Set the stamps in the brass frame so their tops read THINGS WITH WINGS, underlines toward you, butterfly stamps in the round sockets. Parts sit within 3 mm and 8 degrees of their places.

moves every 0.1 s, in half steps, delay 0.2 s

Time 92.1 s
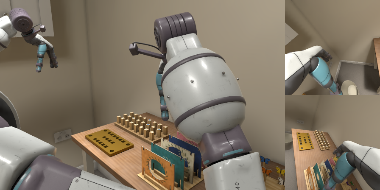C516 R519557414500600499515501599119t521486652i530630654m506630655e538581310 L378541532500600500484500401119t522514652i530370654m506370654e280537462

hold
Ri499500500m500498500
Ri497500500m500476498
Ri494500500m501446482
Ri493500499m502433454
Rm502451448
Rm502478462
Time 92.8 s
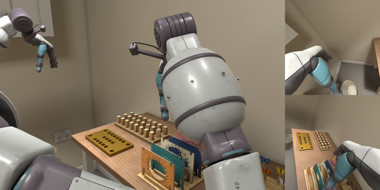C516 R519557414500600499515501599090t521486652i523627654m507566624e538581310 L378541532500600500484500401119t522514652i530370654m506370654e280537462

hold
Rm501498492
Ri499499500m500500494
R500492500t500503501i499496500
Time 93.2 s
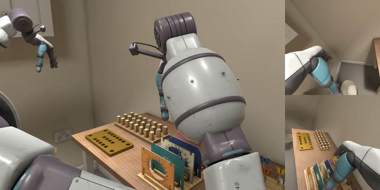C516 R519557414500600499515501599083t521486652i522625654m509554597e538581310 L378541532500600500484500401119t522514652i530370654m506370654e280537462

R500482500t500507501i500493500
R500480500t500510501i500493499
Rt500511501i500493499
Rt500510500i500493499
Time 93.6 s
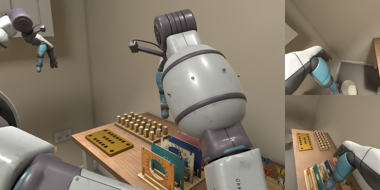C516 R519554414500600499515501599072t522493653i522616655m508555593e538579311 L378541532500600500484500401119t522514652i530370654m506370654e280537462

R500500500t500511500i500492500
Rt500511500i500490500
Rt500511500i500489500
Rt500511500i500489500
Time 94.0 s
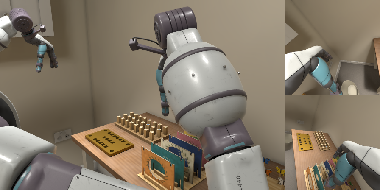C516 R519554414500600499515501599054t522506653i522606655m508555593e538578311 L378541532500600500484500401119t522514652i530370654m506370654e280537462

Rt500510500i500489500
Rt500510500i501489500
R500494500t500509500i501489500 L500492500e508506502
R501482498t500510500i501489500e500490504 L500482500e514510503
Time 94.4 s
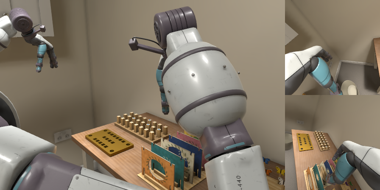C516 R519554414500600499515501599034t522519653i522592655m508555593e538578311 L378541532500600500484500401119t522514652i530370654m506370654e280537462

R501470498t500510500i501493500e501480507 L501468498e519504504
R501462498t500510500i501495500e501470507 L499460497e520494502
R498452499t500502500i500499500e502456505 L499450497e521482500
R498440499t500506498i501491498m500500499e503448506 L500442500e523474499
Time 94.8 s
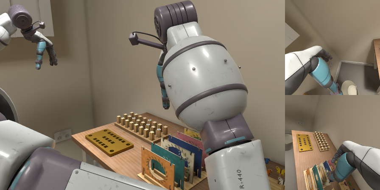C516 R519549414500600499515501599017t522531654i523582655m508554593e539574312 L378535532500600500484500401119t522514652i530370654m506370654e284538462

R500444500t500501500i500499500m500500501e502448504 L500444500502500501500e520470497
R500448500t500504500i500499500e502450501 L500448500e517468498
R500454500m500500501e500456500 L500454500e514468496
R500452500503500499500t500505499i500495499m500500499e500456500 L500454500e514466496
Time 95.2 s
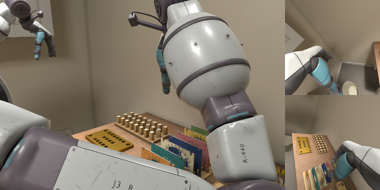C516 R519538413500600499515501599012t522534653i524579654m508554593e539564313 L378523532500600501484501401119t522514652i530370654m506370654e287532462

R500452500t501514496i502485496m500500496e500456500 L500452500e513466498
R500456500t502521493i504478493e502458501 L500454500e513468498
R500462500t499497501i499506501m500500501e501462503 L500460500e511472497
R500464500i498514504e499464502 L500464500e509472496
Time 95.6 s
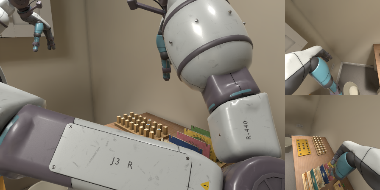C516 R519528414500600500515500599000t523547650i526565651m508555590e539555313 L378514532500600501484501401119t522514652i530370654m506370654e290525461

R500462500e499462502 L500462500e507468495
R500460500e499460502 L500460500e507466495
R500458500e499458502 L501458498e510466494
R500452500e500454500 L501452498e512464495
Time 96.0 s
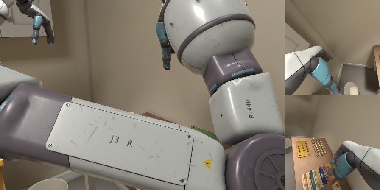C516 R519520414500600500515500599009t521537653i524579655m508555593e539548313 L378506532500600501484501401119t522514652i530370654m506370654e292519461

R500452500e500454500 L500454500e513464494
R500456500e498456499 L500454500e511464493
R500456500e498456499 L500456500e511462493
R500458500e498456499 L500458500e512464491
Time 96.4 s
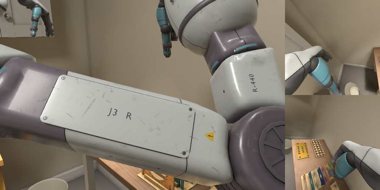C516 R519511414500600500515500599010t521537653i524579655m508555593e539538314 L378497532500600501484501401119t522514652i530370654m506370654e294512460

R500460500e497458498 L500464500e513470489
R500466500500500500500e495462497 L502470501e512472486
R502478501e495472497 L501482503e513482489
R501492503497500501500e496486500 L500498504497500501500e515500495
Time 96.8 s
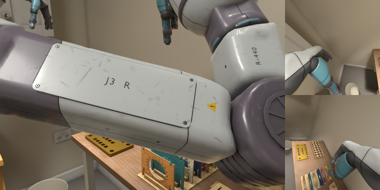C516 R519503414500600500515500599010t521537653i524579655m508555593e539530313 L378489532500600501484501401119t522514652i530370654m506370654e297505457

R501500503 L501508503e513512498
hold
R500498500
hold
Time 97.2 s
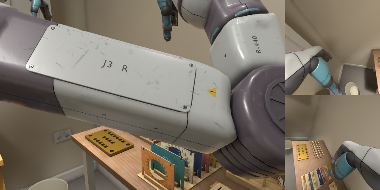C516 R519503414500600498515502599010t521537653i524579655m508555593e538528313 L379490532500600499484499401119t522514652i530370654m506370654e299506457

hold
hold
R501500503
R502502505
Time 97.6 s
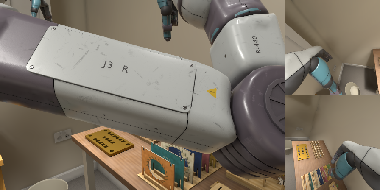C516 R519502414500600499515501599010t521537653i524579655m508555593e538528313 L378489532500600500484500401119t522514652i530370654m506370654e299506457

R502504508501500503500
R503508511500498504500e498508508
R503512515500498504500e498510512
R503516523499498506500e498510515
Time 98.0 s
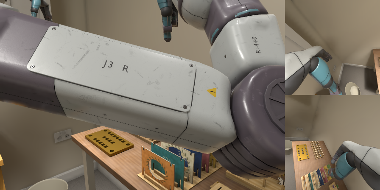C516 R519503415498600499515501599010t521537653i524579655m508555593e538529314 L378489532500600500484500401119t522514652i530370654m506370654e299505457

R503522527499498506500e497510517
R503522531498496508500e497512521
R503526536500496509500e495514520
R501530539499496511500e496516523
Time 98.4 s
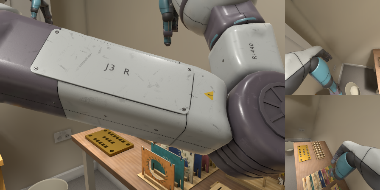C516 R519507420494600497513504599010t521537653i524579655m508555593e538531317 L378489532500600500484500401119t522514652i530370654m506370654e299505457

R500536544499496511500e494518527
R497540549498496512500e494520531
R496542555498496512500e493518537
R494546559498494512500e492520539
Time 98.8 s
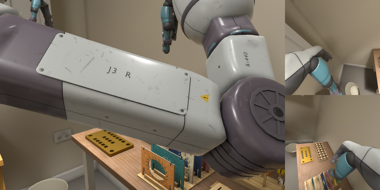C516 R519514429486599495510506599010t521537653i524579655m508555593e537534322 L378489532500600500484500401119t522514652i530370654m506370654e299505457

R492546562499494511500e491522541
R488550567497494510500e491518543
R483554571496494511500
R479556573496492511500
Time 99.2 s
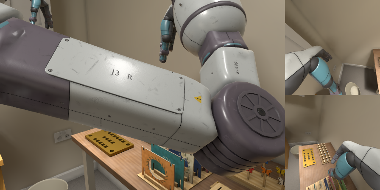C516 R516525443478597491504510599010t521537653i524579655m508555593e535537330 L378489532500600500484500401119t522514652i530370654m506370654e299505457

R475560576496492511500e487516550
R472560578495492509500e488510553
R467560578496492507500e487506555
R464562579496492507500e486504557
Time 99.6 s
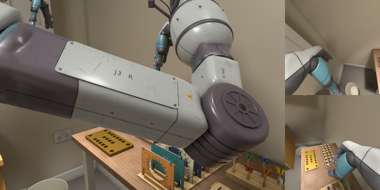C516 R512535456472595486498514599010t521537653i524579655m508555593e533539341 L378489532500600500484500401119t522514652i530370654m506370654e299505457

R462564579495494504500e485500558
R460564578494494503500e486496561
R457560579495492502500e485492563
R458562577496492500500e485488563
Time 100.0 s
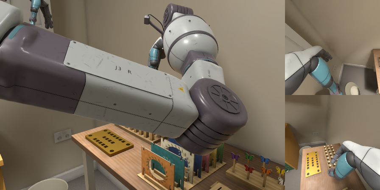C516 R504548471469593480492519598010t521537653i524579655m508555593e530539354 L378489532500600500484500401119t522514652i530370654m506370654e299505457

R459558576497492498500e483484562
R462558571496494495500e484480560
R464554567495494493500e483474562
R471554564496494491500e483472559
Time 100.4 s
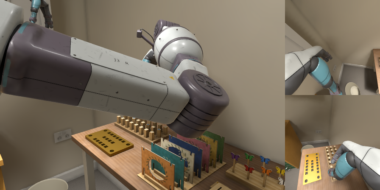C516 R496560486471592474487524596010t521537653i524579655m508555593e527536367 L378489532500600500484500401119t522514652i530370654m506370654e299505457

R476548562497494489500e484468557
R481546558498496487500e483466555
R487542555496496486500e484462553
R495534550497496485500e483458550
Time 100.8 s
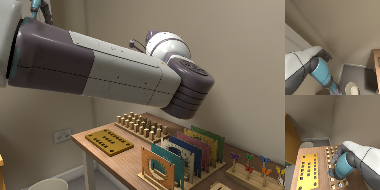C516 R491570498479593469484528595010t521537653i524579655m508555593e523530380 L378489532500600500484500401119t522514652i530370654m506370654e299506457

R504530546498498483500e484456548
R509524544499498481500e482456543
R517518542499498481500e482454543
R523514541499498481500e483456538
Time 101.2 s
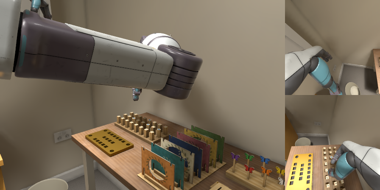C516 R492577507490593466485533593010t521537653i524579655m508555593e519521390 L378489532500600500484500401119t522514652i530370654m506370654e299505457

R529508537502498480500e486456533
R534502533502500480500e486456529
R538494531502500480500e485456526 L500498500
R541490528502500480500e486456524
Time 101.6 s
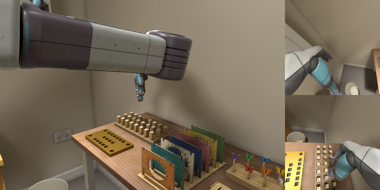C516 R498579515503594465489535593010t521537653i524579655m508555593e515513398 L378489532500600500484500401119t522514652i530370654m506370654e299505457

R542488526502500480500e487458523
R542486524502500480500e489460519
R544482520503500483500e490462517
R541480517502500485500e490466513
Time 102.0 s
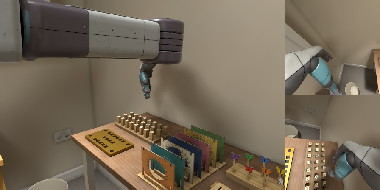C516 R507577520515593466493535593010t521537653i524579655m508555593e513504403 L378489532500600500484500401119t522514652i530370654m506370654e299505457

R538476517503500486500e491468511
R534480513502502488500e491474511
R531482511501502489500e493476508
R526484510501500489500e494480506
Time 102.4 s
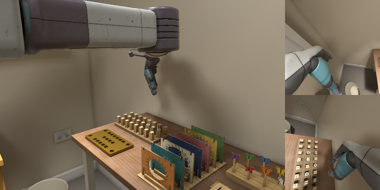C516 R515573524523591467497535594010t521537653i524579655m508555593e511498405 L378489532500600500484500401119t522514652i530370654m506370654e299505457

R519488506502500492500e498486503
R516488504501500494500e498490503
R510490503e497492501
hold
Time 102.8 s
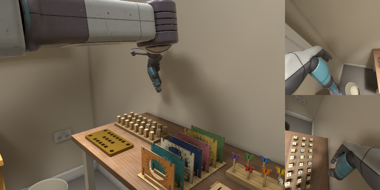C516 R520570525528590468499534594010t521537653i524579655m508555593e510495406 L378489532500600500484500401119t522514652i530370654m506370654e299505457

hold
hold
hold
hold
R500510500
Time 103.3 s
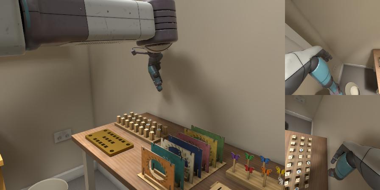C516 R521569525529590468499534594010t521537653i524579655m508555593e510494406 L378489532500600500484500401119t522514652i530370654m506370654e299505457

R500524500
R500544500
R500556500
R500562500
R502558501
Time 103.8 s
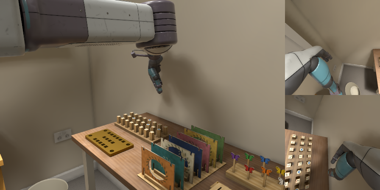C516 R521575525529590468499534594010t521537653i524579655m508555593e509498407 L378489532500600500484500401119t522514652i530370654m506370654e299505457

R502546501e494516506
R500532500
hold
hold
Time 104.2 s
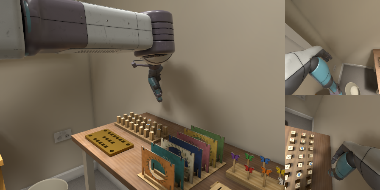C516 R521586525529590467499534594010t521537653i524579655m508555593e508502408 L378489532500600500484500401119t522514652i530370654m506370654e299506457

hold
R500502500
R500502500
hold
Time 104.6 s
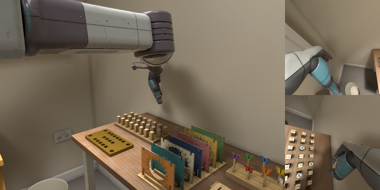C516 R521587525529590468499534594010t521537653i524579655m508555593e508502408 L378489532500600500484500401119t522514652i530370654m506370654e299505457

R498502499502502501500
R494510494507506504500
R486520485516510509500
R476538473529516514500
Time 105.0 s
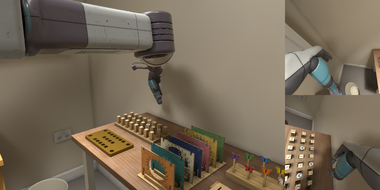C516 R520587525528591468500533594010t521537653i524579655m508555593e509503407 L378489532500600500484500401119t522514652i530370654m506370654e299505457

R468552463538522522500
R464560459542524526500
R463556460542524526500
R467544470534518522500
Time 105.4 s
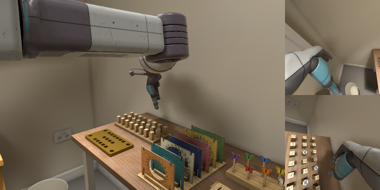C516 R514595521515598485509514599010t521537653i524579655m508555593e521507392 L378489532500600500484500401119t522514652i530370654m506370654e299506457

R475530479522512517500
R487514490513506510500e511506481
Re504498493
hold
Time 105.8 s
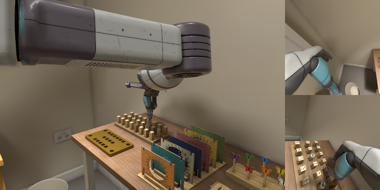C516 R508603516501600504520496598010t521537653i524579655m508555593e527512381 L378489532500600500484500401119t522514652i530370654m506370654e299505457

hold
R500502500
hold
R500502500
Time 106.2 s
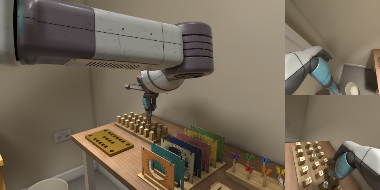C516 R508604516501600506521494598010t521537653i524579655m508555593e527512381 L378489532500600500484500401119t522514652i530370654m506370654e299505457

R500510500498500499500
R499520502
R499528502
R500526500
R500518500
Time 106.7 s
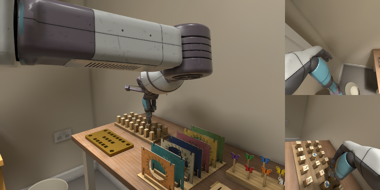C516 R508607516501600505521495598010t521537653i524579655m508555593e526513382 L378489532500600500484500401119t522514652i530370654m506370654e299505457

hold
hold
hold
hold
Rt500503500i500497500
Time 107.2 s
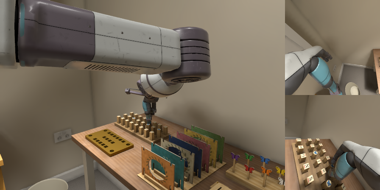C516 R508609516501600505521495598010t521537653i524579655m508555593e526514383 L378489532500600500484500401119t522514652i530370654m506370654e299505457

R498502499t500505500i500495500
Ri500495500
Rt500504500i500495500
Rt501502499i501497499
R499498502t501508498i501491497m500500497
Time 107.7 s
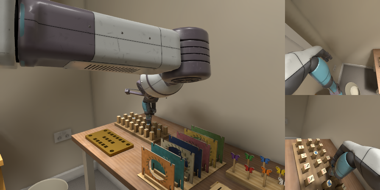C516 R507609516501600505521495598005t521540653i524576655m508555593e526514382 L378489532500600500484500401119t522514652i530370654m506370654e299505457

R500490500t502514496i503486495m500499496
R500474500t501515495i502486495
R500452500i502486495m500500496
R499436497t502515496m500500496
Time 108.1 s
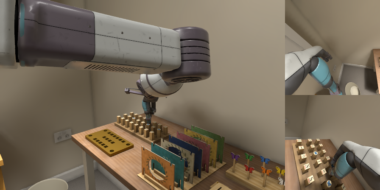C516 R507607516501600505521495598002t521541653i524574655m508554589e526514382 L378489532500600500484500401119t522514652i530370654m506370654e299505457

R492438486m500500496e514468483
R482450471m500500496
R466468451499502502500
R456484431497504501500m500500496
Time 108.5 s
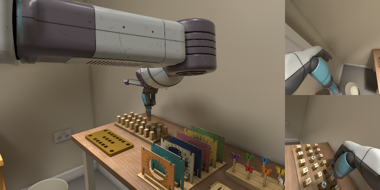C516 R505596514501600505521495598002t520541653i524574654m509554585e529508378 L378489532500600500484500401119t522514652i530370654m506370654e299505457

R443494415498504499500
R437498409500504500500m500500497e524496445
R434502402499504502500m500501498e522494448
R434502402499504502500
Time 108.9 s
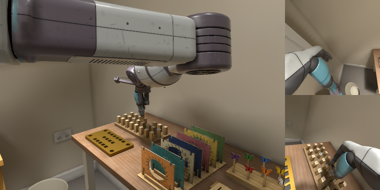C516 R494593496502600505524494597002t520541653i524574654m509554580e534507368 L378489532500600500484500401119t522514652i530370654m506370654e299505457

R434504402497504501500
R435504403497504501500
R434502402497504501500e510502462
R435502403497506501500e510498466
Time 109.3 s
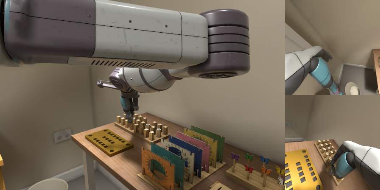C516 R481593476502600505527495596003t520541653i524574654m509555580e538508358 L378489532500600500484500401119t522514652i530370654m506370654e299505457

R439508413e507500476
R448516425498504499500
R463524444
R475528463
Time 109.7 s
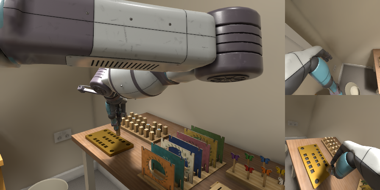C516 R470594461502600505529495595003t520541653i524574654m509555580e539508352 L378489532500600500484500401119t522514652i530370654m506370654e299506457

R488538481
R495544493t504515496i502486496m500501499
R500532500499500502500
R499514502
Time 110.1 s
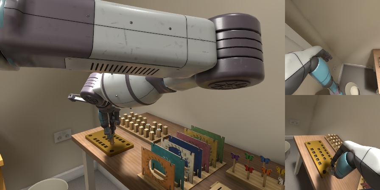C516 R467601456502600505530495595003t521541653i524574655m509555579e539511352 L378489532500600500484500401119t522514652i530370654m506370654e299505457

hold
R500500500
hold
R500504500
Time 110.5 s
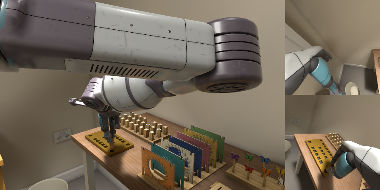C516 R467603456501600504530495595003t521542653i524574655m509556579e538512352 L378489532500600500484500401119t522514652i530370654m506370654e299505457

R497512501500498500500
R497518501
R499518502
R500516500
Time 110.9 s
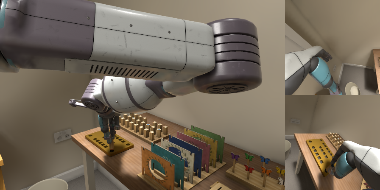C516 R466605456501600504529496596003t521542653i524574655m509556579e538513353 L378489532500600500484500401119t522514652i530370654m506370654e299505457

R500516500
R500512500e500498504
R500506500
hold
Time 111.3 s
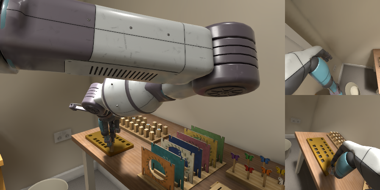C516 R466608456501600504529496596003t521542653i524574655m509556579e538514353 L378489532500600500484500401119t522514652i530370654m506370654e299505457

hold
hold
R500504500t502511497i502489497
R500510500t501504499i501496499
R500510500t500499500i500501500
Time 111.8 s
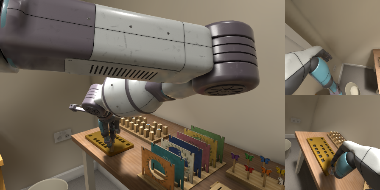C516 R466608456501600504529495596003t521542653i524574655m509556579e538514354 L378489532500600500484500401119t522514652i530370654m506370654e299505457

R500506500
Rt500499500
Rt500499500i499501500
R500500500t500497500i499503500
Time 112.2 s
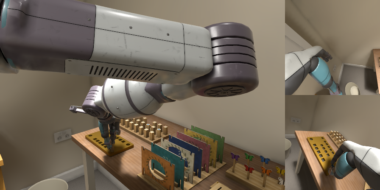C516 R466609456501600504529495596006t521540653i524576655m509556579e538514354 L378489532500600500484500401119t522514652i530370654m506370654e299505457

R500494500t500495500i499506500m500498503
R500480500i500504500m500499504
R501464503t501498500m500499509
R509460512m500501506
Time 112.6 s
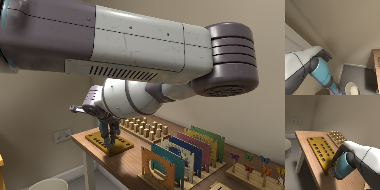C516 R466608456501600504529495596012t521536653i523581655m509555581e538514353 L378489532500600500484500401119t522514652i530370654m506370654e299505457

R523464525500498500500m500500504
R541474546500496500500m500500503
R552484562500496500500m500500503e500484509
R565494576500496500500e496486519
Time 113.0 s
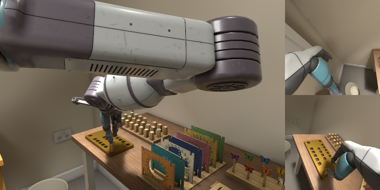C516 R472601462501600504527495596012t522535653i523581655m509555588e539511352 L378489532500600500484500401119t522514652i530370654m506370654e299505457

R572496584500496500500m500500503e495486525
R574498588500496500500
R574498588502496501500m500500502
R574498588503496499500m500500502
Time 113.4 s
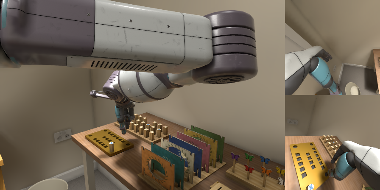C516 R484600477501600504525496597012t522535653i523581655m509555591e538508357 L378489532500600500484500401119t522514652i530370654m506370654e299505457

R575498586503496499500
R566502579503496499500e485496542
R558508568501496498500
R543514550
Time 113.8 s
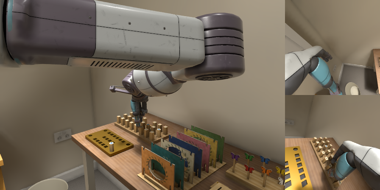C516 R499600494501600504522496597012t522535653i523581655m509555593e535508365 L378489532500600500484500401119t522514652i530370654m506370654e299505457

R530518533
R514516515
hold
hold
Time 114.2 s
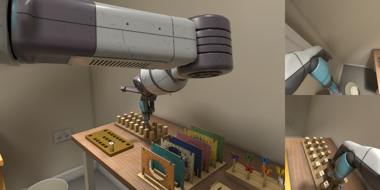C516 R505603502501600504521496598012t522535653i523581655m509555593e533509370 L378489532500600500484500401119t522514652i530370654m506370654e299505457

hold
R500500500
R500506500
R500516500
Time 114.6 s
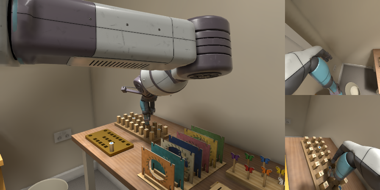C516 R505603502502600505521495598012t522535653i523581655m509555593e533509370 L378489532500600500484500401119t522514652i530370654m506370654e299505457

R500524500
R500528500
R500522500
hold
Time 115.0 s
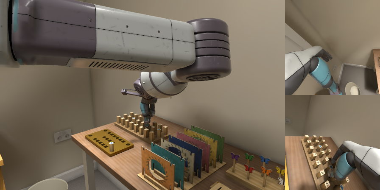C516 R505608502501600504521495598012t522535653i523581655m509555593e532511371 L378489532500600500484500401119t522514652i530370654m506370654e299505457

hold
hold
hold
R500502500t500502500i500496500
Rt500505500i501493500
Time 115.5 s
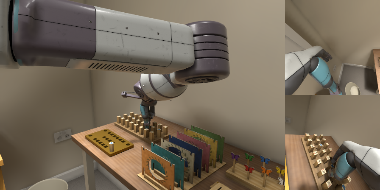C516 R505609501502600505521495598012t522535653i523581655m509555593e532512371 L378489532500600500484500401119t522514652i530370654m506370654e299505457

R500502500
Rt500505500i501493500
Rt500502500
Rt500505499i500493498m500500499
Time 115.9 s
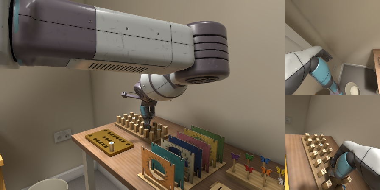C516 R505609502502600505521495598005t522539653i524575656m509555593e532512371 L378489532500600500484500401119t522514652i530370654m506370654e299505457

R500490500t501511497i502488496m500499496
R500476500t501516495i502485494
R500452500m500500496e508476491
R498436496t501517495i502484495m500500496e510470487
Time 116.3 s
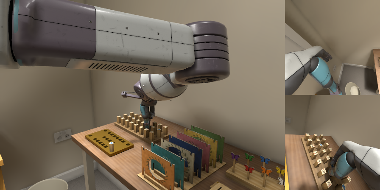C516 R505607502501600505521495598003t521540653i524573655m509554590e532511371 L378489532500600500484500401119t522514652i530370654m506370654e299505457

R490434485t502516495m500500496e512470479
R478448469499502502500m500500496
R465468448499504502500
R450484430500506500500i503483494m500500496
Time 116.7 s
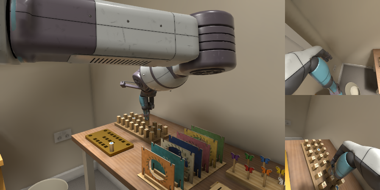C516 R503595499501600505521495598002t521541653i524573656m509554585e534506367 L378489532500600500484500401119t522514652i530370654m506370654e299505457

R440494415500508500500
R433498407500508500500m500500496e515496453
R436506411499508502500
R443512422497506501500
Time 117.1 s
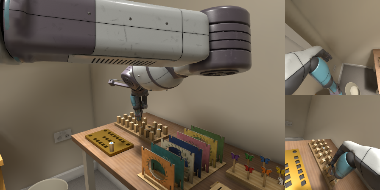C516 R492593483502600505526494596002t521541653i524573655m509554581e538506357 L378489532500600500484500401119t522514652i530370654m506370654e299505457

R457522441497506501500m500502498
R472528464
R488540481
R496544495
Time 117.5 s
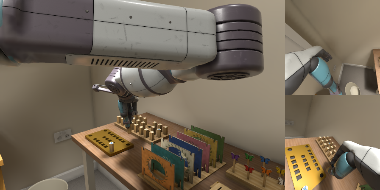C516 R483597470502600505530495595003t521541653i524573655m509556578e539507352 L378489532500600500484500401119t522514652i530370654m506370654e299505457

R498534499
hold
hold
hold
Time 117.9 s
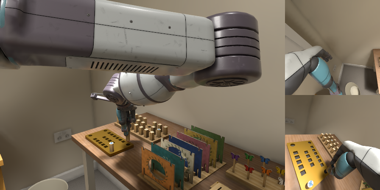C516 R482602470501600505530495595003t521541653i524573655m509556578e538510353 L378489532500600500484500401119t522514652i530370654m506370654e299505457

R502510501500502500500
R502522501500504500500e497504510
R499526502e498502512
R501518503e498504508
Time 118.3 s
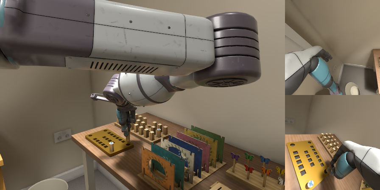C516 R482604470501600505531495595003t521541653i524573655m509556578e538510354 L378489532500600500484500401119t522514652i530370654m506370654e299505456

R500514500
R500512500
Rt504516495
R500506500
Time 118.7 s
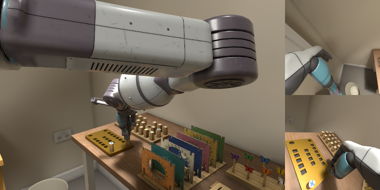C516 R483608470502600505532495595003t521541653i524573655m509556578e538511355 L378489532500600500484500401119t522514652i530370654m506370654e299505457

hold
hold
hold
R500504500t501508498i501492497
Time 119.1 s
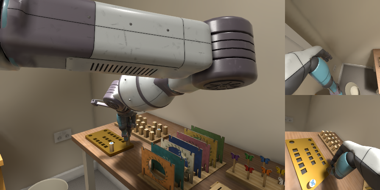C516 R483608470502600505532495595004t522541653i524573655m509556578e538511355 L378489532500600500484500401119t522514652i530370654m506370654e299505457

R500508500t499500500i500499500
R500510500t500499500i500501500
hold
R500502500t500499500i500501500
hold
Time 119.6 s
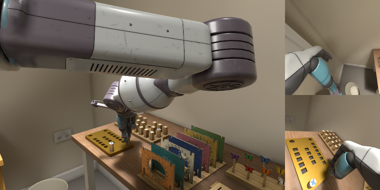C516 R483610470502600505532495595006t521539653i524574656m509556578e538512356 L378489532500600500484500401119t522514652i530370654m506370654e299505457

R500500500t500495500i499505500m500500501
R500494500t500494500i499508499m500500502
R500480500t500496500i499506499m500499505
R502464501t500499500i500502500m500499507
R510458510500506500500t500502500m500496508
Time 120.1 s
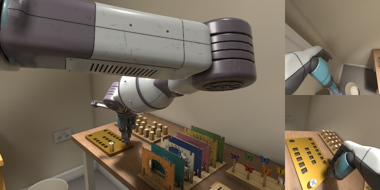C516 R483609470502600505532495595014t521534653i523580655m509556580e538512355 L378489532500600500484500401119t522514652i530370654m506370654e299505457

R525464521500514500500i500499500m500499508
R547476538500524500500m500500506e494490522
R563486554500532500500m500502504
R577492567500540500500m500501503
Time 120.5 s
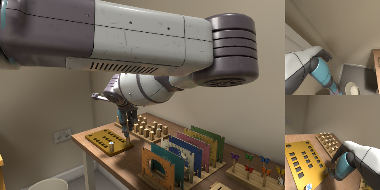C516 R486601473502600505537495593012t521535653i523581655m509553589e538509356 L378489532500600500484500401119t522514652i530370654m506370654e299505457

R583498572498544499500
R587500574500546500500
R587500574501546498500e472508565
R580504566501542498500e472508562
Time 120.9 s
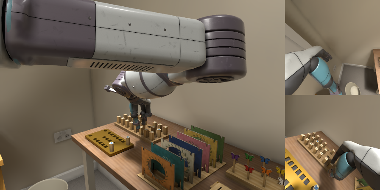C516 R501600486503600503561496579012t521535653i523581655m509555593e534511366 L378489532500600500484500401119t522514652i530370654m506370654e299505457

R569506560501536498500e471508559
R551516543499526497500
R535518531499518497500
R517514514501510498500
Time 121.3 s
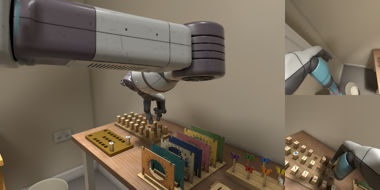C516 R516601499503600503580496560012t521535653i523581655m509555593e529512377 L378489532500600500484500401119t522514652i530370654m506370654e299505457

R507506504
hold
hold
hold
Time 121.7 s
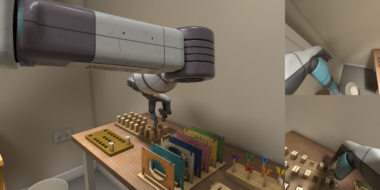C516 R520603501504600503584495554012t521535653i523581655m509555593e527514379 L378489532500600500484500401119t522514652i530370654m506370654e299505457

R501512503
R501522503
R501528503
R502524501
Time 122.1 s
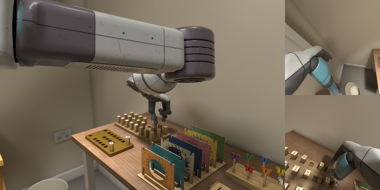C516 R520606501504600503584495555012t521535653i523581655m509555593e527515380 L378489532500600500484500401119t522514652i530370654m506370654e299505457

R500514500
R501506498
hold
hold
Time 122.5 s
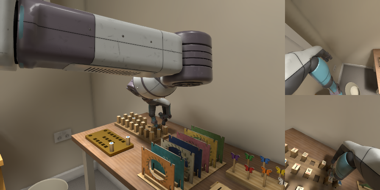C516 R520609502504600503584495555012t521535653i523581655m509555593e526516380 L378489532500600500484500401119t522514652i530370654m506370654e299505457

hold
R500502500499500497500t500504500i500496500
R499504502t500506500i501495500
Ri501495500
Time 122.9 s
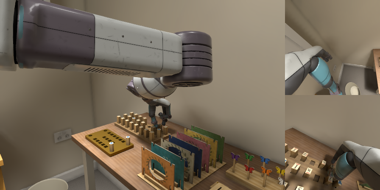C516 R520609502505600503584495555011t521536653i523580655m509555593e526516380 L378489532500600500484500401119t522514652i530370654m506370654e299505457

R500500500t500505500i501495500
Rt500505500i500495500
Rt500501500i500499500
R500488500t501506498i501494498m500500498
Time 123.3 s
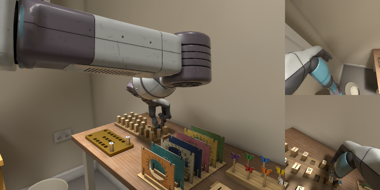C516 R520609502505600502584494555003t521541654i524575655m509555593e526517381 L378489532500600500484500401119t522514652i530370654m506370654e299505457

R500474500t501512496i502489496m500499496
R500452500t501515495i502485495e508474493
R498438499499498502500m500500496e512468491
R489436496500486500500t501515495i502485495m500500496e516468479
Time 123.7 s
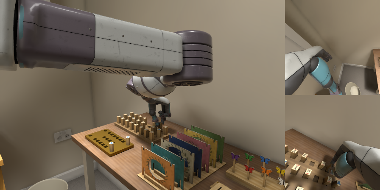C516 R520605502505600503584494555001t521543653i524574655m509554590e527515380 L378489532500600500484500401119t522514652i530370654m506370654e299505457

R477450492500468500500m500500496e522476466
R461466487500444500500m500500496e528478451
R447482484500424500500e530482443
R437494481500410500500m500500496e527482444
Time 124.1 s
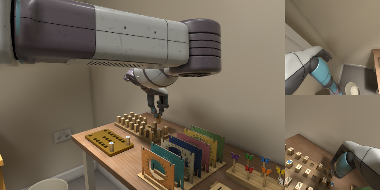C516 R516594500505600503571494570001t521543653i524574655m509554585e531509374 L378489532500600500484500401119t522514652i530370654m506370654e299505457

R435498481499404502500
R441498483499412502500m500500496
R449500485499424502500e509482480
R454502488501432503500e504476498
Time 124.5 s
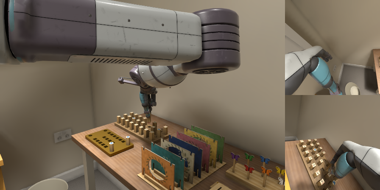C516 R503593497503600504517495598001t521543653i524574655m509554581e535506365 L378489532500600500484500401119t522514652i530370654m506370654e299505457

R456502489501436503500t502514496m500501499
R460502489499440502500
R460500489499442502500
R459498491499440502500
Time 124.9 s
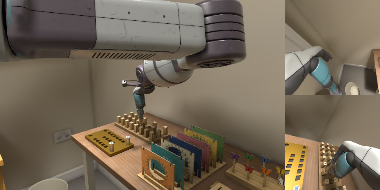C516 R494593494501600505473496596001t521543653i524573655m509555579e536502364 L378489532500600500484500401119t522514652i530370654m506370654e299505457

R458502490499438502500e490540513
R451502488499432502500e484554523
R448504486497426501500
R442502485497416501500
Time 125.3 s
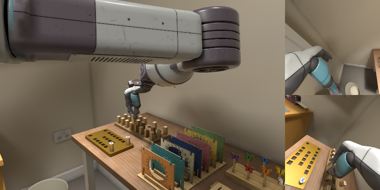C516 R486593492499600504436496576001t521543653i524573655m509555579e534508367 L378489532500600500484500401119t522514652i530370654m506370654e299505457

R431502484497402501500e459532576
R423502482497392501500e446526596
R419502481496388500500e434520608
R423502482496394500500e428516606
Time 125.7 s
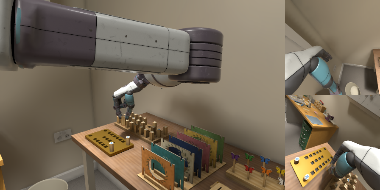C516 R473593488496600502403496522001t521543653i524573655m509555579e527515380 L379489532500600500484500401119t522514652i530370654m506370654e299505457

R429510483496404500500e429514597
R443514486496422500500e437510579
R459522491496444500500e448510560
R476532493497466498500
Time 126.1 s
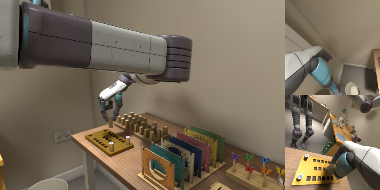C516 R459594485495600499409495458001t521543653i524573655m509555579e515518397 L378489532500600500484500401119t522514652i530370654m506370654e299505457

R490544497
R497542498
R502524501
hold
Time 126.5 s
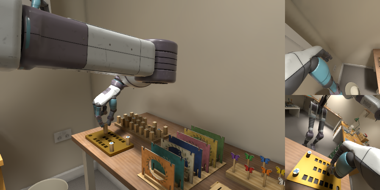C516 R457602483496600496416495445001t521543653i524573655m509555579e509521402 L378489532500600500484500401119t522514652i530370654m506370654e299505457

hold
hold
R504508498
R506516497
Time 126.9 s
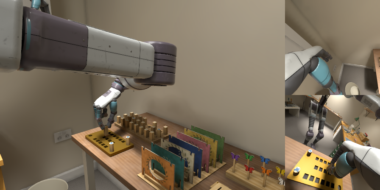C516 R457602484496600497416495445001t521543653i524573655m509555579e509521402 L378489532500600500484500401119t522514652i530370654m506370654e299505457

R505520498
R502516501
R500512500
R498510499
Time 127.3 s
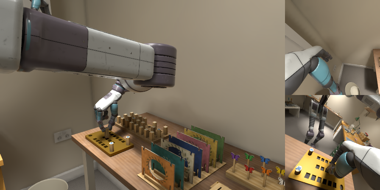C516 R458606483496600496416495445001t521543653i524573655m509555579e509523402 L378489532500600500484500401119t522514652i530370654m506370654e299505457

R500510500
R500512500
hold
R500504500
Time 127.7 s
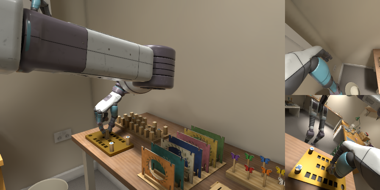C516 R457608483496600497416495445001t521543653i524573655m509555579e508524402 L378489532500600500484500401119t522514652i530370654m506370654e299505457

hold
hold
hold
R500506500t501507498i501492498
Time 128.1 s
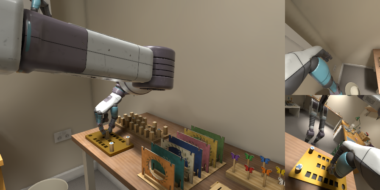C516 R457608483496600497416495445001t521543653i524573655m509555579e508524402 L378489532500600500484500401119t522514652i530370654m506370654e299505457

R500510500t499500500i500499500
R500510500t500499500i500501500
R500506500
R500502500t501500500i500501500e497494505
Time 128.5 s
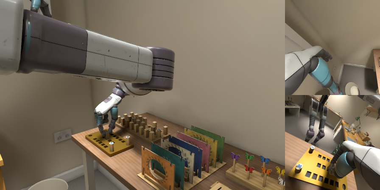C516 R457610483496600496416495445004t521541653i524575655m509555579e508525402 L378489532500600500484500401119t522514652i530370654m506370654e299505457

Rt501499500i500501500e500492504
R500498500t500496500i499504500
R500494500i499504499
R500480500i500502500m500500502
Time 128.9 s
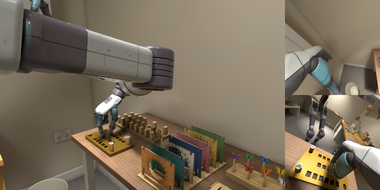C516 R457610483496600497416495445007t521539653i523577655m509555579e508524403 L378489532500600500484500401119t522514652i530370654m506370654e299505457

R502464504500502500500m500499506
R507458516500510500500m500499505
R513462533497524501500m500499509
R525474560499544502500m499500505
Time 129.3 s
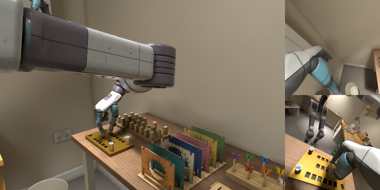C516 R458603485496600497414495449009t521537653i524579655m509554584e509522402 L378489532500600500484500401119t522514652i530370654m506370654e299505457

R535484584500562500500m499501505e495494509
R544496601500574500500m500500503e492496509
R546496614500582500500m500500503e487496511
R550500618503588499500e487502511
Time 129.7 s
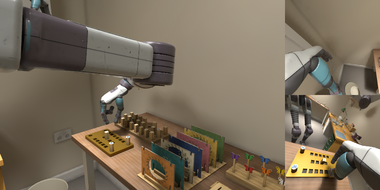C516 R464600499495600497402495483009t521537653i524579655m508555590e507521404 L378489532500600500484500401119t522514652i530370654m506370654e299505457

R549496620503588499500m500500502e487498511
R550500618503588499500e485498514
R549502615504588498500e483496518
R543502610505580498500e479492520
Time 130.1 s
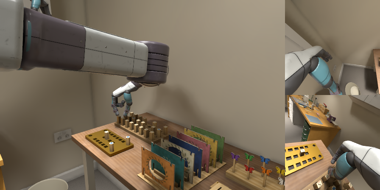C516 R474601523495600499409496541009t521537653i524579655m509554593e503521409 L378489532500600500484500401119t522514652i530370654m506370654e299506457

R538504595505570498500
R528518569504552498500
R521518549505536496500
R511514525504518498500
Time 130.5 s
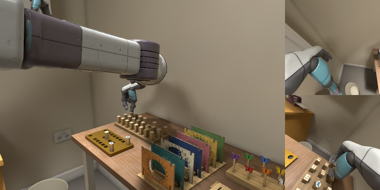C516 R482602543496600502441496580009t521537653i524579655m509554593e497520414 L378489532500600500484500401119t522514652i530370654m506370654e299505457

hold
hold
hold
hold
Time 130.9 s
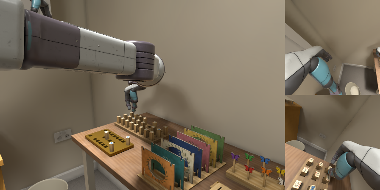C516 R483604545497600503445495583009t521537653i524579655m509554593e495521415 L378489532500600500484500401119t522514652i530370654m506370654e299505457

R499512502
R501524503
R500532500
R500528500
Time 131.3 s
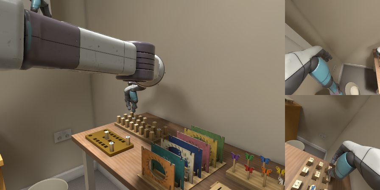C516 R483606545497600503445495583009t521537653i524579655m509554593e494522416 L378489532500600500484500401119t522514652i530370654m506370654e299505457

R502514501
hold
R500500500
hold
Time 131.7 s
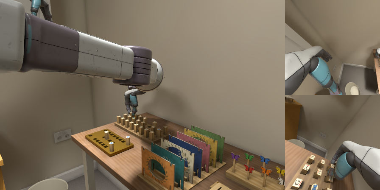C516 R483609545497600503445495583009t521537653i524579655m509554593e493525416 L378489532500600500484500401119t522514652i530370654m506370654e299505457

hold
hold
Rt500502500i500498500
R502502501501502498500t500505500i500494500
hold
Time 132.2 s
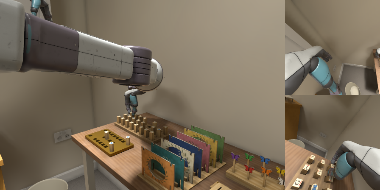C516 R483609545497600503445495583009t521537653i524579655m509554593e493525416 L378489532500600500484500401119t522514652i530370654m506370654e299505457

Rt500505500i500494500
Rt501502499i501497499
R500498500t501507498i501491497m500500498
R500488500t501513496i502486495m500499496
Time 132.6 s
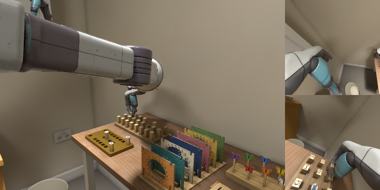C516 R483610545498600504445495584003t521541654i524574656m509554593e493525416 L378489532500600500484500401119t522514652i530370654m506370654e299505457

R500474500t501515495i502485495
R500452500t502516495m500500496e519468495
R499436497m500500496e527458490
R493432484500508500500m500500496e551448471
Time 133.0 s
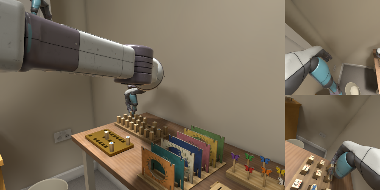C516 R483606545498600504446496584001t521542653i524572655m509553589e495522415 L378489532500600500484500401119t522514652i530370654m506370654e299505457

R486444469499520502500m500500496e568442453
R478466453499528502500e572430446
R475480447501532503500m500500496e562424452
R474494444500534500500e548424456
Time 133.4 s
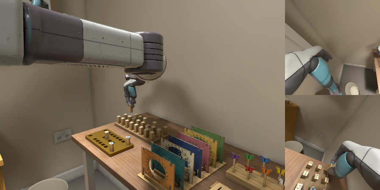C516 R481595541498600504453496588001t521542653i524572655m509554584e507510408 L378489532500600500484500401119t522514652i530370654m506370654e299505457

R474498444499536502500m500500497e536428465
R473500446499534502500m500501498e528448470
R475502447499534502500e529478466
R475502447499534502500e530510464
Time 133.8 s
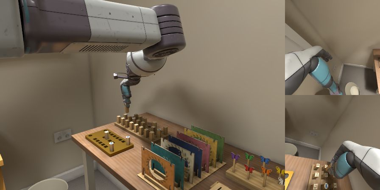C516 R476593530499600505475495597001t521542653i524572655m509554581e515496400 L378489532500600500484500401119t522514652i530370654m506370654e299505457

R474502441499538502500m500501499e533536459
R465502427497546501500e532558452
R460500413500556500500e526556458
R455498401501566498500e517536470
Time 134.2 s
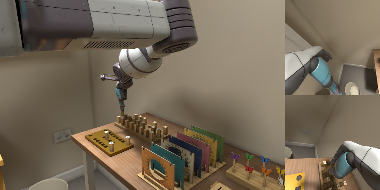C516 R471593519500600505500495600002t521542653i524572655m509555579e521502392 L378489532500600500484500401119t522514652i530370654m506370654e299506457

R451502392501570498500e503524490
R446500389498572499500e491520508
R446502389498572499500e480522523
R449510395497568498500e474526534
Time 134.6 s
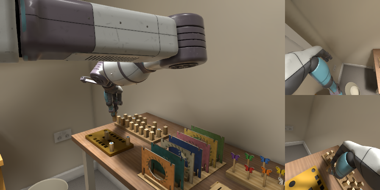C516 R461592496502600506549494587002t521542653i524572655m509556579e524508387 L378488532500600500484500401119t522514652i530370654m506370654e299505457

R457516409497560498500e470518541
R468520431496546500500e472510537
R478526453496532500500
R489538475
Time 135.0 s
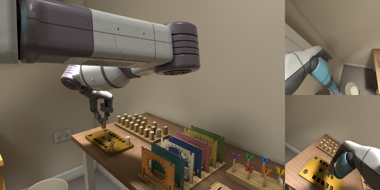C516 R453594479504600505577494563002t521542653i524572655m509556579e519512393 L378489532500600500484500401119t522514652i530370654m506370654e299505457

R494548490495506497500
R500538500
R499516502
hold
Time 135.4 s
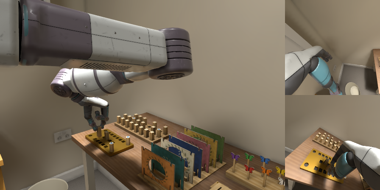C516 R451602474505600503584494555002t521542653i524572655m509556579e517516395 L378489532500600500484500401119t522514652i530370654m506370654e299505457

hold
hold
R502512501
R503522502
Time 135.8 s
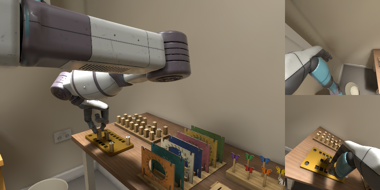C516 R451602474505600503584494555002t521542653i524572655m509556579e516516395 L378489532500600500484500401119t522514652i530370654m506370654e299505457

R503524502e497504501
R502516501
R499512502
R501516498
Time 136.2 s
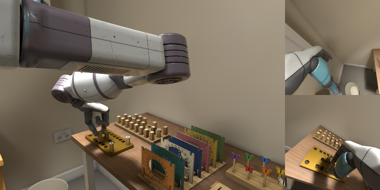C516 R451606474505600502583494555002t521542653i524572655m509556579e516517396 L378489532500600500484500401119t522514652i530370654m506370654e299505457

R502510501
hold
hold
hold
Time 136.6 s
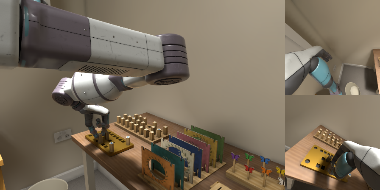C516 R451608474505600503584494555002t521542653i524572655m509556579e515518396 L378489532500600500484500401119t522514652i530370654m506370654e299505457

R498506499t502511497i502489496
R500510500t501504499i501496499
R500510500t500499500i500501500
R500506500
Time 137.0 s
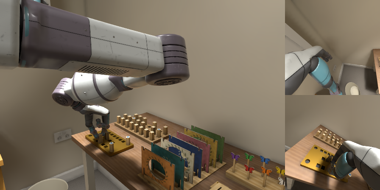C516 R451609474505600503584494555002t521542653i524573655m509556579e515519396 L378489532500600500484500401119t522514652i530370654m506370654e299505457

Rt500499500i500501500
Rt500499500
R500498500t500497500i499503500
R500494500t500496500
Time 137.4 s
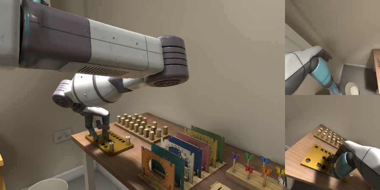C516 R451610474505600503584494555005t521540653i524575655m509556579e515519396 L378489532500600500484500401119t522514652i530370654m506370654e299505457

R500478500t500497500i499503500m500500501
R502464501t500499500i500502500m500501504e508480498
R513458510i500502500m500500506e512474495
R529464519m500499510e514474492
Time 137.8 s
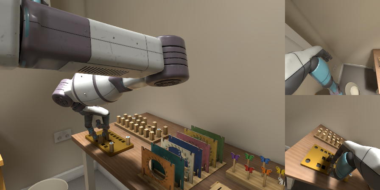C516 R451607474505600503583494555010t521536653i523578655m509556579e516518395 L378489532500600500484500401119t522514652i530370654m506370654e299505457

R549474535e519478483
R566484546m500501504e517482482
R582492558m500500503e518484480
R589498562e514486483
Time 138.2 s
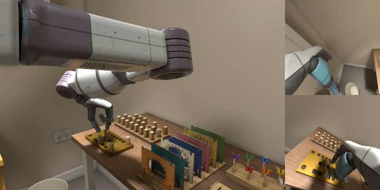C516 R458601479505600503583494555010t521537653i523579655m509555589e519513393 L378489532500600500484500401119t522514652i530370654m506370654e299505457

R594498565e512488486
R592498564502500501500m500500502e509490489
R585504557e506496494
R574506551e501500498
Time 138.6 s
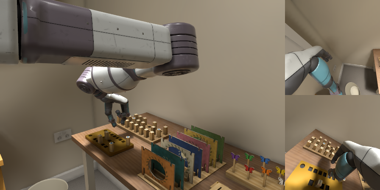C516 R476600492505600502584495555010t521537653i523579655m509555592e521511391 L378489532500600500484500401119t522514652i530370654m506370654e299505457

R554514538e499504502
R536518525
R516514512
R506506506
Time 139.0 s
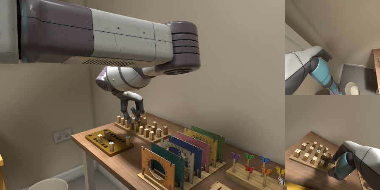C516 R490603501504600502584495555010t521537653i523579655m509555593e521511391 L378489532500600500484500401119t522514652i530370654m506370654e299505457

hold
hold
hold
R500510500
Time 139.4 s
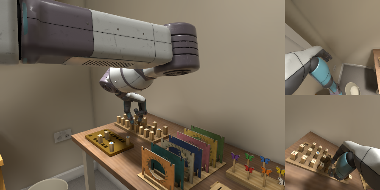C516 R491603502505600502584495555010t521537653i523579655m509555593e521512391 L378489532500600500484500401119t522514652i530370654m506370654e299505457

R500522500
R500528500
R500526500
R501516498
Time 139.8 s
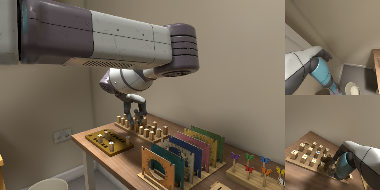C516 R491606502505600503584495555010t521537653i523579655m509555593e520513391 L378489532500600500484500401119t522514652i530370654m506370654e299505457

hold
R500500500
hold
hold
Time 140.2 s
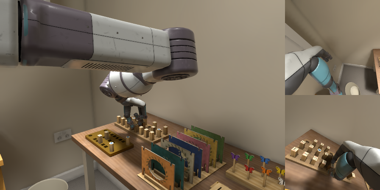C516 R491609502505600503584495555010t521537653i523579655m509555593e520514391 L378489532500600500484500401119t522514652i530370654m506370654e299505457

Rt500503500i500495500
R501502503t500504500i500494500
Ri501494500
Rt500504500i501493499
Rt500499500i500498499
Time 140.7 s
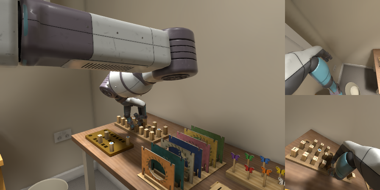C516 R491609502505600503584495555005t521539653i524575655m509555593e520515392 L378489532500600500484500401119t522514652i530370654m506370654e299505457

R500498500t501505499i501493498m500500498
R500488500t502511496i502489496m500499496
R500474500t502516495i502486495
R501452498m500500496e506474497
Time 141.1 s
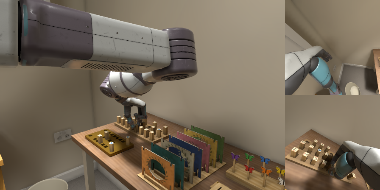C516 R491608502505600503584495555003t521540653i524572655m509555591e520514392 L378489532500600500484500401119t522514652i530370654m506370654e299505457

R498438495i502486496m500500496e510468494
R491436483m500500496e514468487
R480452466i502486495m500500496
R466468442
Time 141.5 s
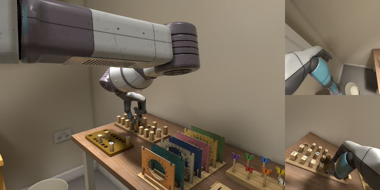C516 R490598501505600503584494555002t521541652i524572655m509554586e522509390 L378489532500600500484500401119t522514652i530370654m506370654e299505457

R458482421m500500496
R450500410e522496466
R454508414m500500496
R461520434
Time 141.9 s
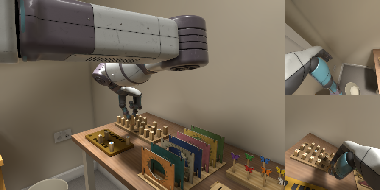C516 R484593489505600503584494555002t521541653i524571655m509554582e526508383 L378489532500600500484500401119t522514652i530370654m506370654e299505457

R475530456
R487540479m500501499
R496546491
R498532499
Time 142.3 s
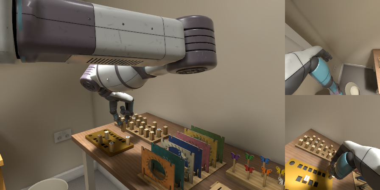C516 R477597477505600503584494555002t521541653i524571655m509555579e528510380 L378489532500600500484500401119t522514652i530370654m506370654e299505457

R500514500
hold
hold
hold
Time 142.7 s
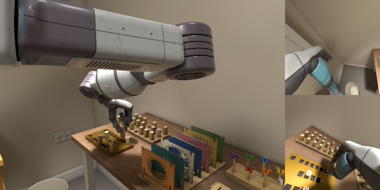C516 R477602476505600503584495555002t521541653i524571655m509555579e527512381 L378489532500600500484500401119t522514652i530370654m506370654e299505457

R501510503e497498505
R502520504
R501522503
R500520500
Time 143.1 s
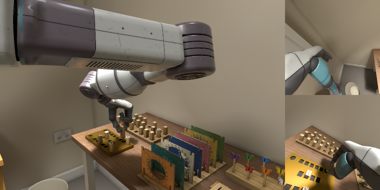C516 R477604477505600503584495555002t521541653i524571655m509555579e527512381 L378489532500600500484500401119t522514652i530370654m506370654e299505457

R500516500
R500514500
R500510500
hold
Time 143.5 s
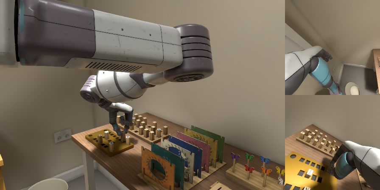C516 R477608477505600503584495555002t521541653i524571655m509555579e526514382 L378489532500600500484500401119t522514652i530370654m506370654e299505457

hold
hold
R500506500t501507498i501493498
R500510500t501500500i500499500
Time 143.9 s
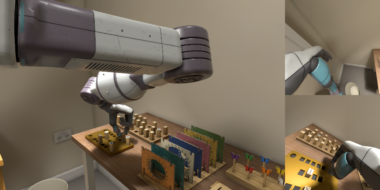C516 R477608477505600503584495555002t521541653i524571655m509555579e526514382 L378489532500600500484500401119t522514652i530370654m506370654e299505457

R500510500t500499500i500501500
R500504500
R500502500t500499500i500501500
hold
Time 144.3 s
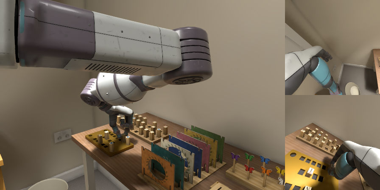C516 R477610477505600503584495555005t521539653i524573655m509555579e526515382 L378489532500600500484500401119t522514652i530370654m506370654e299505457

R500498500t500497500i500503500
R500494500
R500478500i499503500m500500501
R502464501i499503500m500499506e504482498
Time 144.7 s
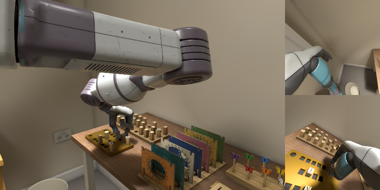C516 R477609477505600503584495555009t521536653i524576655m509555579e526515382 L378489532500600500484500401119t522514652i530370654m506370654e299505457

R513458501t500501500i499503500m500499505e509474492
R530462501m500499509
R554474503i500501500m500501506
R571484508m499501505
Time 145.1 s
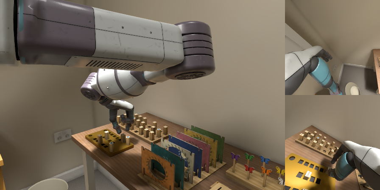C516 R479602477505600503584494555010t521537653i523579655m509554585e528511380 L378489532500600500484500401119t522514652i530370654m506370654e299506457

R589494509m499500503e521486459
R595498510m500500503e520486461
R591502510e518488464
R578510508m500500502e514496471
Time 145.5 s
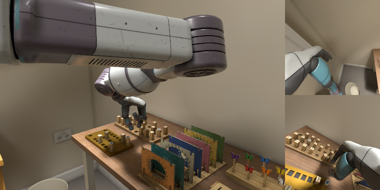C516 R496600479505600502584495555010t521537653i523579655m508554591e532508372 L379488532500600500484500401119t522514652i530370654m506370654e299505457

R559514506
R539516504
R518514501
R506504501
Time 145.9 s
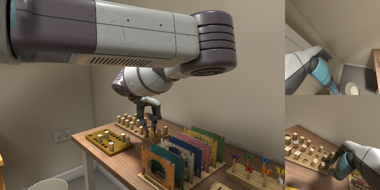C516 R509603480505600502584495555009t521537653i523579655m508554593e534508368 L378489532500600500484500401119t522514652i530370654m506370654e299505457

hold
hold
hold
R500512500
R501522498
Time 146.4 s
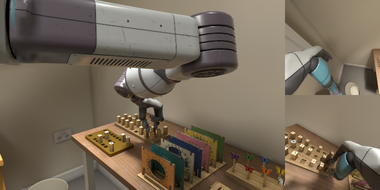C516 R509603480505600503584495555009t521537653i523579655m508554593e534508368 L378489532500600500484500401119t522514652i530370654m506370654e299505457

R501528498
R500526500
R500516500
R500506500
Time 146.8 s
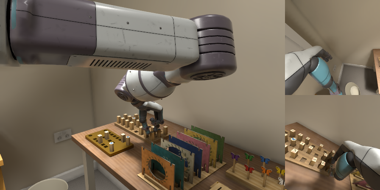C516 R509608480505600503584495555009t521537653i523579655m508554593e533510368 L378489532500600500484500401119t522514652i530370654m506370654e299505457

hold
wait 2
Rt500502501i500496500
R500502500t500504501i500494500
Rt500504500i501494500
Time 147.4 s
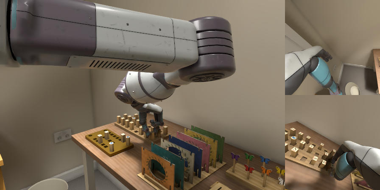C516 R509609480505600503584495555009t521537653i523579655m508554593e533510369 L378489532500600500484500401119t522514652i530370654m506370654e299505457

Rt500506500i501494500
Rt500502499i500498499
R501498498t501507498i501493498m500500499
R501490498t501512496i502488496m500499496
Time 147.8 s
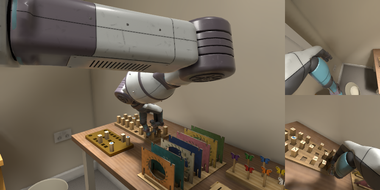C516 R509609480505600503584495555003t521540654i524574656m508554593e533510369 L378489532500600500484500401119t522514652i530370654m506370654e299505457

R500474500t502516495i503485495
R500452500m500500496e505476496
R497436501i502485495m500500496
R483436502m500500496
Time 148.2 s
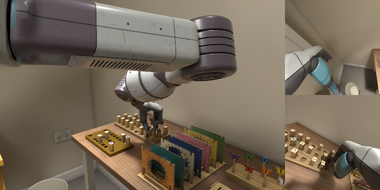C516 R509604480505600503584495555001t522542653i525573655m508554589e534508368 L378489532500600500484500401119t522514652i530370654m506370654e299505457

R461450501m500500496
R434468504
R409484506m500500496e479502545
R389496508e473502560
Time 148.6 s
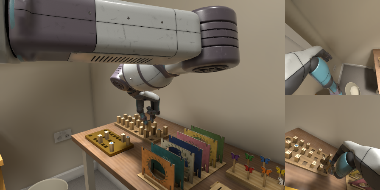C516 R502593480505600503584494555001t522542653i524573655m509554584e534505368 L378489532500600500484500401119t522514652i530370654m506370654e299505457

R379498507m500500497e464508572
R373502506m500501498e460512574
R372500508e451516578
R373500508m500502498e446516580
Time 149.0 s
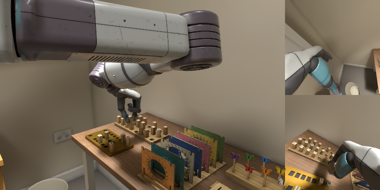C516 R479593481505600503584494555001t522542653i524573655m509554580e527507381 L378489532500600500484500401119t522514652i530370654m506370654e299506457

R374504507e444516579
R386508506e442518573
R402510506e446520563
R426518504e457520547
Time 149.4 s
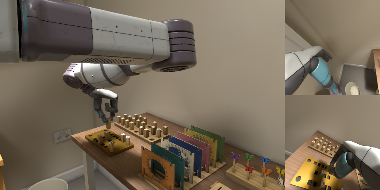C516 R454593483505600503584494555002t522542653i524573655m509556578e516510397 L378489532500600500484500401119t522514652i530370654m506370654e299505457

R451526502
R477536501
R493542501
R500532500
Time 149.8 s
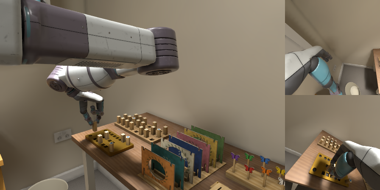C516 R443599483505600503584494555002t522542653i524573655m509556578e509514404 L378489532500600500484500401119t522514652i530370654m506370654e299505457

R502514501
hold
hold
hold
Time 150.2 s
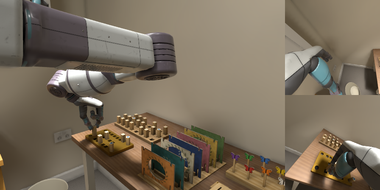C516 R443602484505600503584494555002t522542653i524573655m509556578e509517404 L378489532500600500484500401119t522514652i530370654m506370654e299505457

R502510501
R502522501
R502524501e494506503
R500520500
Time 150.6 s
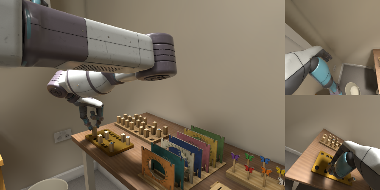C516 R443604484505600503584495555002t522542653i524573655m509556578e509518404 L378489532500600500484500401119t522514652i530370654m506370654e299505457

R502514501
R501516498
R500508500
hold
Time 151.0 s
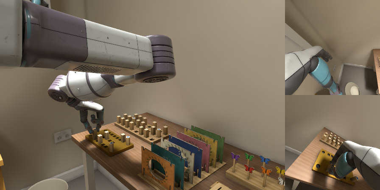C516 R444608484505600503584495555002t522542653i524573655m509556578e508519404 L378489532500600500484500401119t522514652i530370654m506370654e299505457

hold
hold
R500506500t501507498i501492498
R502510501t500501500i500499500
R500510500t500499500i500501500
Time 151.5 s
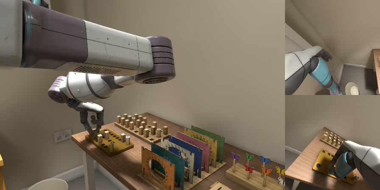C516 R443608484505600503584494555002t522542653i524573655m509556578e508519404 L378489532500600500484500401119t522514652i530370654m506370654e299505457

R500504500
R500502500t500499500i500501500
Rt500499500
R500500500t500496500i499504500
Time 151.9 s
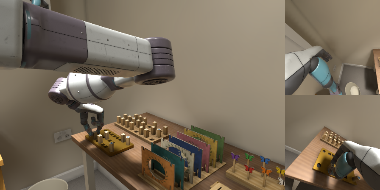C516 R444610484505600503584494555005t521540653i524575655m509556578e508520404 L378489532500600500484500401119t522514652i530370654m506370654e299505457

R500494500i499504499
R500480500m500499502
R501464503t501500500i500502500m500498507
R509458512t500501500m500499505e506474501
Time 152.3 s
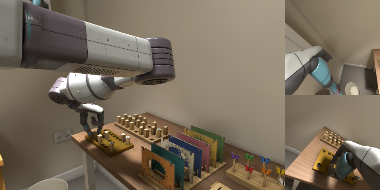C516 R444608484505600503584495555010t521536653i523578655m509556579e508520404 L378489532500600500484500401119t522514652i530370654m506370654e299505457

R520462525m500499509e505472503
R538474547e503478502
R551486564m500500506e501486503
R563494579e498488503
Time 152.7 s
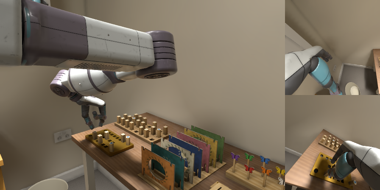C516 R447601488505600503584494555009t521537653i523580655m509554588e509515404 L378489532500600500484500401119t522514652i530370654m506370654e299505457

R566498586m500500503e493492508
R570496591e491492511
R571498589m500500502e487496515
R573498590e483498518
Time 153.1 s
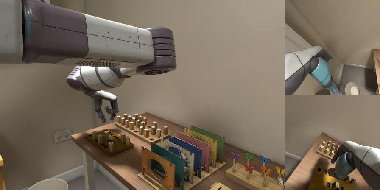C516 R460600505505600502584495555009t521537653i523579655m509554592e508513406 L378489532500600500484500401119t522514652i530370654m506370654e299505457

R570498591503500499500e476500521
R564502582e475504523
R556508571e475508523
R541514553e477512519
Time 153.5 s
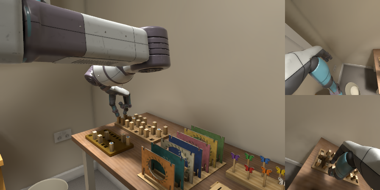C516 R476601524505600501584495554009t521537653i523579655m509554593e504513410 L378489532500600500484500401119t522514652i530370654m506370654e299505457

R528518536e481512512
R513514517
hold
hold
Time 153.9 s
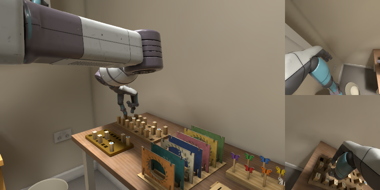C516 R481603531505600502584495555009t521537653i523579655m509554593e500515413 L378489532500600500484500401119t522514652i530370654m506370654e299505457

hold
hold
R500512500
R502522501
R500530500
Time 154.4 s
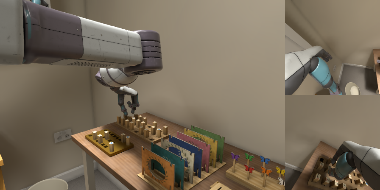C516 R481603531505600503584494555009t521537653i523579655m509554593e500515413 L378489532500600500484500401119t522514652i530370654m506370654e299505457

R500526500
R500516500
R500506500
hold
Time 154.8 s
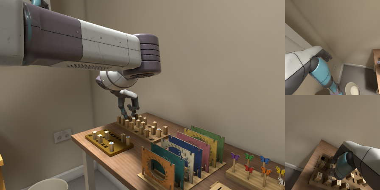C516 R481609531505600502584494555009t521537653i523579655m509554593e499518413 L378489532500600500484500401119t522514652i530370654m506370654e299505457

hold
hold
R499500502t500503500i500496500
R499502502t500505500i500494500
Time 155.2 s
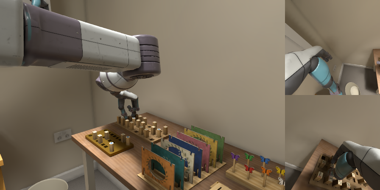C516 R481609531505600503584494555009t521537653i523579655m509554593e499518413 L378489532500600500484500401119t522514652i530370654m506370654e299505457

hold
Rt500504500i501494500
Rt500502499i500496499
R500498500t501508498i502491497m500500497
R500488500t501513496i502486495m500499496
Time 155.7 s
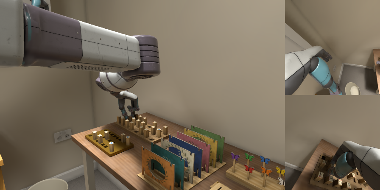C516 R481609531505600503584494555003t521541654i524574656m509554593e498518413 L378489532500600500484500401119t522514652i530370654m506370654e299505457

R500474500t502516495i503486495
R500452500i502486495m500500496e511472497
R499438497m500500496e516464495
R497434485i502485495m500500496e524464486
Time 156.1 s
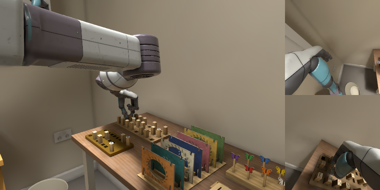C516 R481605531505600503584494555001t521542653i525573655m509553589e500516413 L378489532500600500484500401119t522514652i530370654m506370654e299505457

R495448465m500500496e533472475
R491466439e544478463
R488484415m500500496e553486452
R486498395e558492443
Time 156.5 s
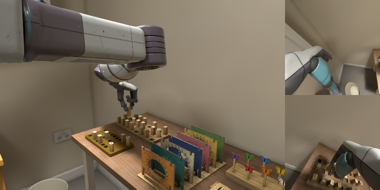C516 R479593525505600503584494555001t521542653i524573655m509554584e506509408 L378489532500600500484500401119t522514652i530370654m506370654e299505457

R484498387m500501497e556492438
R482502382e553496436
R481504383e549496438
R482508393m500501498e540500447
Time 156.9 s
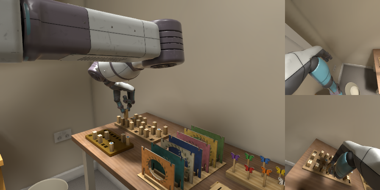C516 R476593503505600504584493555001t521542653i524573655m509555580e517508396 L378489532500600500484500401119t522514652i530370654m506370654e299505457

R484514406e530506455
R488520431e522506466
R494528453
R495540476
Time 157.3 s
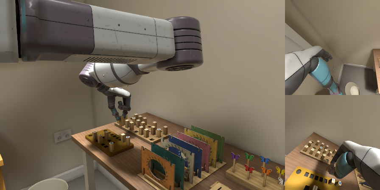C516 R473594486505600504584493555002t521542653i524573655m509556578e524509387 L378488532500600500484500401119t522514652i530370654m506370654e299505457

R499546493
R500534500
hold
hold
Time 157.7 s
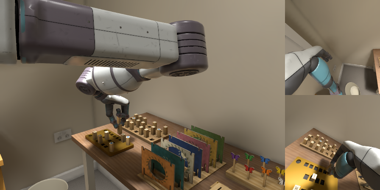C516 R473602481505600503584494555002t521542653i524573655m509556578e524512386 L378489532500600500484500401119t522514652i530370654m506370654e299505457

hold
hold
R499510502
R499522502
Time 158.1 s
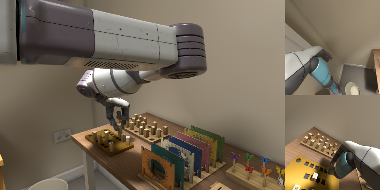C516 R473602481505600503584494555002t521542653i524573655m509556578e524512386 L378489532500600500484500401119t522514652i530370654m506370654e299505457

R500524500
R500518500e498502503
R502514501
R500514500
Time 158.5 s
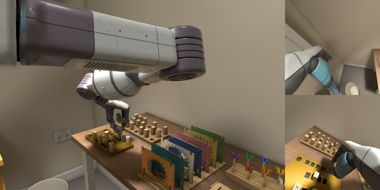C516 R473606481505600503584494555002t521542653i524573655m509556578e523514387 L378489532500600500484500401119t522514652i530370654m506370654e299505457

R500510500
hold
hold
hold
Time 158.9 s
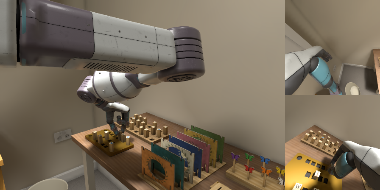C516 R473608481505600503584494555002t521542653i524573655m509556578e523514387 L378489532500600500484500401119t522514652i530370654m506370654e299505457

R500506500t501508498i501493498
R500510500t501500500i500499500
R500510500t500499500i500501500
R500506500
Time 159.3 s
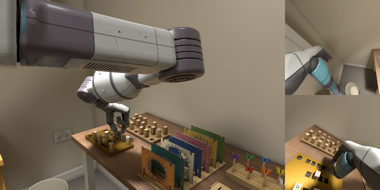C516 R473609481505600503584494555003t521541653i524574655m509556578e523515387 L378489532500600500484500401119t522514652i530370654m506370654e299505457

Rt500499500i500501500
hold
R500498500t500496500i500503500
R500494500i499504499
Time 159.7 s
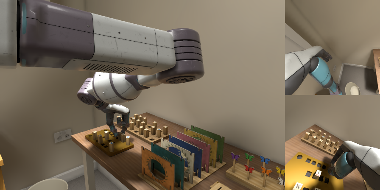C516 R473610481505600503584494555005t521540653i524575655m509556578e522515387 L378489532500600500484500401119t522514652i530370654m506370654e299505457

R500480500t500498500m500500502
R502464501m500499506
R506458510i500501500m500499505e505476498
R511462525m500499509
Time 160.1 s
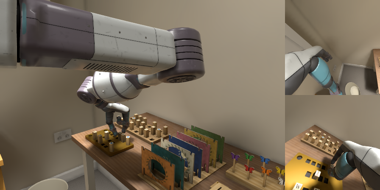C516 R473606481505600503584494555010t521537653i523579654m509555580e523514387 L378489532500600500484500401119t522514652i530370654m506370654e299505457

R517472547m500500506
R524486562m500501505
R532492578m500500503e480496530
R536498583m500500503e476496535
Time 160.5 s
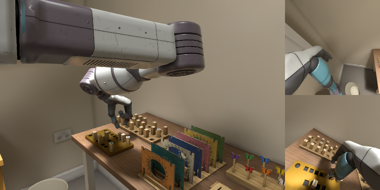C516 R477600491505600502584495555010t521537653i523579654m509555589e522511389 L378489532500600500484500401119t522514652i530370654m506370654e299505457

R533502579e476496535
R529506567m500500502
R521514549
R515518534
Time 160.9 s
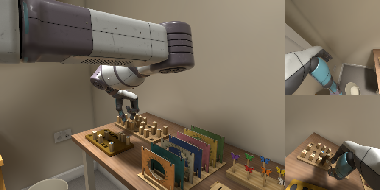C516 R483601505505600502584495555010t521537653i523579654m509554592e517511396 L378489532500600500484500401119t522514652i530370654m506370654e299506457

R506516517
hold
R500498500
hold
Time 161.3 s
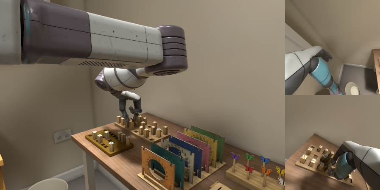C516 R484604509505600502584495555009t521537653i523579654m509554592e515513398 L378489532500600500484500401119t522514652i530370654m506370654e299505457

hold
R500510500
R500522500
R500528500
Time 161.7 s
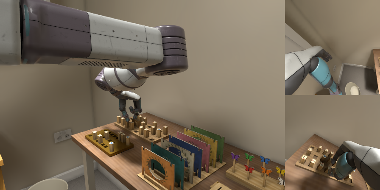C516 R485604509505600503584494555009t521537653i523579654m509554592e515513398 L378489532500600500484500401119t522514652i530370654m506370654e299505457

R500526500
R500516500
hold
hold
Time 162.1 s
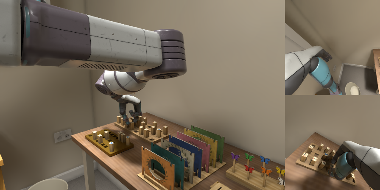C516 R485609509505600502584494555009t521537653i523579654m509554592e514515399 L378489532500600500484500401119t522514652i530370654m506370654e299505457

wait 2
R500502500t500503500i500498500
R500504500t500505500i500497500
hold
Rt500504500i500497500
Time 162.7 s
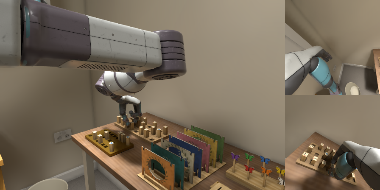C516 R485609509505600503584494555008t521538653i523578654m509554592e514516399 L378489532500600500484500401119t522514652i530370654m506370654e299505457

Rt500504500i500497500
R500498500t500499500i500501500
R500488500t501505499i501496499m500500499
R500474500t501510497i502490497m500500496e503482499
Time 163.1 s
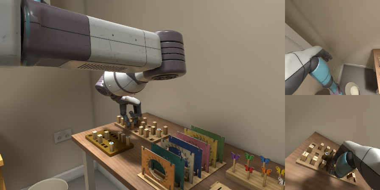C516 R485609509505600503584494555003t521542654i524576655m509554592e514516399 L378489532500600500484500401119t522514652i530370654m506370654e299505457

R500452500t501515495i502486496e506474497
R498436499m500500496e510466494
R489440482t501514496i502486496m500500496
R479448468m500500496
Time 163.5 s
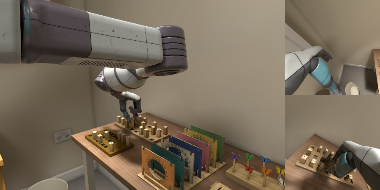C516 R484601509505600503584494555000t521544653i524575654m509554588e515511398 L378489532500600500484500401119t522514652i530370654m506370654e299505457

R464468445m500500496
R451484428m500500496e520492477
R445500418e517498478
R448510422m500500496e513502482
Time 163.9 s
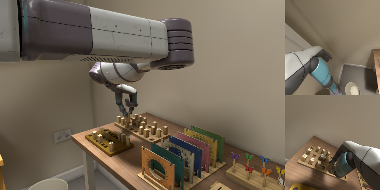C516 R478593499505600503584494555000t521544653i524575655m509555583e519508393 L378489532500600500484500401119t522514652i530370654m506370654e299505457

R459518438e507508488
R473528459
R486540480t502514495m500501499
R494546494
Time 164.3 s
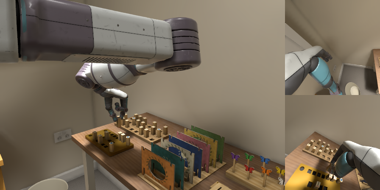C516 R470596487505600503584494554000t521544653i524575655m509555580e521510390 L378489532500600500484500401119t522514652i530370654m506370654e299505457

R498534499
R500514500
hold
hold
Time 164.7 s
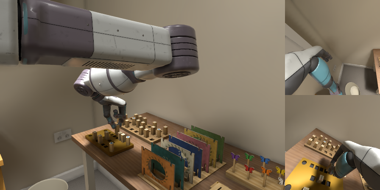C516 R469602486505600503584494555001t521544653i524575655m509556579e520513391 L378489532500600500484500401119t522514652i530370654m506370654e299505457

hold
R502512501
R500522500
R501526498e496506502
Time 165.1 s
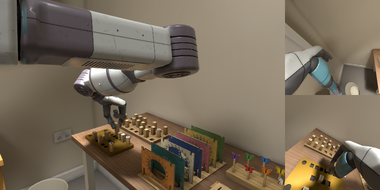C516 R469603486505600503584494555001t521544653i524575655m509556579e520513391 L378489532500600500484500401119t522514652i530370654m506370654e299505457

R500518500
R502514501
R498514499
R500510500
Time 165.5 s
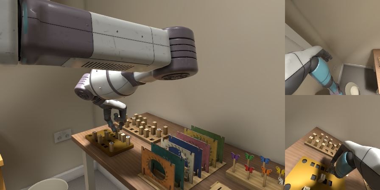C516 R469607486505600503584494554001t521544653i524575655m509556579e520514392 L378489532500600500484500401119t522514652i530370654m506370654e299505457

hold
hold
hold
R500504500t502510497i501490497
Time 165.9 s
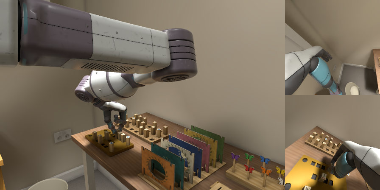C516 R469608486505600503584494555001t521544653i524575655m509556579e519515392 L378489532500600500484500401119t522514652i530370654m506370654e299505457

R500510500t501503499i501496499
R500510500t500499500i500501500
R500506500
Ri500501500
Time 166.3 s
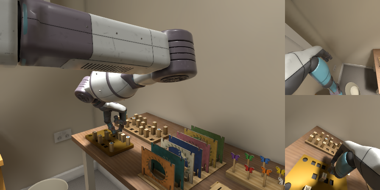C516 R469610486505600503584494555002t522543653i524575655m509556579e519516392 L378489532500600500484500401119t522514652i530370654m506370654e299505457

Rt500499500i500501500
R500500500t500497500i500503500
R500494500
R500480500t500497500m500500501
R502464501t500497500i499500500m500499507
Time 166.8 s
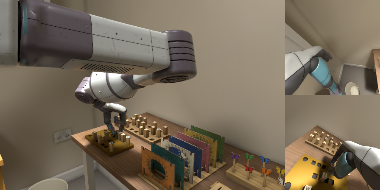C516 R469610486505600503584494555006t521541653i524578655m509556579e519516392 L378489532500600500484500401119t522514652i530370654m506370654e299505457

R513458510m500498509e509476496
R528460520m500498509e509474496
R550472538m499500506e507478495
R566482554m499501504e505486496
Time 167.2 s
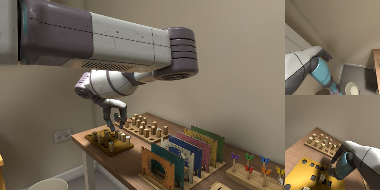C516 R471603487505600503584494555009t521537653i523579655m509554586e521512391 L378489532500600500484500401119t522514652i530370654m506370654e299506457

R581492564m500501503e503490499
R588498568e498496503
R585504565e497498505
R576506557m500500501e493502508
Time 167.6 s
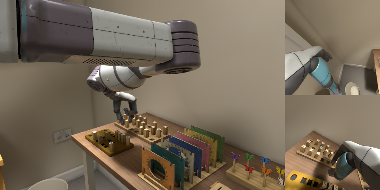C516 R484600497505600502584495555009t521537653i523579655m509554592e521510391 L378489532500600500484500401119t522514652i530370654m506370654e299506457

R555518541e492508509
R537518528
R518516513
hold
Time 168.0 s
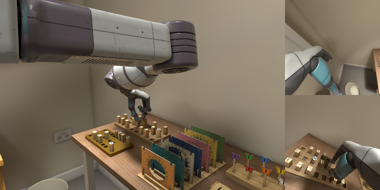C516 R498602508505600502584495555009t521537653i523579655m509554593e519511393 L378489532500600500484500401119t522514652i530370654m506370654e299505457

hold
hold
hold
R499512502
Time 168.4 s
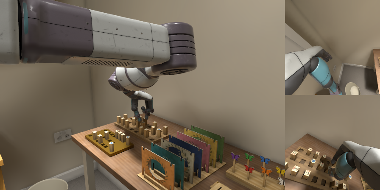C516 R499603509505600502584494555009t521537653i523579655m509554593e519511393 L378489532500600500484500401119t522514652i530370654m506370654e299505457

R499522502
R500530500
R500526500
hold
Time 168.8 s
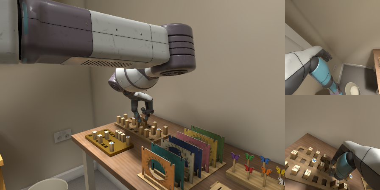C516 R499607509505600503584494555009t521537653i523579655m509554593e519513393 L378489532500600500484500401119t522514652i530370654m506370654e299505457

R498506499
hold
hold
hold
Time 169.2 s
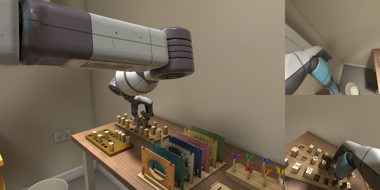C516 R499609509505600503584494555009t521537653i523579655m509554593e518514394 L378489532500600500484500401119t522514652i530370654m506370654e299505457

R502500501t500502500i500496500
R502502501t500504500i500495500
Ri500495500
Rt500503500i501495500
Rt500499500i500499499
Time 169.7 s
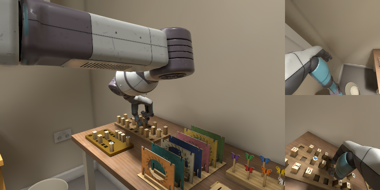C516 R499609509505600503584494555004t521540653i524575655m509554593e518514394 L378489532500600500484500401119t522514652i530370654m506370654e299505457

R500498500t501504499i501494498m500500499
R500488500t501511497i502489496m500499496
R500474500t501515496i502486496
R500452500m500500496e507474495
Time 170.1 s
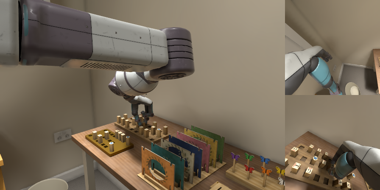C516 R499608509505600503584494555002t521541653i524572654m509554591e518514393 L378489532500600500484500401119t522514652i530370654m506370654e299505457

R497438498t502514496m500500496e510466494
R485436494m500500496
R468450484m500500496
R443466475i502486495m500500496
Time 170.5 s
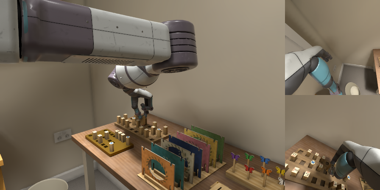C516 R498598508505600503584494555001t521541653i524572655m509554586e520509392 L378489532500600500484500401119t522514652i530370654m506370654e299505457

R423480465e497492505
R405496457m500500496e491498511
R395500454e488500516
R390502451e483508522
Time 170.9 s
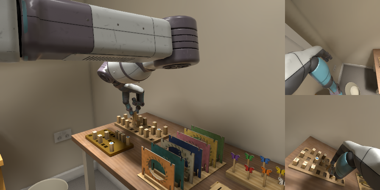C516 R484593502505600503584494554001t521541653i524572655m509554582e520507392 L378489532500600500484500401119t522514652i530370654m506370654e299505457

R390504451m500502498e478510527
R400506457e474514529
R413512462e475514527
R436522471e480516523
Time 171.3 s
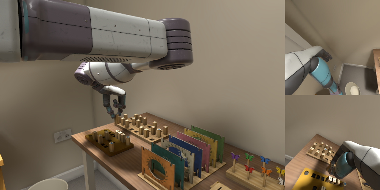C516 R463593493505600504584494555002t521541653i524572655m509556579e516509397 L378488532500600500484500401119t522514652i530370654m506370654e299505457

R457526482e483514518
R478538490e487520511
R493544496e490520506
R501534498499500502500
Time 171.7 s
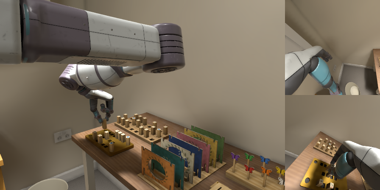C516 R453598488505600503584494555002t521541653i524572655m509556579e513512401 L378489532500600500484500401119t522514652i530370654m506370654e299505457

hold
hold
hold
R500510500
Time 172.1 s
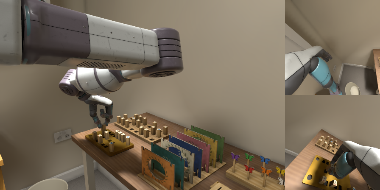C516 R453602488504600503584495555002t521541653i524572655m509556579e512514401 L378489532500600500484500401119t522514652i530370654m506370654e299505457

R500522500
R500526500
R500518500
R499514502
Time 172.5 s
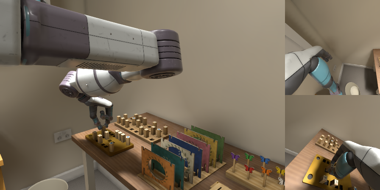C516 R453606488504600502584495555002t521541653i524572655m509556579e512516401 L378489532500600500484500401119t522514652i530370654m506370654e299505457

R500514500
R500510500
hold
hold
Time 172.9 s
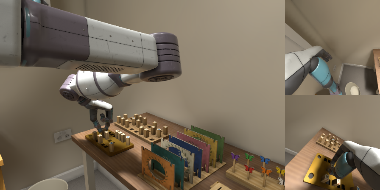C516 R453608488504600503584495555002t521541653i524572655m509556579e511517401 L378489532500600500484500401119t522514652i530370654m506370654e299505457

hold
R500506500t501507498i501493498
R500510500t501500500i500499500
R500510500t500499500i500501500
hold
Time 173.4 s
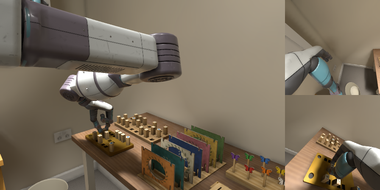C516 R453609488504600503584495555003t521541653i524572655m509556579e511518401 L378489532500600500484500401119t522514652i530370654m506370654e299505457

R500502500t500499500i500501500
Ri500501500
R500498500t500497500i500503500
R500494500
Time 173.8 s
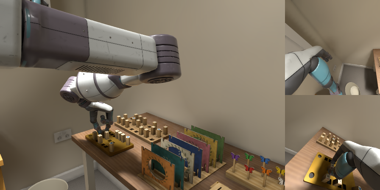C516 R453610488504600503584495555006t521539653i524574655m509556579e511518401 L378489532500600500484500401119t522514652i530370654m506370654e299505457

R500478500t500498500i499503500m500500502e503482502
R501466503t501500500i499502500m500501505
R507458516t500501500i499502500m500500506
R517464530m500498510
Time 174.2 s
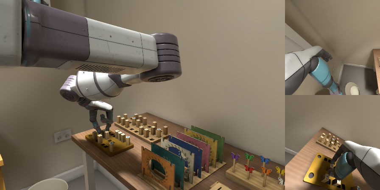C516 R453606488504600503584495555010t521537653i523578655m509556581e512516401 L378489532500600500484500401119t522514652i530370654m506370654e299505457

R532472557i500501500m500498507
R542484579t500499500m499501504e485486519
R551494596m499500503e478490527
R555496605m500500503e471496532
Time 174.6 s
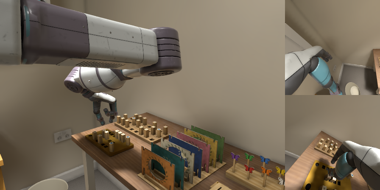C516 R460600501504600502584495555010t521537653i523579655m508555590e511513403 L378489532500600500484500401119t522514652i530370654m506370654e299505457

R554504600m500500502e469502531
R548506589503500499500m500500501e470504529
R537514565m500500501e473508524
R525518542
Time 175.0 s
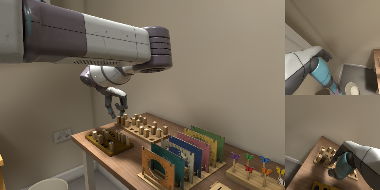C516 R469601518504600502584496555010t521536653i523579655m508555592e505512409 L378489532500600500484500401119t522514652i530370654m506370654e299505457

R510510522
R505506507
hold
hold
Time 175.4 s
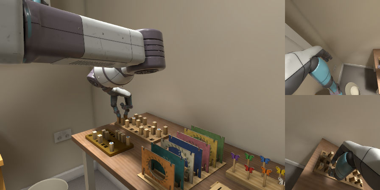C516 R472603524505600502584495554010t521536653i523579655m509554593e502514411 L378489532500600500484500401119t522514652i530370654m506370654e299505457

hold
R500512500
R500522500
R498530499
R498526499
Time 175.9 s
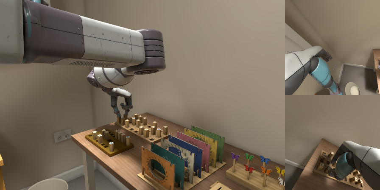C516 R472604524505600503584495554010t521536653i523579655m509554593e501515411 L378489532500600500484500401119t522514652i530370654m506370654e299505456

R500516500
hold
hold
R498500499
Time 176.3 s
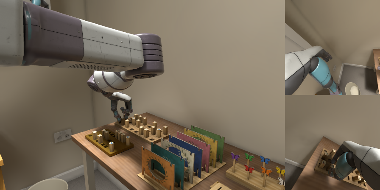C516 R472609524505600503584495554010t521536653i523579655m509554593e501517411 L378489532500600500484500401119t522514652i530370654m506370654e299505457

hold
hold
R499502502t500501500i500498500
Rt500505500i500495500
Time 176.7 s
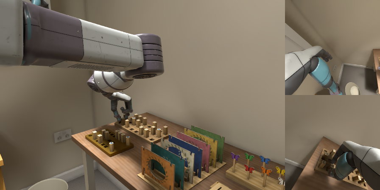C516 R472609524505600503584494554010t521536653i523579655m509554593e501517411 L378489532500600500484500401119t522514652i530370654m506370654e299505456

R500502500
Rt500504500i501494500
Rt500504500i501494500
R500500500t500502499i500497499
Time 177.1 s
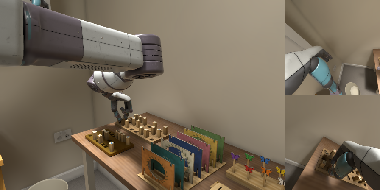C516 R472609524505600503584494554004t521540653i524575655m509555593e501517412 L378489532500600500484500401119t522514652i530370654m506370654e299505457

R500490500t501508498i501492497m500500497
R500476500t501514496i502487495m500499496
R500452500t501515495i502486495e510472499
R498436499500498500500t501516495i502486495m500500496e514462496
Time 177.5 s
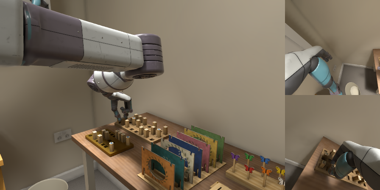C516 R472607524505600503584494554002t521541653i524573655m509554591e501517411 L378489532500600500484500401119t522514652i530370654m506370654e299505457

R496436491500486500500m500500496e527462485
R490448481498470499500t502514496i503485495m500500496e540468470
R484470468498446499500m500500496e557474448
R476482461500424500500e569476431
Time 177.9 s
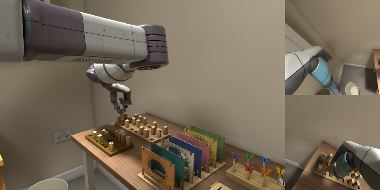C516 R471596522505600503578494562001t521542653i524573655m509554586e506510408 L378489532500600500484500401119t522514652i530370654m506370654e299505457

R474494448499406502500m500500496e575478416
R470500444499398502500e572480414
R472496447501402503500m500500497e557478424
R472502452501412503500e542476443
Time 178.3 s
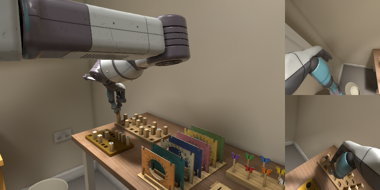C516 R465593512503600505522495597001t521542653i525573655m509554581e519505394 L379488532500600500484500401119t522514652i530370654m506370654e299505457

R474500460500422504500t502515496m500501498
R477508464498432503500e515466481
R482506471498440503500e507466492
R484510475499448502500e501476498
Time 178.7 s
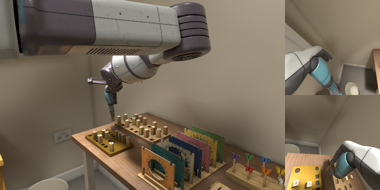C516 R460594504500600505476495597001t521542653i525573655m509555579e526500386 L378489532500600500484500401119t522514652i530370654m506370654e299506457

R489518480499456502500e500496500
R490528485499468502500e498512503
R495542493e496522507
R498542499499494502500e493520508
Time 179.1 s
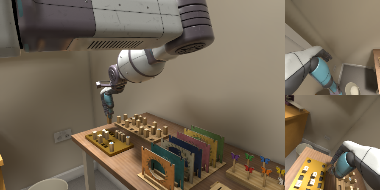C516 R458597500498600504447495585001t521542653i525573655m509555579e526498386 L378489532500600500484500401119t522514652i530370654m506370654e299506457

R500526500
hold
R501500498
Rt503515495m500501500
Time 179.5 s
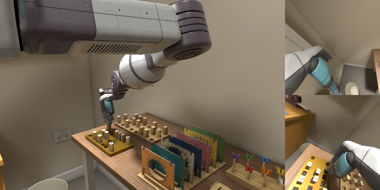C516 R457602499497600504445495583001t521542653i525573655m509555579e525500387 L378489532500600500484500401119t522514652i530370654m506370654e299505457

R502502501
R500510500
R500520500
R498524499
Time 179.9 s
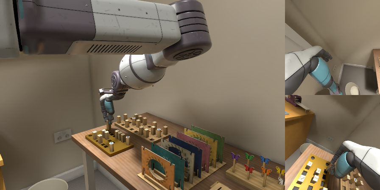C516 R458603499497600504445495584002t522542653i525573655m509556579e525501387 L378489532500600500484500401119t522514652i530370654m506370654e299505457

R500520500
R500514500
R500514500
hold
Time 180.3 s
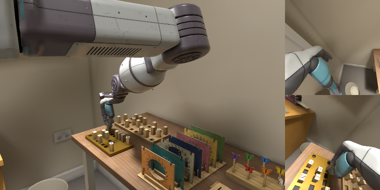C516 R458607499497600504445495584002t522542653i525573655m509556579e524503387 L378489532500600500484500401119t522514652i530370654m506370654e299505457

R500506500
hold
hold
hold
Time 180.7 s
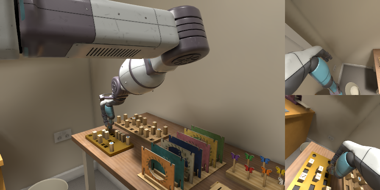C516 R458609499497600504445495584002t522542653i525573655m509556579e524503388 L378489532500600500484500401119t522514652i530370654m506370654e299505457

R500504500t502509497i501491497
R500510500t500501500i500498500
R500510500t500499500i500501500
R500506500
Ri500501500
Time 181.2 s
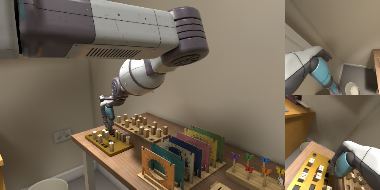C516 R458610499497600504445495584004t522541653i525574655m509556579e524504388 L378489532500600500484500401119t522514652i530370654m506370654e299505457

Rt500499500i500501500
R500498500t500496500i500504500
R500494500t500495500
R500480500t500497500i499503500m500499502e503484499
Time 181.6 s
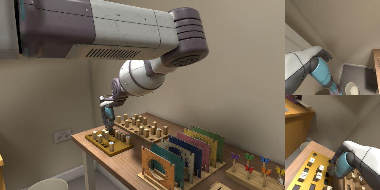C516 R458610499497600504445495584006t522539653i525576655m509556579e524504388 L378489532500600500484500401119t522514652i530370654m506370654e299505457

R502464501500502500500i499502500m500499507
R512458511500510500500m500498509
R525460521500520500500i499501500m500499508
R547474538500536500500m500500506
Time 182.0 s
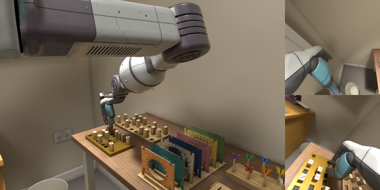C516 R458604500497600504447495585010t522536653i524579655m509554585e525501387 L378489532500600500484500401119t522514652i530370654m506370654e299505457

R564484553500550500500m500500504
R580494566500562500500
R587498570500566500500m500500502
R583504568501564498500e481518526
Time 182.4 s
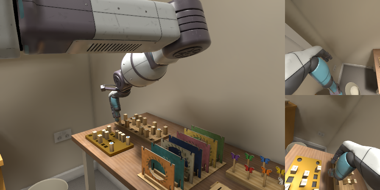C516 R470600509498600504476496597010t522536653i523580655m509554591e524500388 L378489532500600500484500401119t522514652i530370654m506370654e299505457

R572508559501556498500e477518533
R552514546504542498500e479518525
R536520530502528497500
R519514515501516498500
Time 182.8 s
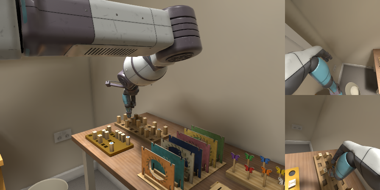C516 R484602521500600504514496599010t522536653i523580655m509554592e520503393 L378489532500600500484500401119t522514652i530370654m506370654e299505457

hold
hold
R500500500
hold
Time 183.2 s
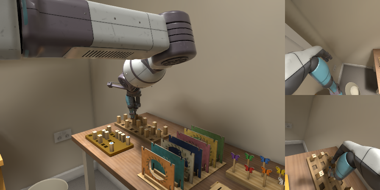C516 R487603523501600505521495598010t522536653i523580655m509554592e519505395 L378489532500600500484500401119t522514652i530370654m506370654e299505456

R500506500
R500516500
R500524500
R502528501
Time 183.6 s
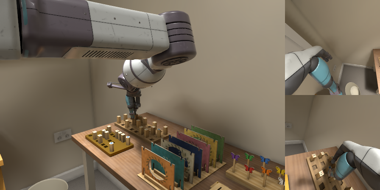C516 R487605523501600505521495598010t522536653i523580655m509554592e518506395 L378489532500600500484500401119t522514652i530370654m506370654e299505456

R502522501
hold
hold
hold
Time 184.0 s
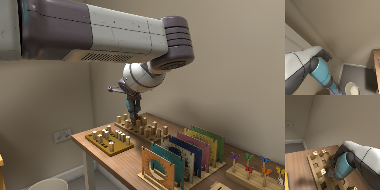C516 R487609523501600505521495598010t522536653i523580655m509554592e518508396 L378489532500600500484500401119t522514652i530370654m506370654e299505456

hold
R498502499t500501500i500497500
R498504499t500505500i501494500
Ri501494500
Ri501494500
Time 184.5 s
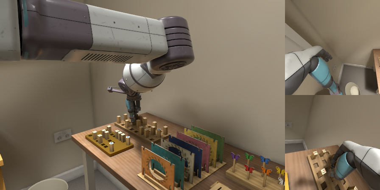C516 R487609523501600505521495598008t522537653i523577655m509554592e518508396 L378489532500600500484500401119t522514652i530370654m506370654e299505456

Rt499500500i500498499
R500498500t500505498i501493497m500500499
R500488500t501512497i502488496m500500496
R500474500t502516495i502485495
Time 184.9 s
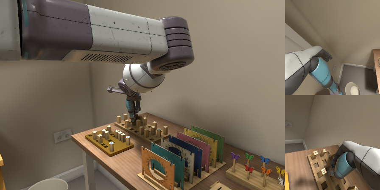C516 R487609523501600505521495598005t521539653i524574655m509554592e518508396 L378489532500600500484500401119t522514652i530370654m506370654e299505456

R500452500i502486496m500500496e509472492
R497436498m500500496e511464493
R483434493m500500496e511464493
R468450484500502500500i503485495m500500496
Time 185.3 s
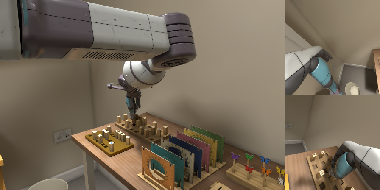C516 R487601523501600505521495598002t521541653i524573655m509554587e519504394 L378489532500600500484500401119t522514652i530370654m506370654e299505457

R442468472500504500500m500500496
R424482464498506499500
R405496453498508499500m500500496e494500506
R397500451500508500500e490502513
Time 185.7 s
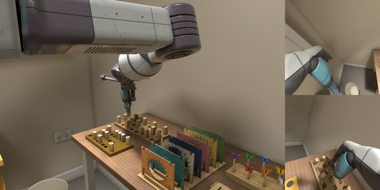C516 R477593518501600505523495597002t521541653i525573655m509554582e521501393 L378489532500600500484500401119t522514652i530370654m506370654e299505457

R400506453500508500500e485504519
R414514458497506501500m500501499
R433518471497506501500
R458526481
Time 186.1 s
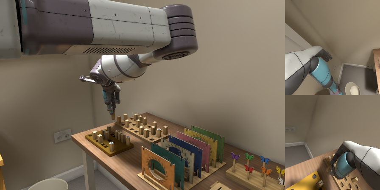C516 R457594509502600505529494596002t521541652i525573655m509555579e519502395 L378489532500600500484500401119t522514652i530370654m506370654e299505457

R479540488
R495544497500500500500
R500532500e494512506
R500514500
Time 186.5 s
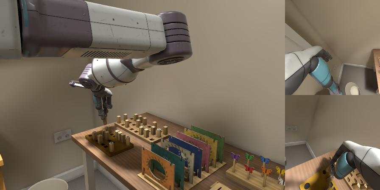C516 R452601506502600504530495595003t521541652i525573655m509555579e516506398 L378489532500600500484500401119t522514652i530370654m506370654e299505457

Rt503513496
hold
hold
R500512500500498500500
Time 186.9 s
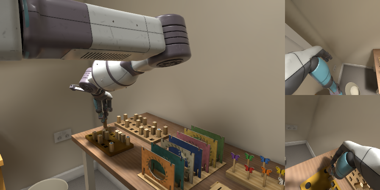C516 R451602506502600505530495595003t522541653i525573655m509555579e516506398 L378489532500600500484500401119t522514652i530370654m506370654e299505457

R501522503
R500526500500498500500
R501518503
R500514500
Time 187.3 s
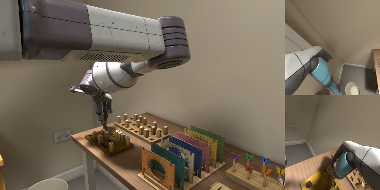C516 R451606506502600505529495596003t522541653i525573655m509555579e516508398 L378489532500600500484500401119t522514652i530370654m506370654e299505457

R500514500
hold
R500504500
hold
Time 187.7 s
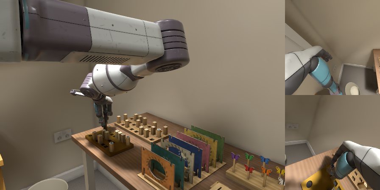C516 R452608506502600505529495596003t522541653i525573655m509555579e515510399 L378489532500600500484500401119t522514652i530370654m506370654e299505457

hold
R500506500t501507499i500492498
R500510500t500499500i500499500
R500510500i500501500
R499504502
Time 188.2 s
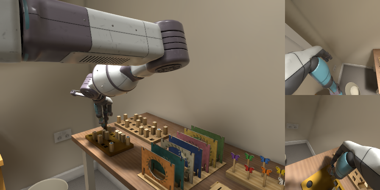C516 R452609506502600505529495596004t522540653i524574655m509555579e515511399 L378489532500600500484500401119t522514652i530370654m506370654e299505457

R500502500t500500499i500501500
Rt500499500i500501500
R500498500t500496500i500504500
R500494500i500504499
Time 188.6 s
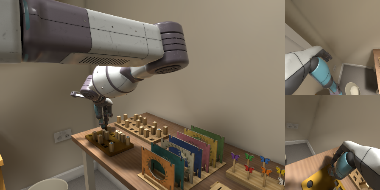C516 R452610506502600505529495596006t522539653i525575655m509555579e515511399 L378489532500600500484500401119t522514652i530370654m506370654e299505457

R500480500i499504499m500499503e503484499
R502466501i499503500m500500507e505476498
R514456508500506500500t500500501m500498509e505474498
R531464515500514500500m500499509e503484499
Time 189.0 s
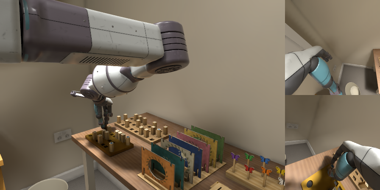C516 R452608506502600505529495596011t522535653i524579654m509555581e515508398 L378489532500600500484500401119t522514652i530370654m506370654e299505457

R555472529500524500500i499500500m500500506e498490503
R573484541500534500500m500500503e492494509
R590494549500542500500m500501502e486502517
R599498556500546500500m500501502e480506523
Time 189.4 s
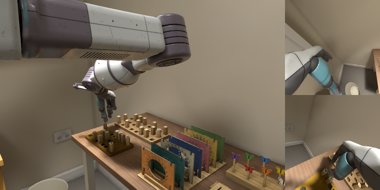C516 R459601510502600505540495592012t521535654i523581655m509554591e515506399 L378488532500600500484500401119t522514652i530370654m506370654e299505457

R603500558501548498500e475508527
R601500557501546498500e470510533
R593502551501544498500e467512534
R582506546501538498500e465514533
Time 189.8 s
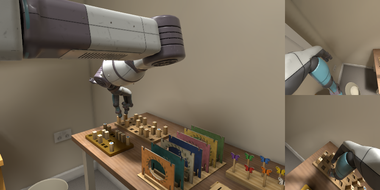C516 R479600521503600504567495574012t521535654i523581655m509555593e511507404 L378489532500600500484500401119t522514652i530370654m506370654e299505457

R561516535501528498500e467516530
R540518523501520498500
R519514511
hold
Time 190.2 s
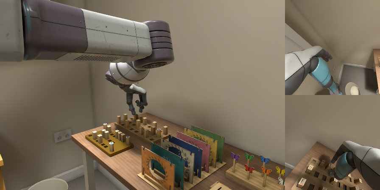C516 R494602529504600503582495557012t521535654i523581655m509555593e505510409 L378489532500600500484500401119t522514652i530370654m506370654e299505457

hold
hold
hold
R499510502
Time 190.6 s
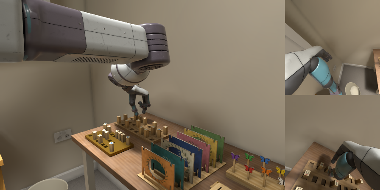C516 R495603530505600503584495555012t521535654i523581655m509555593e504511410 L378489532500600500484500401119t522514652i530370654m506370654e299505457

R499522502
R499530502
R500526500
R502516501
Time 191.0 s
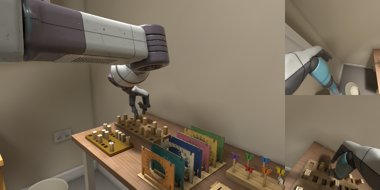C516 R495606530505600503584494555012t521535654i523581655m509555593e503513410 L378489532500600500484500401119t522514652i530370654m506370654e299505457

hold
hold
hold
hold
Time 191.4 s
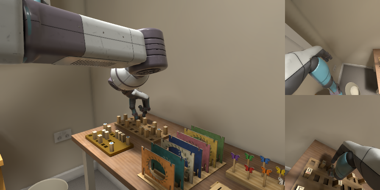C516 R495609531505600503584494555012t521535654i523581655m509555593e503514411 L378489532500600500484500401119t522514652i530370654m506370654e299505457

R500502500t500505500i501496500
R498502499t500506500i501495500
Rt500506500i501495500
Rt500506500i500495500
Rt500506500i500495500
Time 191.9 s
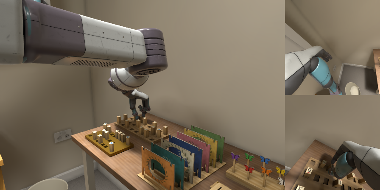C516 R495609530505600503584494555005t522541654i524577655m509555593e503514410 L378489532500600500484500401119t522514652i530370654m506370654e299505457

Rt500503499i500497499
R500490500t500508497i501492497m500499498
R501476498t501514495i502487495m500499496
R500452500t501516495i502485495e511472497
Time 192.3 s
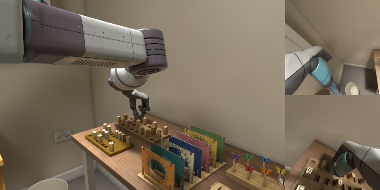C516 R495608530505600503584494555001t521543653i524575655m509554592e503514410 L378489532500600500484500401119t522514652i530370654m506370654e299505457

R499438497498498499500m500500496e515464495
R493436492498486499500t502515495m500500496e527462481
R488448481500468500500m500500496e544468463
R482466467500444500500m500500496e562472439
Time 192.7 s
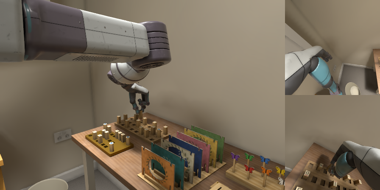C516 R494597529505600503580494560000t521544653i524574655m509554586e506508409 L378489532500600500484500401119t522514652i530370654m506370654e299505457

R474482453497424501500e570478422
R469494445497408501500m500500496e572480410
R464498443499400502500e565480415
R468504447501410503500m500500497e549476434
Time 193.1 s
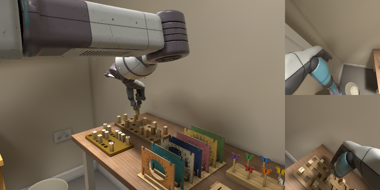C516 R490593522504600504546495588000t521544653i524574655m509554583e519503395 L379488532500600500484500401119t522514652i530370654m506370654e299505457

R474500457501426503500m500501497e532472456
R476498466499436502500e519474471
R478500467499440502500e513482477
R479502468498442503500
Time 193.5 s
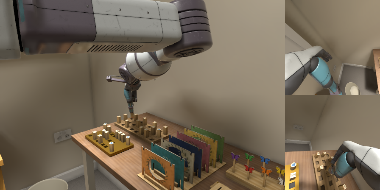C516 R483593512502600505488495599001t521544653i524574655m509555579e526498385 L378489532500600500484500401119t522514652i530370654m506370654e299505457

R483502470498446503500
R484502472499446502500
R481502473499446502500e508552482
R477502468499440502500e504576484
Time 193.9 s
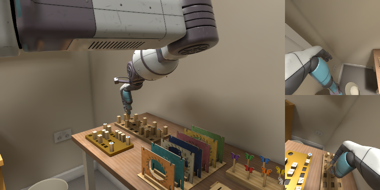C516 R480593506500600504457496590001t521544653i524574655m509555579e528498381 L378489532500600500484500401119t522514652i530370654m506370654e299505456

R476504461499434502500e499578490
R476500461499430502500
R470500455497420501500
R463502447497406501500
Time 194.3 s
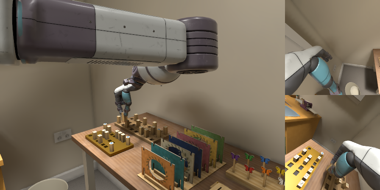C516 R475593499498600504423496563001t521544653i524574655m509555579e528511379 L379489532500600500484500401119t522514652i530370654m506370654e299505457

R459504442496394500500e463522553
R457504441496390500500e456512565
R458504444496396500500e453506570
R462512449495406502500e454508561
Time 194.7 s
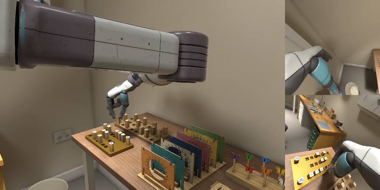C516 R467593487496600501400496491001t521544653i524574655m509555579e522515387 L378489532500600500484500401119t522514652i530370654m506370654e299505457

R473518459496426500500
R479524472496448500500
R489536482497470498500
R495546493
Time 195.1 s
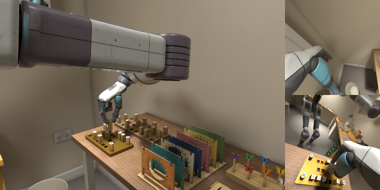C516 R461597479496600497415495448001t521544653i524574655m509555579e516517396 L378489532500600500484500401119t522514652i530370654m506370654e299505457

R501538498497498498500
hold
hold
R498500499
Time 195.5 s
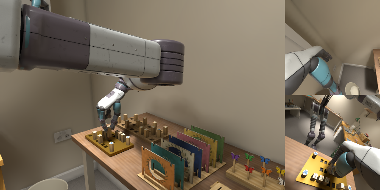C516 R461602479497600496416495446001t521544653i524574655m509555579e513520398 L378489532500600500484500401119t522514652i530370654m506370654e299505457

hold
hold
R502512501
R502522501
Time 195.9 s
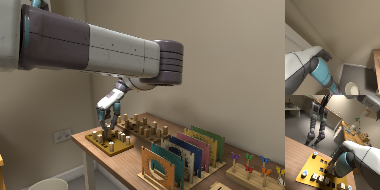C516 R461602479497600496416495446001t521544653i524574655m509555579e513520398 L378489532500600500484500401119t522514652i530370654m506370654e299505457

R502526501e495506504
R502518501
R500514500
R498514499
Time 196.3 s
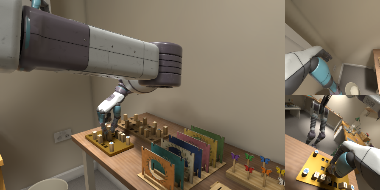C516 R462607479497600496416495446001t521544653i524574655m509555579e512522399 L378489532500600500484500401119t522514652i530370654m506370654e299505457

hold
hold
hold
R500506500t502511497i502489497
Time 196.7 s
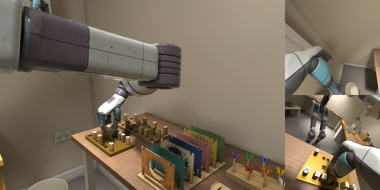C516 R461609479497600496416495446001t521544653i524574655m509555579e512523399 L378489532500600500484500401119t522514652i530370654m506370654e299505457

R500510500t501504499i501496499
R500510500t500499500i500501500
R499506502
R500504500t500499500
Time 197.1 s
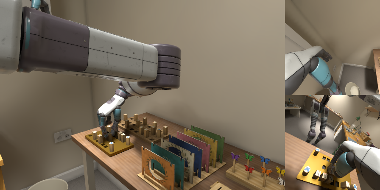C516 R461610479497600496416495446003t521542653i524576655m509555579e512523399 L378489532500600500484500401119t522514652i530370654m506370654e299505457

R500502500i500501500
R500498500t500497500i499503500
R500494500t500497500i499504500
R500480500t500497500i499502500m500500501
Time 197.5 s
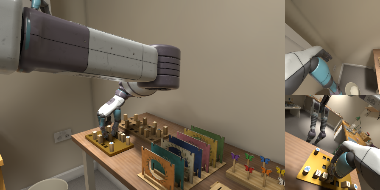C516 R461610479497600496416495446005t521541653i524577655m509555579e511524399 L378489532500600500484500401119t522514652i530370654m506370654e299505457

R501464503t500497500m500500502
R507458516502510501500i500499500m500498509
R517462530500524500500m500499510e508480498
R530474556500546500500e503486502
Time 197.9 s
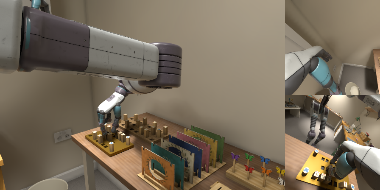C516 R461604480497600496415495447009t521537653i523580655m509554582e513522398 L378489532500600500484500401119t522514652i530370654m506370654e299505457

R538484579499562502500m499501505e498494503
R549494597502576501500e497502505
R553498606502582501500m500500503e495504504
R556498612503586499500m500500502e494502506
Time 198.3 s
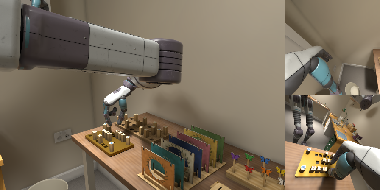C516 R469601494495600497402495483009t521537653i523579655m508554591e512520399 L378489532500600500484500401119t522514652i530370654m506370654e299505457

R555498614503588499500e493500508
R553500613503590499500e492498509
R554500611504588500500e490494513
R549502604505580498500e486492517
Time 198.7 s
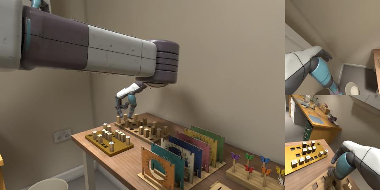C516 R479601516495600499409496542009t521537653i523579655m508554592e510520402 L378489532500600500484500401119t522514652i530370654m506370654e299505457

R543508591505570498500e482494520
R529516567504552498500
R521520544504536498500
R510514522504518498500
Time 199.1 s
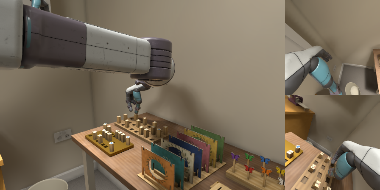C516 R488602535496600502439496579009t521537653i523579655m508554592e505519407 L378489532500600500484500401119t522514652i530370654m506370654e299505457

hold
R500502500
hold
hold
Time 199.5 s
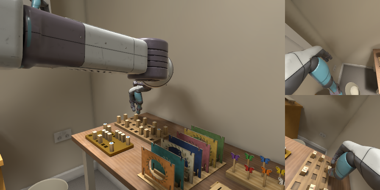C516 R490603537497600504445495584009t521537653i523579655m508554592e504519408 L378489532500600500484500401119t522514652i530370654m506370654e299505457

hold
R499512502
R499522502
R499528502
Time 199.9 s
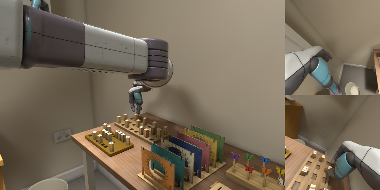C516 R489604538497600504445495584009t521537653i523579655m508554592e504520408 L378489532500600500484500401119t522514652i530370654m506370654e299505457

R500524500
R500516500
hold
R500500500
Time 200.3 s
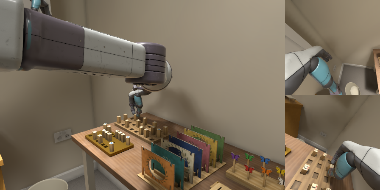C516 R489609538497600504445495584009t521537653i523579655m508554592e502523408 L378489532500600500484500401119t522514652i530370654m506370654e299505457

hold
hold
R500502500t500504500i500496500
Rt501505500i501495500
Ri501494500
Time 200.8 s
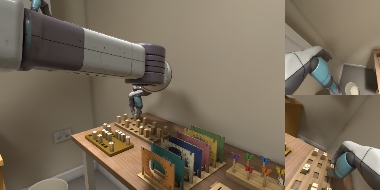C516 R489609538497600504445495584009t521537653i523579655m508554592e502523408 L378489532500600500484500401119t522514652i530370654m506370654e299505457

Rt500505500i501494500
Rt500503499i500497499
Rt501508497i501492497m500500498
R500490500t501514495i502487495m500499496
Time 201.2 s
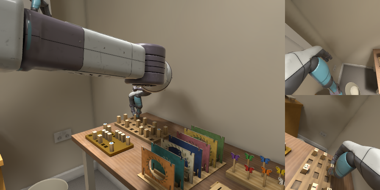C516 R489609538497600504445495583003t521541654i524574656m508554592e502523409 L378489532500600500484500401119t522514652i530370654m506370654e299505457

R500476500t501515495i502486495
R500450500i502486495m500500496e516468495
R499436497499502502500m500500496e524456491
R492430486499514502500t502514496m500500496
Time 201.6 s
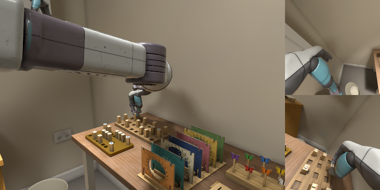C516 R489606538497600504445495583001t521542653i524573655m508553589e504520408 L378489532500600500484500401119t522514652i530370654m506370654e299505457

R486448469498528499500m500500496
R479466460500536500500e555424455
R479484460500538500500m500500496e539426467
R479496460499536502500e527430472
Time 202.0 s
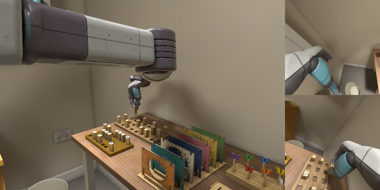C516 R487595534498600504456496590001t521542653i524573655m509554584e514507401 L378489532500600500484500401119t522514652i530370654m506370654e299505457

R478498462499536502500m500501497e521440480
R479496460499538502500e520458477
R475500458499540502500e521486471
R478500458500540500500m500501498e522516469
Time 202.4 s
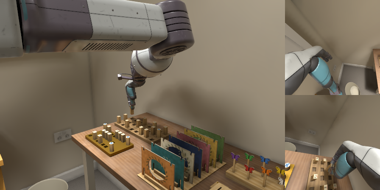C516 R483593525499600504483496599001t521542653i524573655m509555580e519495396 L378489532500600500484500401119t522514652i530370654m506370654e299505457

R480500459500540500500e521534471
R480502459500542500500e519544471
R476502457500544500500e514550476
R467500440498560499500e506558481
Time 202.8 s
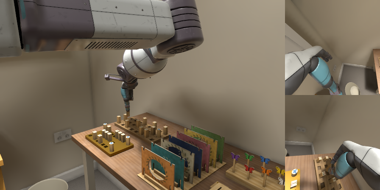C516 R479593517500600504508496600002t521542653i524573655m509556578e523501390 L378489532500600500484500401119t522514652i530370654m506370654e299506457

R459502419498578499500
R452504411501586498500
R453508413499584497500
R459518426497570498500e468526540
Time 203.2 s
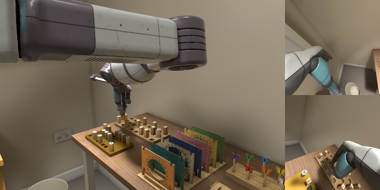C516 R473593504502600505550495586002t521542653i524573655m509556578e523510387 L379489532500600500484500401119t522514652i530370654m506370654e299505457

R470526448497552498500e470520536
R483538470497532498500
R494548487
R499542497
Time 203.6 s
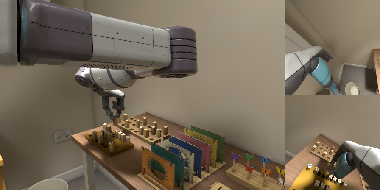C516 R465597491504600504583494556002t521542653i524573655m509556578e519515393 L378489532500600500484500401119t522514652i530370654m506370654e299505457

R500520500
R500504500
hold
hold
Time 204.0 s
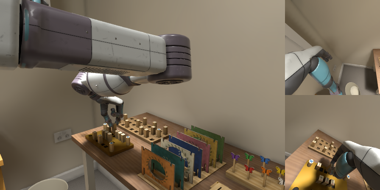C516 R465602490505600503584494554002t521542653i524573655m509556578e517518394 L379489532500600500484500401119t522514652i530370654m506370654e299505457

R500512500
R503522499
R503526499
R502518501
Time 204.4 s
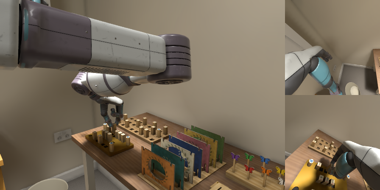C516 R465604490505600503584495554002t521542653i524573655m509556578e517519394 L378489532500600500484500401119t522514652i530370654m506370654e299505457

R499514502
R498514499e498500503
R498510499
hold
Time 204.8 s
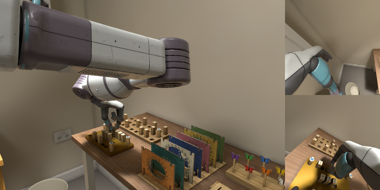C516 R465607490505600503584494554002t521542653i524573654m509556578e516520394 L378489532500600500484500401119t522514652i530370654m506370654e299505457

hold
hold
hold
R500504500t501507498i501493498
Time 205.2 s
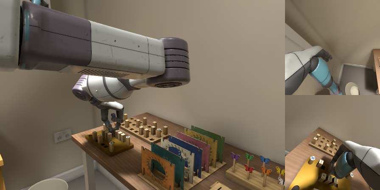C516 R465608490505600503584495554002t521542653i524573654m509556578e516520394 L378489532500600500484500401119t522514652i530370654m506370654e299505457

R500510500t499500500i500499500
R500510500t500499500i500501500
R500506500
Rt500499500i500501500
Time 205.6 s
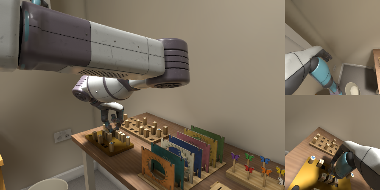C516 R465610490505600503584494554004t521540653i524574655m509556578e516521394 L378489532500600500484500401119t522514652i530370654m506370654e299505457

Ri500501500
R500500500t500497500i499503500
R500496500
R500480500m500500502
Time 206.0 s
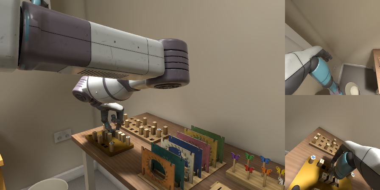C516 R465610490505600503584494554006t521539653i524576655m509556578e516521394 L378489532500600500484500401119t522514652i530370654m506370654e299505457

R502464501i500502500m500499506
R512456511m500499505
R526460524m500499509
R545472542m500500506e503478502
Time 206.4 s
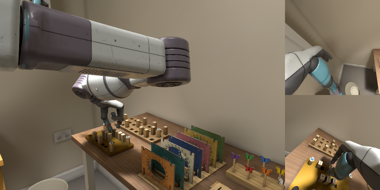C516 R466604491505600503584494554009t521537653i523579655m509555583e517519394 L378489532500600500484500401119t522514652i530370654m506370654e299505457

R561486558m500501505e500480504
R575494570m500500503e495486509
R581496576m500500503e493494512
R577502571e490500513
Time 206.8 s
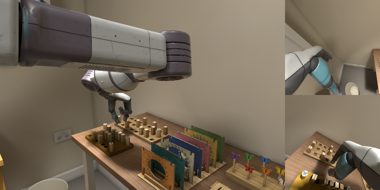C516 R479600503505600502584495554009t521537653i524579655m509555590e517515395 L378489532500600500484500401119t522514652i530370654m506370654e299505456

R567508564m500500502e487504515
R550512549m500500502e488504514
R533518530
R515516513
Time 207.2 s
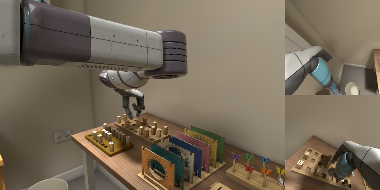C516 R491601514505600502584495554009t521537653i524579655m509554592e514515398 L378488532500600500484500401119t522514652i530370654m506370654e299505457

hold
R500502500
hold
hold
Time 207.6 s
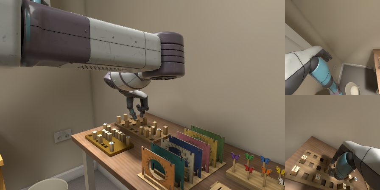C516 R493603516505600502584495554009t521537653i524579655m509554593e514516399 L378489532500600500484500401119t522514652i530370654m506370654e299505457

R499510502
R499522502
R500530500
R502526501
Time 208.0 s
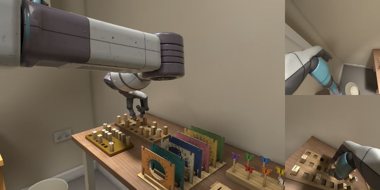C516 R493605516505600502584495555009t521537653i524579655m509554593e513517399 L378489532500600500484500401119t522514652i530370654m506370654e299505457

R502514501
R500506500
hold
hold
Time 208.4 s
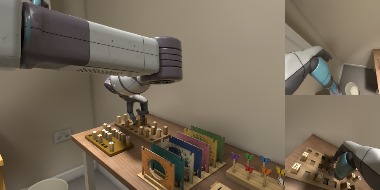C516 R493609516505600502584494554009t521537653i524579655m509554593e513519399 L378489532500600500484500401119t522514652i530370654m506370654e299505457

hold
Rt500503500i500497500
R500502500t500504500i500495500
hold
Rt500504500i500495500
Rt500499500i500499500
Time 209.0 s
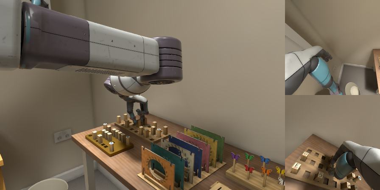C516 R493609516505600502584494554004t521540653i524575655m509554593e513519399 L378489532500600500484500401119t522514652i530370654m506370654e299505457

R500498500t501504499i501494498m500500499
R501490498t502510497i502489496m500499496
R501476498t502515495i503486495
R500452500i502488496m500500496e510474494
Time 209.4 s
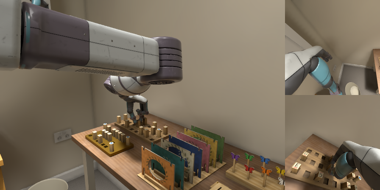C516 R493609516505600502584494555003t521540653i524572654m509554592e513519399 L378489532500600500484500401119t522514652i530370654m506370654e299505457

R498436499500498500500t501515496i502487496m500500496e514466492
R491434495500484500500t501514496m500500496e523464481
R483450486500468500500m500500496e533472466
R474468476500444500500t502513496m500500496e545476445
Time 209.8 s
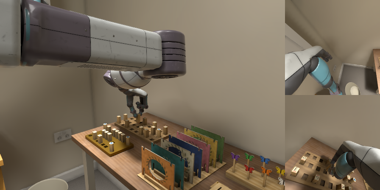C516 R492597515505600503580494560001t521542653i524573655m509554586e516513397 L378489532500600500484500401119t522514652i530370654m506370654e299505457

R463484468500424500500e552478433
R456492459500404500500m500500496e553478422
R450498455499396502500e549478426
R454498460499404502500e536478440
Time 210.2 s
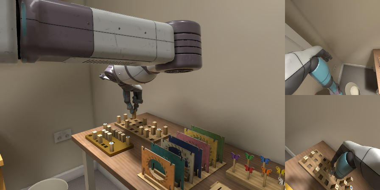C516 R484593509504600504537494593001t521542653i524573655m509554581e525509385 L378489532500600500484500401119t522514652i530370654m506370654e299505457

R460502466499418502500m500501498e523478463
R463500472501426503500e514468480
R466502474498432503500e508470491
R472498477498438503500e503480495
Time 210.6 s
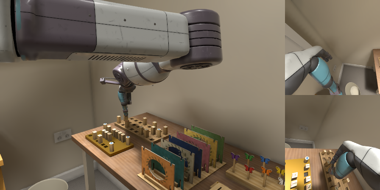C516 R477593502502600505487495599001t521542653i524573655m509555579e530504377 L378489532500600500484500401119t522514652i530370654m506370654e299505457

R473498478499442502500e500494500
R473500478499444502500e499510502
R470502476499440502500e498540499
R467500477499436502500e494566499
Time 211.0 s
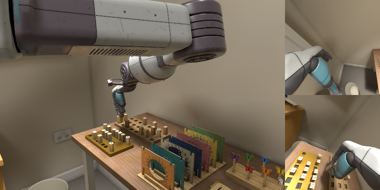C516 R471593498499600504449496586002t521542653i524573655m509555579e530502376 L378489532500600500484500401119t522514652i530370654m506370654e299505457

R468500475499434502500e488572505
R464502470496426502500
R456504464497414501500
R447500463497400501500
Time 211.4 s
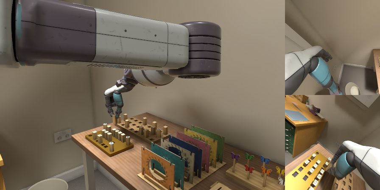C516 R465593492497600503416496554002t521542653i524573655m509555579e529514377 L378489532500600500484500401119t522514652i530370654m506370654e299505457

R443502458497392501500e447520578
R444504461496394500500e441512584
R449506464496404500500e441508579
R458516469496420500500e445512568
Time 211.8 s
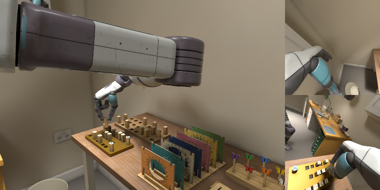C516 R454593484495600500401495487002t521542653i524573655m509555579e520518390 L378488532500600500484500401119t522514652i530370654m506370654e299505457

R470522476496442500500
R483530486497464498500
R492544493
R497542498498494499500
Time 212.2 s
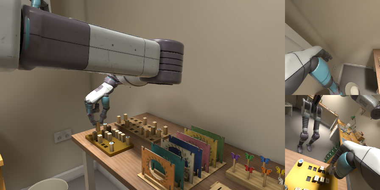C516 R448598479496600497416495446002t521542653i524573655m509555579e512521400 L378489532500600500484500401119t522514652i530370654m506370654e299505457

R500526500
hold
hold
hold
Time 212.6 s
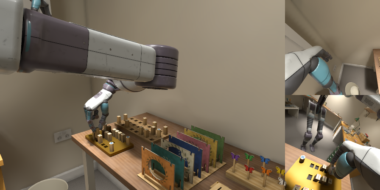C516 R448603479496600496416495445002t521542653i524573655m509555579e510523401 L378489532500600500484500401119t522514652i530370654m506370654e299505457

R498510499
R497520501
R497524501
R499518502t503513496m500501500e496502502
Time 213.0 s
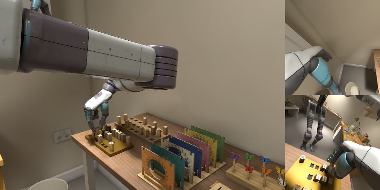C516 R447604479496600496416495445002t521542653i524573655m509555579e509524401 L378489532500600500484500401119t522514652i530370654m506370654e299505457

R499514502
R500514500
hold
R500504500
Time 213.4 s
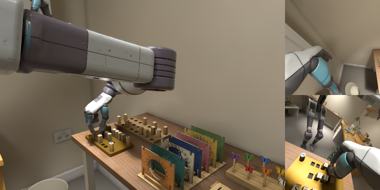C516 R447608479496600496416495445002t522542653i524573655m509556579e509525401 L378489532500600500484500401119t522514652i530370654m506370654e299505457

hold
hold
R500506500t502510497i501490496
R500510500t500503499i500497499
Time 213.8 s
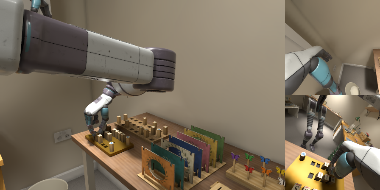C516 R447608479496600496416495445002t522542653i524573655m509556579e508525401 L378489532500600500484500401119t522514652i530370654m506370654e299505457

R500510500t500499500i500501500
hold
R500502500t500499500i500501500
hold
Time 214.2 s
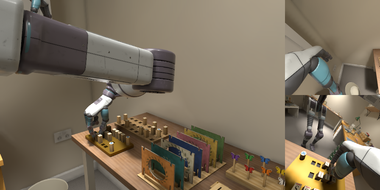C516 R447610479496600496416495445005t522540653i524574655m509556579e508526402 L378489532500600500484500401119t522514652i530370654m506370654e299505457

R500500500t500497500i500503500
R500494500
R500480500
R504464500500502500500i499502500m500498504
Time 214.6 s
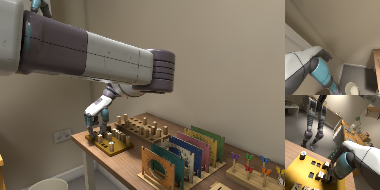C516 R447610479496600496416495445008t521538653i524577655m509556579e508526401 L378489532500600500484500401119t522514652i530370654m506370654e299505457

R517458503500510500500m500498509
R537462507500522500500m500499510e529476477
R567474512500538500500i500501500e541480461
R591484517499550502500m500500506e547484446
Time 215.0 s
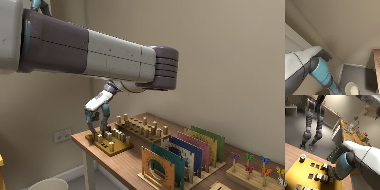C516 R450602480496600496413495451009t521537653i523579655m509554587e512523399 L378489532500600500484500401119t522514652i530370654m506370654e299505457

R614494519499562502500m500500503e552490433
R623498522502570501500m500500503e552490428
R628500522502572501500e550492427
R629500525502574501500e544490431
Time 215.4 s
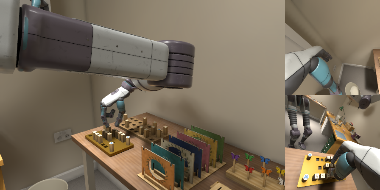C516 R474600484495600498400495496009t521537653i524579655m509554592e521520387 L379489532500600500484500401119t522514652i530370654m506370654e299505457

R629500525503574499500e539490435
R629500525503574499500e535488439
R628502522503572499500e531488442
R628504522501572498500e526488450
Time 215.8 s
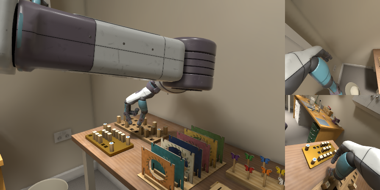C516 R496600489495600500408495539009t521537653i524579655m509554593e529518375 L378488532500600500484500401119t522514652i530370654m506370654e299505457

R616504522501566498500e520488461
R599508520503558499500e514490471
R573514514503544499500
R548518509501530498500
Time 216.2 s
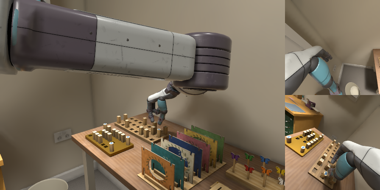C516 R519601493496600502435496576009t521537653i524579655m509554593e533516368 L378489532500600500484500401119t522514652i530370654m506370654e299505457

R523516504501514498500
R508508502
hold
R500500500501500498500
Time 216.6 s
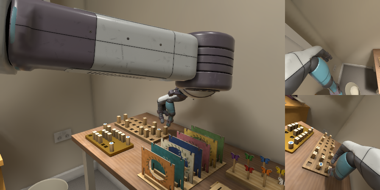C516 R526603494496600503445495584009t521537653i524579655m509554593e533516366 L378489532500600500484500401119t522514652i530370654m506370654e299505457

hold
hold
R500512500
R500522500
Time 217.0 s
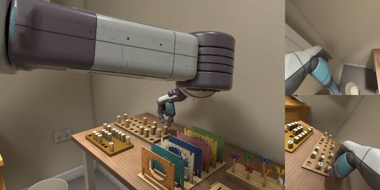C516 R526603494497600504445495584009t521537653i524579655m509554593e533516366 L378489532500600500484500401119t522514652i530370654m506370654e299505457

R498530499
R500526500
R500518500
hold
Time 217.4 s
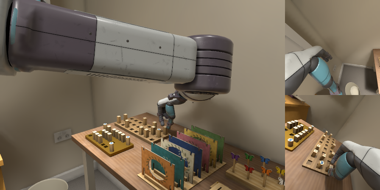C516 R526609494497600504445495584009t521537653i524579655m509554593e532519367 L378489532500600500484500401119t522514652i530370654m506370654e299505457

hold
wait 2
Rt500502500i500497500
R500502500t500503500i500495500
hold
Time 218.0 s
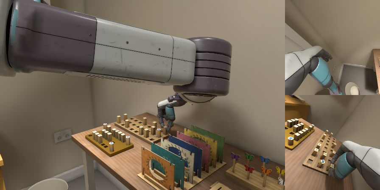C516 R526609494497600504445495584008t522538653i524578655m509554593e532519367 L378489532500600500484500401119t522514652i530370654m506370654e299505457

Rt500503500i501495500
Ri501495500
R498498499t500499501i500499500
R498488499t500504499i500494498m500500499
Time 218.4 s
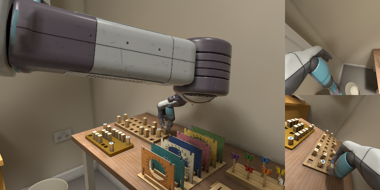C516 R526609494497600504445495584004t522540653i524574655m509554593e532519367 L378489532500600500484500401119t522514652i530370654m506370654e299505457

R500474500t501511497i502490496m500499496
R502452501t501515495i502486495
R498438499500498500500m500500496e510468490
R483438493499488502500t501515496i502486496m500500496
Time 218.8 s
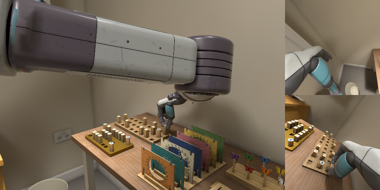C516 R526605494497600504445495584002t522541653i524572654m509554590e533517366 L378489532500600500484500401119t522514652i530370654m506370654e299505457

R465448489499474502500t502514496m500500496
R439468482498456499500m500500496
R418484474498440499500m500500496
R396496468498424499500e484508537
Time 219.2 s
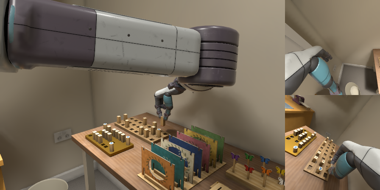C516 R520594492497600503433495574001t521541653i524572655m509554585e534513365 L378489532500600500484500401119t522514652i530370654m506370654e299505457

R386500465497416501500m500500496e477510549
R382500465497412501500e470512557
R379502461497412501500e466512564
R379502461497412501500m500502498e462510571
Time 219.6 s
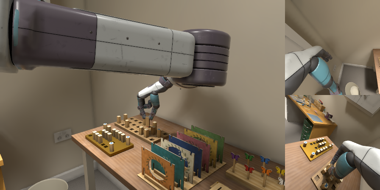C516 R499593485496600501404496528001t521541653i524572655m509554580e530515373 L378489532500600500484500401119t522514652i530370654m506370654e299505457

R383504463497412501500e458510570
R393508467497420501500e457512572
R406512472497430501500e458510561
R429520478496448500500
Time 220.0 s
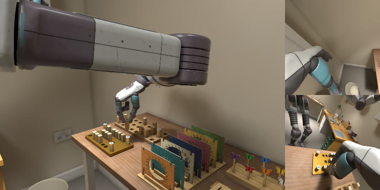C516 R476593478496600499405495471002t521541653i524572655m509556579e523517385 L378489532500600500484500401119t522514652i530370654m506370654e299505457

R452528484496464500500
R475540491497482501500
R490546497
R500532500
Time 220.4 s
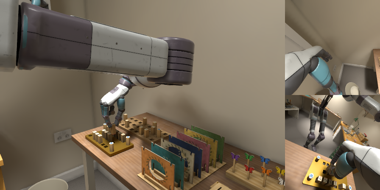C516 R465598474496600496416495446002t521541653i524572655m509556579e518520393 L378489532500600500484500401119t522514652i530370654m506370654e299505457

R500512500500500500500
hold
hold
hold
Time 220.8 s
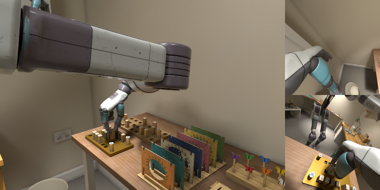C516 R465603474496600496416494446002t521541653i524572655m509556579e517522393 L378489532500600500484500401119t522514652i530370654m506370654e299505457

R500510500
R498520499
R498524499
R499518502
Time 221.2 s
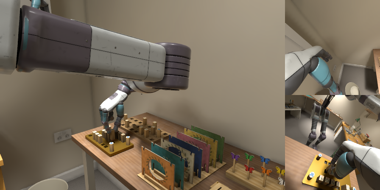C516 R465605474496600496416494446002t521541653i524572655m509556579e516523393 L378489532500600500484500401119t522514652i530370654m506370654e299505457

R499514502
R500514500e498498503
R501510498
hold
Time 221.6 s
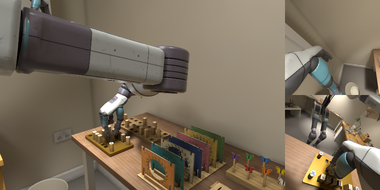C516 R465608474496600496416494446002t521541653i524572655m509556579e516524394 L378489532500600500484500401119t522514652i530370654m506370654e299505457

hold
hold
R500504500t502511497i502490496
R500510500t501504499i501496499
R500510500t500499500i500501500
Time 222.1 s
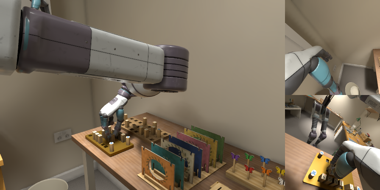C516 R465608474496600496416494446002t521541653i524572655m509556579e516524394 L378489532500600500484500401119t522514652i530370654m506370654e299505457

R500506500
R500502500t500499500
Rt500499500i500501500
R500500500t500497500i499503500
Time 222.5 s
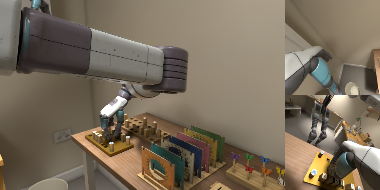C516 R465610474496600496416494446005t521540653i524574655m509556579e515524394 L378489532500600500484500401119t522514652i530370654m506370654e299505457

R500494500t500496500i499504500
R500480500t500497500m500500501
R501464503500502500500t500499500i500503500m500500502
R509458512500512500500t500501500m500498509
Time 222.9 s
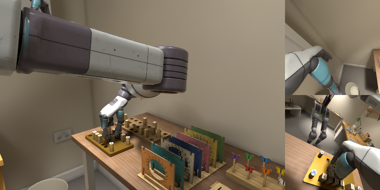C516 R465608474496600496416494446010t521536653i523577655m509556579e516524394 L378489532500600500484500401119t522514652i530370654m506370654e299505457

R519464527500524500500m500499506
R537474549500544500500m500499508
R550486565500560500500m499500506e509492492
R565494580500574500500m499500506e510492490
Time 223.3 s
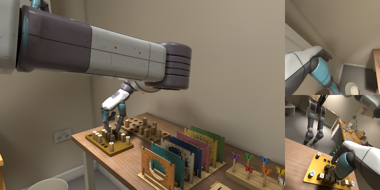C516 R468601479496600496409495460010t521537653i524579655m509554586e517522392 L378489532500600500484500401119t522514652i530370654m506370654e299505457

R569496590502582501500m500500503e509496489
R573498594503588499500m500500502e510500487
R573498594503590499500e510498487
R572502592503588499500e508496491
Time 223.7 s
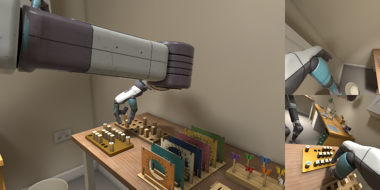C516 R481600496495600498401495513009t521537653i524579655m509554592e518521391 L378488532500600500484500401119t522514652i530370654m506370654e299505457

R569500592504586500500e505492496
R563504587505580498500e502492501
R556508576504570498500e498492508
R542514556504552498500
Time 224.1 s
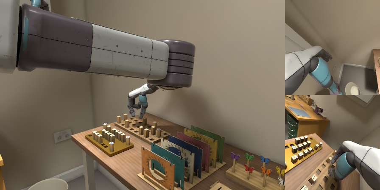C516 R495601514495600501424496565009t521537653i524579655m508554593e518520392 L378489532500600500484500401119t522514652i530370654m506370654e299505457

R528516539504536498500
R515516518504518498500
hold
hold
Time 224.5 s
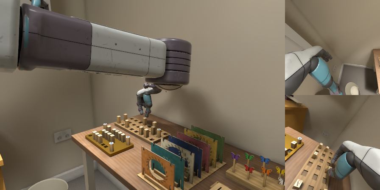C516 R501603523497600503445496583009t521537653i524579655m508554593e517519394 L378489532500600500484500401119t522514652i530370654m506370654e299505457

hold
hold
R499512502
R499522502
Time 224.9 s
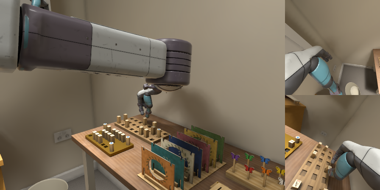C516 R501604523497600504445495583009t521537653i524579655m508554593e517520393 L378489532500600500484500401119t522514652i530370654m506370654e299505457

R500530500
R500524500
R500516500
hold
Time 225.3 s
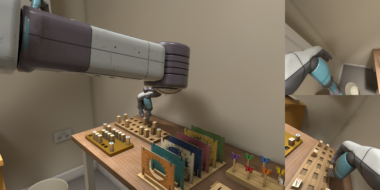C516 R502608523497600504445495583009t521537653i524579655m508554593e516522394 L378489532500600500484500401119t522514652i530370654m506370654e299505457

R500500500500502500500
hold
R500500500
hold
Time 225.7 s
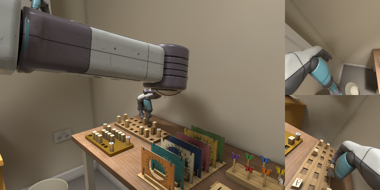C516 R501609523497600504445495584009t521537653i524579655m508554593e516523394 L378489532500600500484500401119t522514652i530370654m506370654e299505457

Rt500502501i500495500
R499502502t500504501i500494500
Rt500505500i500494500
Rt500506500i501493500
R500500500499500502500t500502499i500497499
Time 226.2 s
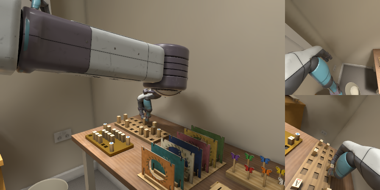C516 R501609523497600504445495584004t521540654i524574655m508554593e515523394 L378489532500600500484500401119t522514652i530370654m506370654e299505457

Rt501507498i502492497m500500499
R500496500t501513496i502487495m500499496
R500484500t502517495i503485495
R500462500m500500496
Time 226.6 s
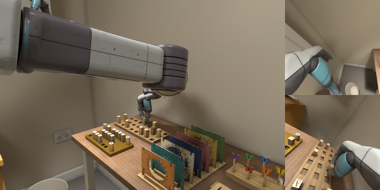C516 R501609523497600503445495584002t521541653i524572655m508554591e515523394 L378489532500600500484500401119t522514652i530370654m506370654e299505457

R501442498m500500496e516464493
R494434494500506500500i502485495m500500496
R481438485498520499500m500500496
R469458478498534499500e537438463
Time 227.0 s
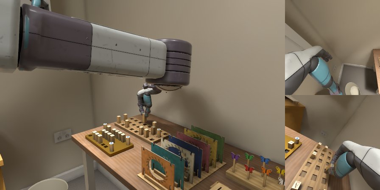C516 R501599523497600504447495584001t521542653i525572655m508554586e518517392 L378489532500600500484500401119t522514652i530370654m506370654e299505457

R464476475500538500500m500500496e532434468
R464490475502538501500
R464498475499538502500m500500497
R464498475499540502500m500501498e514474480
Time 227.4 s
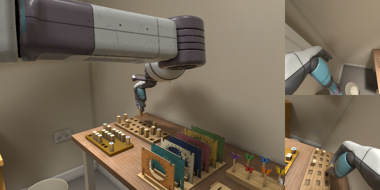C516 R494593518499600504471496596001t521542653i525572655m508554581e525505386 L378489532500600500484500401119t522514652i530370654m506370654e299505457

R462498474499542502500e511502481
R459500472500544500500m500502498e510526478
R460500473500546500500e506544481
R460500473500546500500e501548489
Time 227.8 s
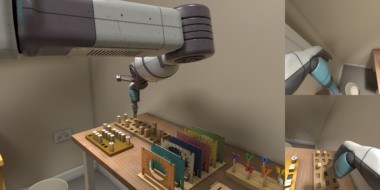C516 R487593513499600504496496600002t521542653i525572655m508555580e527504382 L378489532500600500484500401119t522514652i530370654m506370654e299505457

R455502470498552499500e493558496
R439502458499566497500e481564512
R425502450499582497500e466558536
R420506446501586498500e454546557
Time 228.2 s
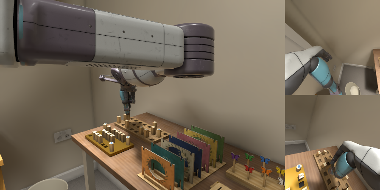C516 R478593506501600504533496594002t521542653i525572655m508556579e526515381 L379489532500600500484500401119t522514652i530370654m506370654e299505457

R425510450499582497500e444538570
R440522459498566496500e447536562
R458526474498546496500e453530549
R480538486497526498500e470524529
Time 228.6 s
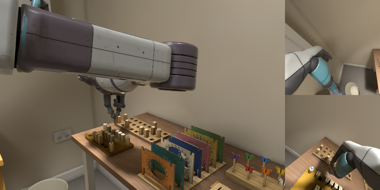C516 R463595496504600504579494560002t521542653i525572655m508556578e517524391 L378489532500600500484500401119t522514652i530370654m506370654e299505457

R492548493t503516495
R501536498
hold
hold
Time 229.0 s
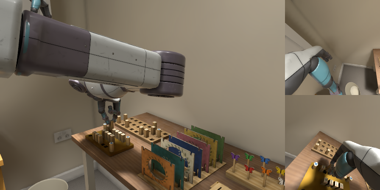C516 R461602495505600503584495554002t522542653i525572655m508556578e513528395 L378489532500600500484500401119t522514652i530370654m506370654e299505457

hold
hold
R500512500
R501522498
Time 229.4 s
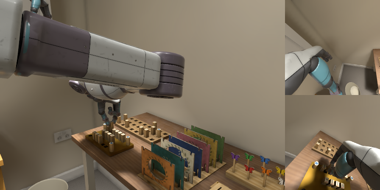C516 R461602495505600502584495555002t522542653i525572655m508556578e513528395 L378489532500600500484500401119t522514652i530370654m506370654e299505457

R501526498
R503518499
R502514501
R500514500
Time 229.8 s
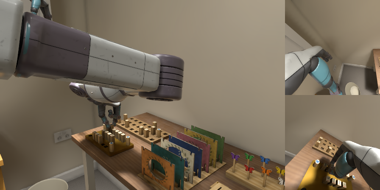C516 R461606495505600502584495555002t522542653i525572655m508556578e513530395 L378489532500600500484500401119t522514652i530370654m506370654e299505457

R500510500
hold
hold
hold
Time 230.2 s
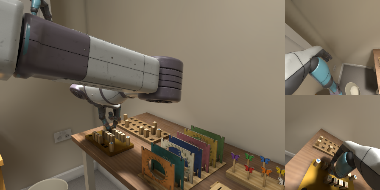C516 R462608495505600502584495555002t522542653i525572655m508556578e512531395 L378489532500600500484500401119t522514652i530370654m506370654e299505457

R500506500t502512497i501488496
R500510500t501504499i500496499
R500510500t500499500i500501500
R500506500
Ri500501500
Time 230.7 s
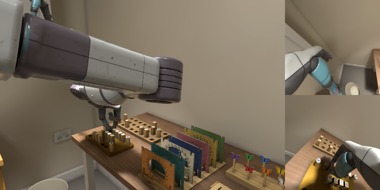C516 R462609495505600502584495555003t522541653i524573655m509556578e512532394 L378489532500600500484500401119t522514652i530370654m506370654e299505457

Rt500499500
R500498500t500497500i500503500
R500494500t500495500i500505500
R500480500e503486502
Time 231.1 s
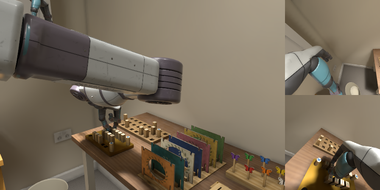C516 R462610495505600502584495555006t521539653i524575655m509556578e512532394 L378489532500600500484500401119t522514652i530370654m506370654e299505457

R501464503t500499500m500499506e508478502
R511456513t500501500i499501500m500500507e507476504
R521462528m500500507e503480506
R539472552m500501505e497482510
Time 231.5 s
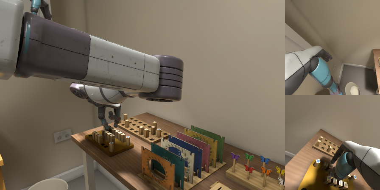C516 R462605495505600503584494555011t521536653i524580655m509555581e513529395 L378489532500600500484500401119t522514652i530370654m506370654e299505457

R551486568m500500503e491486516
R560498576m500500503e487492518
R557506574m500500503e484498521
R545512558e484502516
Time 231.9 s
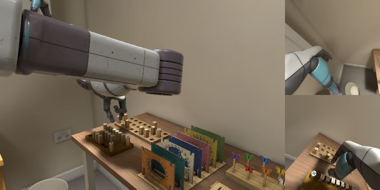C516 R470600505505600502584495555011t522537653i523580655m509556588e511526398 L378489532500600500484500401119t522514652i530370654m506370654e299505457

R530516540m500500502e487506511
R515514518503500499500m500500502e495504504
Rm500499502
hold
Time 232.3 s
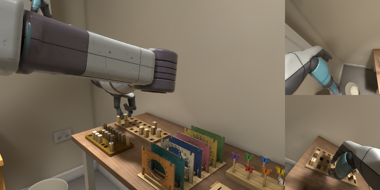C516 R478603516505600502584495555010t522537653i523580655m509556591e509526401 L378489532500600500484500401119t522514652i530370654m506370654e299505457

Rm500499501
hold
R500506500
R499516502
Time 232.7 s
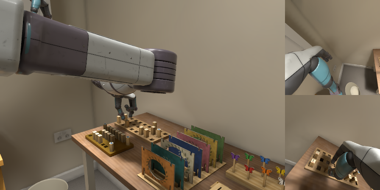C516 R478603516505600503584494555010t522537653i523580655m509555593e509526401 L378489532500600500484500401119t522514652i530370654m506370654e299505457

R499526502
R499528502
R500522500
hold
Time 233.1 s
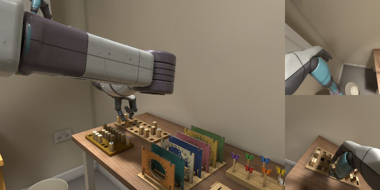C516 R478607516505600502584495555010t522537653i523580655m509554593e508528401 L378489532500600500484500401119t522514652i530370654m506370654e299505457

hold
hold
hold
R502502501t500502500i500497500
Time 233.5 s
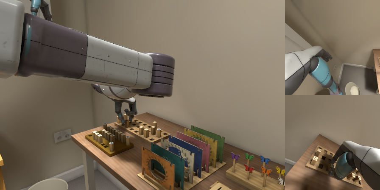C516 R478609516505600503584494555010t522537653i523580655m509554593e508529401 L378489532500600500484500401119t522514652i530370654m506370654e299505457

R502504501t500506500i501493500
hold
Rt500505500i501493500
Rt500502499i500496499
R501498498t500508497i501491497m500500498
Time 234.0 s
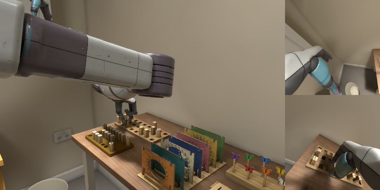C516 R478609516505600503584494555003t522541654i524574656m509554593e507529401 L378489532500600500484500401119t522514652i530370654m506370654e299505457

R501490498t501514495i502486494m500499496
R500474500t502516495i503485495
R499452502m500500496
R498436499500496500500m500500496e514468496
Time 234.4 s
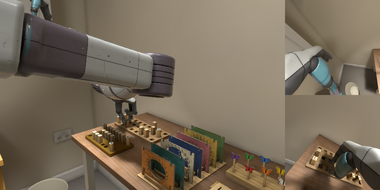C516 R479608516505600503584494555001t521542653i524572655m509554590e508528401 L378489532500600500484500401119t522514652i530370654m506370654e299505457

R496438491500484500500i502485495m500500496e525464484
R492448482500468500500m500500496e539466467
R487470467498444499500e555474444
R483482458500424500500m500500496e566474425
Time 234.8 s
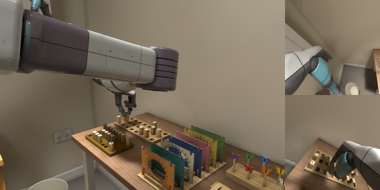C516 R478596516505600503580494560001t521542653i525572655m509554585e513522398 L378488532500600500484500401119t522514652i530370654m506370654e299505457

R478492450500406500500e570472409
R476496445499396502500m500500497e564470408
R475500447499400502500m500501498e553470419
R480498454501410503500e539468439
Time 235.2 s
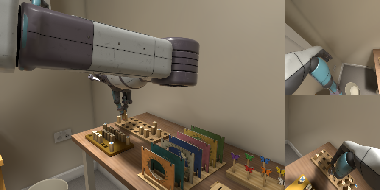C516 R474593507504600505537494593001t521542653i525572655m509554581e525517382 L378489532500600500484500401119t522514652i530370654m506370654e299505457

R479502460501418503500e526462462
R482498467498428503500e517460478
R486498469498436503500
R486500469498440503500m500501499
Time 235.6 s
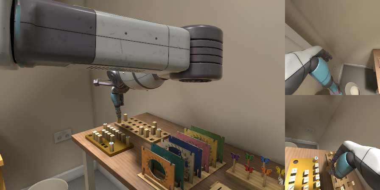C516 R469593498501600506477495597002t521542653i525572655m509555580e531510373 L378489532500600500484500401119t522514652i530370654m506370654e299505457

R487502470499440502500
R486500472499438502500
R485502471499438502500e493542501
R483500470499436502500e487564502
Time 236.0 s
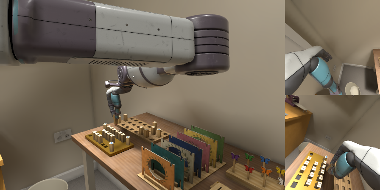C516 R466593492499600505440495580002t521542653i525572655m509556579e532509372 L378489532500600500484500401119t522514652i530370654m506370654e299505457

R481504461497424501500e477580512
R477502455496408500500e470564533
R473502450496396500500
R470502448496392500500
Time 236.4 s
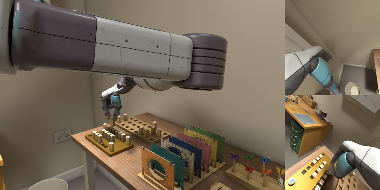C516 R463593485496600503409495542002t521542653i525572655m509556579e529522373 L378489532500600500484500401119t522514652i530370654m506370654e299505457

R470504451496398500500
R475510456496408500500e457510563
R481516464496428500500e466504552
R486524476496450500500
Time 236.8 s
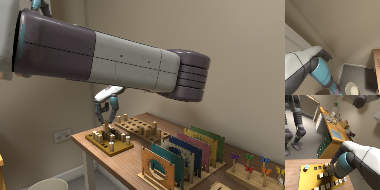C516 R457594474495600499404495474002t521542653i525572655m509556579e521526385 L378489532500600500484500401119t522514652i530370654m506370654e299505457

R494536487497474498500
R498544496
R501536498498498499500t503515496
hold
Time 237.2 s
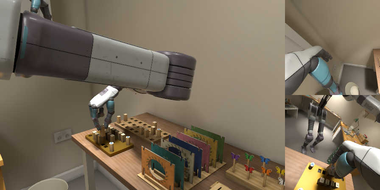C516 R455599470496600497416495446002t521542653i525572655m509556579e517528390 L378489532500600500484500401119t522514652i530370654m506370654e299505457

R500502500
hold
hold
R500510500
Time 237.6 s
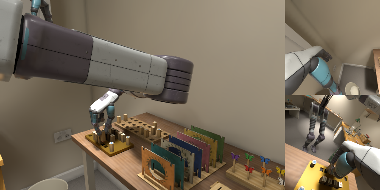C516 R455602470496600496416494446002t522542653i525572655m509556579e517529390 L378489532500600500484500401119t522514652i530370654m506370654e299505457

R499520502
R499524502
R499518502
R500516500
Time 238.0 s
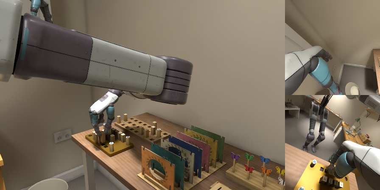C516 R455605470496600496416494446002t522542653i525572655m509556579e516531390 L378489532500600500484500401119t522514652i530370654m506370654e299505457

R498514499
R500510500
R500504500
hold
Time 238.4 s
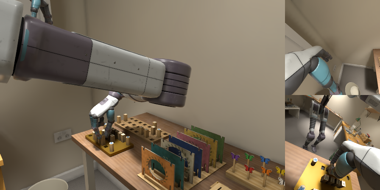C516 R455608470496600496416494446002t522542653i525572655m509556579e515532390 L378489532500600500484500401119t522514652i530370654m506370654e299505457

hold
hold
R500504500t502508498i501493498
R500510500t499500500i500499500
R500510500t500499500i500501500e498496503
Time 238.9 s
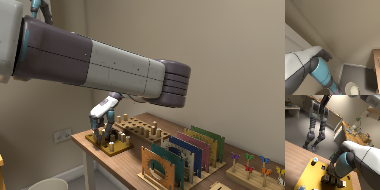C516 R455608470496600496416494446002t522542653i525573655m509556579e515532390 L378489532500600500484500401119t522514652i530370654m506370654e299505457

R500506500
Rt500499500i500501500
hold
R500498500t500496500i499504500
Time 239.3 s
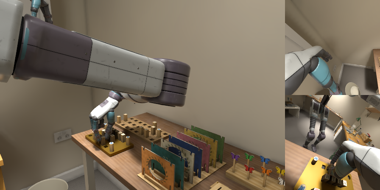C516 R455610470496600496416494446005t522540653i524574655m509556579e515532390 L378489532500600500484500401119t522514652i530370654m506370654e299505457

R502492501t500495499
R500480500t500497500i499504500m500500502
R502464501500502500500t501500500m500501505
R516458504500514500500t500501500m500500506
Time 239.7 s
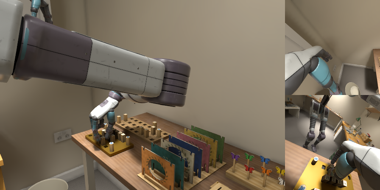C516 R455608470496600496416494446011t521536653i524578655m509556579e516531390 L378489532500600500484500401119t522514652i530370654m506370654e299505457

R535462511500530500500i500500499m500498510
R560476520500554500500m500498507
R580484529500574500500m500501504e546482434
R602494535500592500500m500500503e553478419
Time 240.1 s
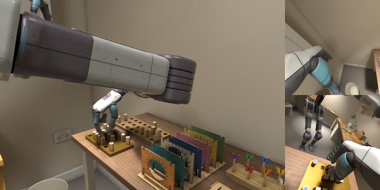C516 R461601472496600497407495463010t522537653i523579655m509554589e520528385 L378489532500600500484500401119t522514652i530370654m506370654e299505457

R613496539502604501500e555474412
R618500539502608501500m500500502
R614500537504608500500m500500502
R604502536504598500500
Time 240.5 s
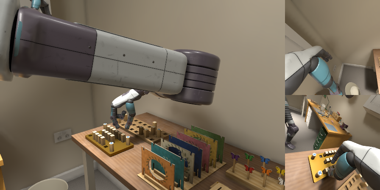C516 R482600480495600499405496529010t522537653i523579655m509554592e530524370 L379489532500600500484500401119t522514652i530370654m506370654e299505457

R592508532504586500500
R567514524504564500500e516482468
R546520517503544499500
R522514510503522499500
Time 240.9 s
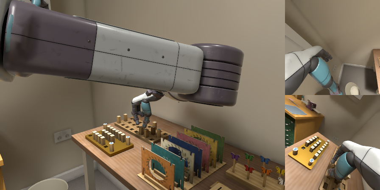C516 R500602486496600502437496578010t522537653i523579655m509554593e535520359 L378489532500600500484500401119t522514652i530370654m506370654e299505457

hold
hold
R500500500501500498500
hold
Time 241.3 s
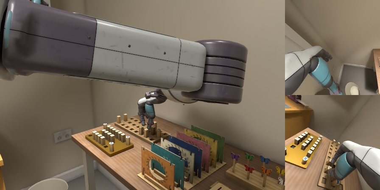C516 R503603487497600504445495583010t522537653i523579655m509554593e535520358 L378489532500600500484500401119t522514652i530370654m506370654e299505457

R500500500
R500506500
R500518500
R500526500
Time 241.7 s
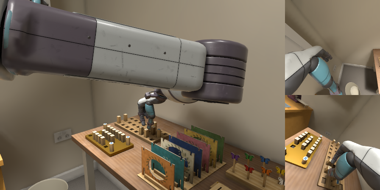C516 R503604487497600504445495583010t522537653i523579655m509554593e535520358 L378489532500600500484500401119t522514652i530370654m506370654e299505457

R500528500
R500522500
hold
hold
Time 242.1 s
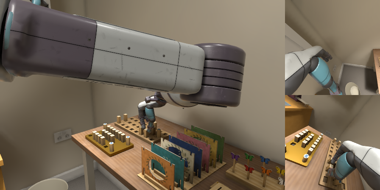C516 R503609487497600504445495583010t522537653i523579655m509554593e535522358 L378489532500600500484500401119t522514652i530370654m506370654e299505457

hold
hold
Rt500501500
R500502500t500504500i500496500
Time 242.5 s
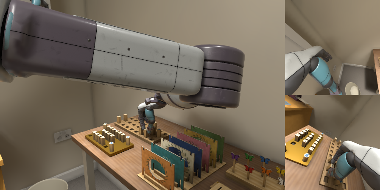C516 R503609487497600504445495583010t522537653i523579655m509554593e535522358 L378489532500600500484500401119t522514652i530370654m506370654e299505457

hold
Rt499504500
Rt500504500i501496500
R500498500
R500488500t500501500i500498500
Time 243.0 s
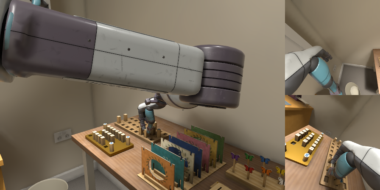C516 R503609487497600504445495583004t521540653i524576655m509554593e535522358 L378489532500600500484500401119t522514652i530370654m506370654e299505457

R500474500t501507498i501493498m500500497
R498452499t501513496i501488496m500499496
R497438498500504500500t501514495i502486495
R486436492500516500500t501515495i502485495m500500496e514464480
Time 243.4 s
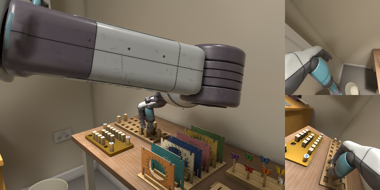C516 R503606487497600504445495583002t522542653i524574655m509555592e535521358 L378489532500600500484500401119t522514652i530370654m506370654e299505457

R472448484498528499500m500500496e515460474
R459468479497538501500t502514496m500500496
R456486477499544502500m500500496
R454496476500546500500
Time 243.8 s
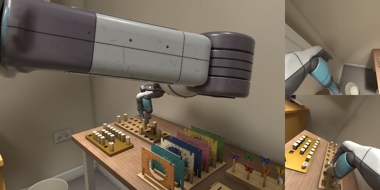C516 R500594485498600504456496590001t521543653i524573655m509554587e538514353 L378489532500600500484500401119t522514652i530370654m506370654e299505457

R451498477500548500500m500500496
R447498477500552500500
R445500476500554500500m500500496
R446500474500556500500
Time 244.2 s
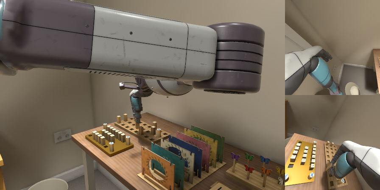C516 R490593481499600504487496599001t521543653i524573655m509554582e539514350 L378489532500600500484500401119t522514652i530370654m506370654e299505457

R440502473500562500500
R427502466500574500500m500502499
R416502462501584498500
R413506460499588497500
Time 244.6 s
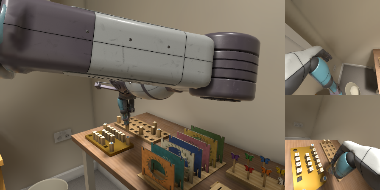C516 R479593475501600504528496596001t521543653i524573655m509554579e536520355 L378489532500600500484500401119t522514652i530370654m506370654e299505457

R418514462498582496500
R436520471497564498500e441560588
R457528478497544498500e454544561
R481540489497524498500e470530533
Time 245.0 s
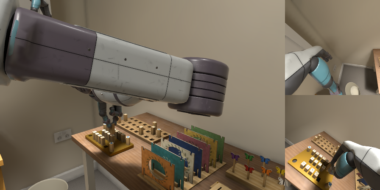C516 R463594467503600505575495566002t521543653i524573655m509556579e526534372 L378489532500600500484500401119t522514652i530370654m506370654e299505457

R493546496
R501534498
R498516499
hold
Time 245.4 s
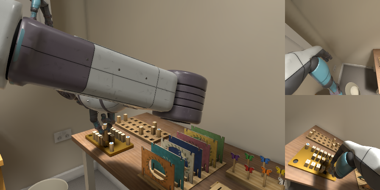C516 R459601465504600503584495554002t521543653i524573655m509556579e522538375 L378489532500600500484500401119t522514652i530370654m506370654e299505457

hold
hold
R501512498
R503522499
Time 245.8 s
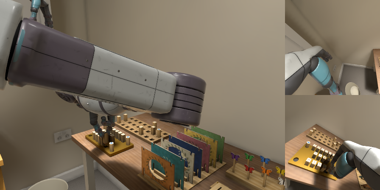C516 R459602465505600503584495554002t521543653i524573655m509556579e522539376 L378489532500600500484500401119t522514652i530370654m506370654e299505457

R503526499
R502518501
R500516500
R500514500
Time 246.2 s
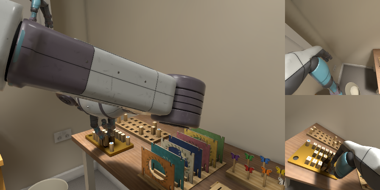C516 R459606465504600502584495554002t521543653i524573655m509556579e521540375 L378489532500600500484500401119t522514652i530370654m506370654e299505457

R500510500
hold
hold
hold
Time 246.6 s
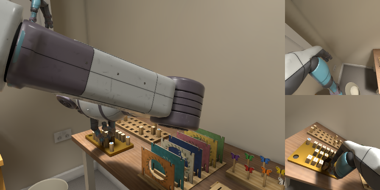C516 R459608465504600503584495554002t521543653i524573655m509556579e521541375 L378489532500600500484500401119t522514652i530370654m506370654e299505457

R500504500t501507498i501493498
R500510500t499500500i500499500
R500510500t500499500i500501500
R500506500
Rt501500500i500501500
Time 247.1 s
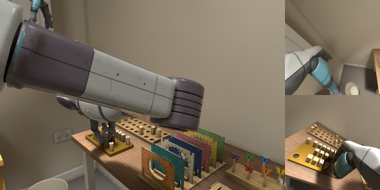C516 R459610465504600503584495554004t521541653i524575655m509556579e521542375 L378489532500600500484500401119t522514652i530370654m506370654e299505457

Rt501499500i500501500
R500498500t500497500i499503500
R500494500t500496500i499504500
R500480500t500497500i500502500m500499502e504486505
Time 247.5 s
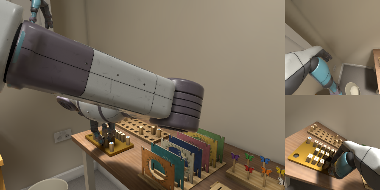C516 R459610465504600503584495554006t521540653i524576655m509556579e520542375 L378489532500600500484500401119t522514652i530370654m506370654e299505457

R503464502i500501500m500501505
R515456506m500500506
R533462512i500501500m500499509
R557474521m500498507
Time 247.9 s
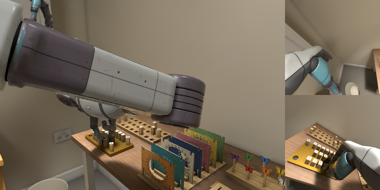C516 R460604466505600503584495554010t521537653i523579655m509556583e522539375 L378489532500600500484500401119t522514652i530370654m506370654e299505457

R580484529m500500503
R599492536m499500503e528466470
R609496539e527468469
R612500541m500499504e524470470
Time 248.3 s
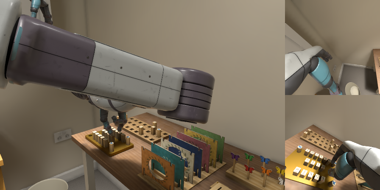C516 R474600471505600502584495554010t521537653i523580655m509555589e526533370 L378489532500600500484500401119t522514652i530370654m506370654e299505457

R613498544m500500502e519476474
R614498542e516478479
R611500540e513482482
R601502537e510486487
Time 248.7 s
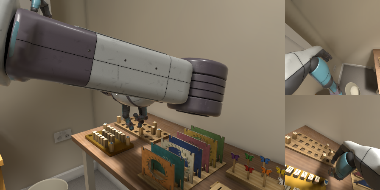C516 R497600479504600502584495554010t521537653i524580655m508554593e530528365 L378489532500600500484500401119t522514652i530370654m506370654e299505457

R589506534e505492491
R565516523e502500497
R543518518
R520514509
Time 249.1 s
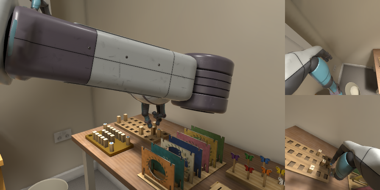C516 R515601486504600502584496554010t521537653i524580655m508554593e532526364 L378489532500600500484500401119t522514652i530370654m506370654e299505457

hold
hold
R498500499501500498500
hold
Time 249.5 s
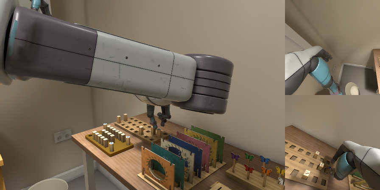C516 R518603487504600502584495554010t521537653i524580655m508554593e531527364 L378489532500600500484500401119t522514652i530370654m506370654e299505457

hold
R500512500
R500522500
R500528500
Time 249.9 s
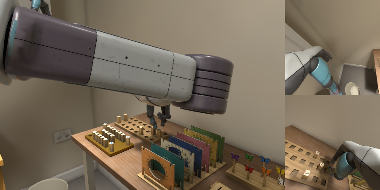C516 R518604487505600503584494554010t521537653i524580655m508554593e531527364 L378489532500600500484500401119t522514652i530370654m506370654e299505457

R500524500
R500518500
hold
hold
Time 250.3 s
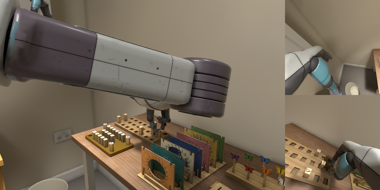C516 R517609487505600502584495554010t521537653i524580655m508554593e530529364 L378489532500600500484500401119t522514652i530370654m506370654e299505457

hold
Rt500503500i500496500
Rt500504500i500495500
R500502500t500504500i500495500
Rt500504500i501495500
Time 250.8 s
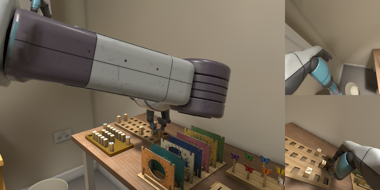C516 R517609487505600502584494554008t521538653i524578655m508554593e530529364 L378489532500600500484500401119t522514652i530370654m506370654e299505457

Rt500502499i500497499
R500498500t501507498i502491497m500500497
R500488500t501513496i502486495m500499496
R500474500t501514496
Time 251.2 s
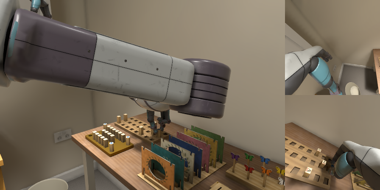C516 R517609487505600503584494554004t521540653i524575655m508555593e530529364 L378489532500600500484500401119t522514652i530370654m506370654e299505457

R500452500t502515496i502487496m500500496
R498438499500496500500m500500496e510472494
R487438499500484500500m500500496e513468489
R469450501500468500500m500500496e514470483
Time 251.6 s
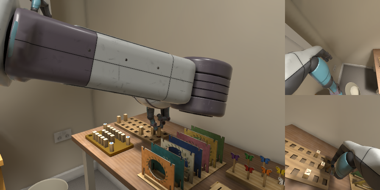C516 R517601487505600503583494555002t521541653i524574655m508554587e532526363 L378489532500600500484500401119t522514652i530370654m506370654e299505457

R450470504498446499500
R432482507500426500500i502486495m500500496
R415492504499408502500
R407498505499400502500m500501497e513480473
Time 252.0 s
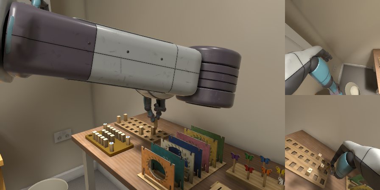C516 R510594488505600503566494575002t521541653i524574655m509554583e535521359 L378489532500600500484500401119t522514652i530370654m506370654e299505457

R411498507501402503500e508478491
R418500506501410503500
R425500506501418503500t503514496m500501499
R427500507501424503500e494486527
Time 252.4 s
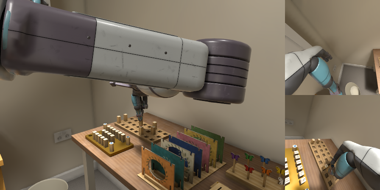C516 R493593489502600504507495600003t521541653i524574654m509555580e536518357 L378489532500600500484500401119t522514652i530370654m506370654e299505457

R432498507501426503500e490488538
R434498506499428502500
R432502507499426502500
R429500508499426502500
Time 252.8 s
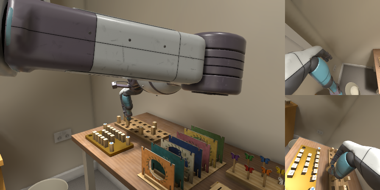C516 R477593490499600505450496587003t521541653i524574654m509556579e534516363 L378489532500600500484500401119t522514652i530370654m506370654e299505457

R424502508497420501500
R415500507497410501500
R406502508496400502500
R398502509496394502500
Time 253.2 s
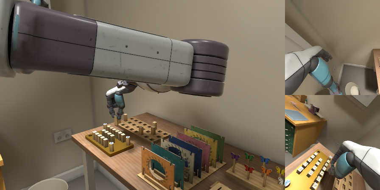C516 R464593491497600503417496555003t521541653i524574654m509556579e527522376 L379489532500600500484500401119t522514652i530370654m506370654e299505457

R400504510497396501500
R407508509498406499500e398512619
R425516506497422498500e407504599
R445520503497444498500e426504573
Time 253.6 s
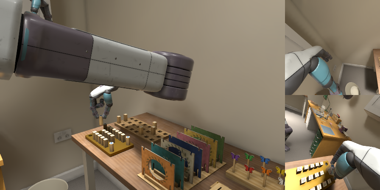C516 R446594492495600500401495488003t521541653i524573654m509556579e510528399 L378489532500600500484500401119t522514652i530370654m506370654e299505457

R468532500497466498500e449512545
R486542501498484499500e469516522
R497540501
R500524500
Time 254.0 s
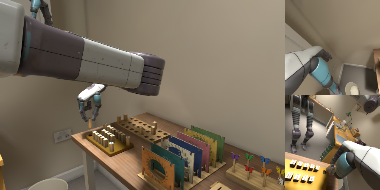C516 R436598493496600497411495455003t521541653i524574654m509556579e499530409 L378489532500600500484500401119t522514652i530370654m506370654e299505457

R500506500
hold
hold
R500512500
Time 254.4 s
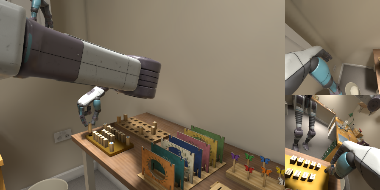C516 R436603493496600497411495454003t521541653i524574654m509556579e498531410 L378489532500600500484500401119t522514652i530370654m506370654e299505457

R500522500
R500526500
R499518502
R499514502t504514496i502487496
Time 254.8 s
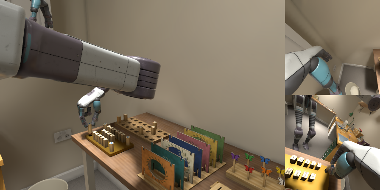C516 R436605493496600496411495454003t521541653i524574654m509556579e497533410 L378489532500600500484500401119t522514652i530370654m506370654e299505457

R500514500
hold
hold
R500500500
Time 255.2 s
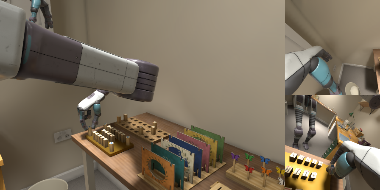C516 R436608493496600496411495454003t522541653i524574655m509556579e496534410 L378489532500600500484500401119t522514652i530370654m506370654e299505457

hold
hold
R500506500t501507498i501493498
R500510500t501500500i500499500
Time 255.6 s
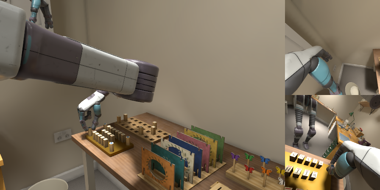C516 R436609493496600497411495454003t522541653i524574655m509556579e496534410 L378489532500600500484500401119t522514652i530370654m506370654e299505457

R500510500t500499500i500501500
R500506500
Rt500499500i500501500
R500498500i500501500
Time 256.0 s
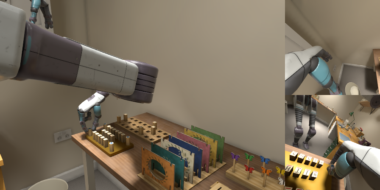C516 R436610493496600497411495454006t522539653i524575655m509556579e496535410 L378489532500600500484500401119t522514652i530370654m506370654e299505457

R500480500t500495500i499505500m500500501
R500462500t500491500i499510500m500501504e512478500
R504456500500502500500t499489500i498511500m500498508
R512460500499508502500t499489500i498511500m500496507
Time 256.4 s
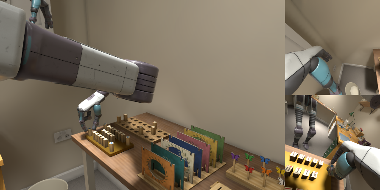C516 R436607493496600497411495454013t522535653i523580655m509556580e497533410 L378489532500600500484500401119t522514652i530370654m506370654e299505457

R523460499499518502500t500491500i499509500m500499507
R541454500499530502500m500500506
R564446502500546500500m500502504
R581448500500560500500t500499500m500500503e578472427
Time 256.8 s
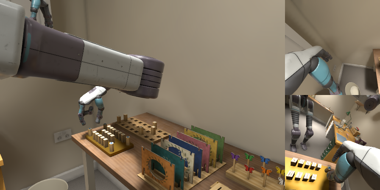C516 R441597493495600497405494468030t522523653i522593655m509554591e503530406 L378489532500600500484500401119t522514652i530370654m506370654e299505457

R596448502502574501500e588468410
R605450502501580503500e587466400
R606456500501580503500e578470399
R597462502501574503500e566470409
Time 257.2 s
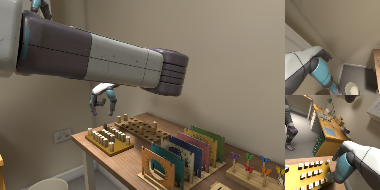C516 R458588494495600499401495511031t522523653i522594655m509554592e519524390 L378489532500600500484500401119t522514652i530370654m506370654e299505457

R575472501502560501500
R552484502502542501500
R524490502502522501500
hold
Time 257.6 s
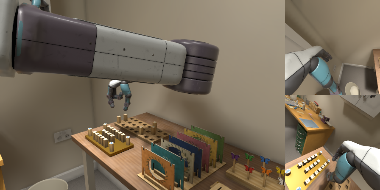C516 R473582494495600502414495551031t522522653i522594655m509554593e529519375 L379489532500600500484500401119t522514652i530370654m506370654e299506457

hold
hold
hold
R501500498
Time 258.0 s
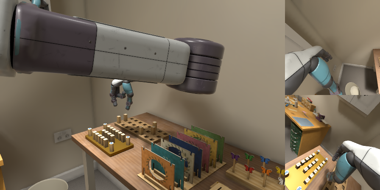C516 R474581494494600502416494554031t522522653i522594655m509554593e529518374 L378489532500600500484500401119t522514652i530370654m506370654e299505457

hold
hold
hold
hold
hold
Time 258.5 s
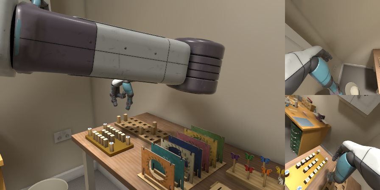C516 R474581494494600502416494554031t522522653i522594655m509554593e529518374 L378489532500600500484500401119t522514652i530370654m506370654e299505457

hold
hold
hold
hold
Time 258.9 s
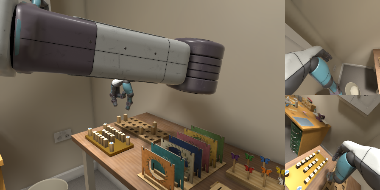C516 R474581494494600502416494554031t522522653i522594655m509554593e529518374 L378489532500600500484500401119t522514652i530370654m506370654e299505457

hold
hold
hold
hold
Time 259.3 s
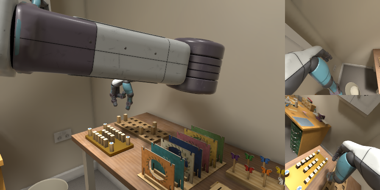C516 R474581494494600502416494554031t522522653i522594655m509554593e529518374 L378489532500600500484500401119t522514652i530370654m506370654e299505457

done
